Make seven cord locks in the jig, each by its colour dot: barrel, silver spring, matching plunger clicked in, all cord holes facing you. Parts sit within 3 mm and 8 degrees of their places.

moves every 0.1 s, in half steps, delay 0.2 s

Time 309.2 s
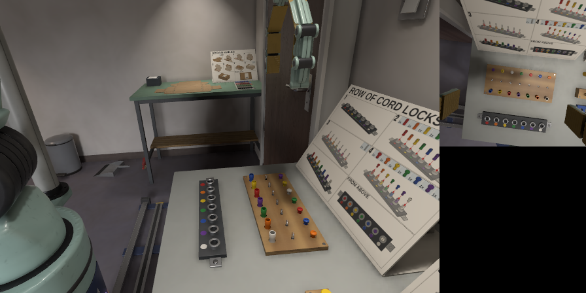C525 R539528390500600500506500400176e437394355

hold
B500497502
B500489507
B500478514
B500466520
B499457526
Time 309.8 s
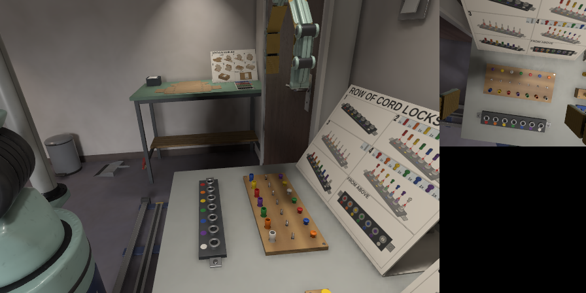C525 R538528389500600500508500400176e437394352

B498449531
B497443535
B495439538
B493438539
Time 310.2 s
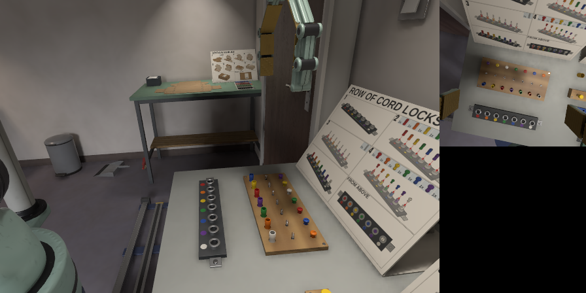C525 R534528380500600499517499402176e437394334

B492438538
B490441536
B489446534
B490453531
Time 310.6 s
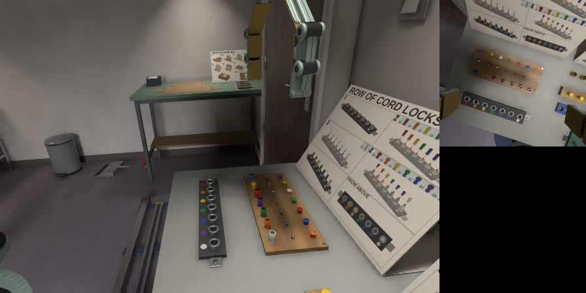C525 R528528369500600499528499404176e437394312

B490461525
B491470519
B494480513
B498491506
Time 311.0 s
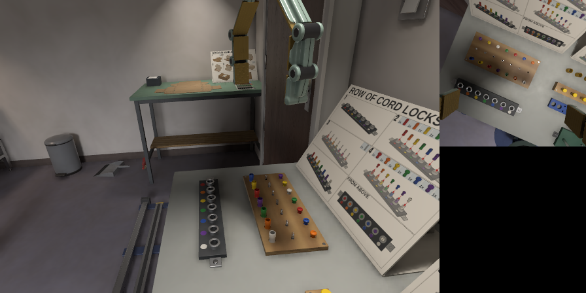C525 R522527361500600500536500407176e436394297

hold
hold
hold
hold
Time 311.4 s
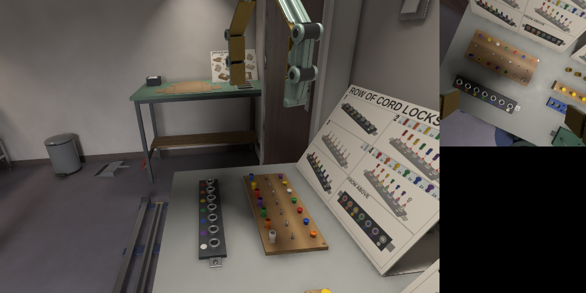C525 R521528360500600500537500407176e436394295

hold
R504500516500506500460
R507502533500510500460
R512508553500512500460
R514514567500512500500
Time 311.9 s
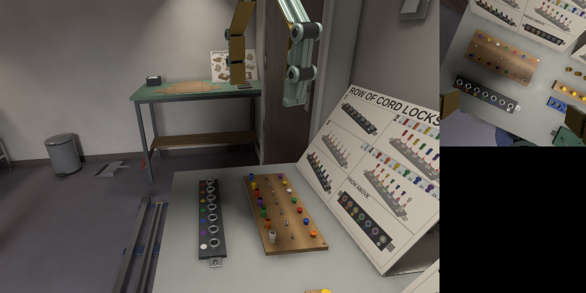C525 R522528362500600500534500406176e437394297

R518530580500512500460
R518548582502512499460
R516568573504510499460
R512582558504510499460
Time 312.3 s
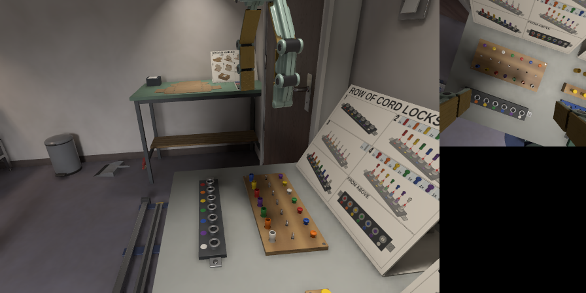C525 R525532377500600498525499403132e446399309

R510592545504512499460
R508596531505512497460
R505596520505512497460
R503594511502512499460
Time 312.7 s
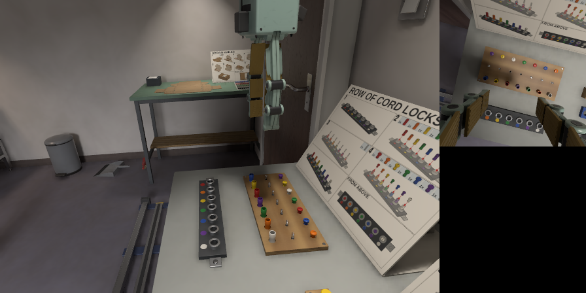C525 R528551389499600498516499401074e456406322

R503580505502512499469
R499564502503512497500
R498542499
R500528500502502499500
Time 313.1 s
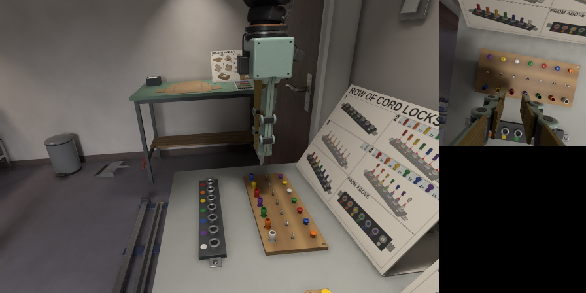C525 R528570392499600499507499400021e463411329

R501512498
hold
hold
hold
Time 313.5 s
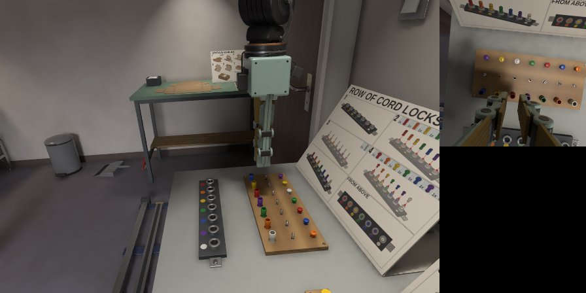C525 R528575392500600500505500400021e465412330

R496516499
R490534497
R488552497500498500500
R488558497
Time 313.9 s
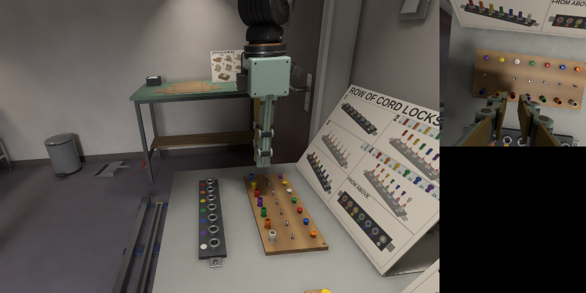C525 R528577392500600500505500400021e465413331

R492556500
R494546498
R498530499
R500518500
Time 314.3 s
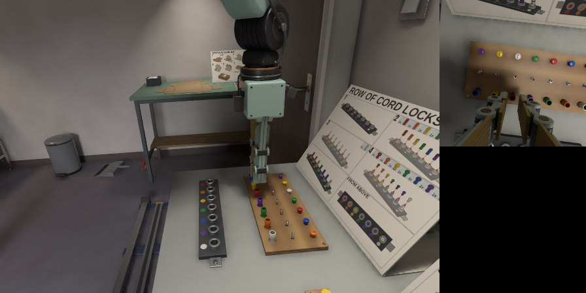C525 R526589391500600500506500400021e470417336

R498508499
hold
R500500500500498500500
R500500500
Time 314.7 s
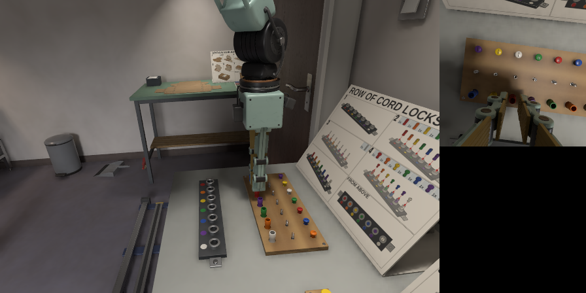C525 R525592391500600500506500400021e471418337

R500500500500500500500
R500502500
R500516500
R500528500
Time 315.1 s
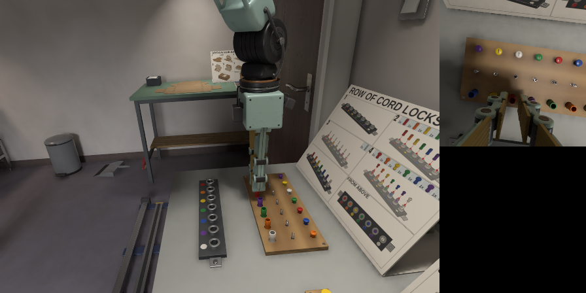C525 R525592391500600500507500400021e471418337

R500526500
R500512500
R500502500
hold
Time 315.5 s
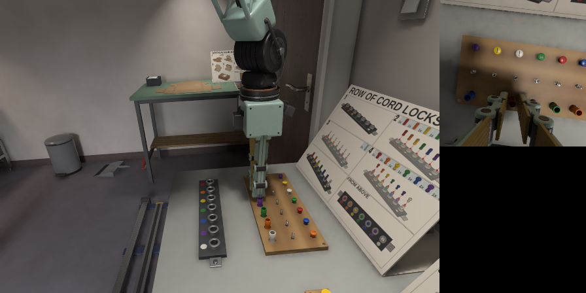C525 R525597391500600500507500400021e473421339

R500500500500500500479
hold
hold
hold
hold
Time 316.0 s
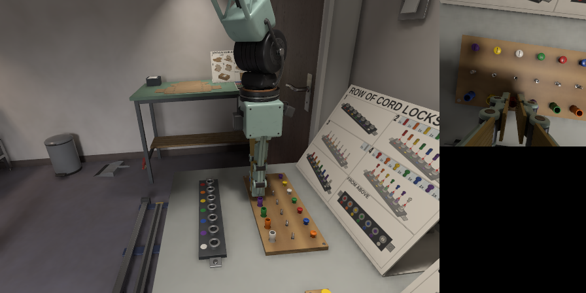C525 R525597391500600500507500400012e473421339

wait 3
R500486500
R496470501
R481458509
R460458522
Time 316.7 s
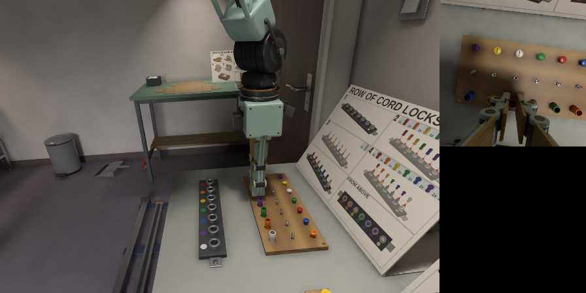C525 R525595391500600500507500400012e471419338

R436472535
R418486545
R415498550
R418500545
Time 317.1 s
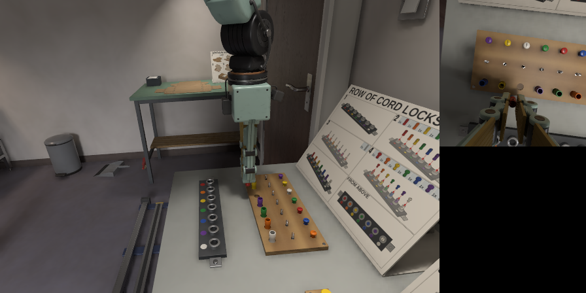C525 R515588397501600500506500400012e461415339

R429504538
R443504531
R462506522
R478508512
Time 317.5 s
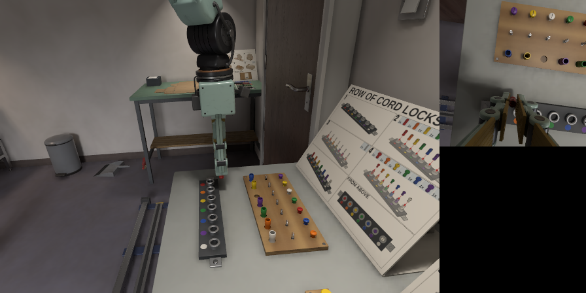C525 R498588406502600499507499400012e453414344

R492506506
hold
hold
hold
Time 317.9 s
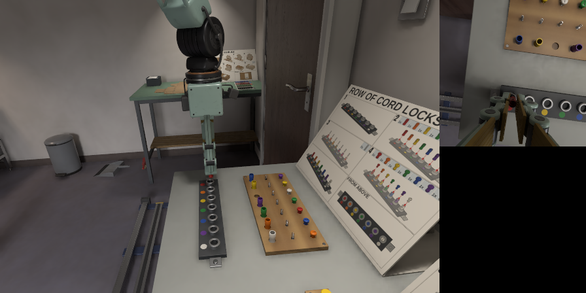C525 R494589409500600500507500400012e452415345

R496510501
R493518504
R494518505
R498514501
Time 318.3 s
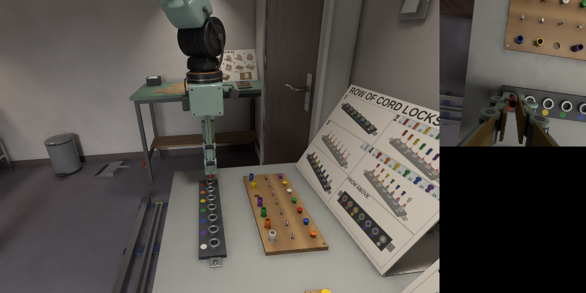C525 R493591409500600500507500400012e453415346

R499516498
R499518498
R500516500
R500514500
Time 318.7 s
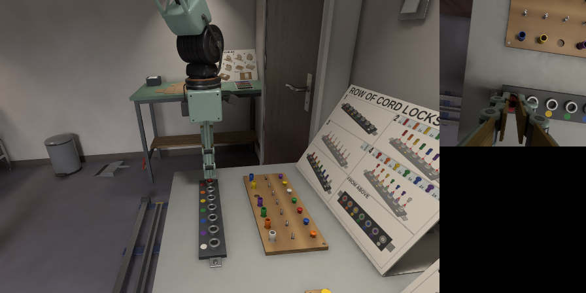C525 R493594409500600500507500400012e454417348

hold
hold
R500502500500500500510
R500502500500500500509
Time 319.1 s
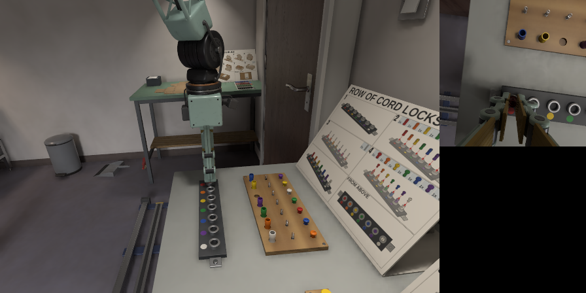C525 R493596409500600500507500400012e454418349

hold
hold
R500498500
R500482500
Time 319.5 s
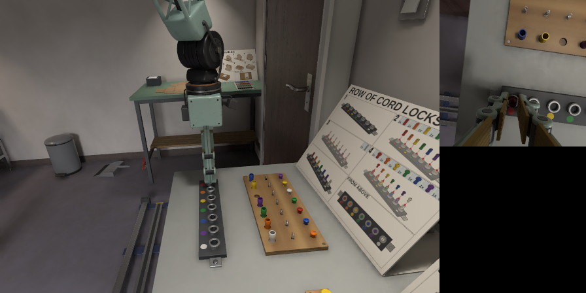C525 R493596409500600500507500400021e454418349

R503468497
R518468474
R535478452
R549490431
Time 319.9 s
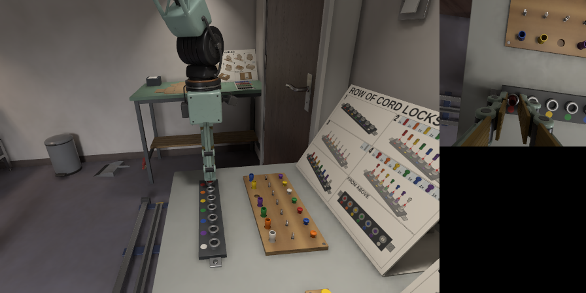C525 R493592408500600500507500400021e453415345

R556494422
R561500418
R559500417
R559500417
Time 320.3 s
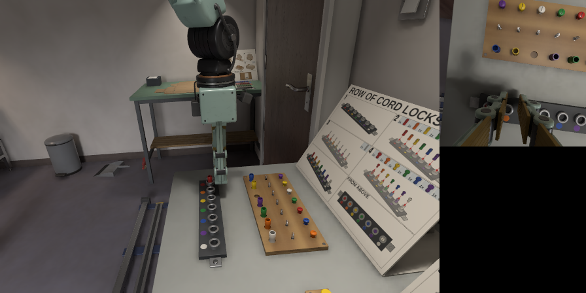C525 R504590393499600501507501400021e459412335

R559500417
R556500421
R555502426
R546506436
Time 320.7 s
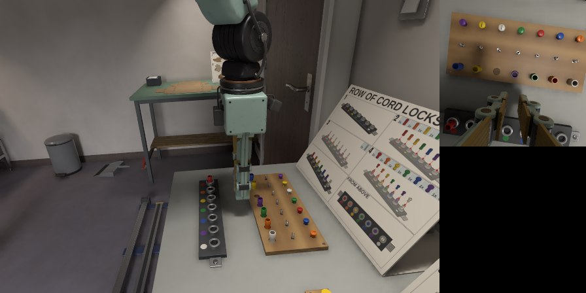C525 R517590375499600502507502400021e466411325

R538510449
R524512467
R513512483
R504508493
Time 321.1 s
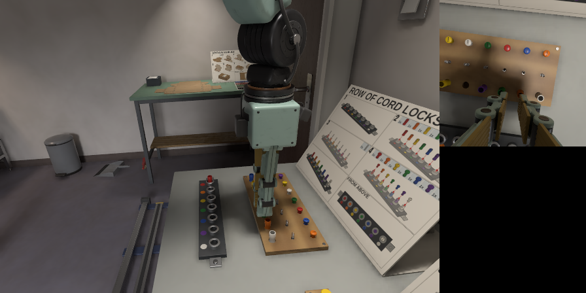C525 R526591363499600501507502400021e471411320

hold
hold
hold
R500516500
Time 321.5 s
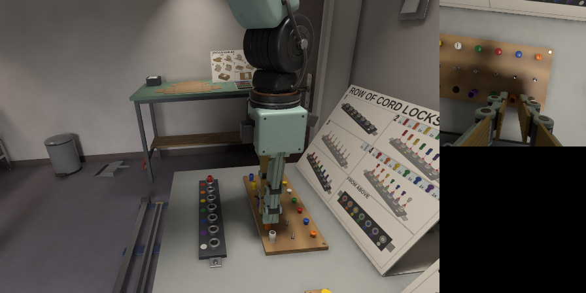C525 R527592361500600500507500400021e472412320

R500528500
R501526502
R499514502
hold
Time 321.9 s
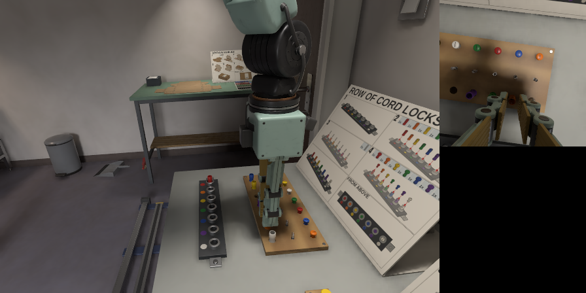C525 R527596361500600500507500400021e474414323

hold
hold
R500500500500500500479
hold
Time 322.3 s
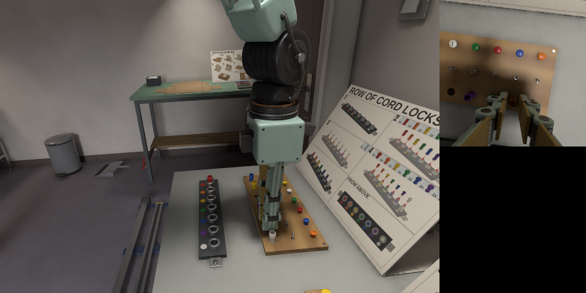C525 R527597361500600500507500400021e475414323

hold
hold
hold
hold
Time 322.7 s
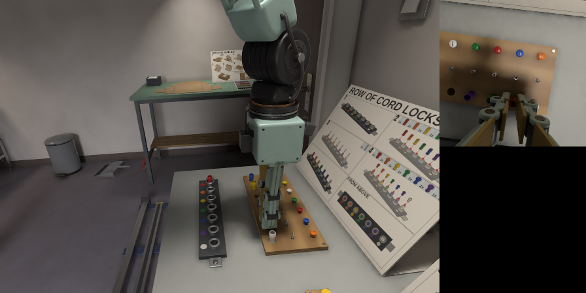C525 R527597361500600500507500400012e475414323

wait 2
R500484500
R499470502
R488458511
R475462528
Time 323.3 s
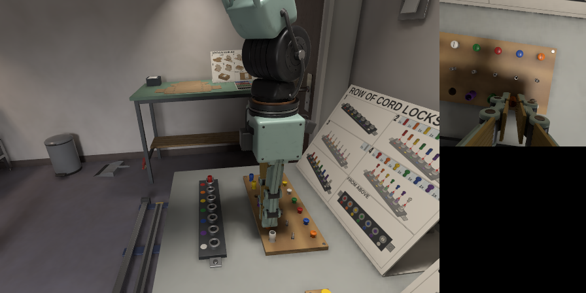C525 R527594361500600500507500400012e472413321

R455472547
R444486563
R438496570
R438500570
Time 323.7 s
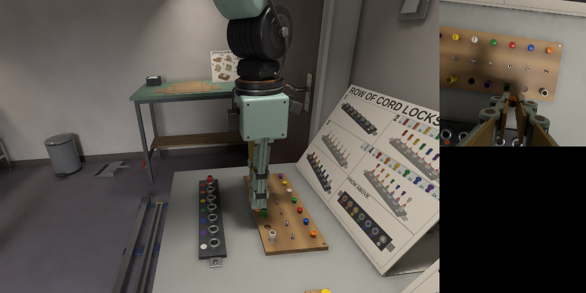C525 R519588371501600499507499400012e464410324

R438502570
R438500570
R439500568
R444504563
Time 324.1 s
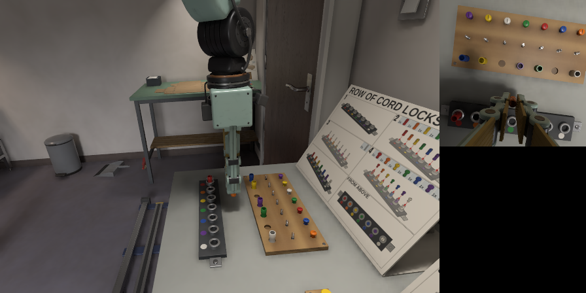C525 R505587386501600498507498400012e457410332

R453510553
R463514541
R476518526
R488516513
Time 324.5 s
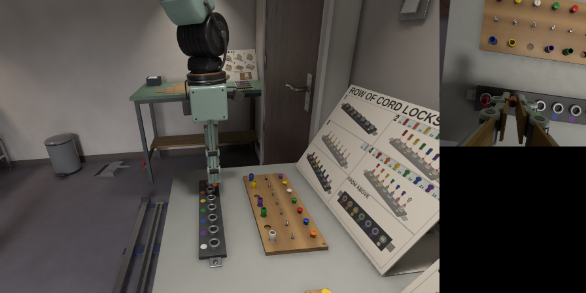C525 R495589397501600498507498400012e452412339

R497510503
hold
hold
hold
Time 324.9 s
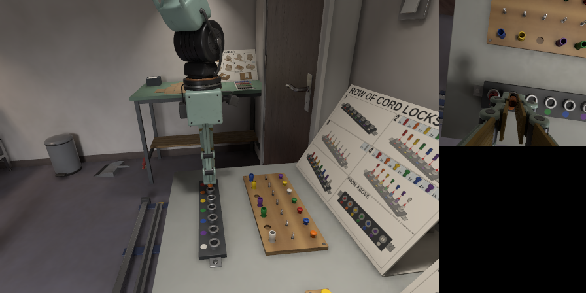C525 R493591399500600500507500400012e453413341

R500508500
R500514500
R499518502
R500516500
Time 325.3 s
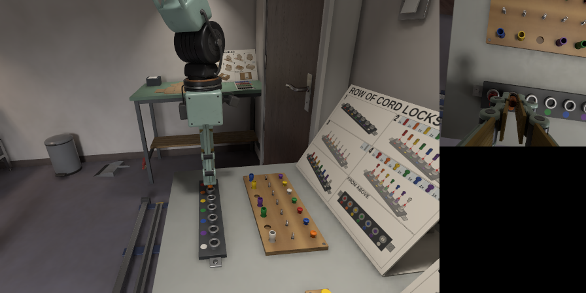C525 R493593399500600500507500400012e453413342

R500516500
R500514500
R500508500
hold
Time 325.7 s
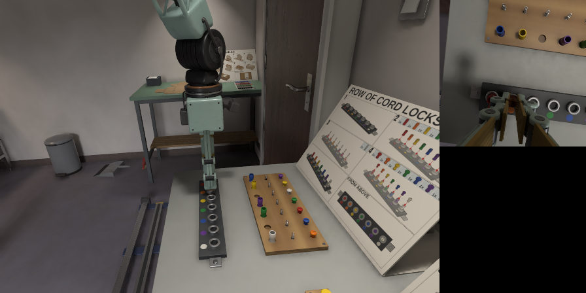C525 R493596399500600500507500400012e455415344

hold
R500504500500500500510
R500504500500500500509
hold
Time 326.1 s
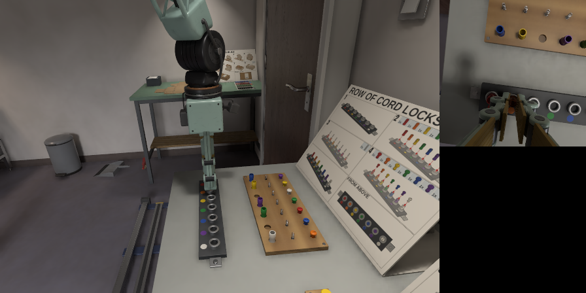C525 R493596399500600500507500400013e455415344

hold
R500488500
R500472500
R514464502
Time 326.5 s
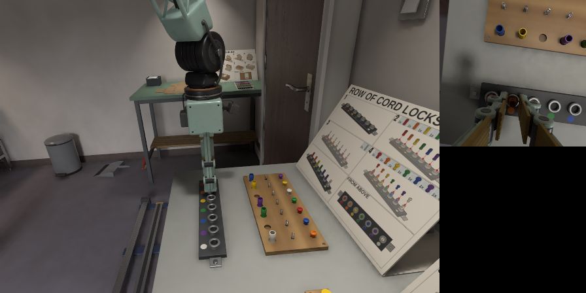C525 R493596399500600500507500400021e454415343

R539472503
R562486503
R578494504
R584500506
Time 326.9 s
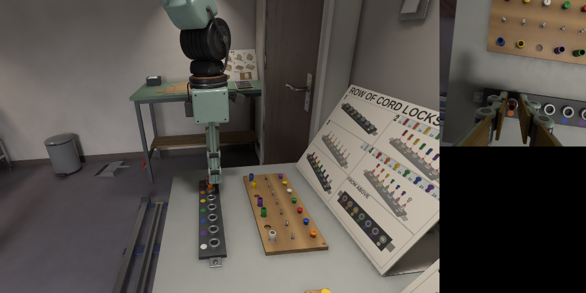C525 R501590400500600500507500400021e456413340

R582502505
R572504504
R562508503
R543510502
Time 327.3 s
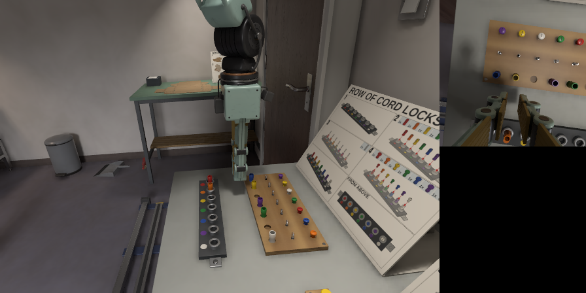C525 R518590401498600500507500400021e466418341

R527512501
R512510501
R504506501
hold
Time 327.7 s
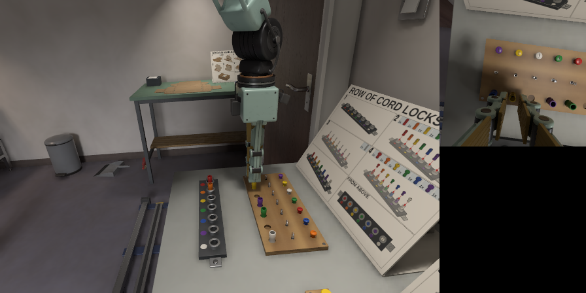C525 R525592401499600500507500400021e471421342

hold
R500514500
R500528500
R500528500
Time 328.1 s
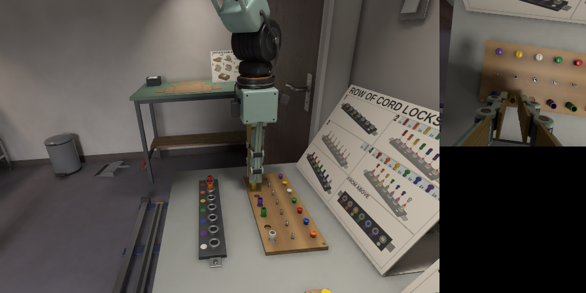C525 R525593401500600500507500400022e471421343

R500514500
hold
R500500500
R500500500500500500479
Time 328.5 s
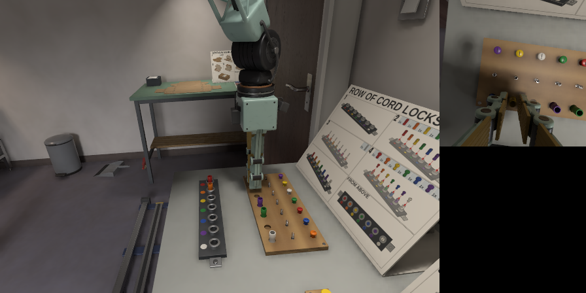C525 R525597401500600500507500400021e472423345

R500500500
hold
hold
hold
hold
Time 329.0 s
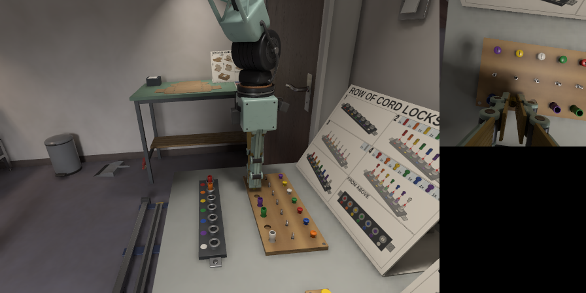C525 R525597401500600500507500400013e472423345

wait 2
R500486500
R496470499
R481458493
R463460485
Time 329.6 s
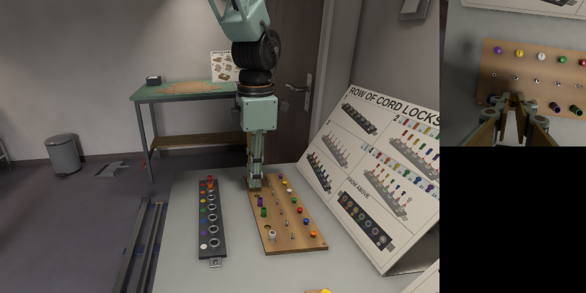C525 R525595401500600500507500400012e471422343

R436470475
R418486468
R412496466
R416500465
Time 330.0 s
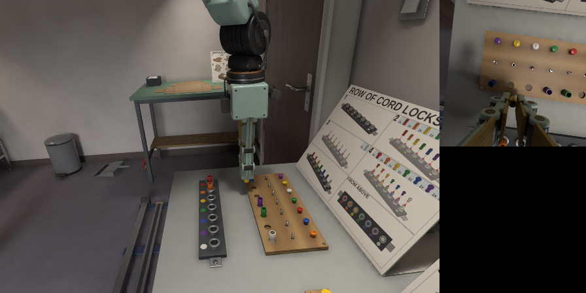C525 R514588397501600501507501400012e461414337

R429506471
R446512478
R466518488
R483516493
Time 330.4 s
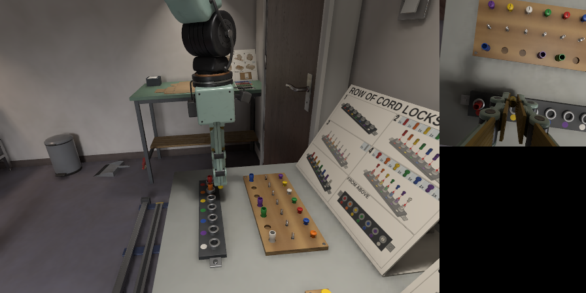C525 R498588390502600501507501400012e452409334

R495510496
hold
hold
R500508500
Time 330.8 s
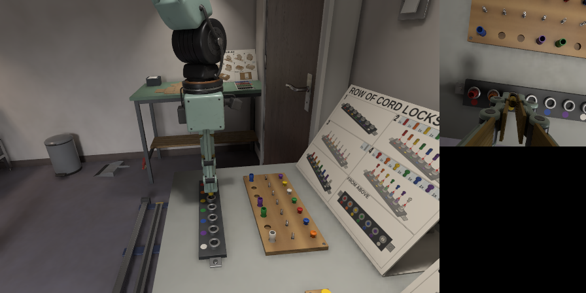C525 R494591389500600500507500400012e453410335

R500516500
R499518502
R499516502
R500516500
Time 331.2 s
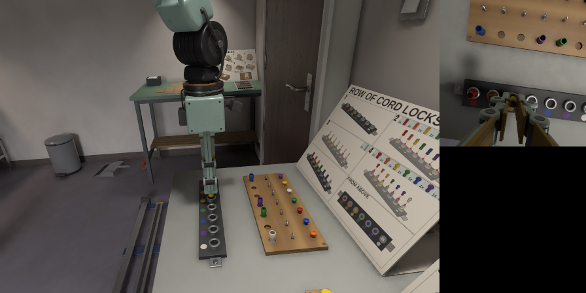C525 R494593389500600500507500400012e454411337

R500514500
R500506500
hold
hold
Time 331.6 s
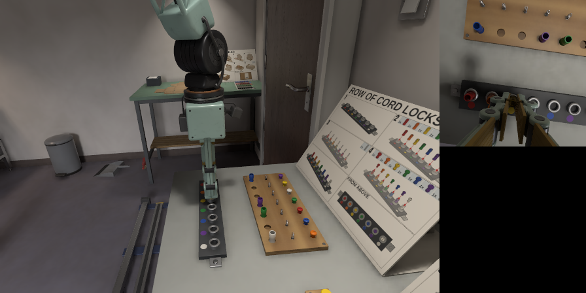C525 R494596389500600500507500400012e455412338

R500502500500500500510
R500502500500500500509
hold
hold
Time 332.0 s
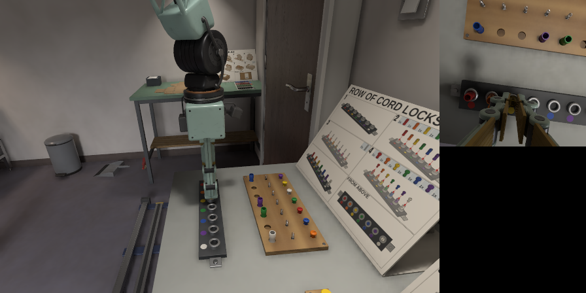C525 R494596389500600500507500400013e455412338

hold
R500500500
R500492500
R500474500
R515466492
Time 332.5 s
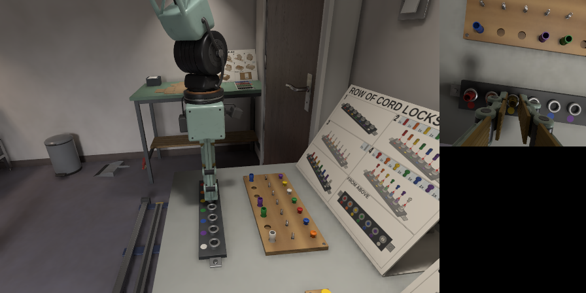C525 R494596389500600500507500400021e455412338

R540470478
R564484465
R580494454
R587500452
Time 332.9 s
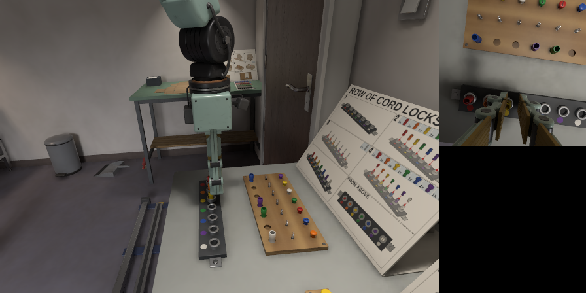C525 R502590385500600500507500400021e456410332

R586502454
R577504458
R564508465
R545510475
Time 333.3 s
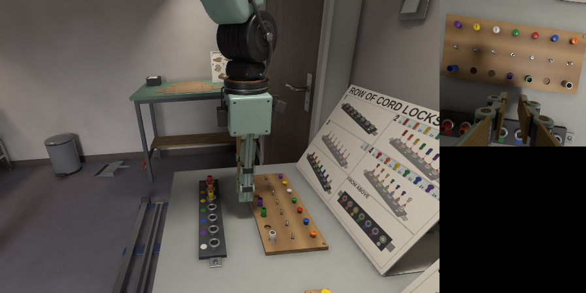C525 R520590375498600501507501400021e467412327

R527512485
R512512493
hold
hold
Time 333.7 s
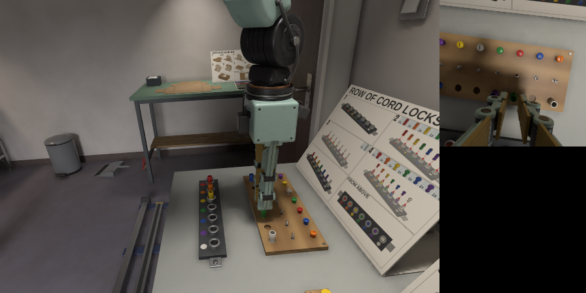C525 R527592371499600501507501400021e472414326

hold
hold
R500516500
R500528500
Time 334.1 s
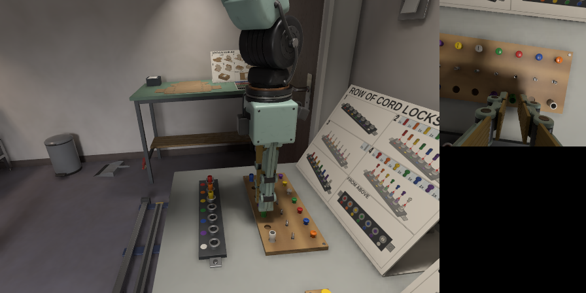C525 R527592371500600500507500400022e471414326

R502526501
R500512500
R500506500
hold
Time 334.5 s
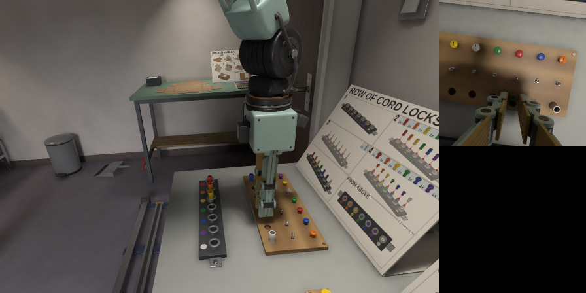C525 R527597371500600500507500400021e474416328

hold
R500500500500500500479
hold
hold
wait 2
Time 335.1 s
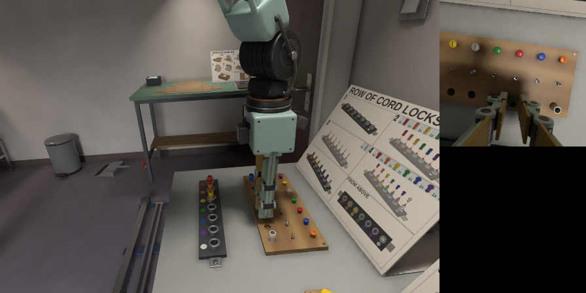C525 R527597371500600500507500400018e474416328

hold
hold
hold
R500484500
R496468501
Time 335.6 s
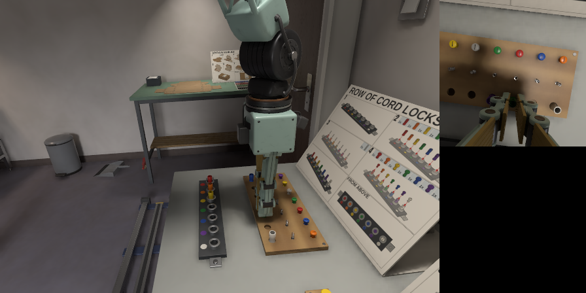C525 R527597371500600500507500400012e474416328

R480458505
R461460512
R433472516
R415486521
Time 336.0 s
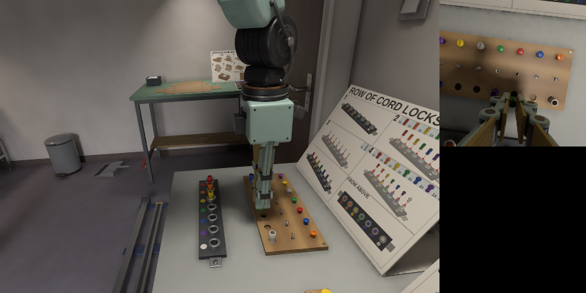C525 R523589372500600500507500400012e467412325

R410498524
R413502521
R427508516
R442512514
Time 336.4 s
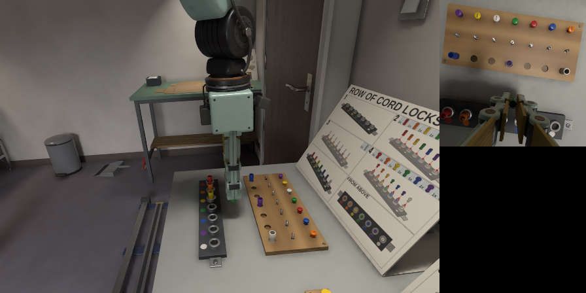C525 R504588377502600499507499400012e456407327

R464516510
R482516505
R496512501501500502500
hold
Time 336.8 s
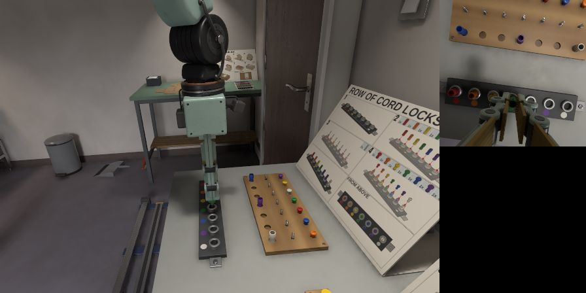C525 R495591379501600499507499400012e453408330

hold
hold
R500506500
R500514500
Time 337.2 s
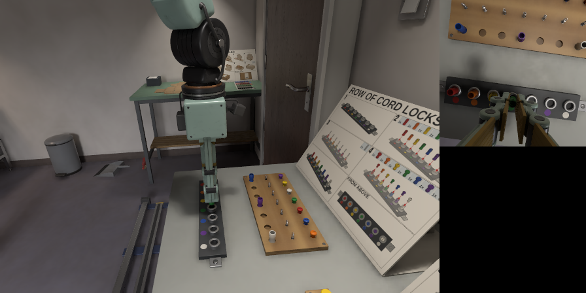C525 R495591379500600500507500400012e453408330

R500518500
R500518500
R500516500
R500512500
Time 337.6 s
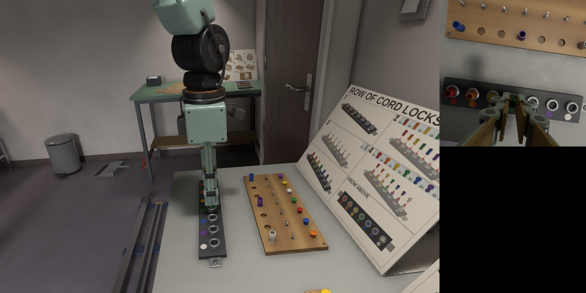C525 R495595379500600500507500400012e455410332

R500506500
hold
hold
R500504500500500500510
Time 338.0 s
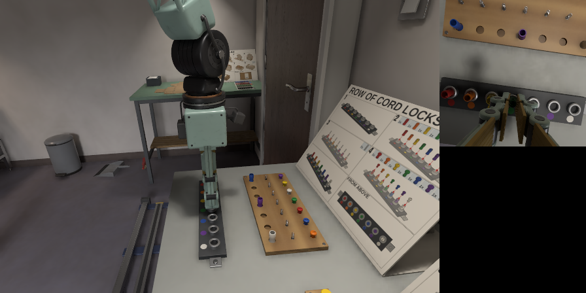C525 R495596379500600500507500400012e456410333

R500504500500500500509
hold
hold
R500488500
R500472500
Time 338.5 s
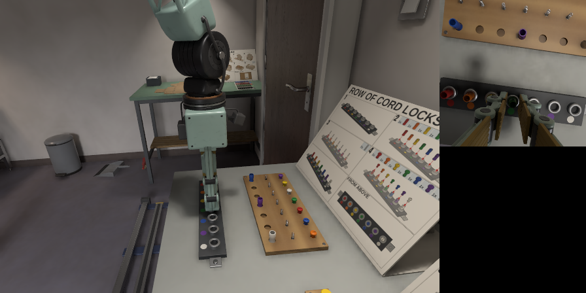C525 R495597379500600500507500400022e456410333

R509466511
R527472531
R544484548
R556494560
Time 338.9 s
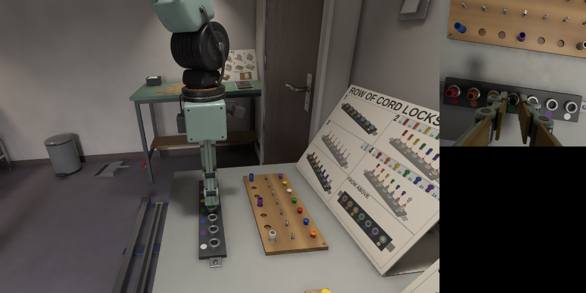C525 R496591381500600500507500400021e454409331

R562500568
R563502568
R562500568
R558502565
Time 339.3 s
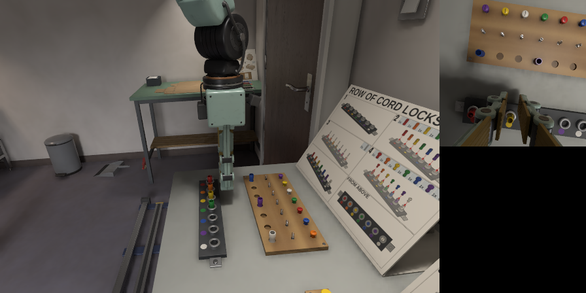C525 R508589394499600499507499400021e461415339

R552506557
R545508546
R532510534
R519512520
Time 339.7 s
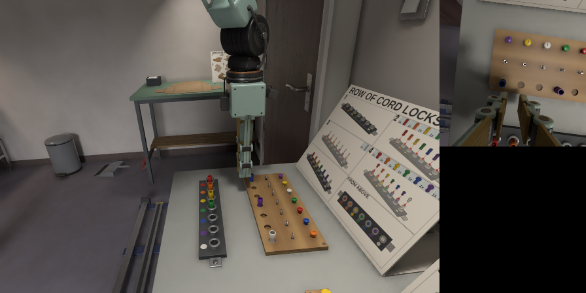C525 R520590407499600499507499400021e468422346

R508512509
hold
hold
hold
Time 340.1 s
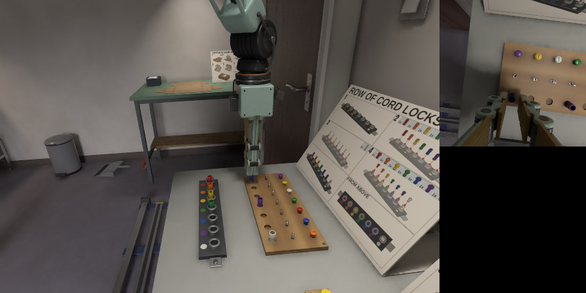C525 R524592411499600499507499400021e470424348

R500514500
R500528500
R500528500
R500514500
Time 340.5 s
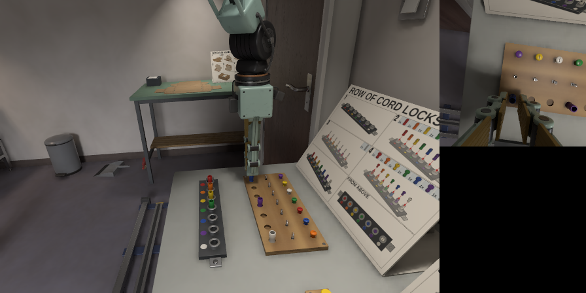C525 R524594411500600500507500400022e471425349

R500504500
hold
hold
R500498500500500500479
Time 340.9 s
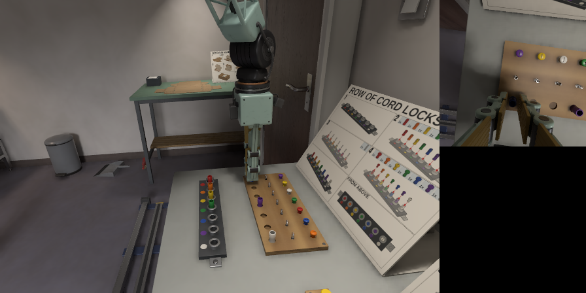C525 R524597411500600500507500400021e472426350

hold
R500500500
hold
hold
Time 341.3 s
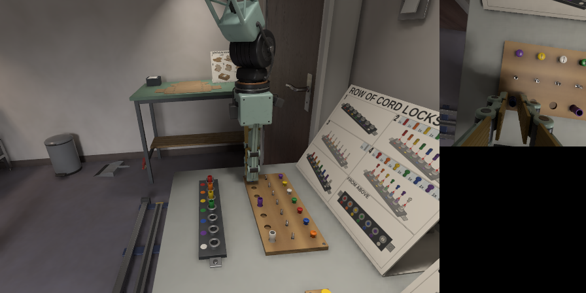C525 R524597411500600500507500400013e472426350

hold
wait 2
R500486500
R497470497
R485456479
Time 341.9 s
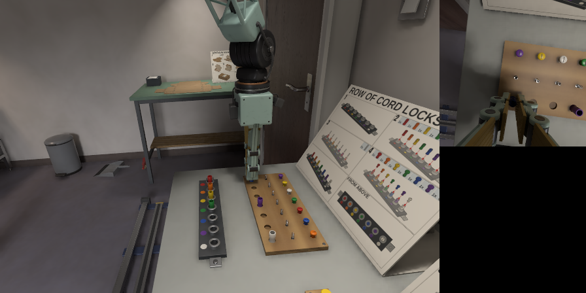C525 R524597411500600500507500400012e471426350

R472458459
R457470433
R443488417
R437498407
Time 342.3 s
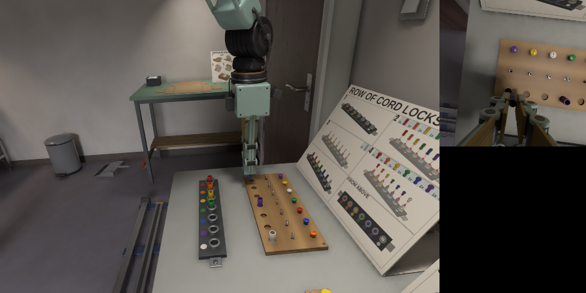C525 R520588405501600501507501400012e464417341

R436498406
R437500409
R441502416
R452506428
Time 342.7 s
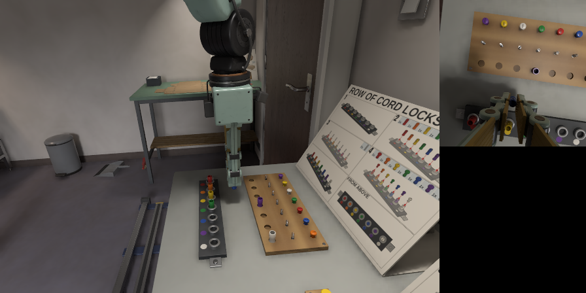C525 R506588385501600502507502400012e456408329

R462510443
R477516464
R487518482
R495512494
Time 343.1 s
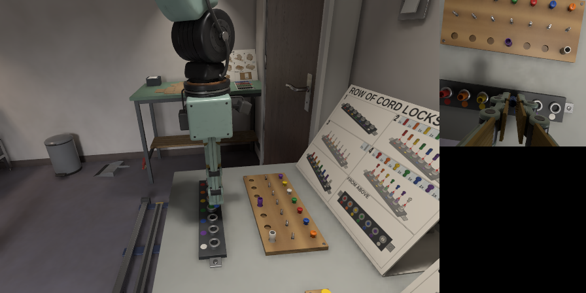C525 R496589371501600501507501400012e453405323

hold
hold
hold
hold
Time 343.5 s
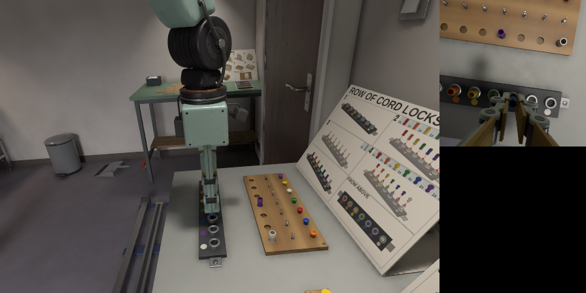C525 R495591369500600500507500400012e454406324

R500506500
R500514500
R500518500
R500516500
R500514500
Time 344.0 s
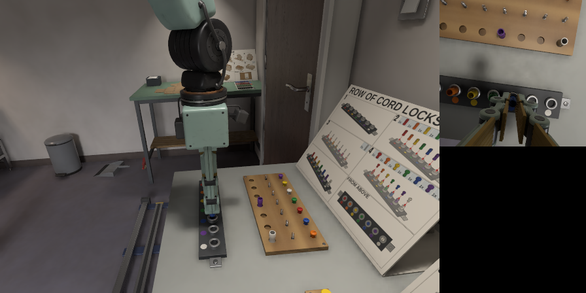C525 R496593369500600500507500400012e455407326

R500514500
hold
hold
hold
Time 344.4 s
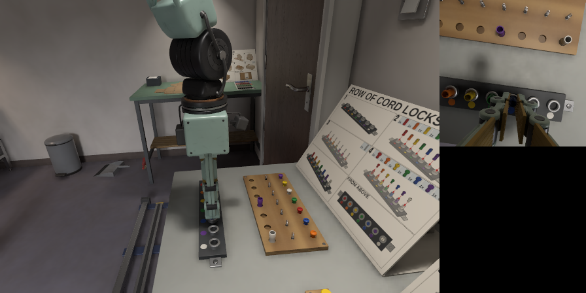C525 R495596369500600500507500400012e457408328

R500504500500500500510
R500504500500500500509
hold
hold
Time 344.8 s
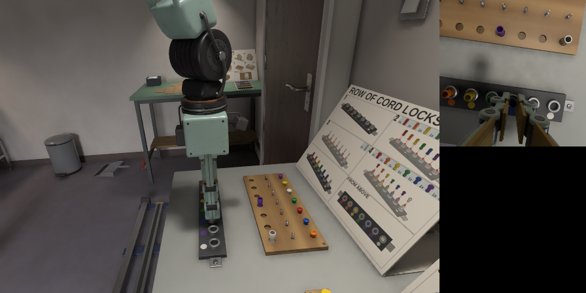C525 R495596369500600500507500400020e457408328

R500488500
R500472500
R513466504
R537474515
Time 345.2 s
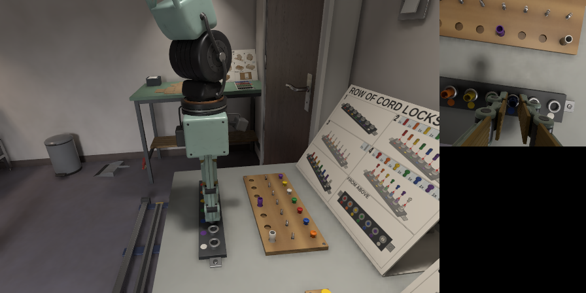C525 R495595369500600500507500400021e455407326

R560486524
R577494531
R584498533
R580502532
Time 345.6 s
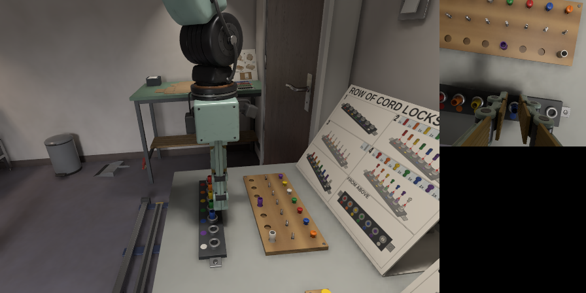C525 R505590373500600500507500400021e459408326

R571504527
R560508524
R543510517
R526514510
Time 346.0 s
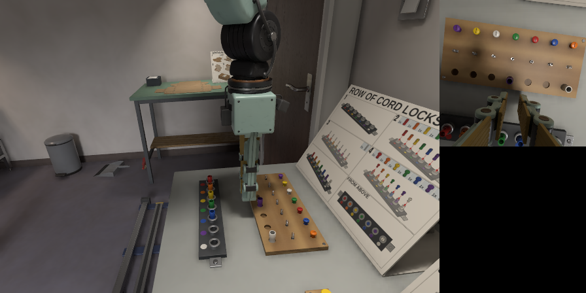C525 R521590379498600500507500400021e469414330

R512512503
hold
R500500500
hold
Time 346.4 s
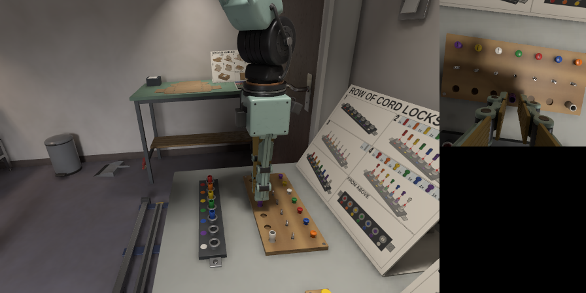C525 R526592381499600500507500400021e471416332

hold
R498514499
R498528499
R500528500
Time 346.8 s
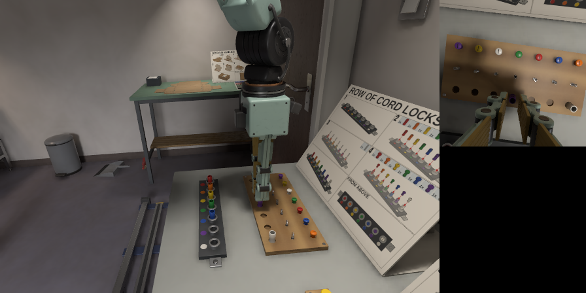C525 R526592381500600500507500400022e471416332

R500514500
hold
hold
R500500500500500500479
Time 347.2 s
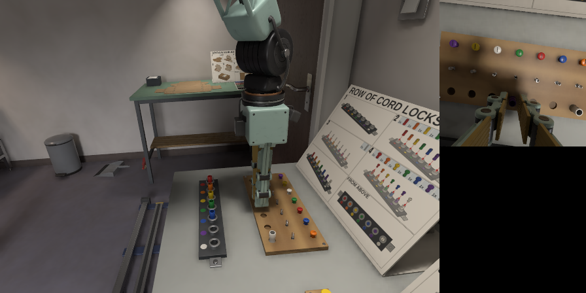C525 R526597381500600500507500400021e473418334

R500500500
hold
hold
hold
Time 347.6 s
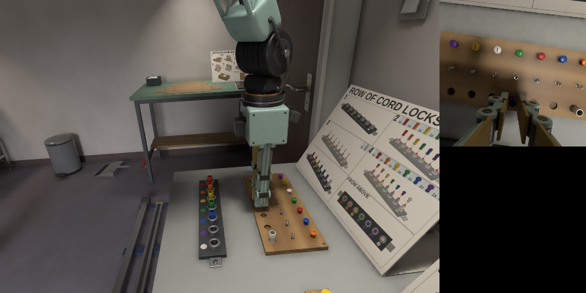C525 R526597381500600500507500400013e473418334

hold
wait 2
R500484500
R497470497
R481458486
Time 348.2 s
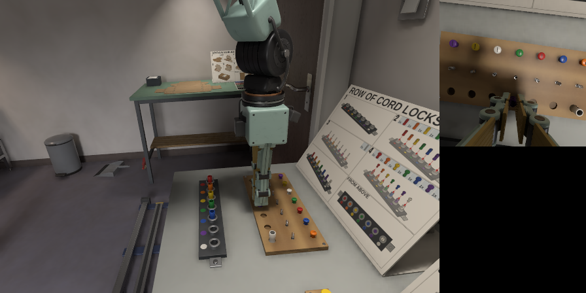C525 R526596381500600500507500400012e473418333

R462458472
R438470455
R421486442
R414498438
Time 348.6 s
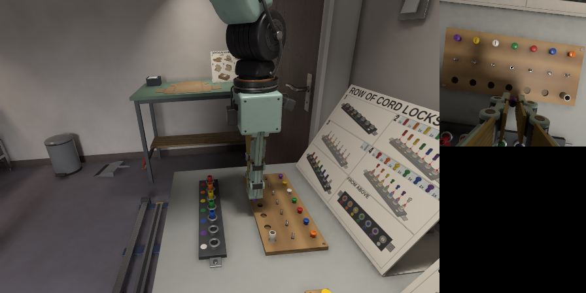C525 R518588375501600501507501400012e464410326

R418500439
R432506449
R447512462
R467516476
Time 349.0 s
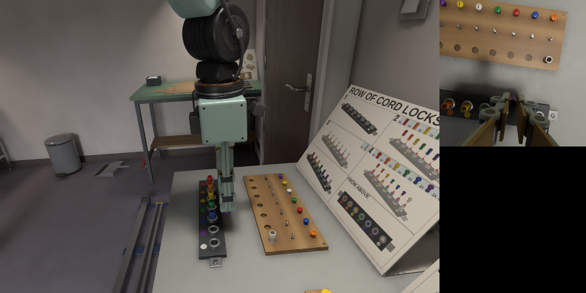C525 R501588363502600501507501400012e454404318

R483518487
R495512496
R498504499
hold
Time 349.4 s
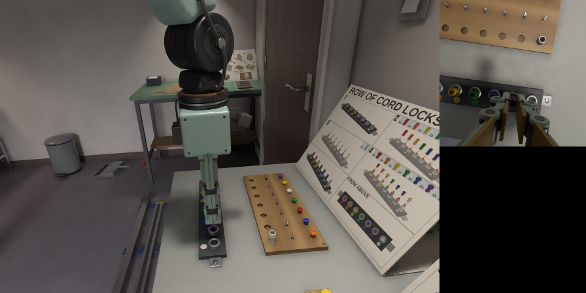C525 R496591359500600500507500400012e454404319

hold
R500508500
R500514500
R500518500
R498516499
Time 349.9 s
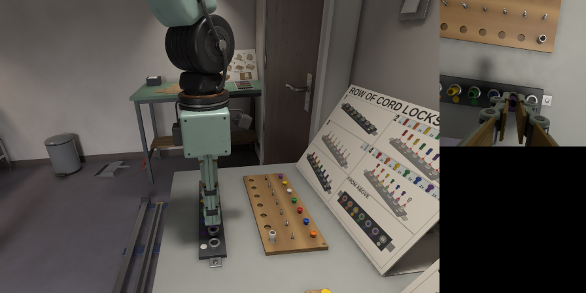C525 R496592359500600500507500400012e455405320

R500516500
R500514500
hold
hold
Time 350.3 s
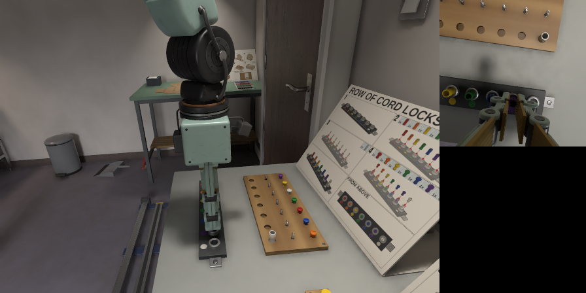C525 R496596359500600500507500400012e457406322

hold
R500502500500500500510
R500502500500500500509
hold
hold
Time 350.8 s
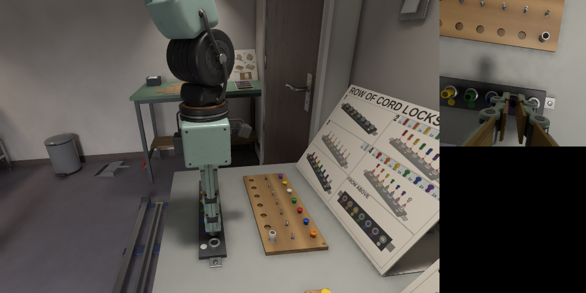C525 R496596359500600500507500400012e457406322

hold
hold
R500490500
R500474500
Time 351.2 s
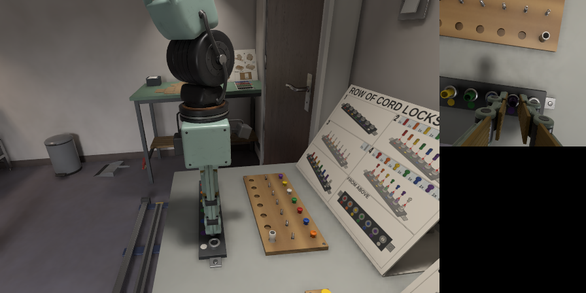C525 R496596359500600500507500400022e457406322

R514466496
R538474490
R565486485
R580494482
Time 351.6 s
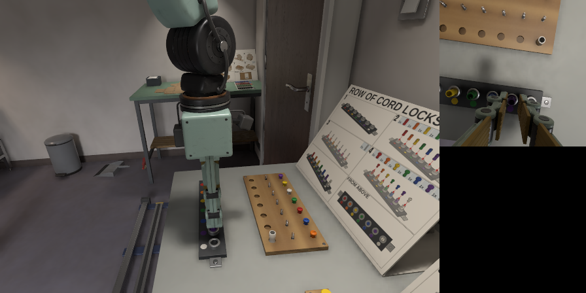C525 R500590358500600500507500400021e455404318

R587498479
R583500478
R574504482
R561508484
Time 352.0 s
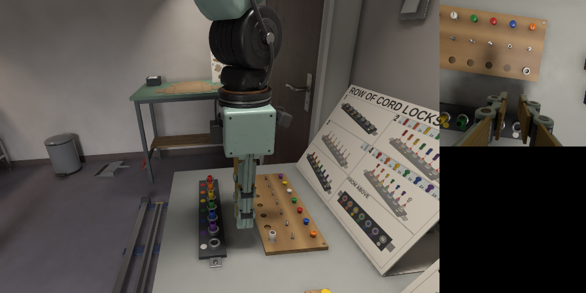C525 R517589354498600501507501400022e465407315

R545512488
R527514493
R513510498
hold
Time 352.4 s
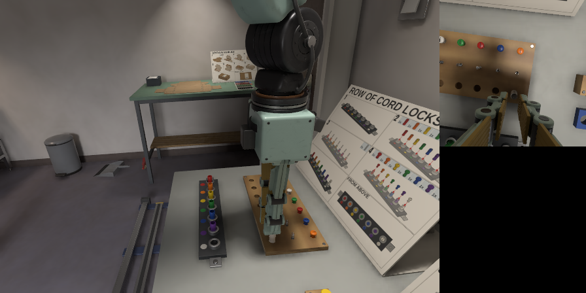C525 R528592351499600500507501400021e472410315

hold
hold
hold
R500516500
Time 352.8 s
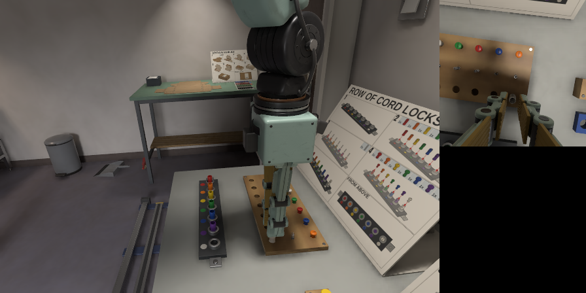C525 R528592351500600500507500400022e472410315

R500530500
R502528501
R500512500
hold
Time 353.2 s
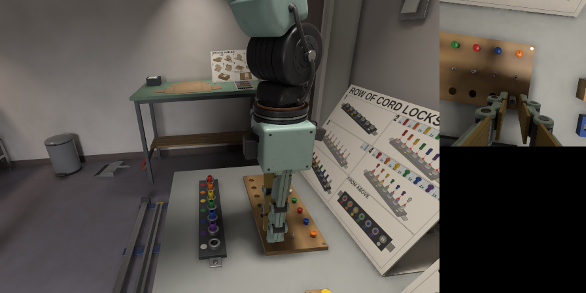C525 R528597351500600500507500400021e475413317

hold
hold
R500500500500500500479
hold
hold
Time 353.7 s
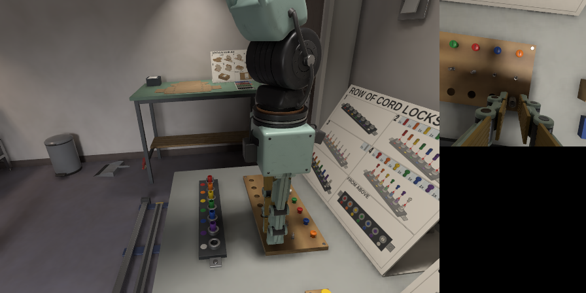C525 R528597351500600500507500400021e475413317

hold
hold
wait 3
R500486500
R498470499
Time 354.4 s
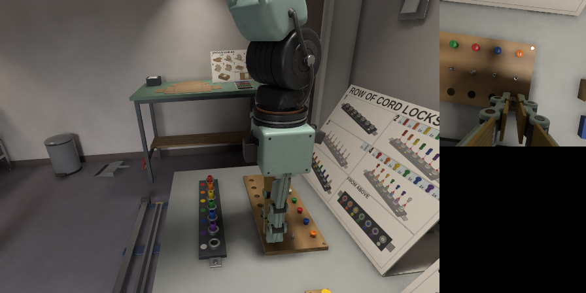C525 R528597351500600500507500400012e475413317

R482458499
R461460499
R435472496
R416486494
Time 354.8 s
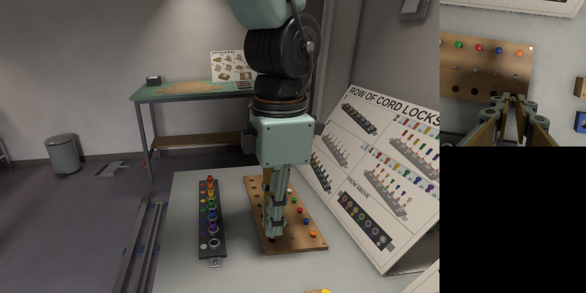C525 R525591351500600500507500400012e468408314

R410496495
R414500494
R427508493
R443512496
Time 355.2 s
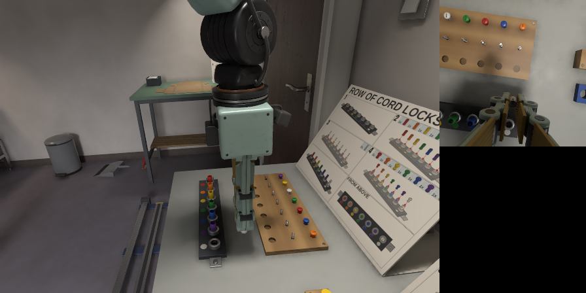C525 R508588350502600500507500400012e456402312

R465516498
R482516499
R494512498
hold
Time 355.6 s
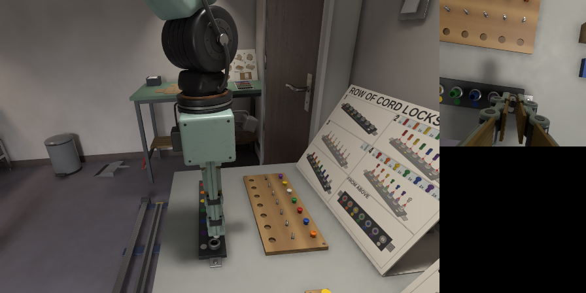C525 R497590349501600500507500400012e454402313

hold
hold
R499508502
R499514502
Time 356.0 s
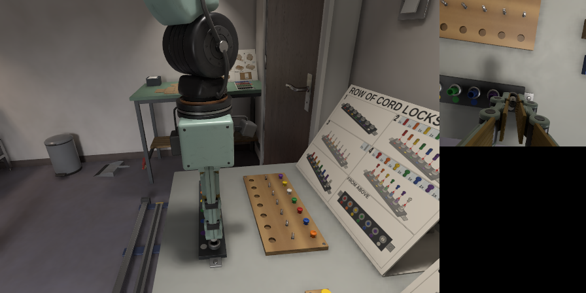C525 R497591349500600500507500400012e454403313

R500518500
R500516500
R500516500
R500514500
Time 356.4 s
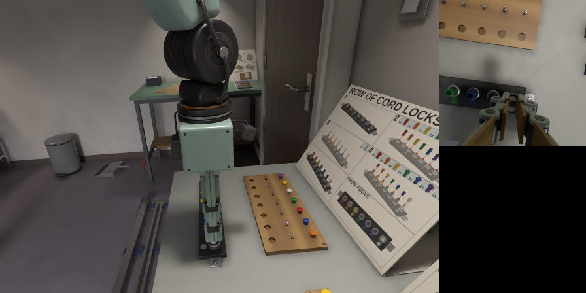C525 R497594349500600500507500400012e457404316

hold
R500504500
hold
hold
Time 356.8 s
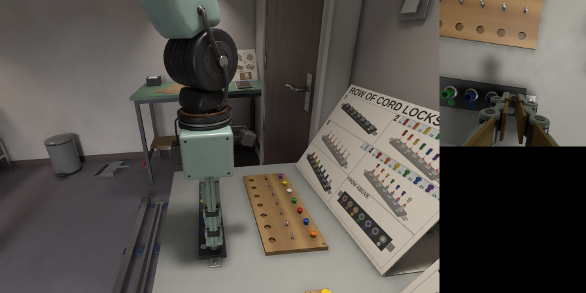C525 R497596349500600500507500400012e458405317

R500504500500500500510
R500504500500500500509
hold
hold
hold
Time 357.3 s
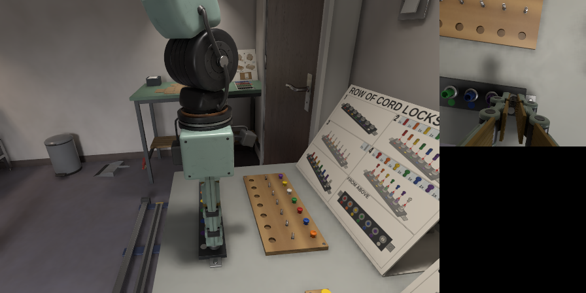C525 R497596349500600500507500400017e458405317

hold
R500490500
R500474500
R515466500
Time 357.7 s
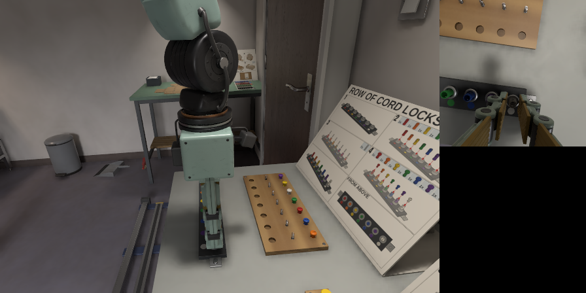C525 R497596349500600500507500400021e458405317

R541472503
R567484505
R584494506
R592500506
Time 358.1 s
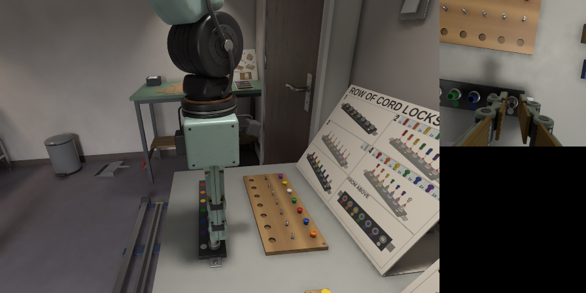C525 R503590350500600500507500400021e458403313

R594502506
R590500505
R588502505
R576508505
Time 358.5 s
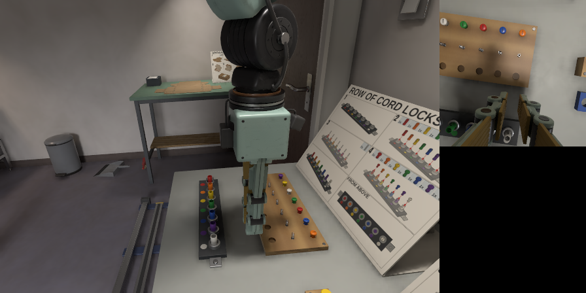C525 R522590351498600500507500400021e469408314

R563516504
R541520502
R523520500
R508514502
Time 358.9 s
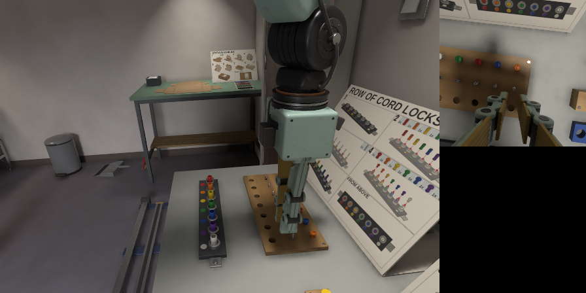C525 R537592352498600500507500400021e478414315

hold
hold
R500500500
hold
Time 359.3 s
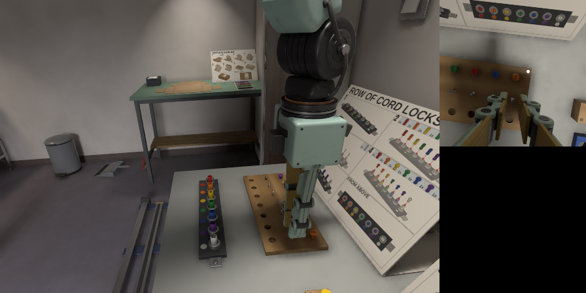C525 R539594352499600500507500400021e479414316

R500506500
R500516500
R500522500
R500516500
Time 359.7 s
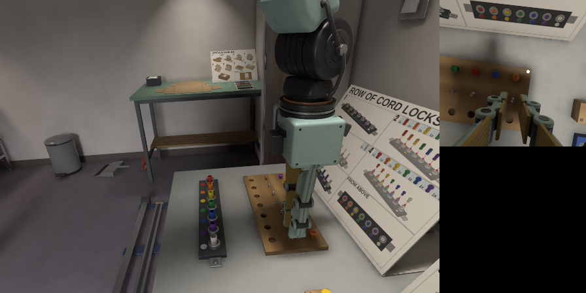C525 R539595352500600500507500400022e480415317

R500508500
hold
hold
R498500499500500500479
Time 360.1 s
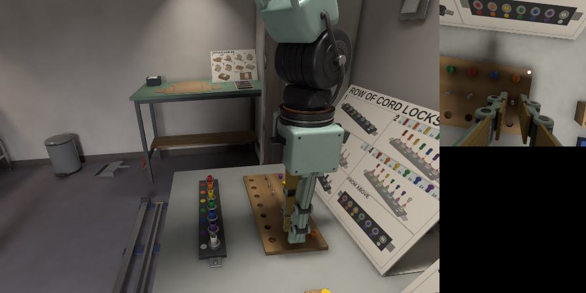C525 R539598352500600500507500400021e482416318

hold
R500500500
hold
hold
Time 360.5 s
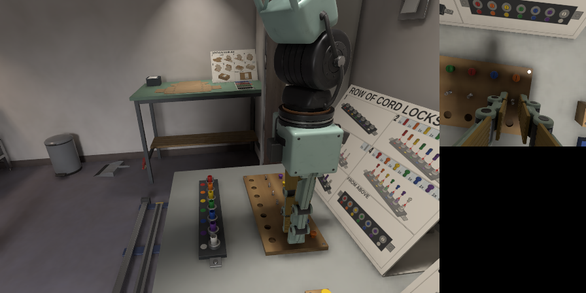C525 R539598352500600500507500400010e482416318

hold
hold
hold
R500486500
R498468499
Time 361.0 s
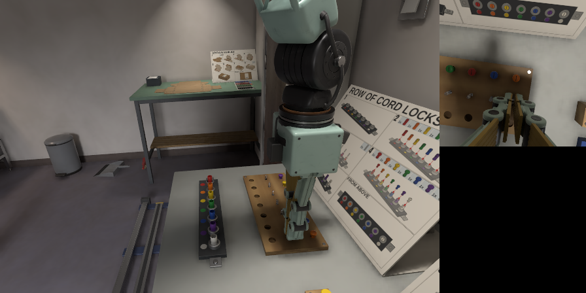C525 R539598352500600500507500400005e482416318

R486452498
R470448497
R440458497
R416476494
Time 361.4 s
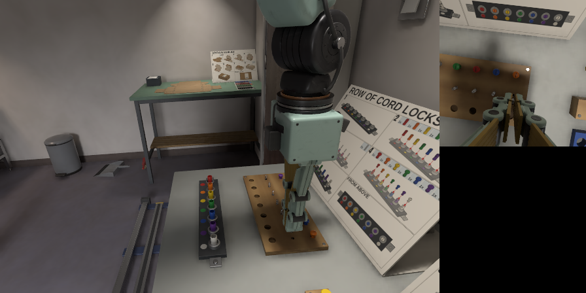C525 R536589352501600500507500400005e474411314

R404492495
R402498492
R406500494
R410500495
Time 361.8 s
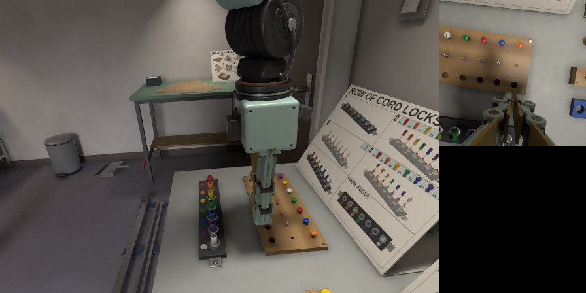C525 R517586351502600500507500400005e460404312

R422504496
R438508497
R461510497
R478510498
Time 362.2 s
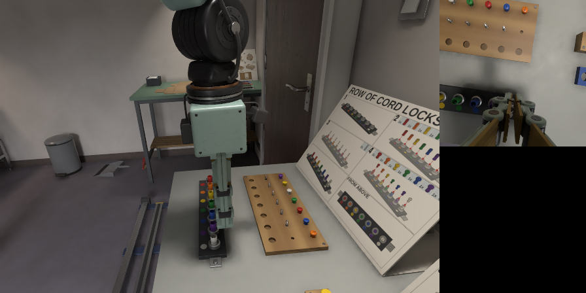C525 R500586349502600500507500400005e451401311

R492508500
R498504499
hold
hold
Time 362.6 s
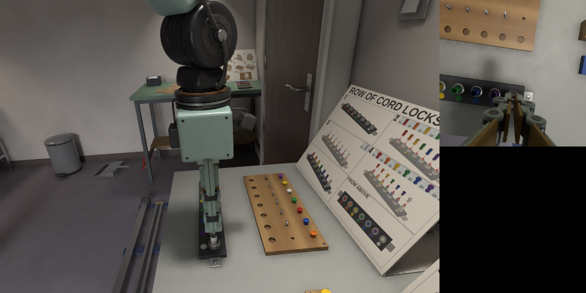C525 R497588349500600500507500400005e452401311

R500506500
R500514500
R500518500
R500518500
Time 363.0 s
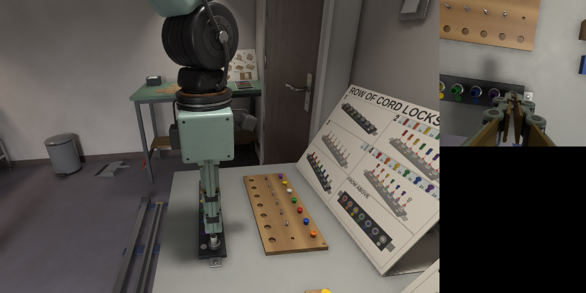C525 R497589349500600500507500400005e453402312

R500514500
R500510500
hold
R500502500
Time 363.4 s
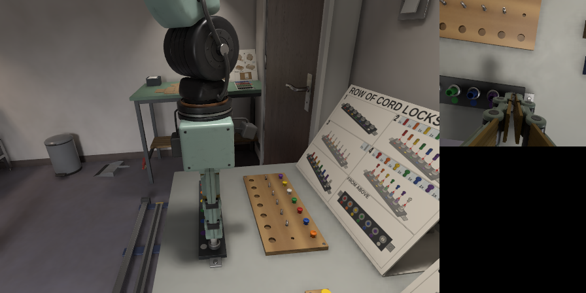C525 R497593349500600500507500400005e455403314

hold
hold
R500500500500500500515
hold
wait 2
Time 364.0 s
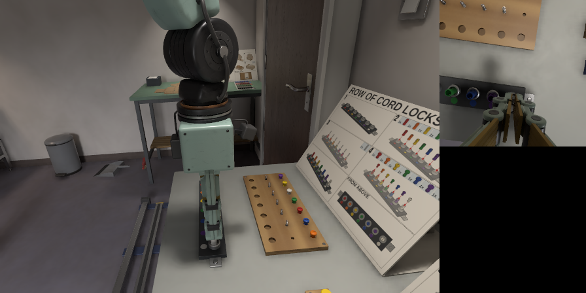C525 R497593349500600500507500400007e456403315

hold
hold
R500498500
R500492500
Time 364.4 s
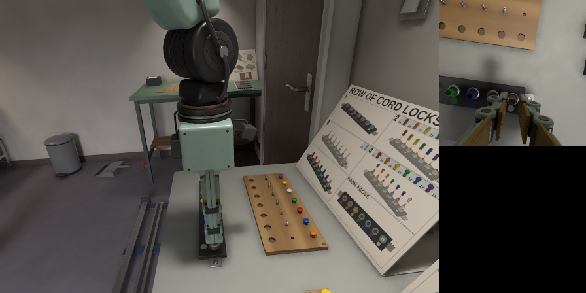C525 R497593349500600500507500400021e456403315

R504486501
R521486508
R544490515
R569494520
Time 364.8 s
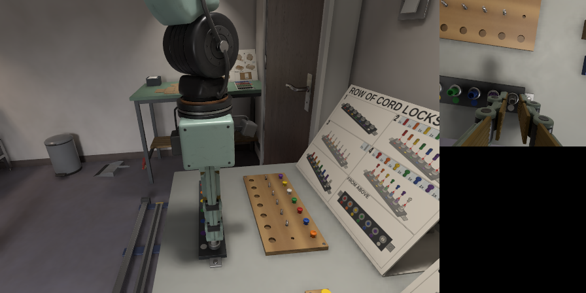C525 R499590350500600500507500400021e455403313

R586498527
R594502529
R594502529
R592500527
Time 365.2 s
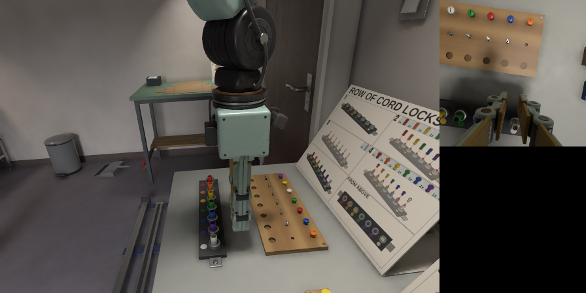C525 R516590355499600500507500400021e464407316

R585504525
R571510521
R556518516
R532520511
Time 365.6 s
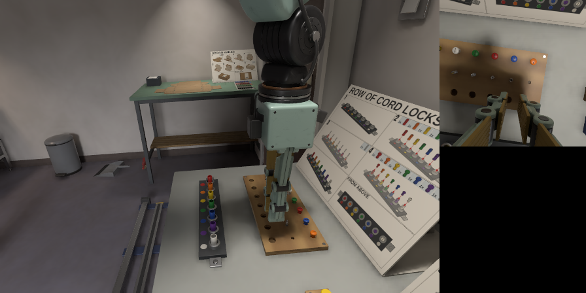C525 R534591360498600499507500400021e475413320

R515518506
R504512501
hold
hold
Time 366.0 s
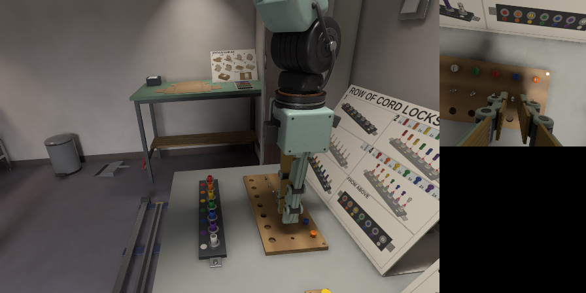C525 R539594362499600500507500400021e479416322

hold
R500510500
R500520500
R500520500
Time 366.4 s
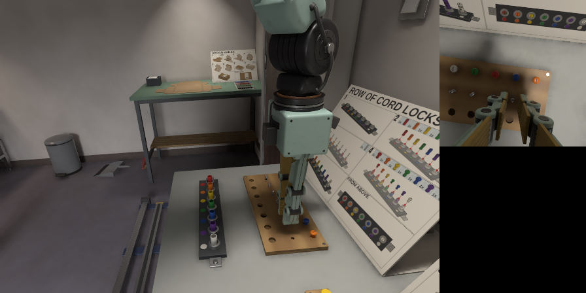C525 R539595362500600500507500400021e479417322

R500510500
R500504500
hold
hold
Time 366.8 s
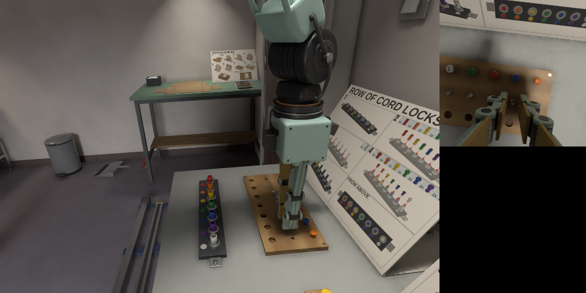C525 R539598362500600500507500400021e481418323

R500500500500500500479
hold
hold
hold
hold
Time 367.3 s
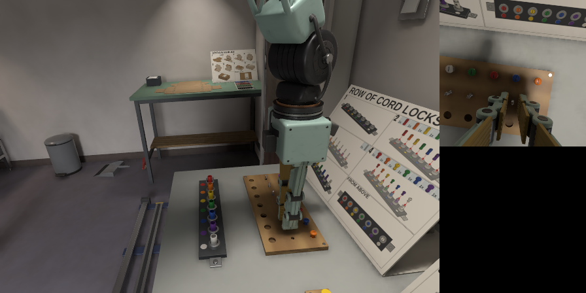C525 R539598362500600500507500400007e481418323

hold
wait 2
R500484500
R498468501
R485452500
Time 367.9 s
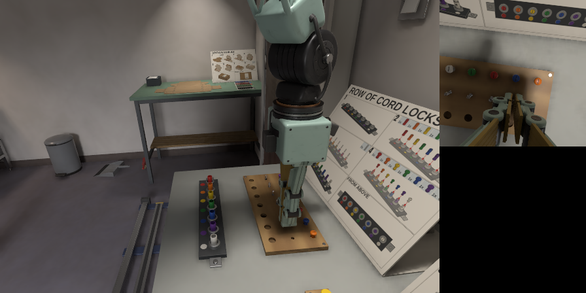C525 R539598362500600500507500400005e480417323

R470450497
R441458495
R416476494
R404490495
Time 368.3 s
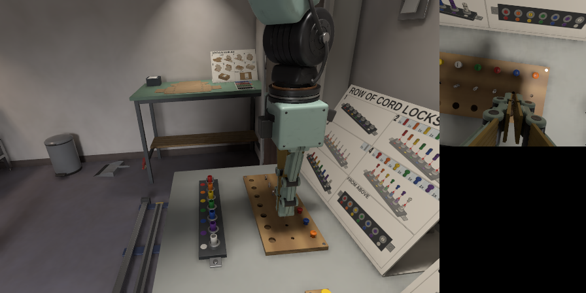C525 R534588362501600500507500400005e471411318

R402498492
R406502494
R410502493
R423504494
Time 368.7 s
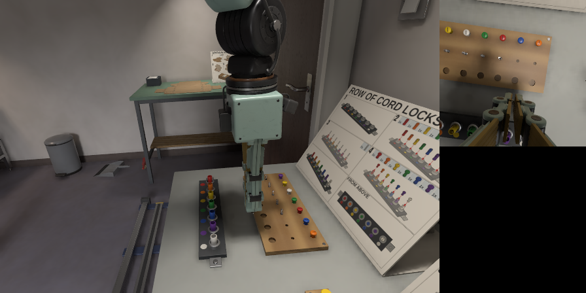C525 R513586360502600500507500400005e458405317

R439506495
R459510497
R478510498
R492508500
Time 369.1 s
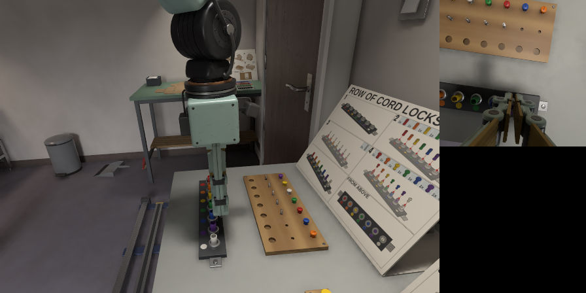C525 R498587359502600500507500400005e451402316

hold
R500500500
hold
R500502500
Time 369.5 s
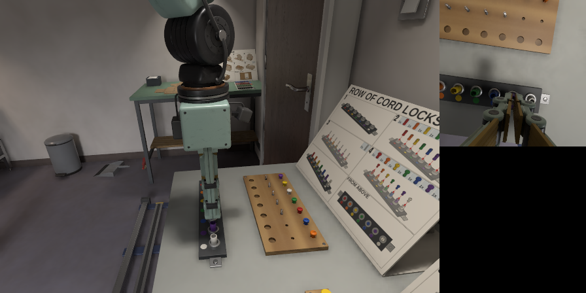C525 R496588359500600500507500400005e452403317

R500508500
R500514500
R500516500
R500516500
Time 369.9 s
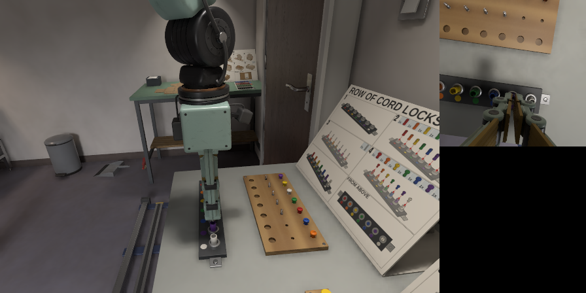C525 R496590359500600500507500400005e453403318

R500514500
R500512500
hold
hold
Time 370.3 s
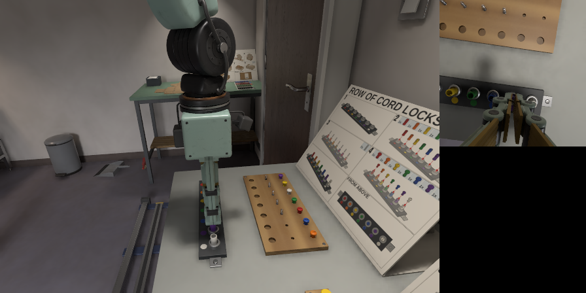C525 R496593359500600500507500400005e455405320

hold
hold
R500500500500500500515
hold
hold
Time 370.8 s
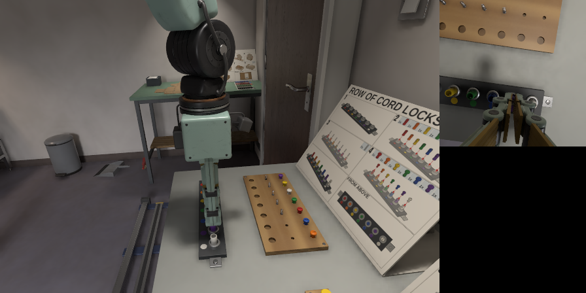C525 R496593359500600500507500400005e455405320

hold
R500498500
R500492500
R504486501
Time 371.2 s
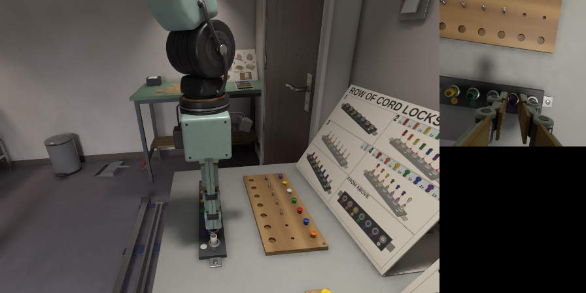C525 R496593359500600500507500400021e455405320

R521486506
R544490515
R569496522
R586498527
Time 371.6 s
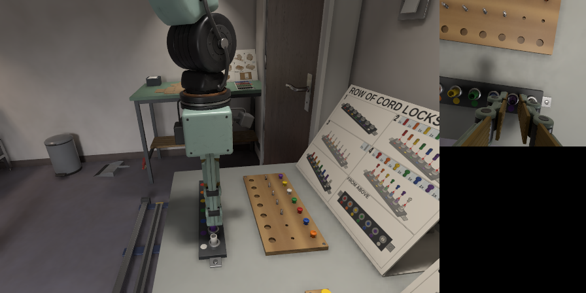C525 R499590360500600500507500400021e456405319

R594500527
R594500529
R590502528
R586506527
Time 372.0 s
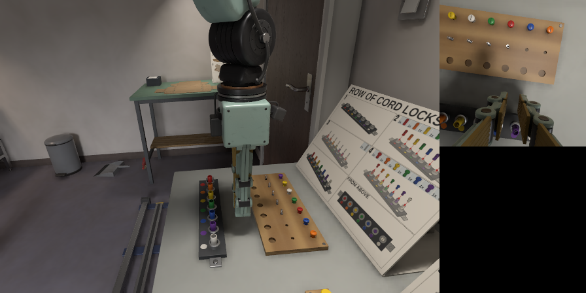C525 R518589366498600500507500400021e467410322

R573512521
R556518516
R533520509
R513518504
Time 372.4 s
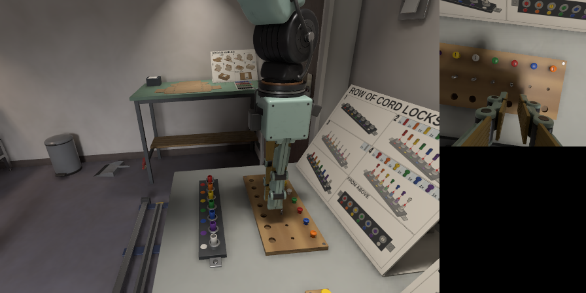C525 R535591371498600499507500400021e477417326

R504510501
hold
hold
hold
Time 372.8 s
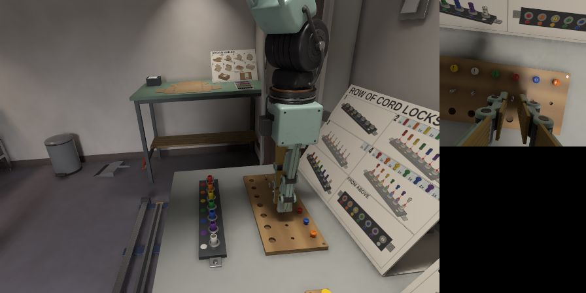C525 R538594372499600500507500400021e479418327

hold
R500512500
R500520500
R500520500
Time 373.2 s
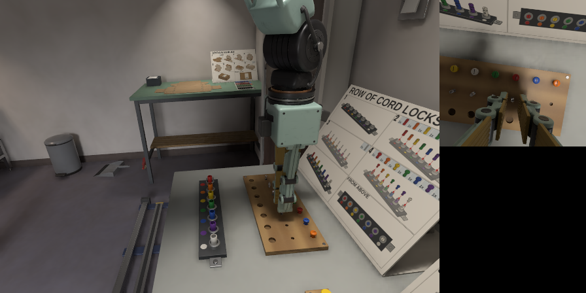C525 R538594372500600500507500400021e479418328

R498512499
hold
hold
hold
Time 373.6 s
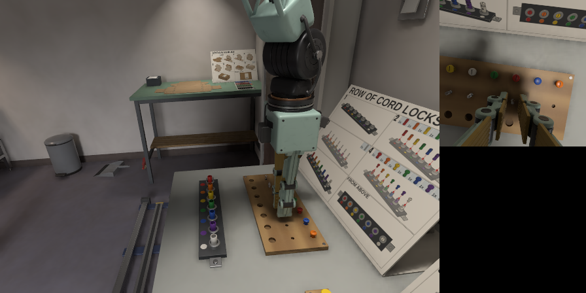C525 R538598372500600500507500400021e480420329

R500500500500500500479
hold
hold
hold
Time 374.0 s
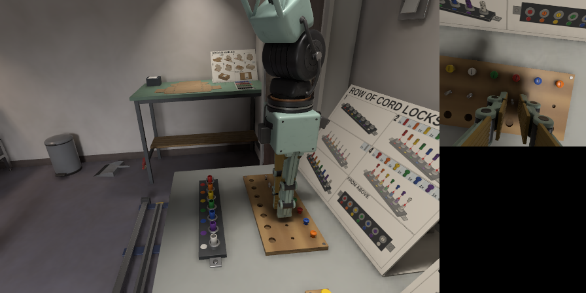C525 R538598372500600500507500400020e480420329

hold
hold
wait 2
R500484500
R498468499
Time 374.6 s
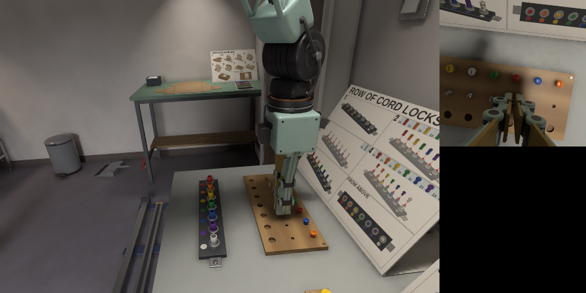C525 R538598372500600500507500400005e480420329

R486452498
R471450500
R440458497
R416478494
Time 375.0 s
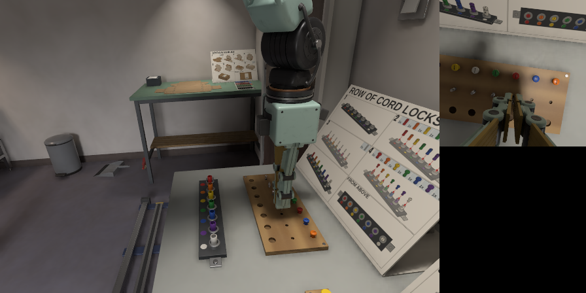C525 R536591372500600500507500400005e474414325

R404492493
R402496494
R406500494
R410502493
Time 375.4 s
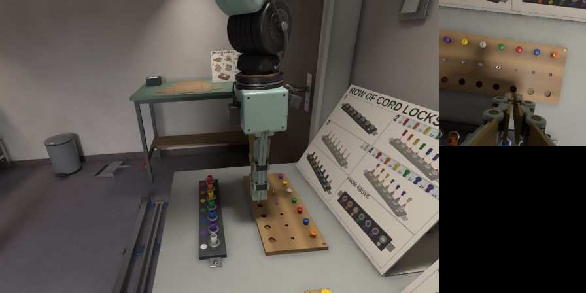C525 R518586371502600500507500400005e460407322

R423504494
R438506497
R461510499
R477510500
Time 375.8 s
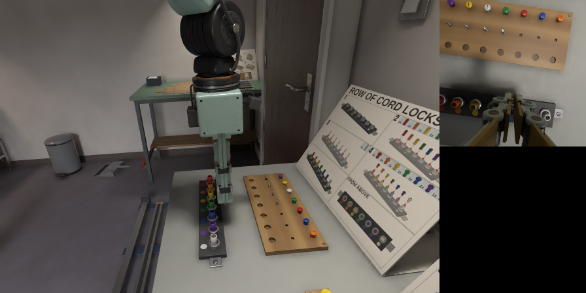C525 R500586369502600500507500400005e451404321

R492508500
hold
hold
hold
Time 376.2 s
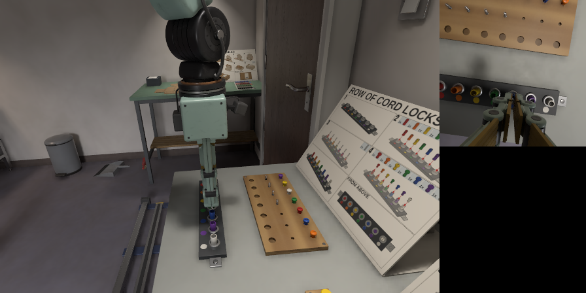C525 R495588369500600500507500400005e452404322

hold
hold
R499500502
hold
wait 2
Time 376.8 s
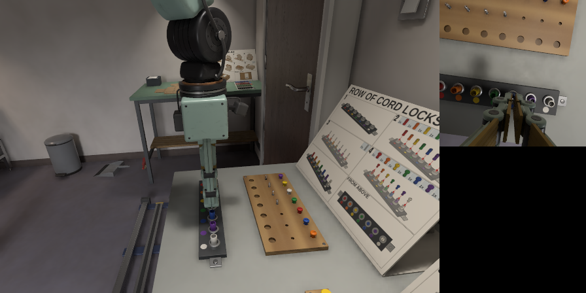C525 R495588369500600500507500400005e452404322

R500506500
R500514500
R500518500
R500518500
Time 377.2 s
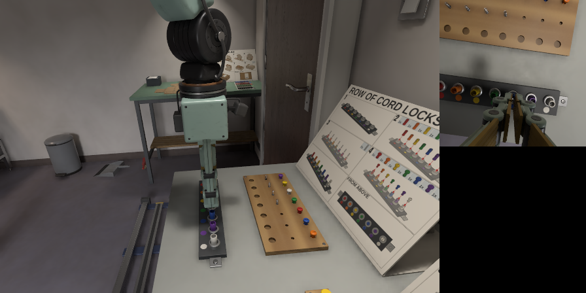C525 R495589369500600500507500400005e452405323

R500514500
R500512500
hold
hold
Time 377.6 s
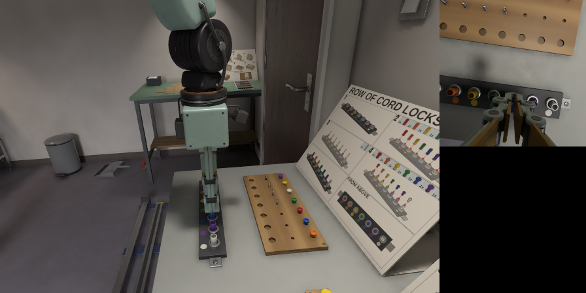C525 R495593369500600500507500400005e455407326

hold
hold
R500500500500500500515
hold
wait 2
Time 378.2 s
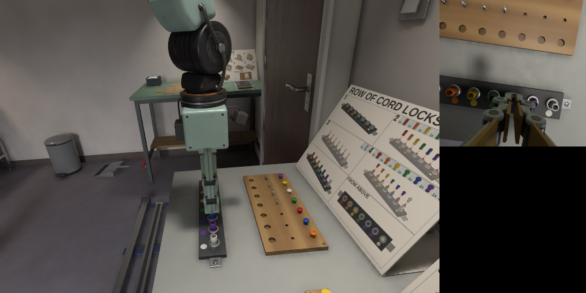C525 R495593369500600500507500400005e455407326

hold
hold
R500498500
R500492500
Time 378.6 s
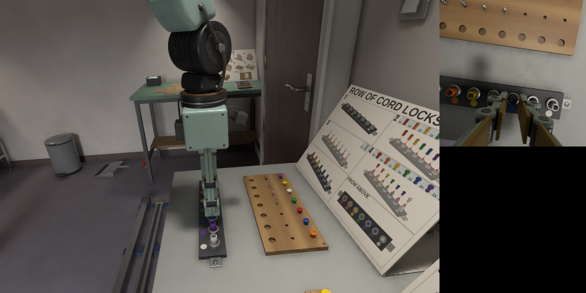C525 R495593369500600500507500400021e455407326

R504486501
R521486506
R544490513
R569496522
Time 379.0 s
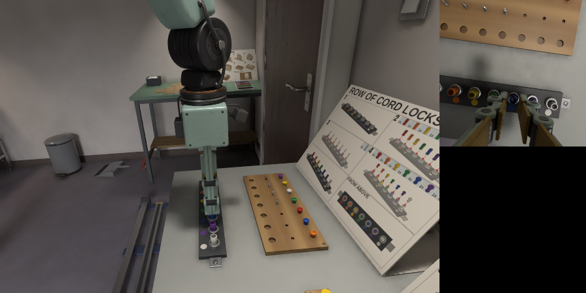C525 R496591370500600500507500400021e454406324

R586498527
R596500528
R596500528
R592502529
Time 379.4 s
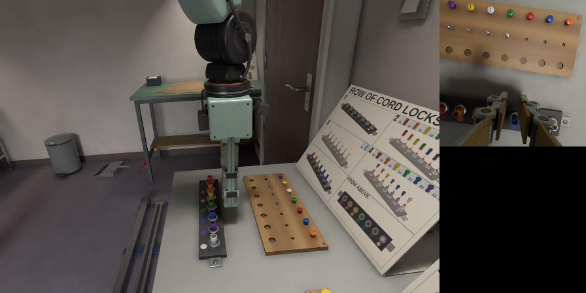C525 R512590374499600500507500400021e464411327

R584506526
R571512521
R556518516
R535520510
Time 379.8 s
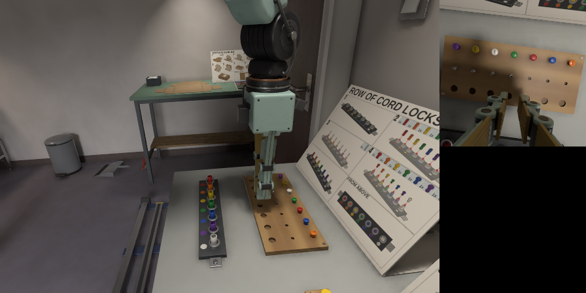C525 R531590380498600499507500400021e474417331

R515518504
R504510501
hold
hold
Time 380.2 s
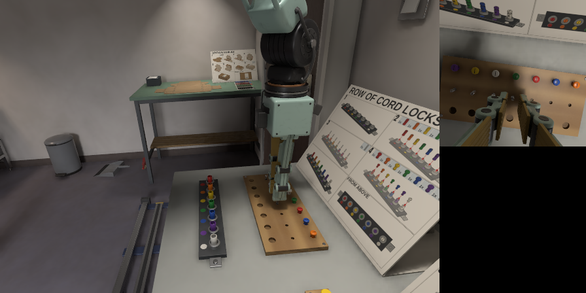C525 R537594382499600500507500400021e478421333

hold
R500512500
R500520500
R499520502
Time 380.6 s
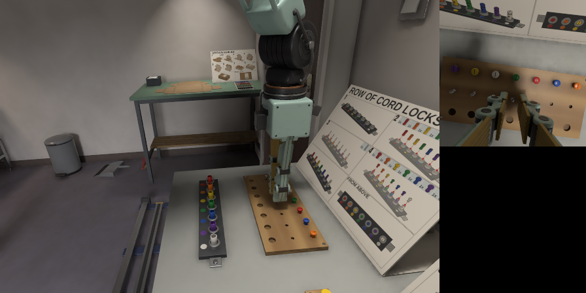C525 R537594382500600500507500400021e478421333

R499512502
R500506500
hold
R500498500500500500479
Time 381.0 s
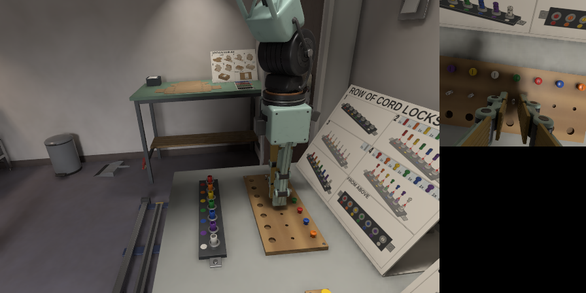C525 R537598382500600500507500400021e480422334

R500500500
hold
hold
hold
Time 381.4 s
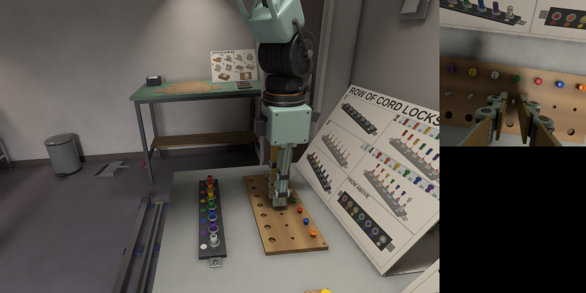C525 R537598382500600500507500400016e480422334

hold
hold
hold
R500486500
R498468499
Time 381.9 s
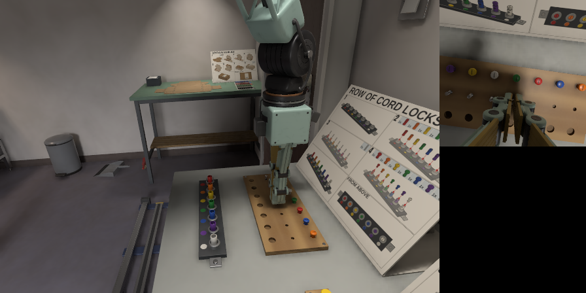C525 R537598382500600500507500400005e480422334

R486452498
R469448499
R440458497
R418476495
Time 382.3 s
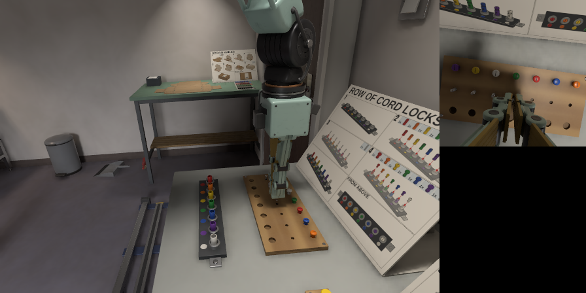C525 R535591382500600500507500400005e473417330

R404492493
R402498492
R406500494
R410500495
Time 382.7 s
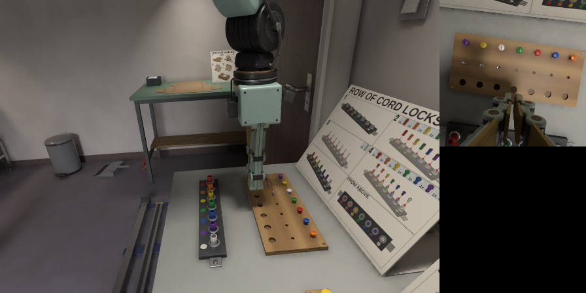C525 R517586381502600500507500400005e460410328

R423502494
R440506497
R461510497
R478512498
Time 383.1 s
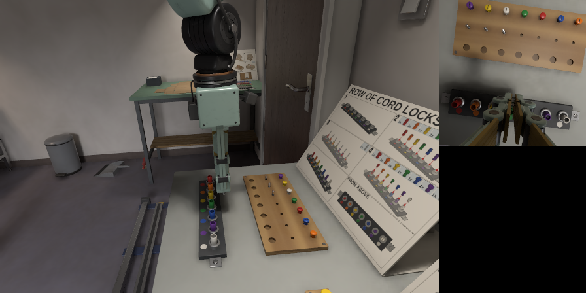C525 R499586380502600500507500400005e451406327

R492508500
hold
hold
hold
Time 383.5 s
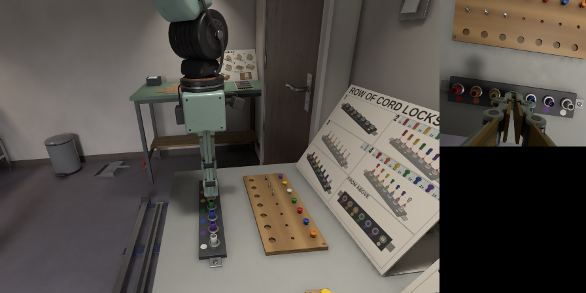C525 R495588379500600500507500400005e451406328

R500508500
R500514500
R499518502
R498516499
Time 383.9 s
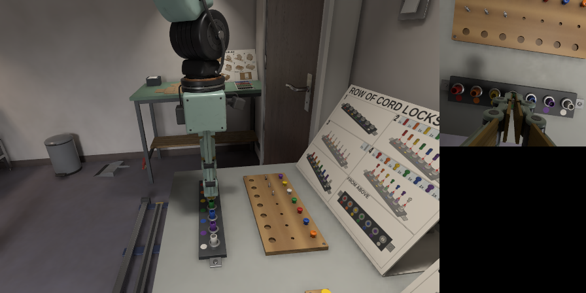C525 R495589379500600500507500400005e452407329

R500516500
R500512500
hold
hold
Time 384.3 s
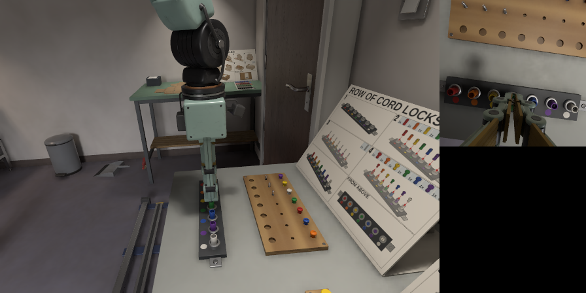C525 R495592379500600500507500400005e454409331

hold
R500500500500500500515
hold
hold
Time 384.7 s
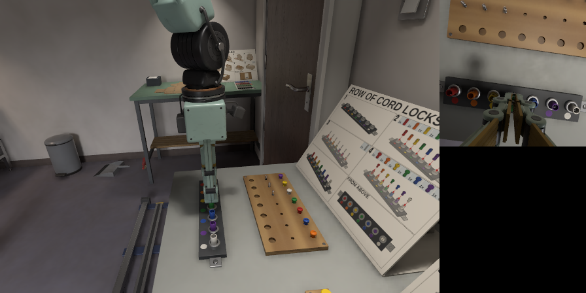C525 R495593379500600500507500400005e454409331

hold
hold
hold
R500496500
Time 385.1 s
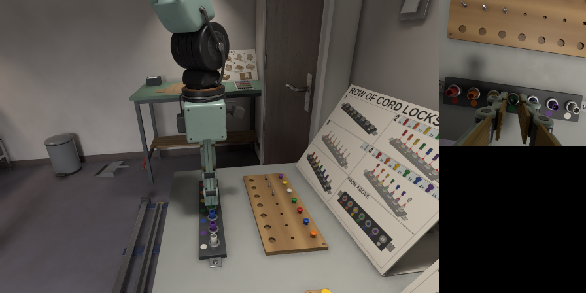C525 R495593379500600500507500400021e454409331

R500488500
R512484503
R533488509
R558494517
R579496523
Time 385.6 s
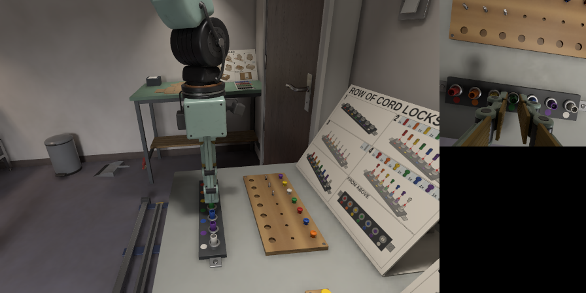C525 R497590380500600500507500400021e454408330

R592498529
R595500530
R594502529
R590504526
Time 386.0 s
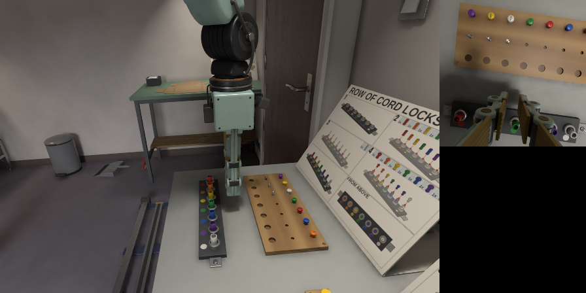C525 R514589385499600500507500400021e465414333

R578508525
R563514518
R544520513
R525522507
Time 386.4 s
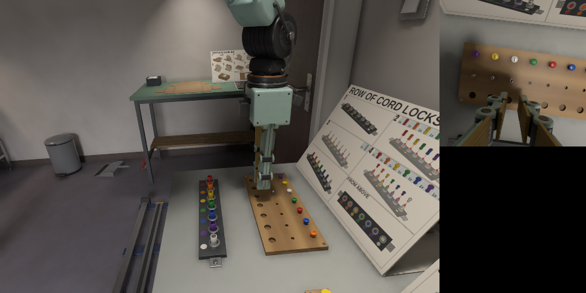C525 R532591391498600499507499400021e475421337

R508516502
R502506501
hold
hold
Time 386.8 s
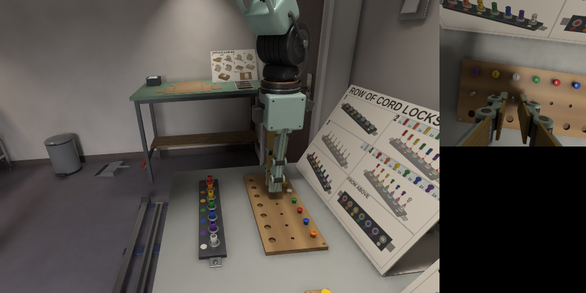C525 R537594392499600499507500400021e478423339

hold
R498510499
R498520499
R500520500
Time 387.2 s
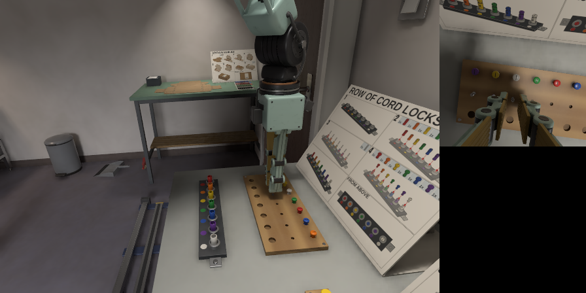C525 R537594392500600500507500400021e478423339

R502512501
R500506500
hold
hold
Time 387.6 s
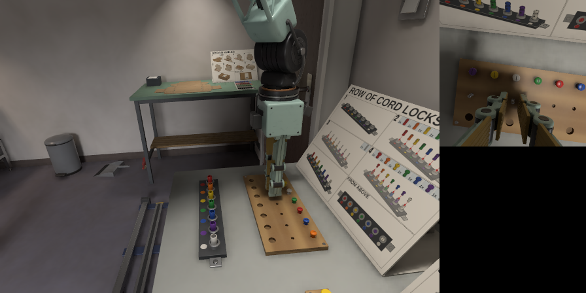C525 R537598392500600500507500400021e479425340

R500500500500500500479
hold
hold
hold
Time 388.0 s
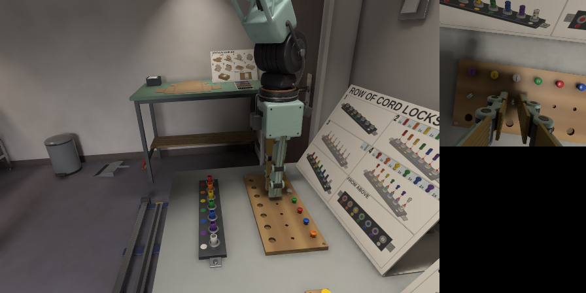C525 R536598392500600500507500400013e479425340

hold
hold
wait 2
R500484500
R498468499
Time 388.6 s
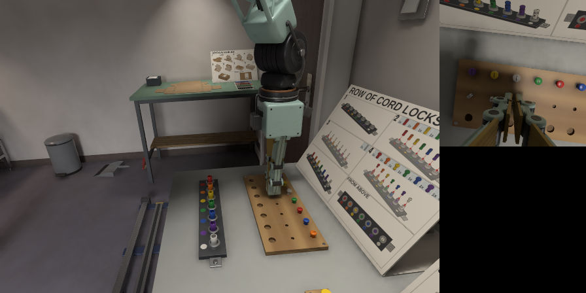C525 R536598392500600500507500400005e479425340

R485452500
R471448500
R441458495
R416476494
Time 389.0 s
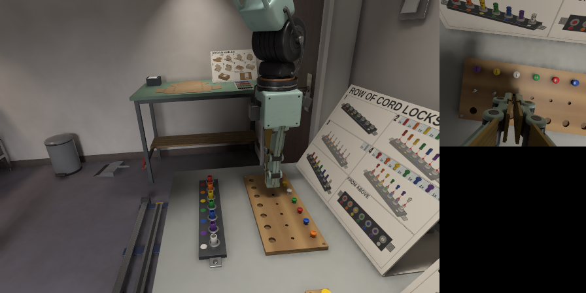C525 R533589392500600500507500400005e473419336

R404492495
R402498494
R404500493
R410500493
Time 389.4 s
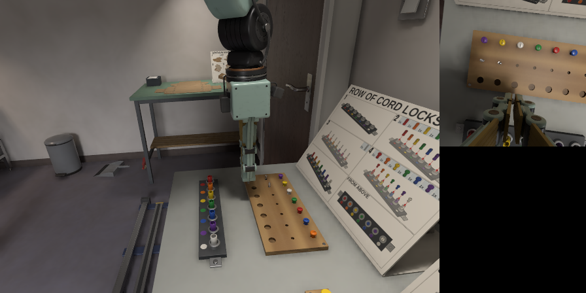C525 R514586391502600500507500400005e460412333

R424504495
R440508497
R461510497
R476510497
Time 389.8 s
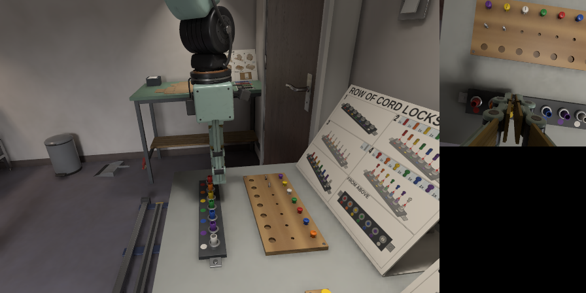C525 R497587390502600500507500400005e452409333

R492508500
hold
R500500500
hold
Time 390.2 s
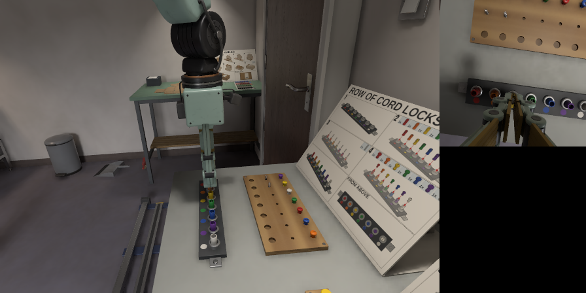C525 R494588389500600500507500400005e451409334

R500500500
R500506500
R500514500
R500518500
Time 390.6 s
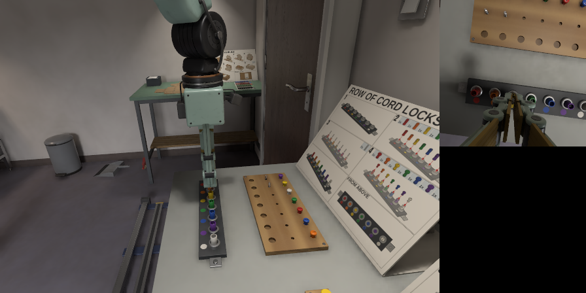C525 R494588389500600500507500400005e452409334

R500518500
R500514500
R500510500
hold
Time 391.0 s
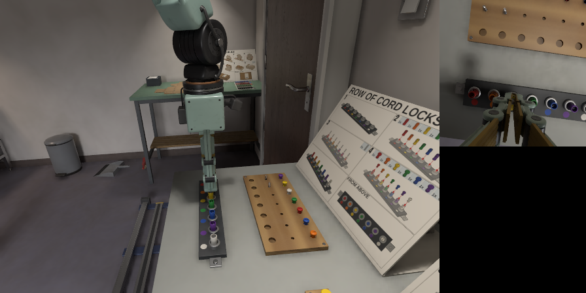C525 R494592389500600500507500400005e453411336

R500502500
hold
hold
R500500500500500500515
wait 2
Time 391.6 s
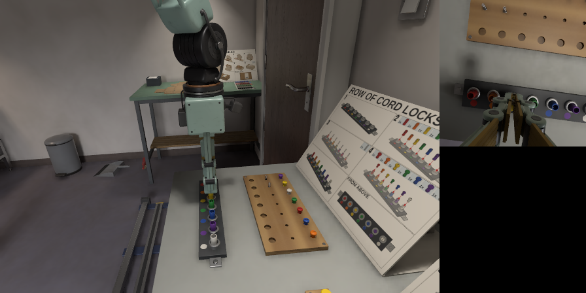C525 R494593389500600500507500400005e454411336

hold
hold
hold
R500496500
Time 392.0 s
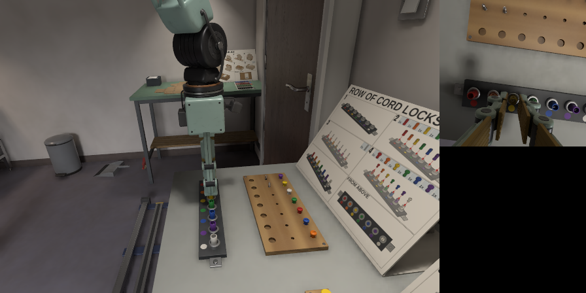C525 R494593389500600500507500400021e454411336

R500488500
R512484503
R533488509
R558494517
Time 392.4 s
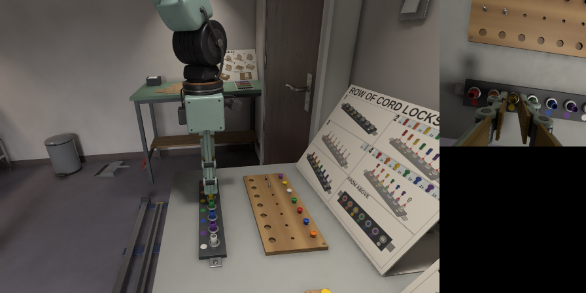C525 R495591390500600500507500400021e453410335

R578496525
R592498529
R595500530
R592502529
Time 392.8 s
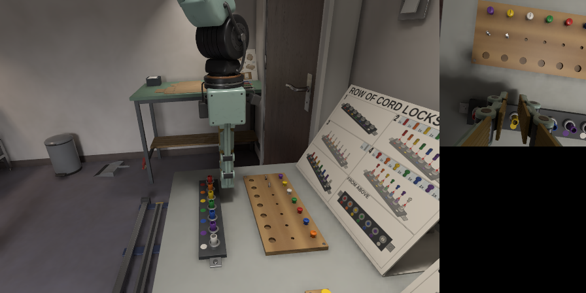C525 R511589394499600500507500400021e462414338

R588504528
R579508523
R563514518
R544518513
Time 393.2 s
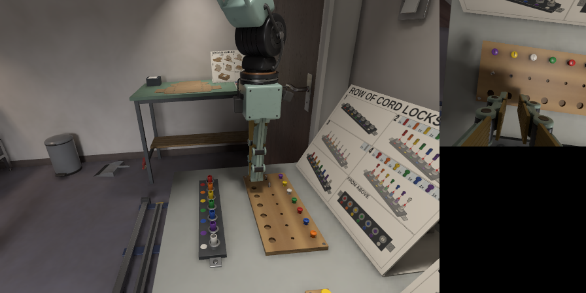C525 R529590400498600499507499400021e473422341

R525522507
R509516505
hold
R498500499
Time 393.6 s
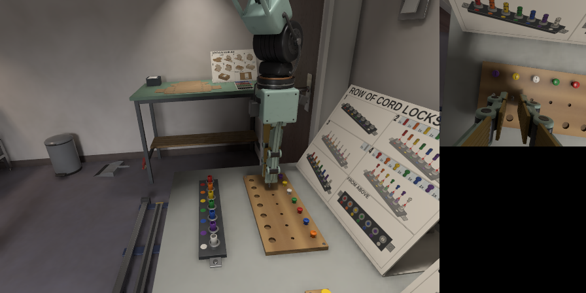C525 R536594402499600499507499400021e478426344

hold
hold
R500510500
R500520500
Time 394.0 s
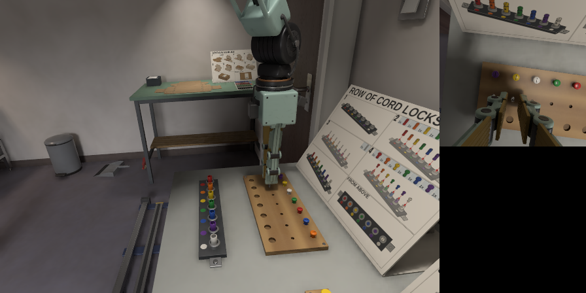C525 R536594402500600500507500400021e477426344

R500520500
R500512500
hold
hold
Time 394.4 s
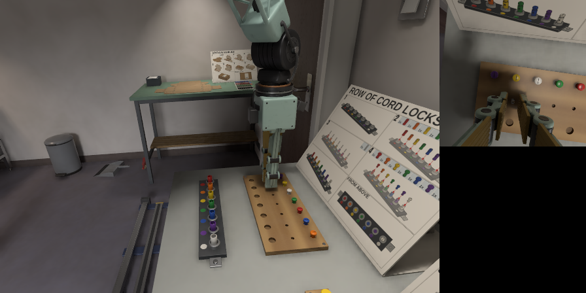C525 R536598402500600500507500400021e479427345

hold
R500500500500500500479
hold
hold
hold
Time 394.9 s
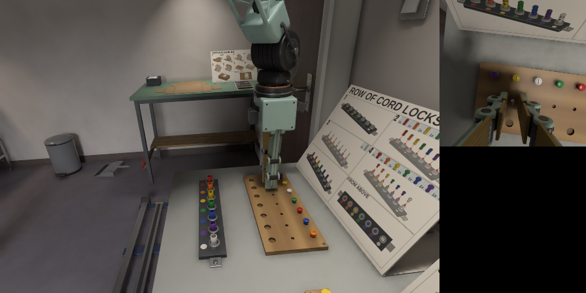C525 R536598402500600500507500400019e479427345

hold
hold
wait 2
R500484500
R498468501
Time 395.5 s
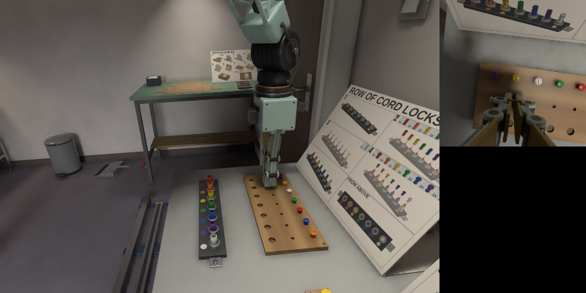C525 R536598402500600500507500400005e479427345

R485452500
R470450497
R441460495
R416476494
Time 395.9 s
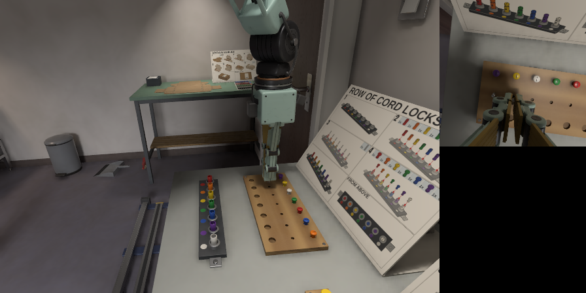C525 R534591402500600500507500400005e473422341

R404490495
R402496492
R406500494
R412502495
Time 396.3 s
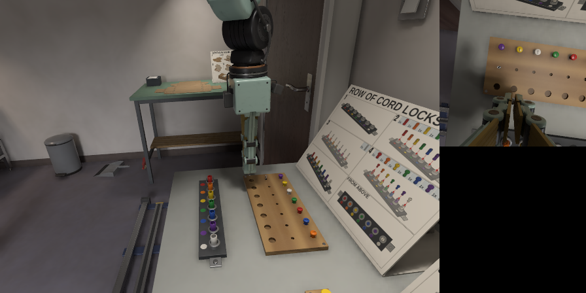C525 R516586401502600500507500400005e460415339

R424504495
R439508495
R459510497
R478510498
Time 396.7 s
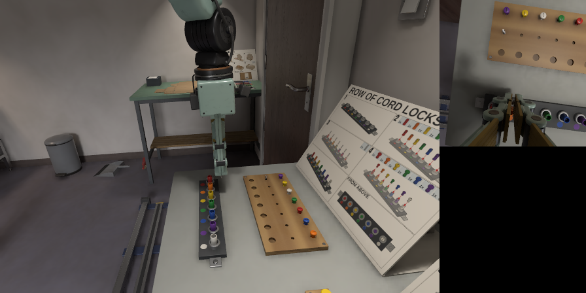C525 R498586400502600500507500400005e452411338

R492506500
hold
hold
hold
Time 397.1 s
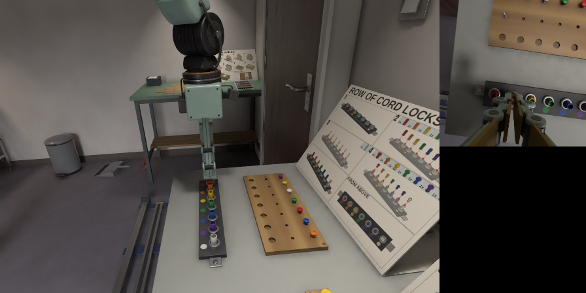C525 R493588399500600500507500400005e451411339

R500508500
R500514500
R502518501
R500518500
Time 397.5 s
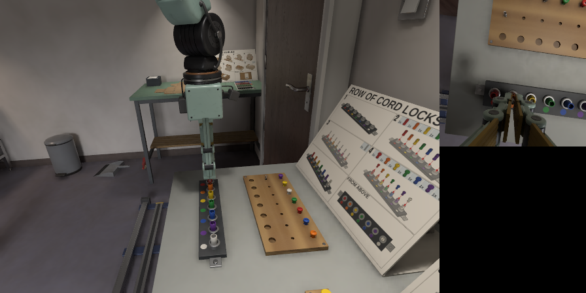C525 R493589399500600500507500400005e452412340

R500516500
R500510500
R500504500
hold
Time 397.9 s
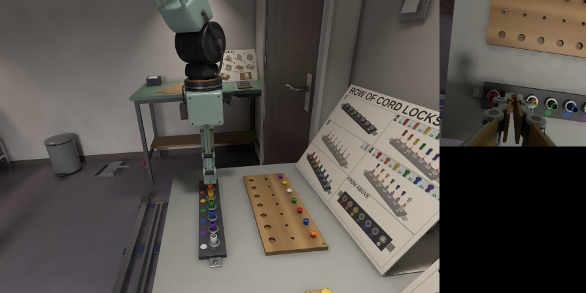C525 R494592399500600500507500400005e453413342

hold
R500500500500500500515
hold
hold
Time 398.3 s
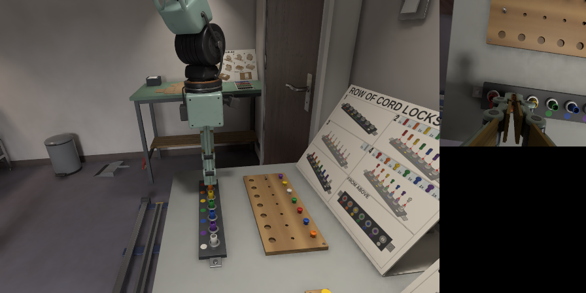C525 R494593399500600500507500400006e453413342

hold
hold
R500492500
R504486501
R521484506
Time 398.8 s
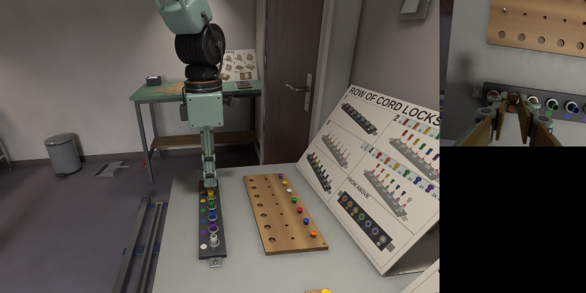C525 R494593399500600500507500400021e453413341

R544490513
R569496520
R586498527
R594500529
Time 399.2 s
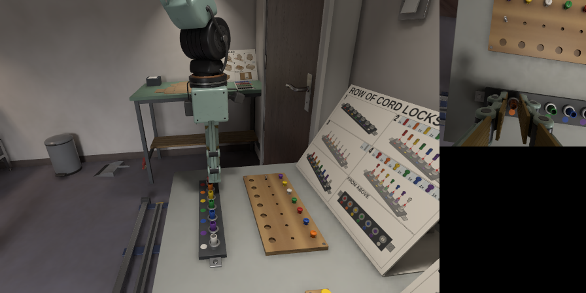C525 R500590401500600500507500400021e457415342

R592500529
R592502529
R584506526
R571512521
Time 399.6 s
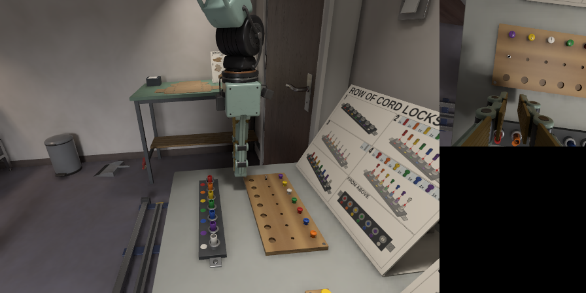C525 R520589407498600499507499400021e469422346

R556518516
R535520510
R515518504
R502510501
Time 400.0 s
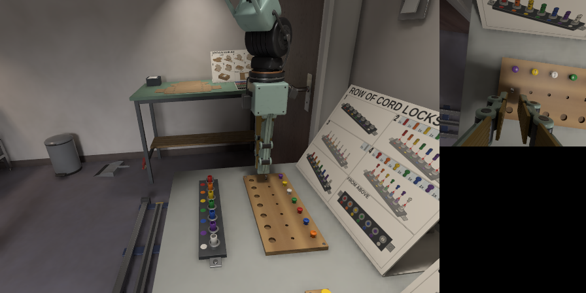C525 R534592412498600499507499400021e477428349

R500504500
hold
hold
R499510502
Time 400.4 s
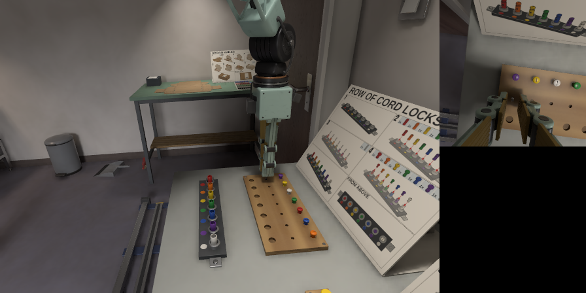C525 R535594412499600500507500400021e477429349

R499520502
R500520500
R500512500
R500504500
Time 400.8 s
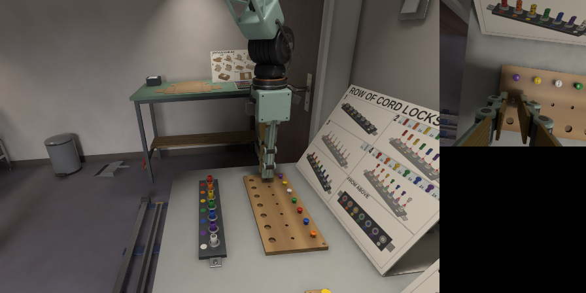C525 R535597412500600500507500400021e478430351

hold
hold
R500500500500500500479
hold
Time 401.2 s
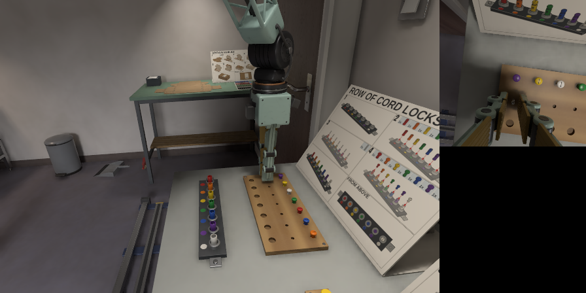C525 R535598412500600500507500400021e478430351

hold
hold
hold
hold
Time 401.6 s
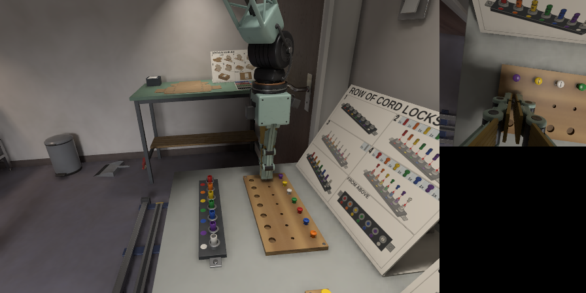C525 R535598412500600500507500400005e478430351

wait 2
R500484500
R498468499
R486452498
R470450497
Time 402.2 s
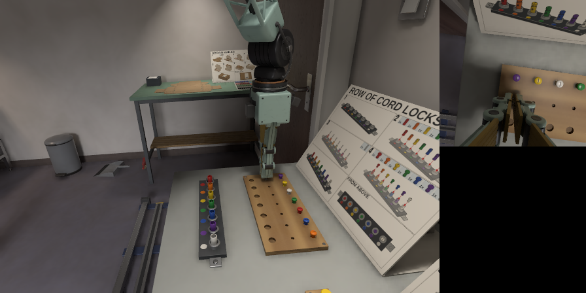C525 R535595412500600500507500400005e477429349

R441460495
R416476494
R404490495
R402496494
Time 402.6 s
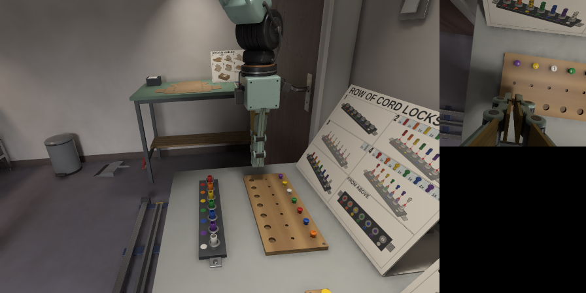C525 R523586411501600500507500400005e467421345

R406500494
R410502493
R423504494
R438508497
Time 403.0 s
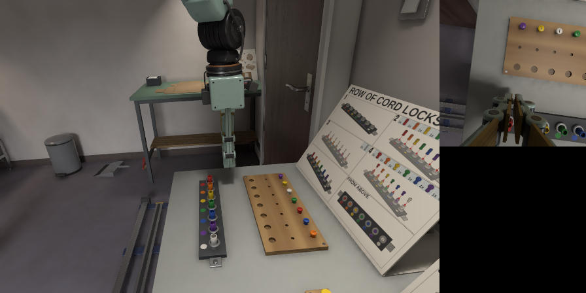C525 R503586410502600500507500400005e455415344

R461510499
R478510498
R492508500
hold
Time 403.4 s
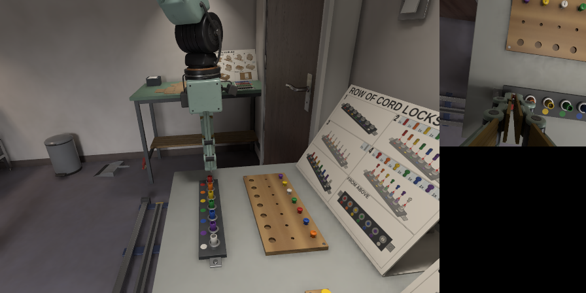C525 R493588409501600500507500400005e451414344

R500500500
hold
hold
R500506500
R500514500
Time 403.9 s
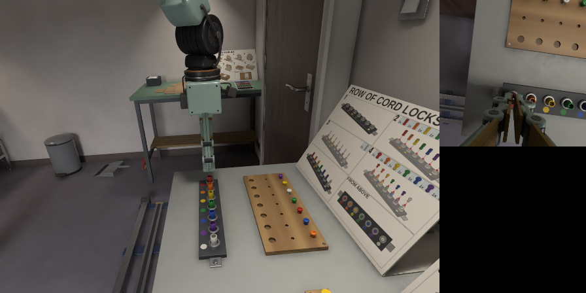C525 R493588409500600500507500400005e451414345

R500518500
R500518500
R500514500
R500510500
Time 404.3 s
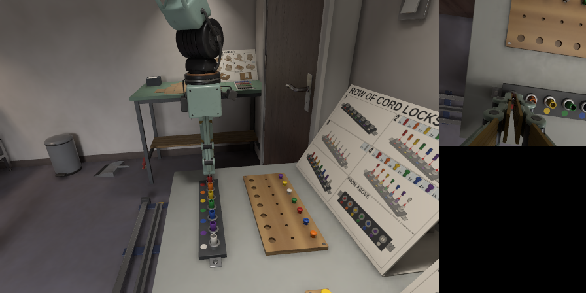C525 R493591409500600500507500400005e452416347

R500506500
hold
hold
hold
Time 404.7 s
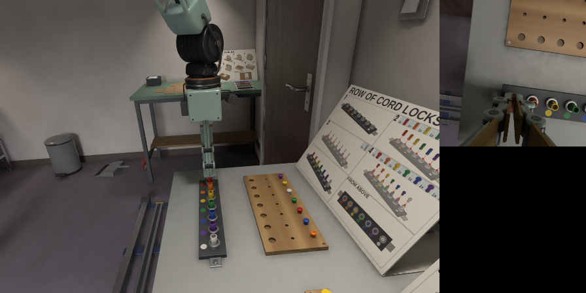C525 R493593409500600500507500400005e453416347

R500500500500500500515
hold
hold
hold
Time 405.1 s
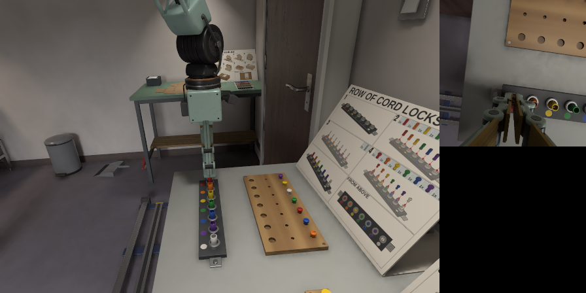C525 R493593409500600500507500400011e453416347

hold
hold
R500494500
R500488500
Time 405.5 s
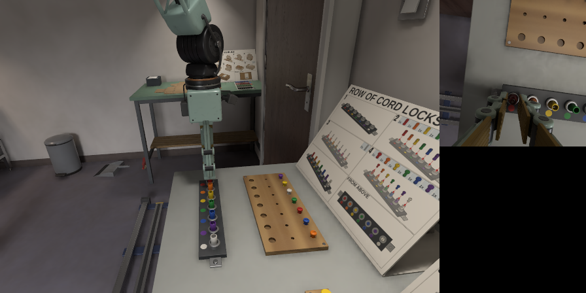C525 R493593409500600500507500400021e453416347

R510484493
R528488481
R552492465
R572496454
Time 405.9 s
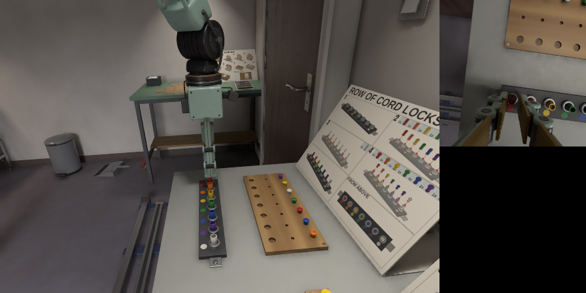C525 R495590407500600500507500400021e453415345

R584498447
R586500446
R587500444
R585500443
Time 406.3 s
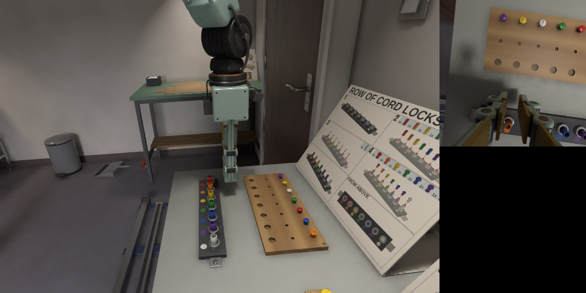C525 R512590397499600501507501400021e463415338

R585502443
R586502446
R585502445
R582502447
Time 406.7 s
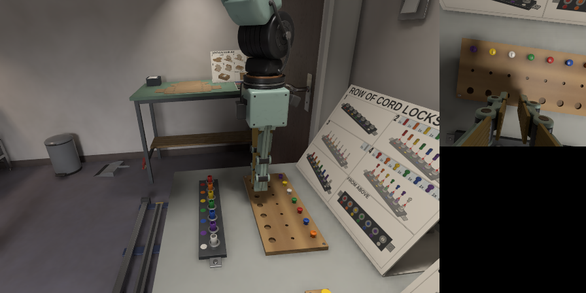C525 R531590385498600501507501400021e473417332

R572506454
R557516462
R538522476
R520522487499500496500
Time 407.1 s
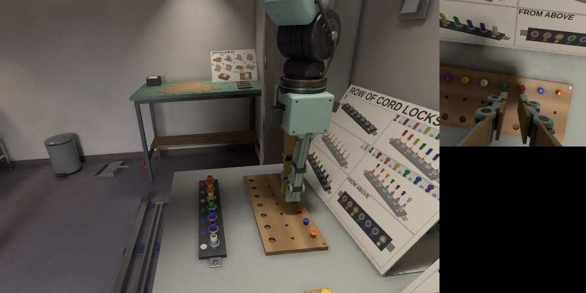C525 R546591375498600501507501400021e482420327

R507516496
R501508498
hold
hold
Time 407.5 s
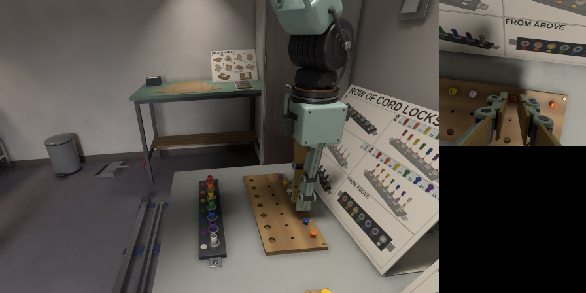C525 R549595373499600501507501400021e485422328

hold
R500512500
R500520500
R500520500
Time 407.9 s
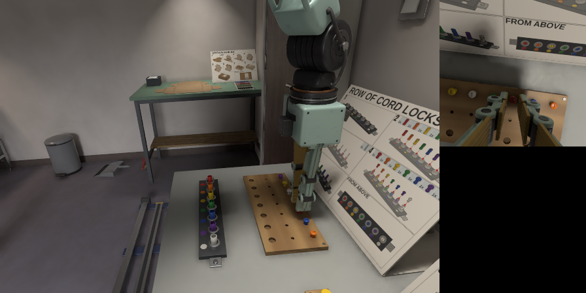C525 R549595373500600500507500400021e485422328

R500510500
hold
R500502500
R500500500500500500479
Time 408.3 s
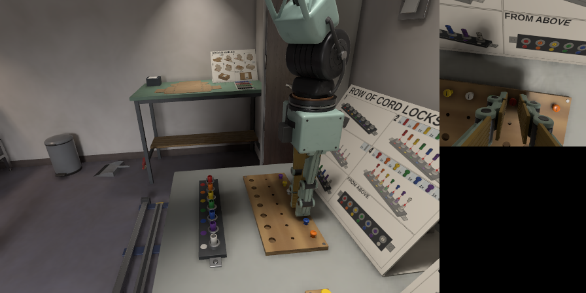C525 R549598373500600500507500400021e487424329

hold
hold
hold
hold
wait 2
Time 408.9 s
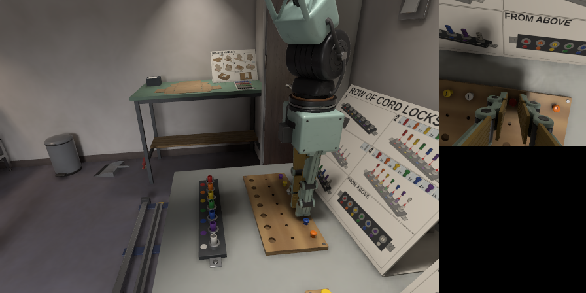C525 R549598373500600500507500400020e487424329

hold
hold
hold
R500484500
R498468501
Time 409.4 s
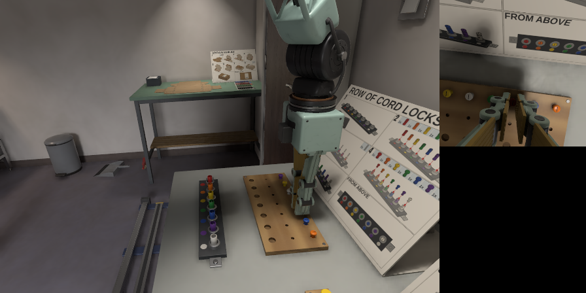C525 R549598373500600500507500400012e487424329

R488450507
R475448516
R449458533
R425476549
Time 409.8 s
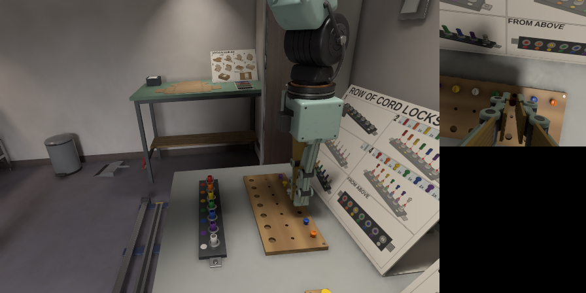C525 R546589374501600501507501400012e480419326

R413492556
R411498555
R413502556
R413500556
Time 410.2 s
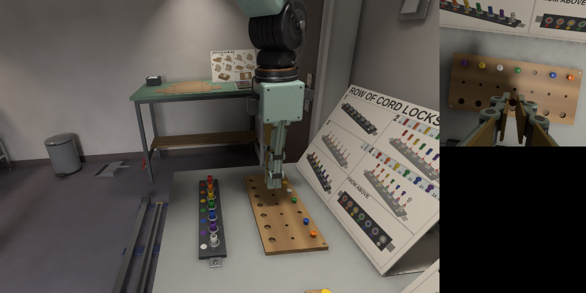C525 R529586386502600499507499400012e469415331

R412500558
R412500558
R415502555
R419502549
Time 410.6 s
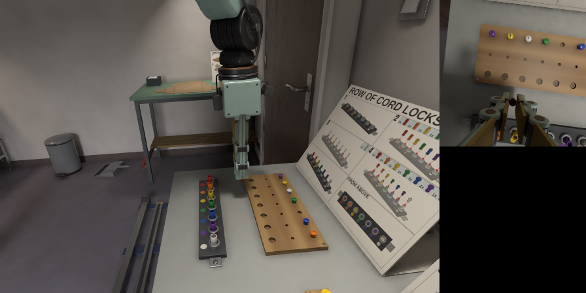C525 R510586398502600499507499400012e459413338

R431506543
R446508536
R466512523
R480514513
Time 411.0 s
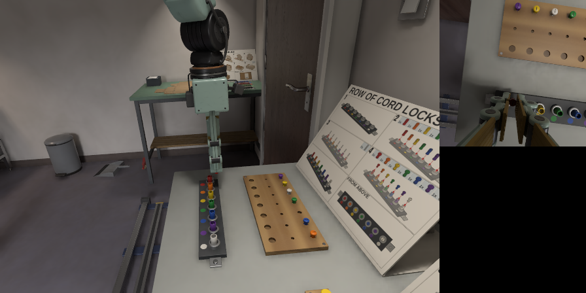C525 R495587408502600499507499400012e451413343

hold
hold
hold
hold
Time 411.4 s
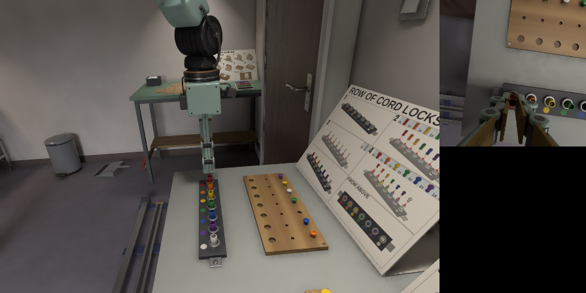C525 R493588409500600500507500400012e451414345

R500508500
R499514502
R499518502
R500518500
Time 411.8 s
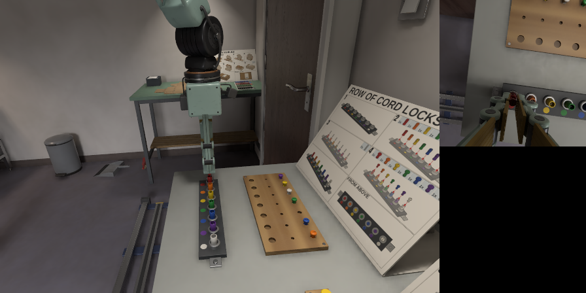C525 R493590409500600500507500400012e452415345

R500518500
R500516500
R500516500
R500522500
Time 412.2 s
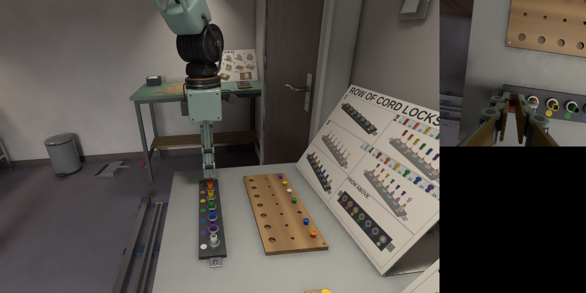C525 R493593409500600500507500400012e453416347

hold
R500522500
hold
hold
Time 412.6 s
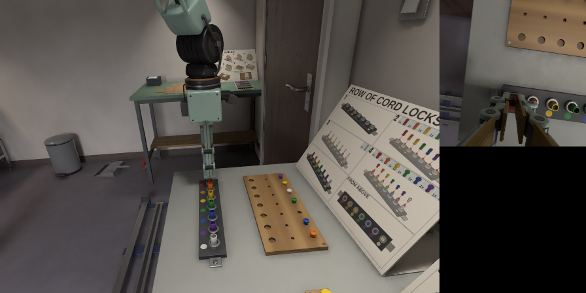C525 R493593409500600500507500400012e453416347

hold
R500512500
R498504499500500500510
R498502499500500500509
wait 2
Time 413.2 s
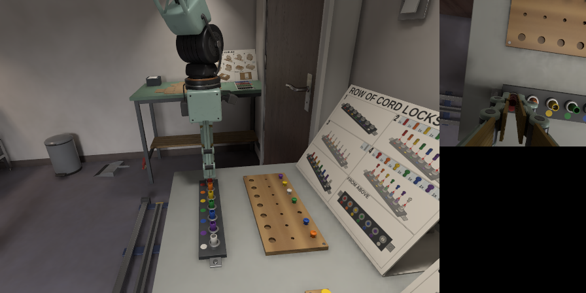C525 R493593409500600500507500400021e453416347

R500496500
R500486500
R503474497
R521474479
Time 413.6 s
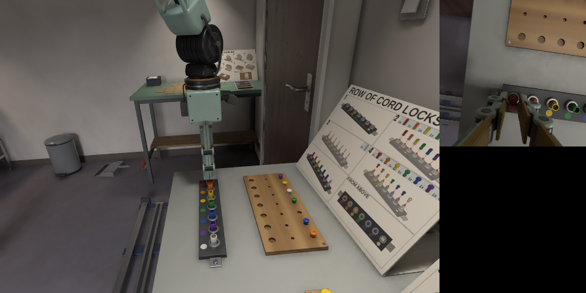C525 R493592409500600500507500400021e452416347

R543482460
R560490443
R570496431
R576500426
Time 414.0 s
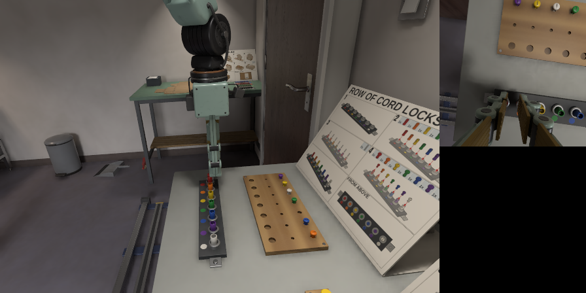C525 R501588402500600501507501400021e455413340

R576502426
R576500426
R576500426
R575500428
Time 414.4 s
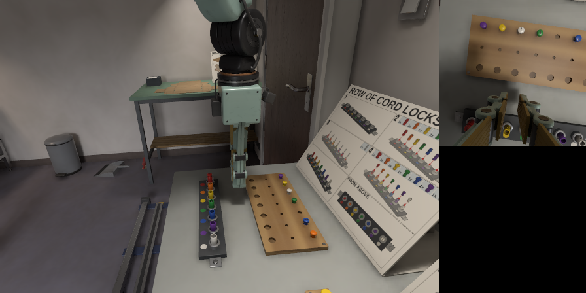C525 R517588385499600501507502400021e464413331

R577500429
R577500427
R576502426
R573504429
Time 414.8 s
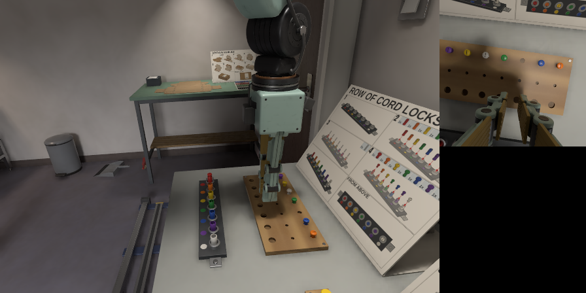C525 R533587370499600502507502400021e473413322

R567508434
R555520447
R540530462
R523530479
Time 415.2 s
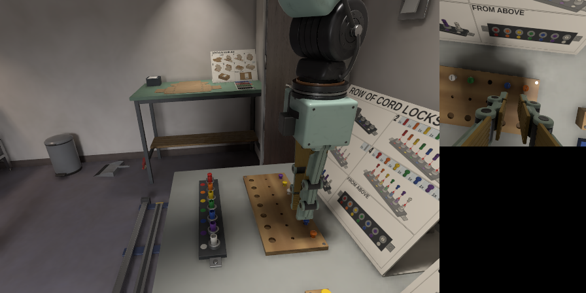C525 R547589356498600502507502400021e482416316

R509524492
hold
hold
R498500499
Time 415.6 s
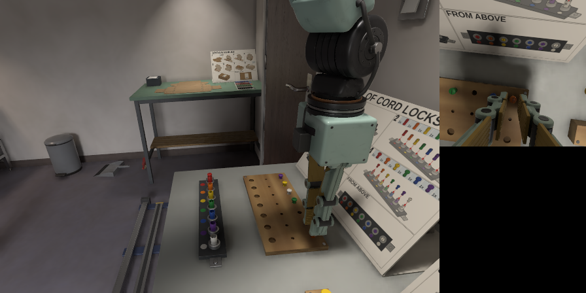C525 R551595353499600501507501400021e486418316

hold
hold
hold
R500510500
R500520500
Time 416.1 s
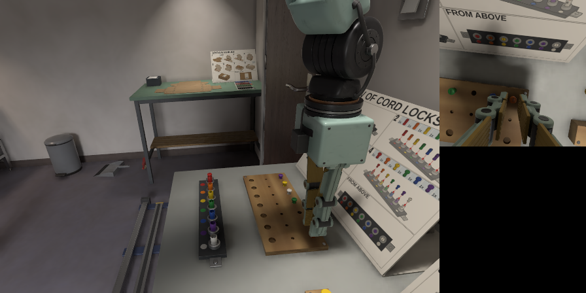C525 R550595353500600500507500400021e486418317

R502522501
R500512500
R500504500
hold
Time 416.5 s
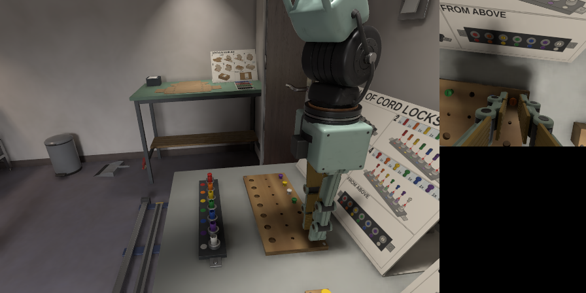C525 R550598353500600500507500400021e488420318

hold
R500500500500500500479
hold
hold
hold
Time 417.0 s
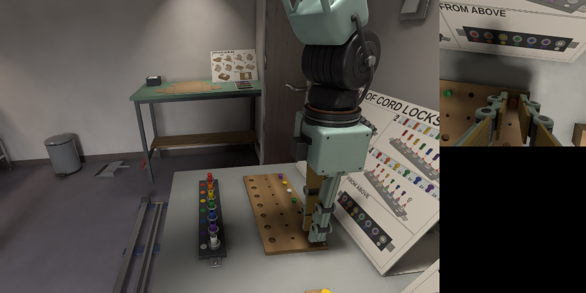C525 R550599353500600500507500400019e488420318

hold
hold
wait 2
R500484500
R498468501
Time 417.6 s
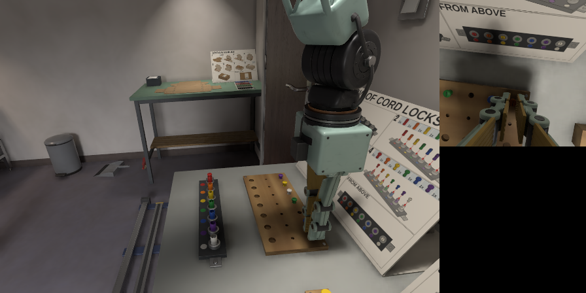C525 R550599353500600500507500400012e488420318

R487450509
R472446523
R445456545
R424476561
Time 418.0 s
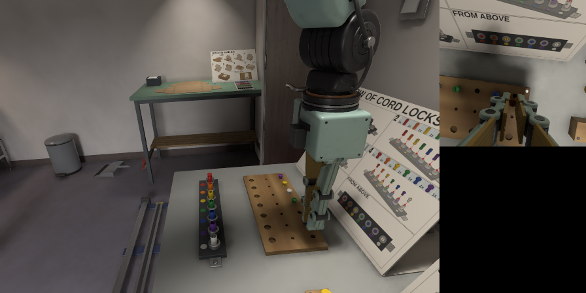C525 R548589355500600500507500400012e481415316

R415494571
R412498572
R412502572
R410500572
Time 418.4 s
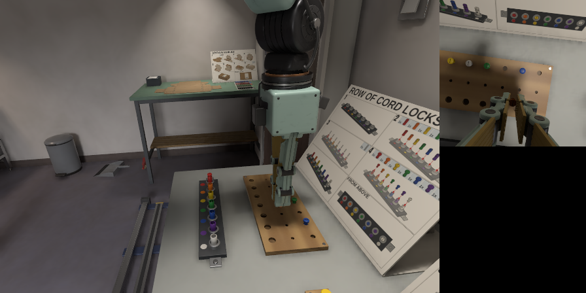C525 R530586369502600499507499400012e469411323

R410502572
R410502572
R415500569
R421502565
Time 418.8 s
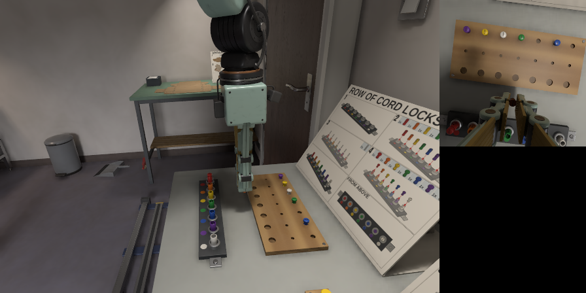C525 R511586385502600499507499400012e459410331

R432504555
R445510545
R464512529
R480514517
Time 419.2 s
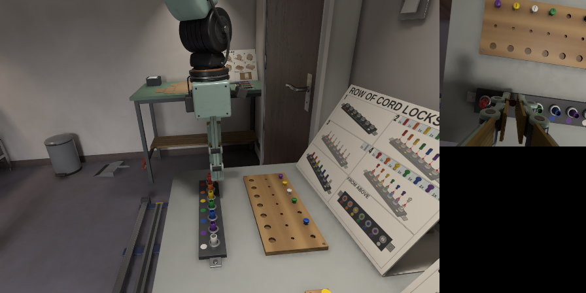C525 R496587397502600499507499400012e451410337

R494510507
hold
R500500500
hold
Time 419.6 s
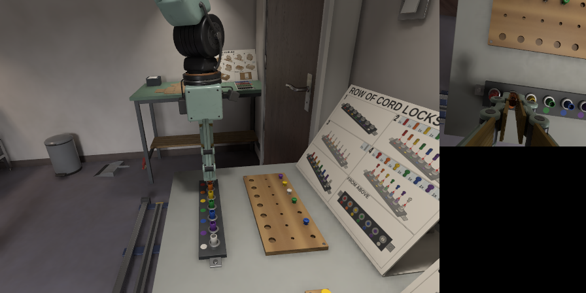C525 R494589399500600500507500400012e452411339

R500502500
R500508500
R500514500
R500516500
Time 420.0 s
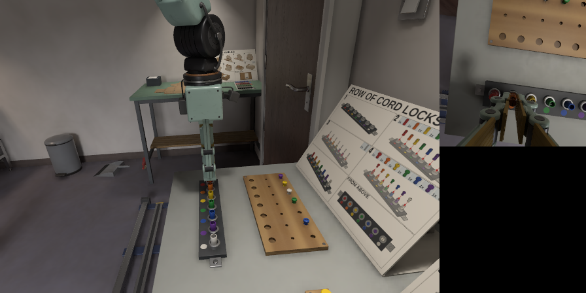C525 R493589399500600500507500400012e452412340

R500516500
R500516500
R500516500
R500516500
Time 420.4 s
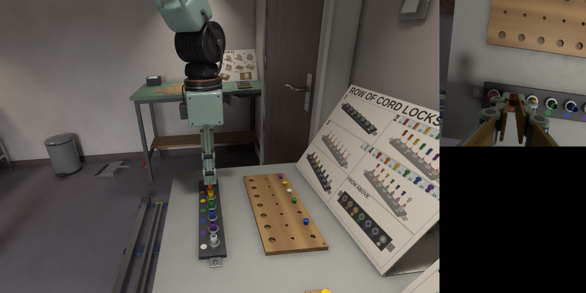C525 R493593399500600500507500400012e453413342

R500522500
R500522500
hold
hold
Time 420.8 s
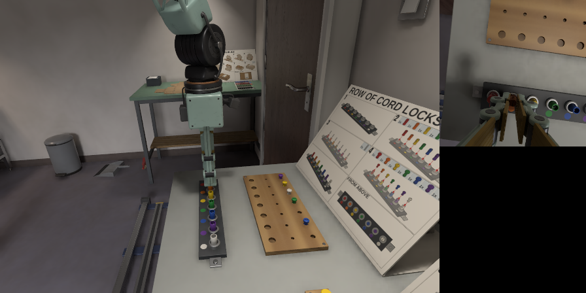C525 R493593399500600500507500400012e454413342

R500512500
R500504500500500500510
R498502499500500500509
hold
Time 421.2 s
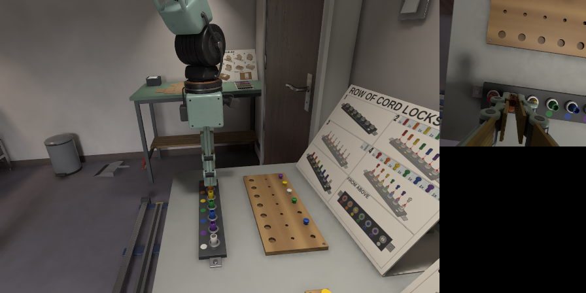C525 R493593399500600500507500400013e453413342

hold
R502496501
R502486501
R504474499
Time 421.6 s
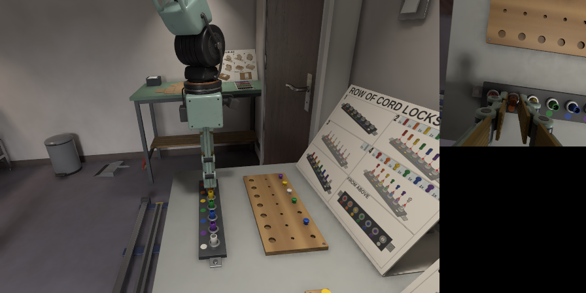C525 R493593399500600500507500400021e453413342

R525474501
R553482503
R579492506
R591496508
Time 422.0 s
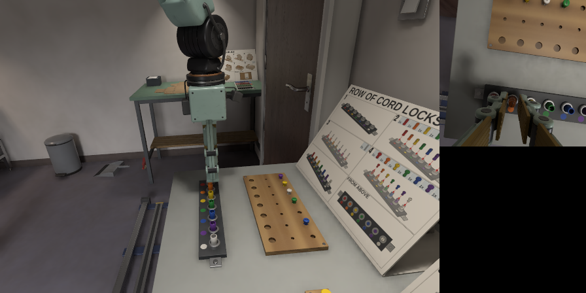C525 R499588400500600500507500400021e454412339

R598500508
R598500506
R598502506
R598502508
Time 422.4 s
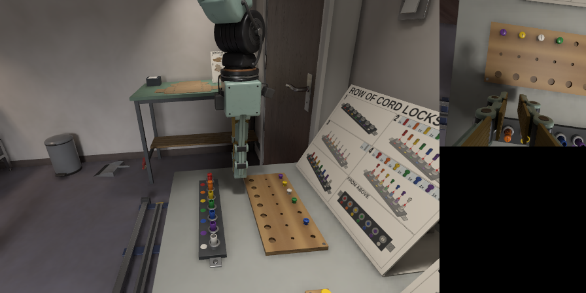C525 R520587401498600500507500400021e466418340

R594504506
R588508505
R569522506
R549530504
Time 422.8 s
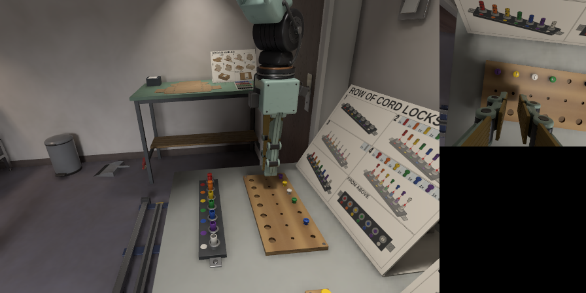C525 R540588402498600500507500400021e478425342

R526530503
R512524501
hold
hold
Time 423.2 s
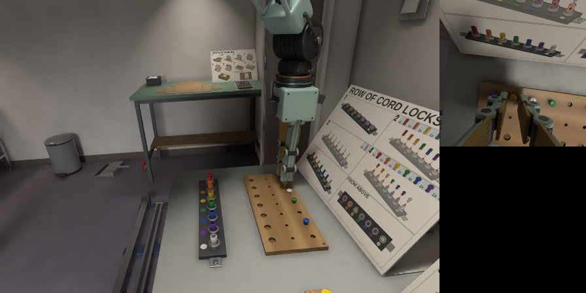C525 R547594403499600500507500400021e484430344

R498498499
hold
R500504500
R500512500
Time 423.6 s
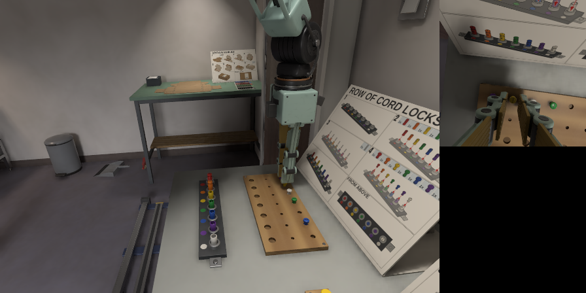C525 R547595403500600500507500400021e484430344

R500520500
R500518500
R498512499
hold
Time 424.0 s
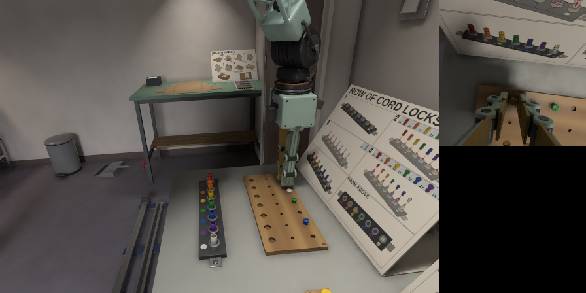C525 R547598403500600500507500400021e485431345

R500502500
hold
R500500500500500500479
R500500500
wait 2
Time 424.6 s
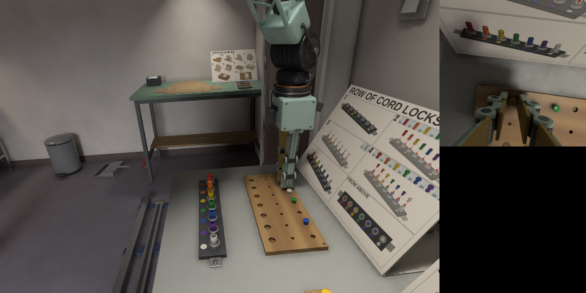C525 R547598403500600500507500400021e485431345

hold
hold
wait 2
R500486500
R498468499
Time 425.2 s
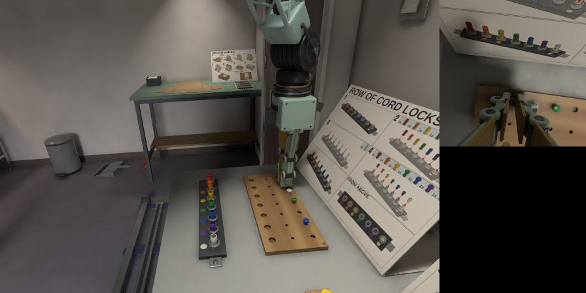C525 R547598403500600500507500400012e485431345

R487450496
R471446494
R442458485
R416474480
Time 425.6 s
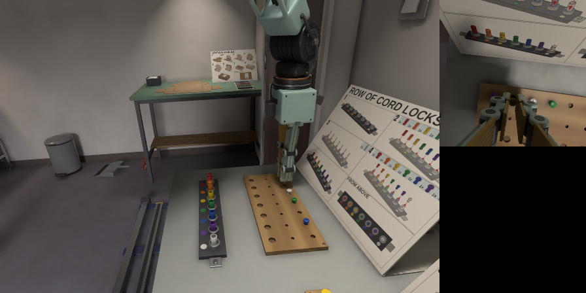C525 R545591402500600501507501400012e480426342

R403490476
R401496475
R401500473
R401500473
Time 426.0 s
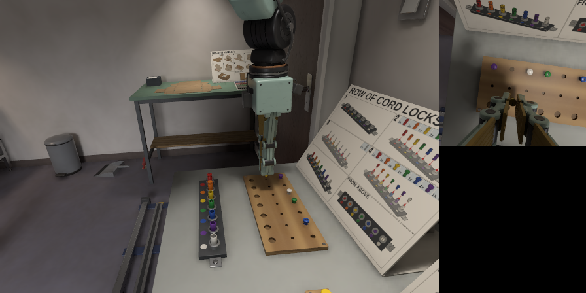C525 R527586398502600501507501400012e466416337

R405500475
R411502478
R425504480
R440508485
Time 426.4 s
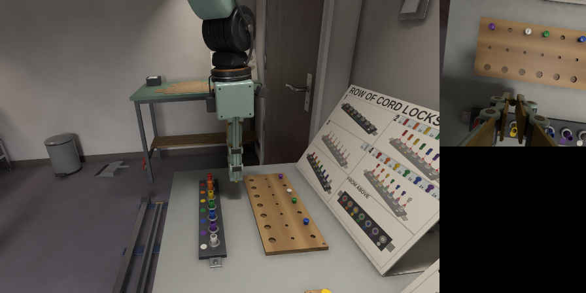C525 R506586392502600501507501400012e455410333

R461510491
R478512496
R492508498
hold
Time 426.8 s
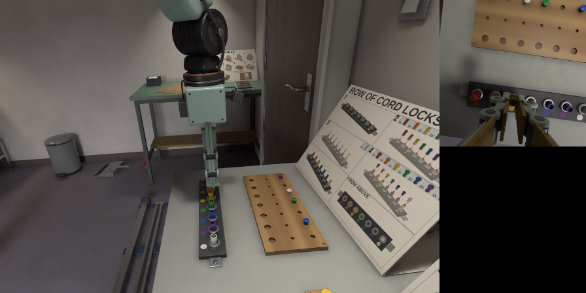C525 R495588389501600500507500400012e451409333

hold
hold
R500508500
R500514500
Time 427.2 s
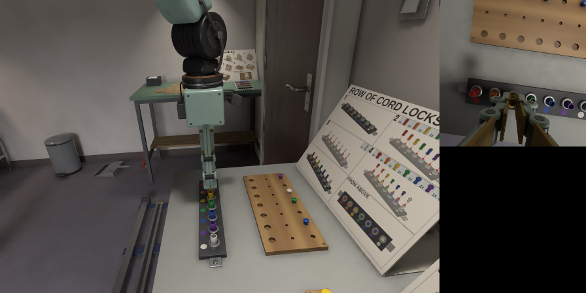C525 R494588389500600500507500400012e452409333

R500518500
R500516500
R500518500
R500516500
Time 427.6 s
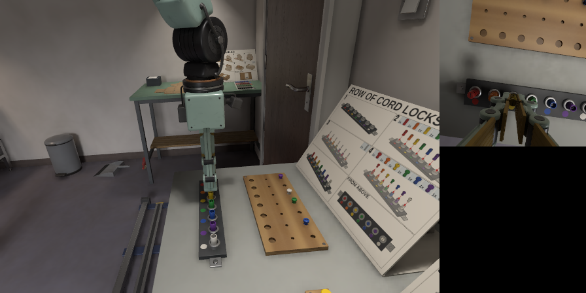C525 R494591389500600500507500400012e453410336

R500516500
R500520500
R500522500
hold
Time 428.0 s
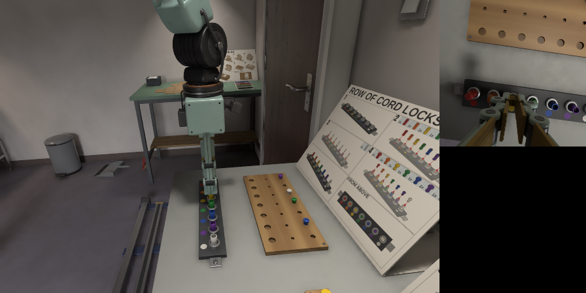C525 R494593389500600500507500400012e454411336

hold
R500512500
R500504500500500500510
R500502500500500500509
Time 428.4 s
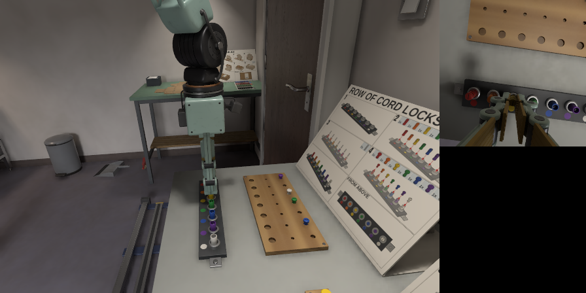C525 R494593389500600500507500400012e454411336

hold
hold
R500496500
R500486500
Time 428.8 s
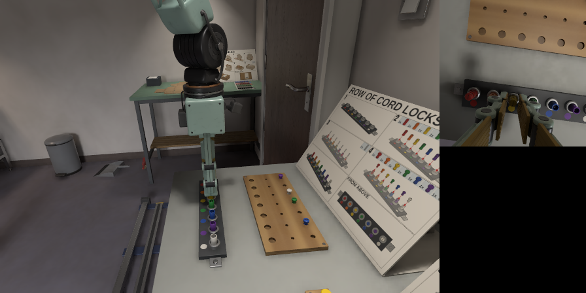C525 R494593389500600500507500400021e454411336

R504474499
R526474497
R554482495
R579492492
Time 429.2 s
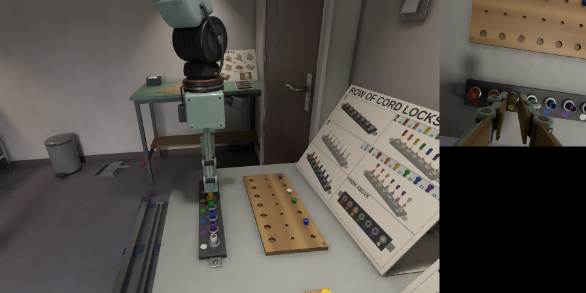C525 R496589389500600500507500400021e453409334

R593498487
R600502487
R599502489
R601500490
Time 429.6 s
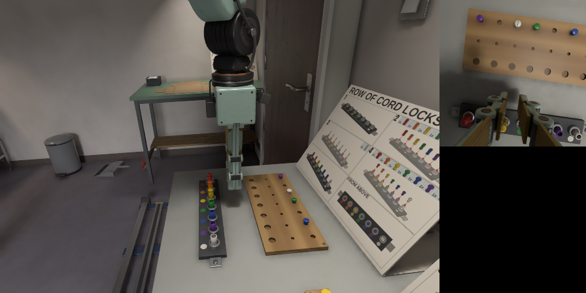C525 R515588387498600500507501400021e463413332

R599502489
R595504488
R588510490
R571520491
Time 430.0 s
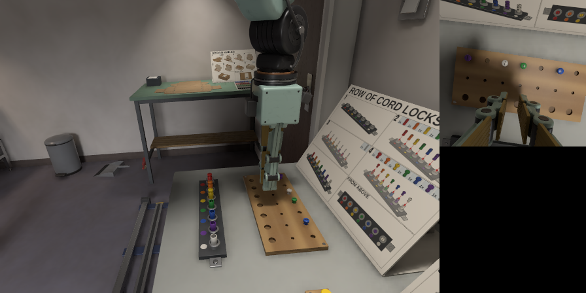C525 R536588384498600500507501400021e476418331

R552530494
R528530498
R510524501
R500512500
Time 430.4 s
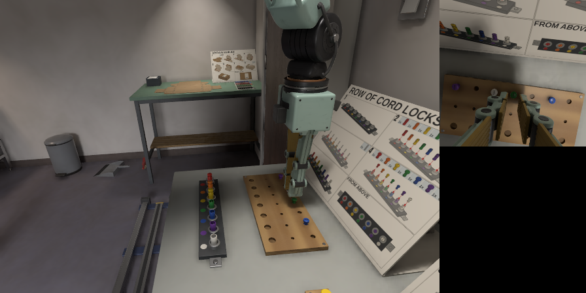C525 R548593383498600500507500400021e484424333

R500504500
hold
hold
R500510500
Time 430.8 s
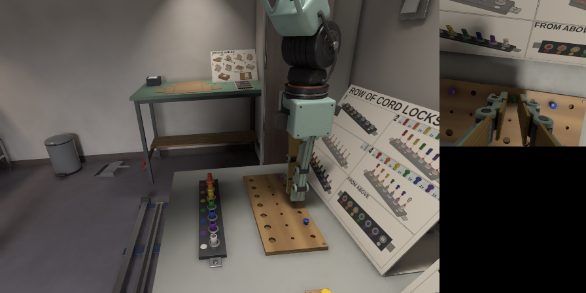C525 R548595383500600500507500400021e485424333

R500520500
R500522500
R500512500
R500504500
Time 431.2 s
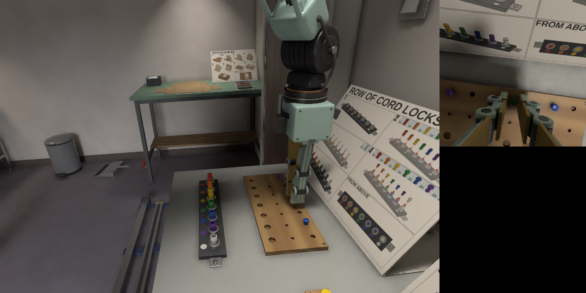C525 R548598383500600500507500400021e486426334

hold
R500500500500500500479
hold
hold
hold
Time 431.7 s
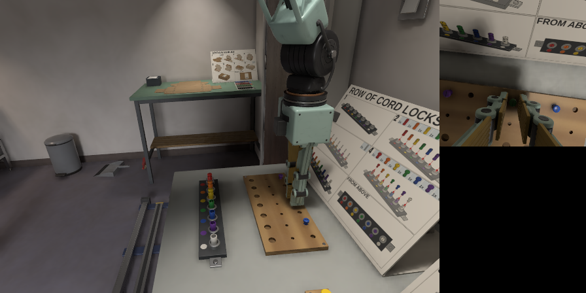C525 R548598383500600500507500400016e486426335

hold
hold
R500484500
R498468499
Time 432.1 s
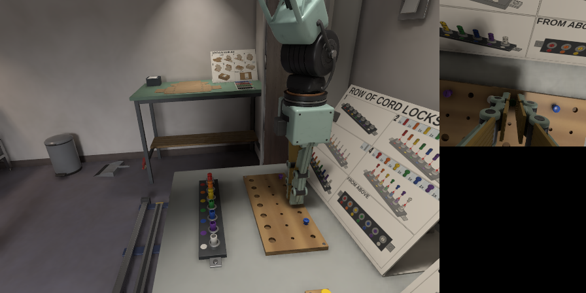C525 R548598383500600500507500400012e486426335

R485452500
R469448499
R441456495
R417474493
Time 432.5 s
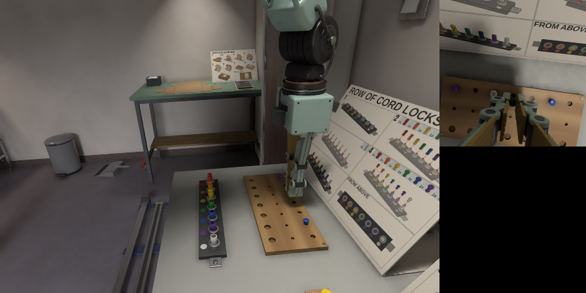C525 R545589383500600501507501400012e480421331

R402490494
R398496493
R400502494
R402502492
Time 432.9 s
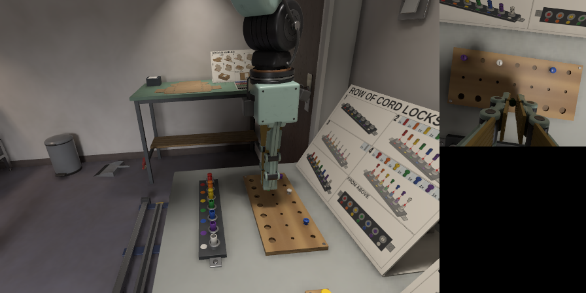C525 R525586381502600500507500400012e466412328

R404500493
R408500494
R423504494
R439508495
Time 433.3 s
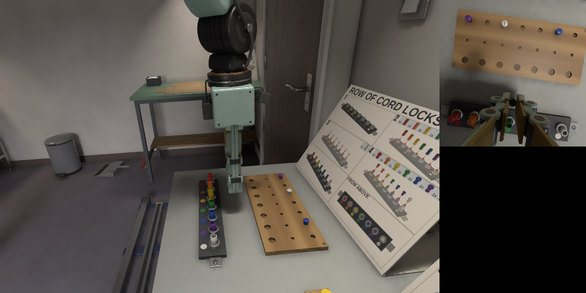C525 R505586380502600500507500400012e455407327

R461512497
R478514498
R492510500
hold
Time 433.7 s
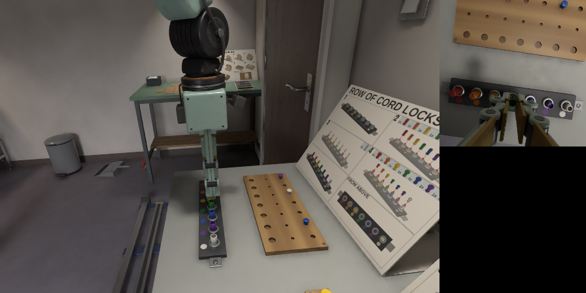C525 R495588379501600500507500400012e451406328

hold
hold
R500506500
R500514500
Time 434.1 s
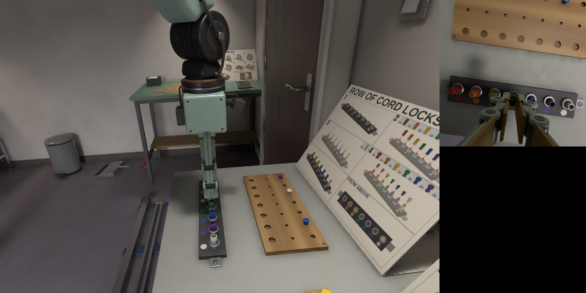C525 R495588379500600500507500400012e452407328

R500518500
R500518500
R500516500
R500516500
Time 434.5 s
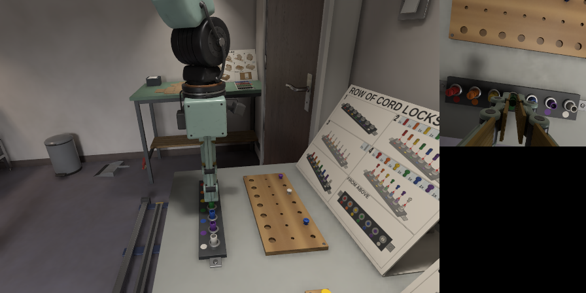C525 R495592379500600500507500400012e454408330

R500516500
R500522500
hold
R500522500
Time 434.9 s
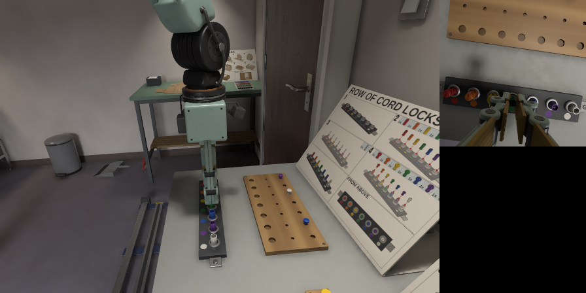C525 R495593379500600500507500400012e455409331

hold
hold
R498512499
R498502499500500500510
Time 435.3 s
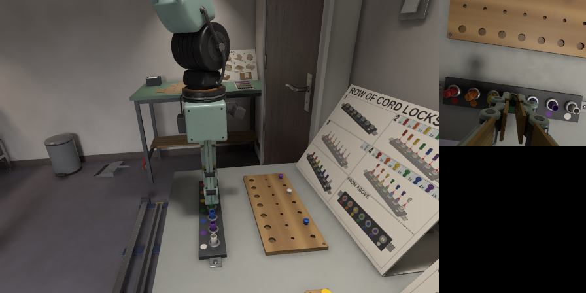C525 R495593379500600500507500400012e455409331

R498502499500500500509
R500502500
hold
R500496500
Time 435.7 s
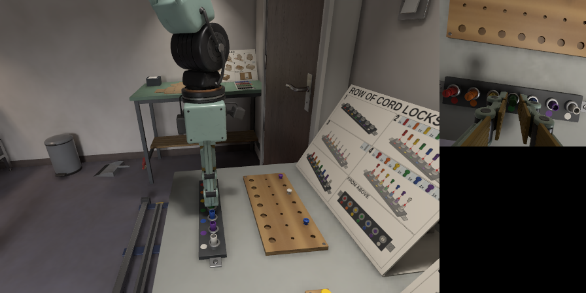C525 R495593379500600500507500400021e454409331

R500486500
R504474499
R528474491
R554482485
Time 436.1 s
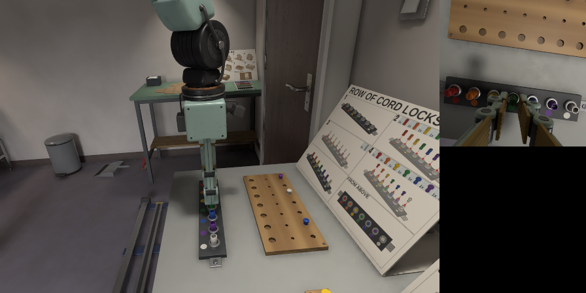C525 R495590379500600500507500400021e453407329

R580492475
R593496473
R600500471
R600502471
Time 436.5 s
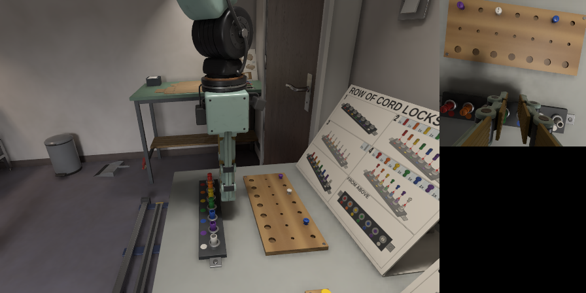C525 R511588375499600501507501400021e460409325

R601502469
R601502469
R598502470
R591508474
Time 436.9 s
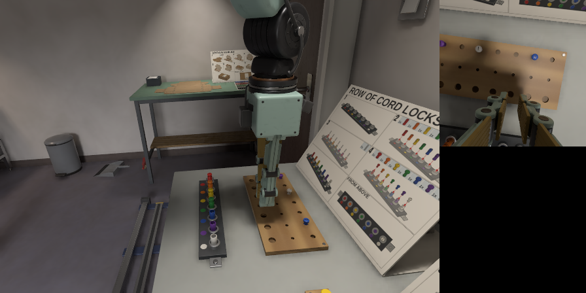C525 R532588368498600501507501400021e473413322

R573520479
R552530486
R529532492
R511524497
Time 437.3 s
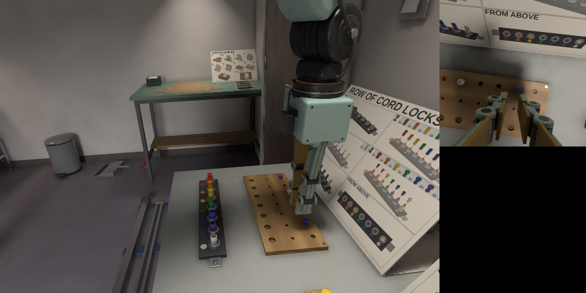C525 R548591363498600501507501400021e484419321

R502512501
R500504500
hold
hold
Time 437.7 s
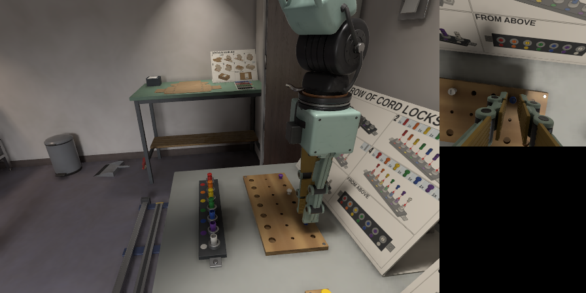C525 R550595363499600500507500400021e486420322

R499510502
R500520500
R500522500
R498512499
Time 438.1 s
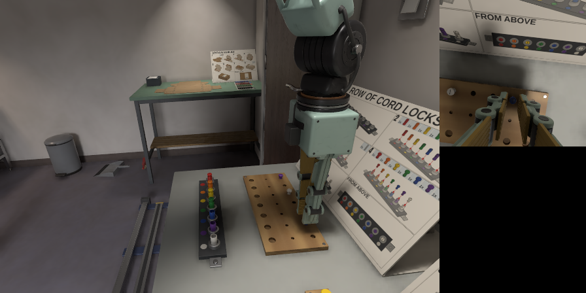C525 R550597363500600500507500400021e486421323

hold
R500502500
hold
R500502500500500500479
R500500500
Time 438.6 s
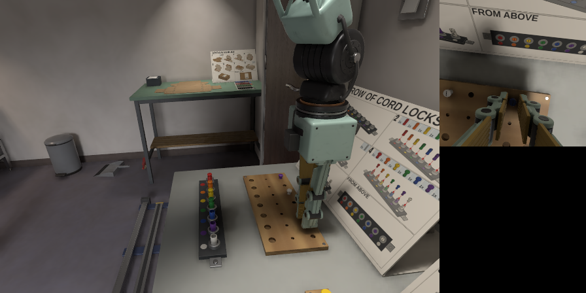C525 R550598363500600500507500400021e487422323

hold
hold
hold
hold
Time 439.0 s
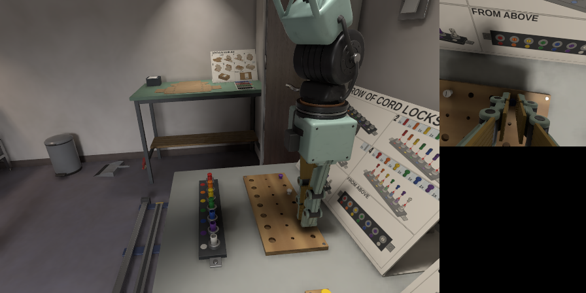C525 R550598363500600500507500400012e487422323

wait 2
R500486500
R498468499
R485450500
R470446504
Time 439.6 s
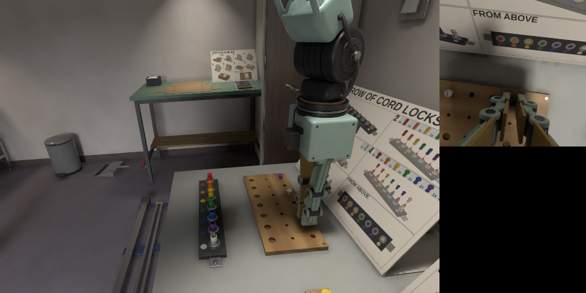C525 R550595363500600500507500400012e485420322

R440458507
R414476510
R400490513
R399496512
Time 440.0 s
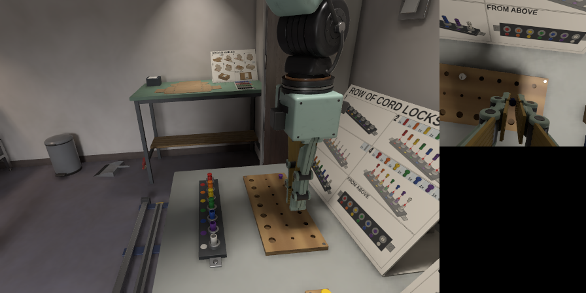C525 R538586364501600500507500400012e473412320

R399500512
R399500512
R403500511
R410502509
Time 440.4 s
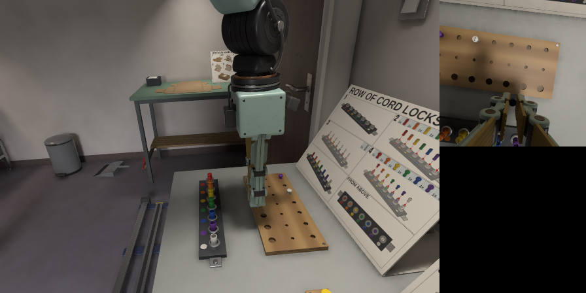C525 R516586367502600500507500400012e460407320

R422504509
R438508507
R459512505
R478514504
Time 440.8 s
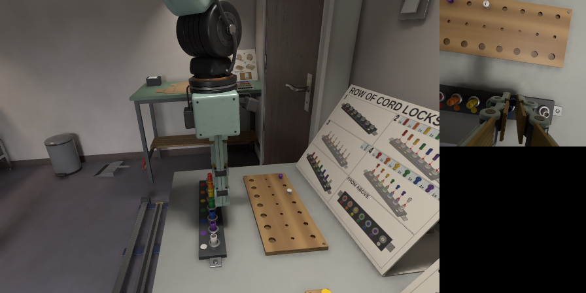C525 R499587369502600500507500400012e452404321

R493508502
R498502499
hold
hold
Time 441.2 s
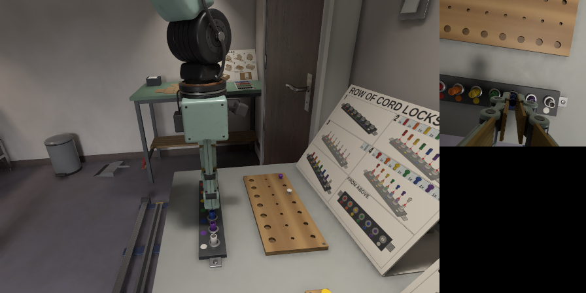C525 R495588369500600500507500400012e452405322

R500506500
R499514502
R499518502
R498518499
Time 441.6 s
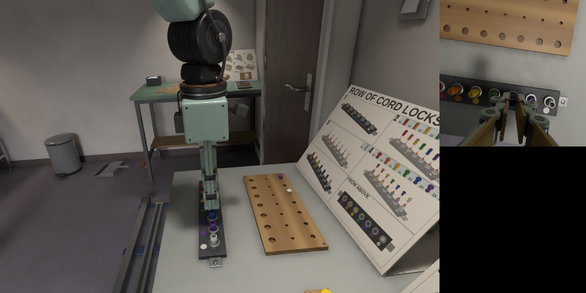C525 R496590369500600500507500400012e453405323

R501516498
R500516500
R500516500
R500522500
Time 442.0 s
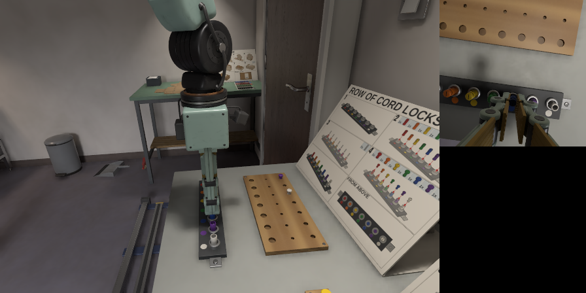C525 R495593369500600500507500400012e455407325

hold
hold
hold
R500512500
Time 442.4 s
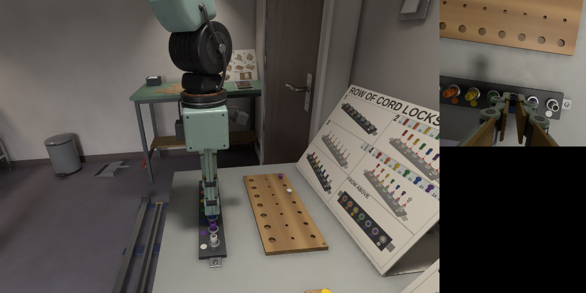C525 R496593369500600500507500400012e455407326

R500504500500500500510
R498502499500500500509
hold
hold
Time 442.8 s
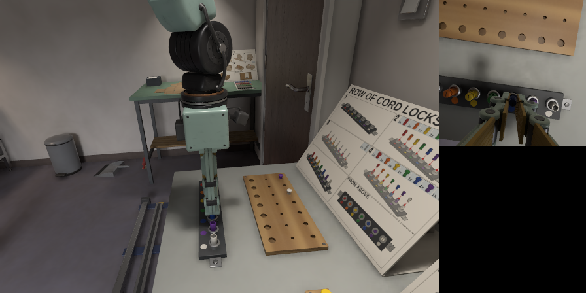C525 R495593369500600500507500400022e455407326

R500496500
R502486501
R505474504
R520474516
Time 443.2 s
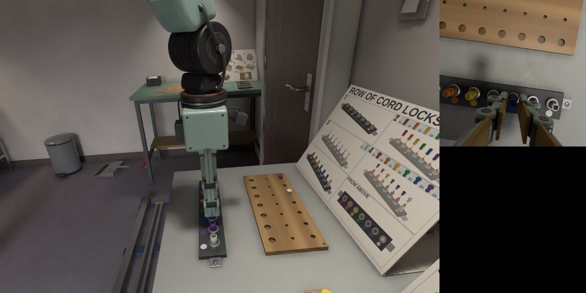C525 R495592369500600500507500400021e454406325

R542482535
R562492553
R571498562
R579500567
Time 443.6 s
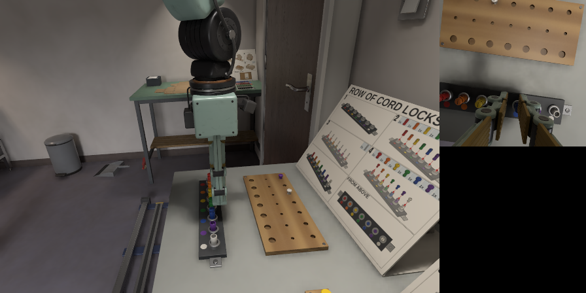C525 R503588376500600500507500400021e456407326

R579502567
R579502567
R579502567
R579500567
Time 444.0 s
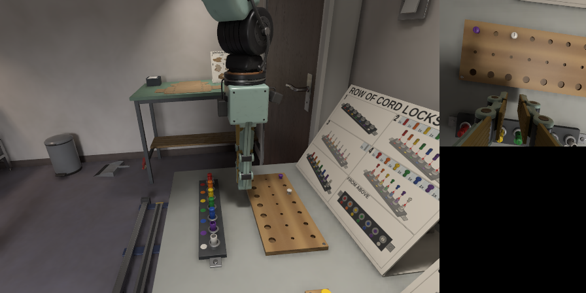C525 R520588391498600499507499400021e466415335

R579502567
R575506563
R569510557
R555520547
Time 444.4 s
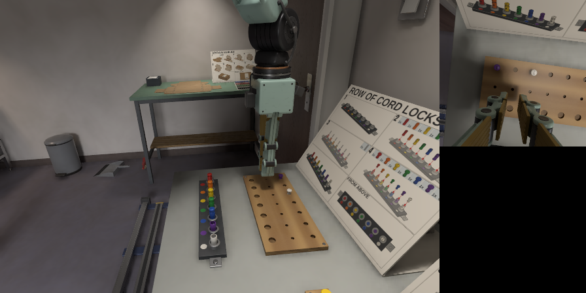C525 R537588405498600499507499400021e476425343

R540530535
R524530519
R508522509
R501512502
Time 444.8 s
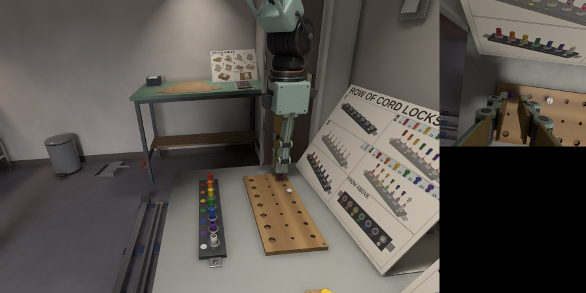C525 R546593412498600499507499400021e483433350

hold
hold
hold
R500510500
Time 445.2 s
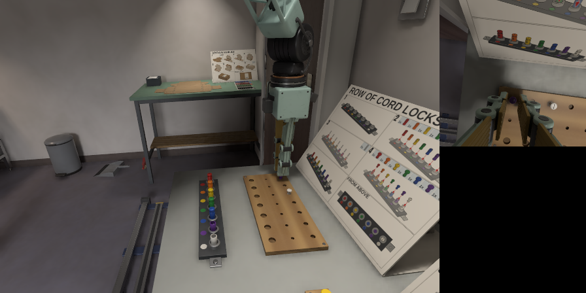C525 R546595413500600500507500400021e483433350

R500520500
R500522500
R498512499
R498504499
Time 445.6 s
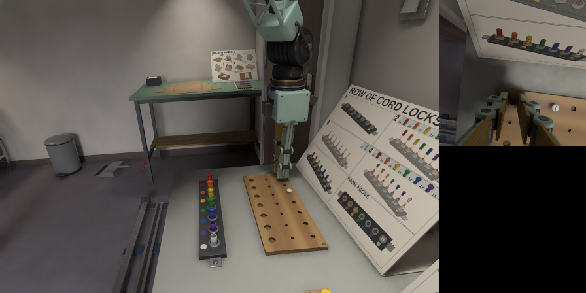C525 R547598413500600500507500400021e484434351

R500502500
hold
R500500500500500500479
hold
hold
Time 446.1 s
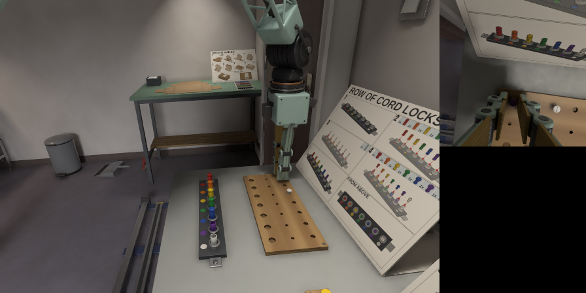C525 R546598413500600500507500400021e484435351

hold
hold
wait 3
R500486500
R499468498
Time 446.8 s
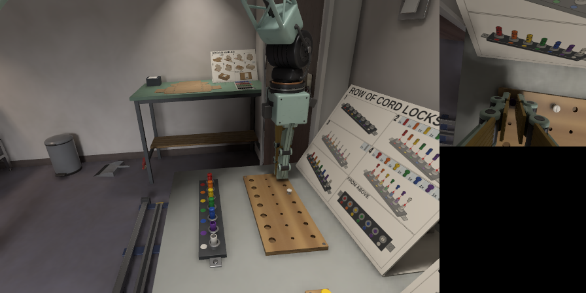C525 R546598413500600500507500400012e484435351

R489450486
R474444474
R452456451
R435476431
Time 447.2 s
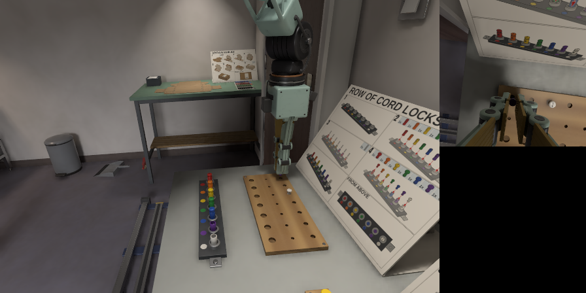C525 R545591411500600500507500400012e479428346

R423492419
R422496417
R422498417
R422500417
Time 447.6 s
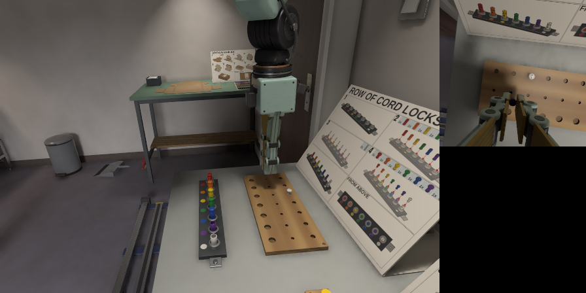C525 R530586396502600502507502400012e469416335

R422500417
R424500418
R425500420
R430502426
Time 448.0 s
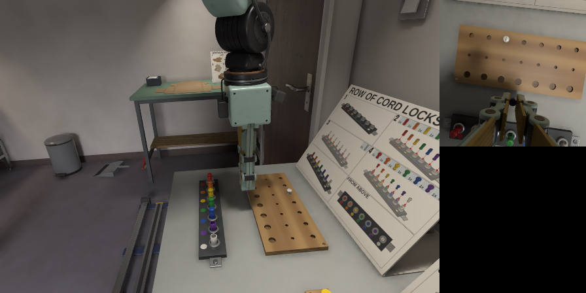C525 R514586378502600502507502400012e459408324

R442504435
R454506449
R470510466
R482512482
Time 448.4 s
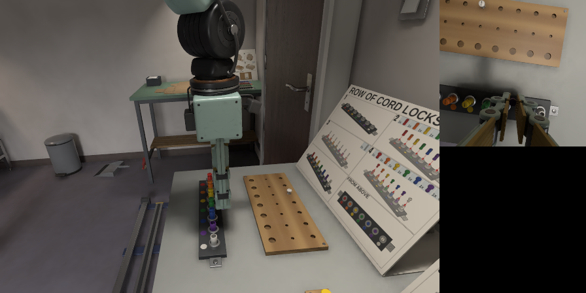C525 R500586363501600502507502400012e452403317

R494508492
hold
hold
hold
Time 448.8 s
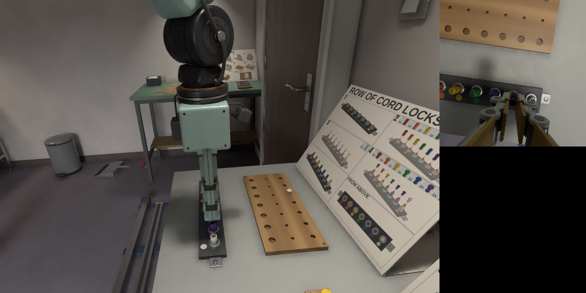C525 R496588359500600500507500400012e452403317

R499508502
R499514502
R500518500
R501518498
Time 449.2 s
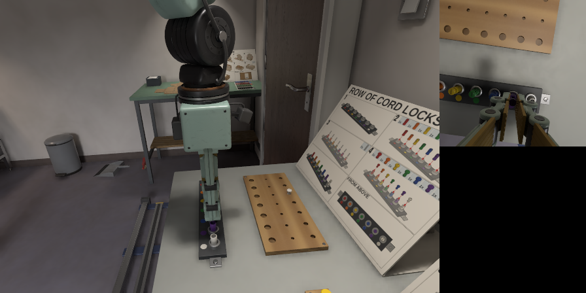C525 R496589359500600500507500400012e453403318

R500516500
R500514500
R500516500
R500522500
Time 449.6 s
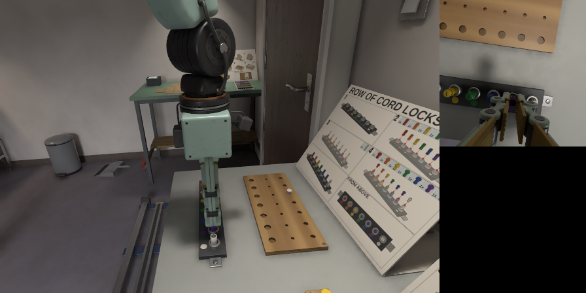C525 R496592359500600500507500400012e455405320

hold
hold
hold
R500512500
R500504500500500500510
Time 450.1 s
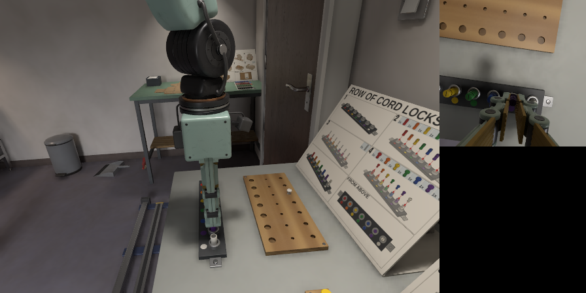C525 R496593359500600500507500400012e455405320

R500502500500500500509
hold
hold
R498496499
R498486499
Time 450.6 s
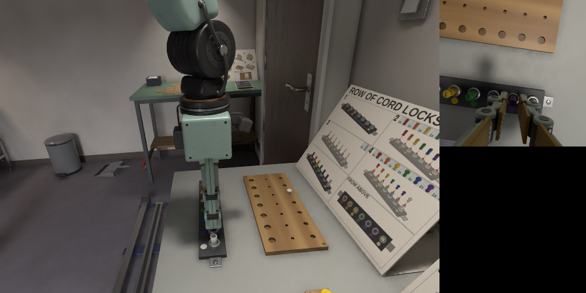C525 R496593359500600500507500400021e455405320

R503474503
R527474516
R553484534
R575496549
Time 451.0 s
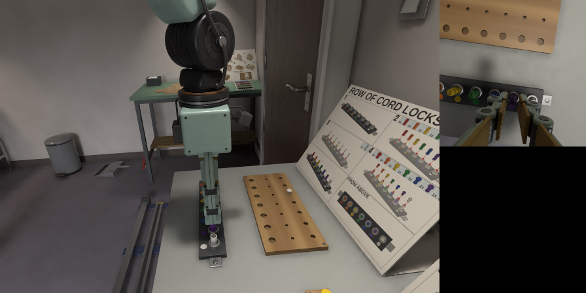C525 R498588361500600501507501400021e453403318

R588498557
R595500561
R595502561
R595502561
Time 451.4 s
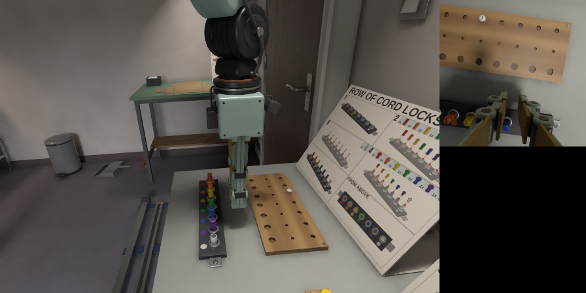C525 R516587372498600499507500400021e463410324

R595502561
R591504560
R584508556
R568520545
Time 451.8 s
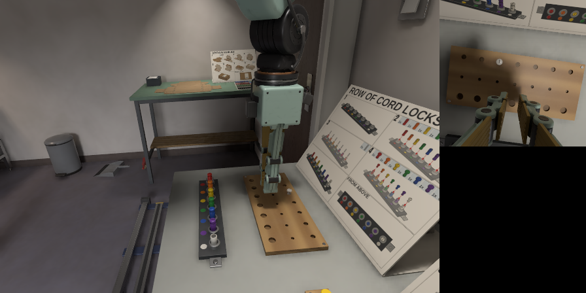C525 R536588385498600499507499400021e475419332

R551530532
R530532517
R510526507
R501514502
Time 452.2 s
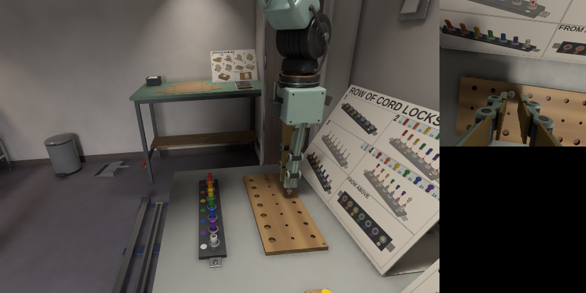C525 R548593393498600499507499400021e484427338

hold
hold
R500510500
R500520500
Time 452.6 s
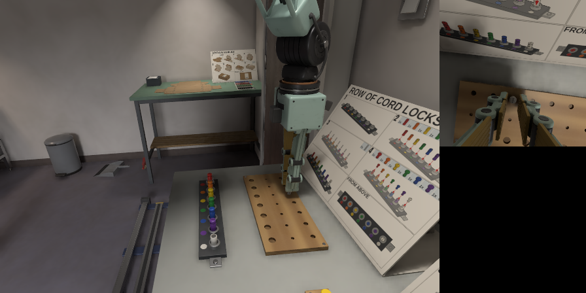C525 R548595393500600500507500400021e484427339

R500520500
R501512498
R500506500
hold
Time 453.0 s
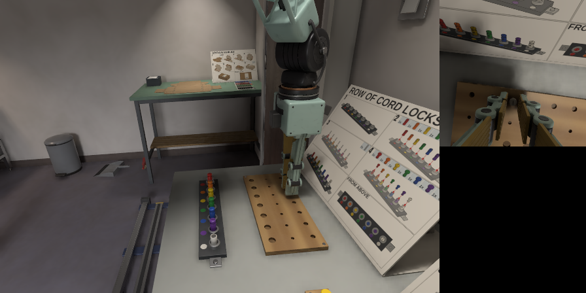C525 R548598393500600500507500400021e485428340

hold
R501500498500500500479
hold
R500500500
hold
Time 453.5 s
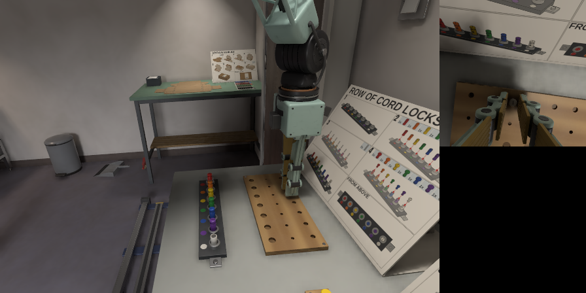C525 R548598393500600500507500400021e486429340

hold
hold
hold
hold
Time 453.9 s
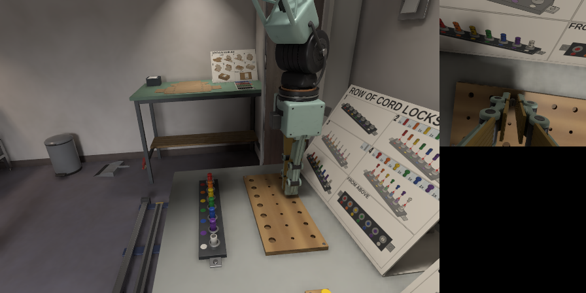C525 R548598393500600500507500400012e486429340

R500486500
R499468498
R488450490
R476446481
R453456461
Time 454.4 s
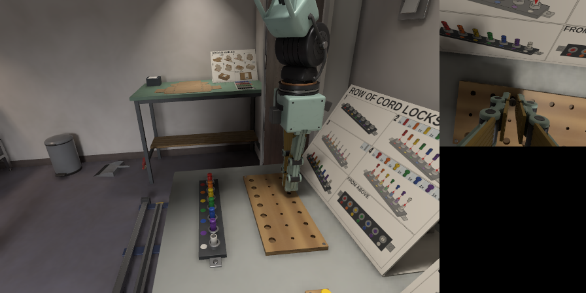C525 R547592392500600500507500400012e482425337

R433476443
R423490434
R422496432
R422500432
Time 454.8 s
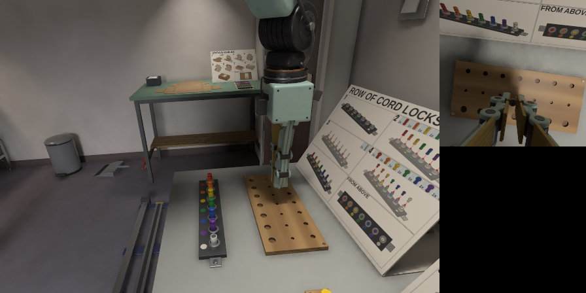C525 R534586381501600501507501400012e472415328

R420500433
R421500433
R421500433
R425500435
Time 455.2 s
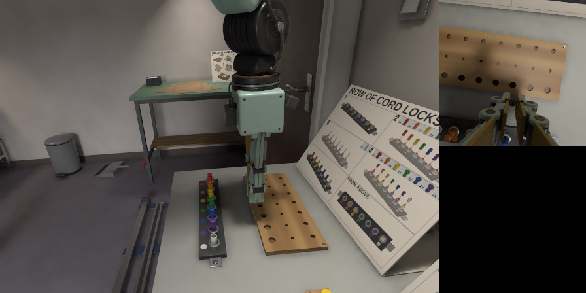C525 R517586366502600502507501400012e461407319

R430500440
R440504449
R452508459
R469510472
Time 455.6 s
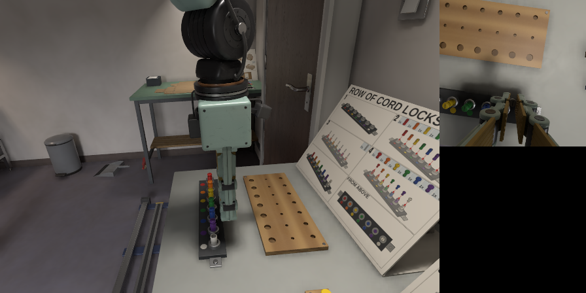C525 R502586353501600501507501400012e453402312

R482512484
R493508496
hold
R500500500
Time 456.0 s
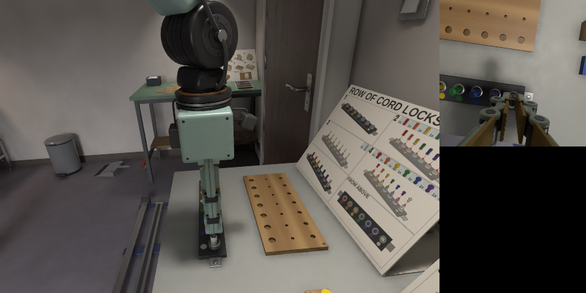C525 R497588349500600500507500400012e452401311

hold
hold
R500506500
R500514500
R500518500
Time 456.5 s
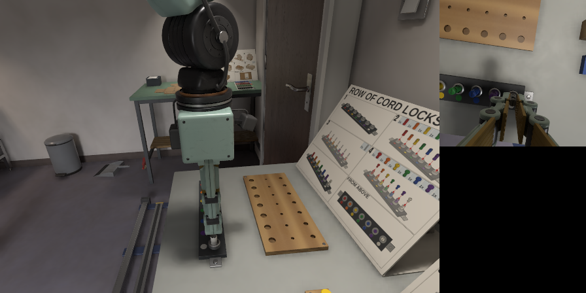C525 R497588349500600500507500400012e453401312

R500518500
R500516500
R500514500
R500516500
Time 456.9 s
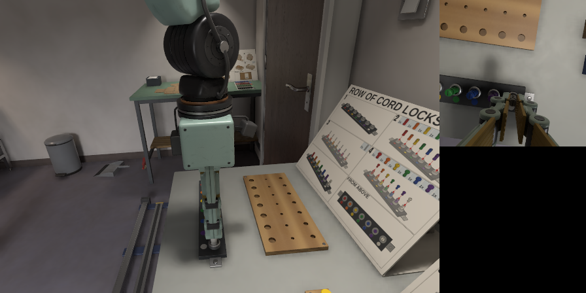C525 R497592349500600500507500400012e455403314

R500522500
R500520500
hold
hold
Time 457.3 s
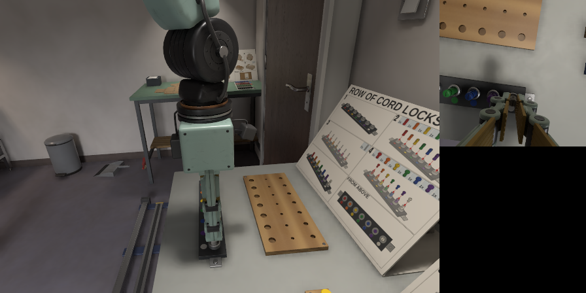C525 R497593349500600500507500400012e456403315

hold
R500512500
R500504500500500500510
R500502500500500500509
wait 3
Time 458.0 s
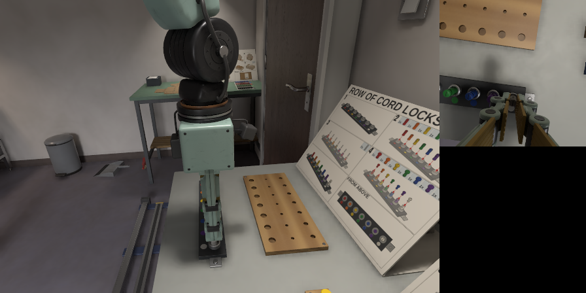C525 R497593349500600500507500400015e456403314

hold
R500496500
R500486500
R501472502
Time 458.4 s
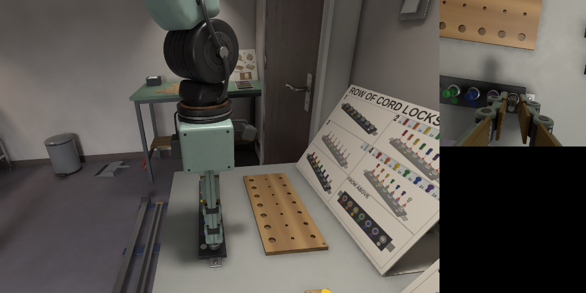C525 R497593349500600500507500400021e456403314

R503454511
R505442524
R512438551
R520442575
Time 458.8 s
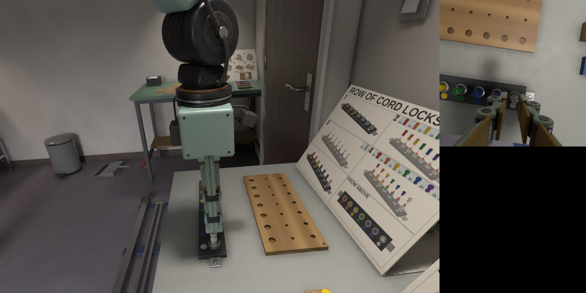C525 R497583352500600500507500400021e449400310

R522454588
R522464588
R521476579
R517482563
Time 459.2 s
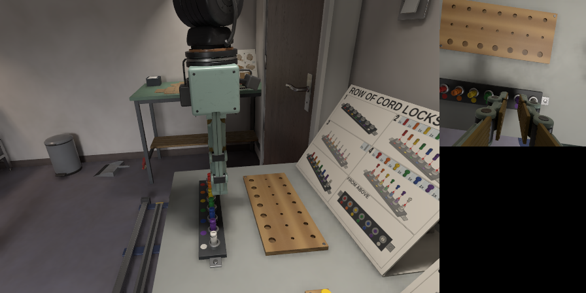C525 R502573369500600499507499400021e446400314

R512490545
R506494529
R504498516
hold
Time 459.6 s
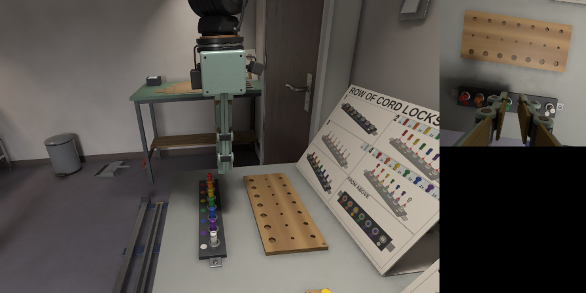C525 R505570379500600499507499400021e448402319

hold
hold
hold
hold
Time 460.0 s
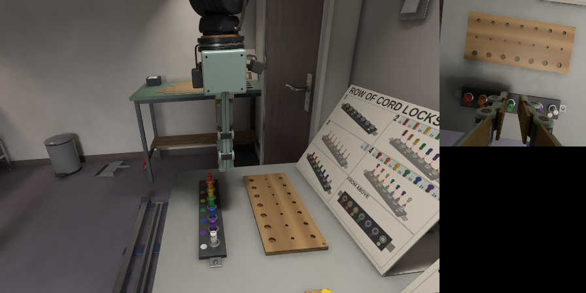C525 R505570380500600500507500400021e448402318

hold
hold
hold
hold
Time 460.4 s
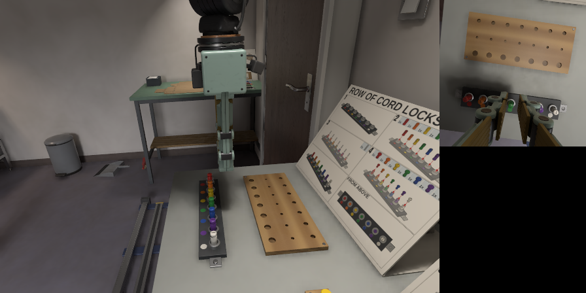C525 R505570380500600500507500400021e448402318

hold
hold
hold
hold
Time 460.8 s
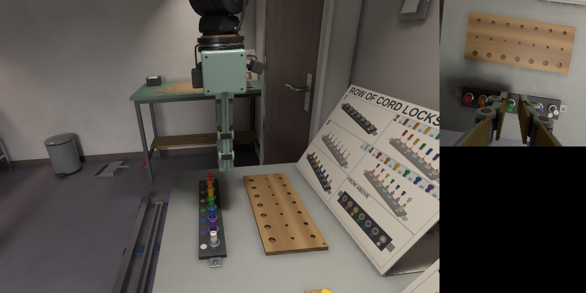C525 R505570380500600500507500400021e448402318

done
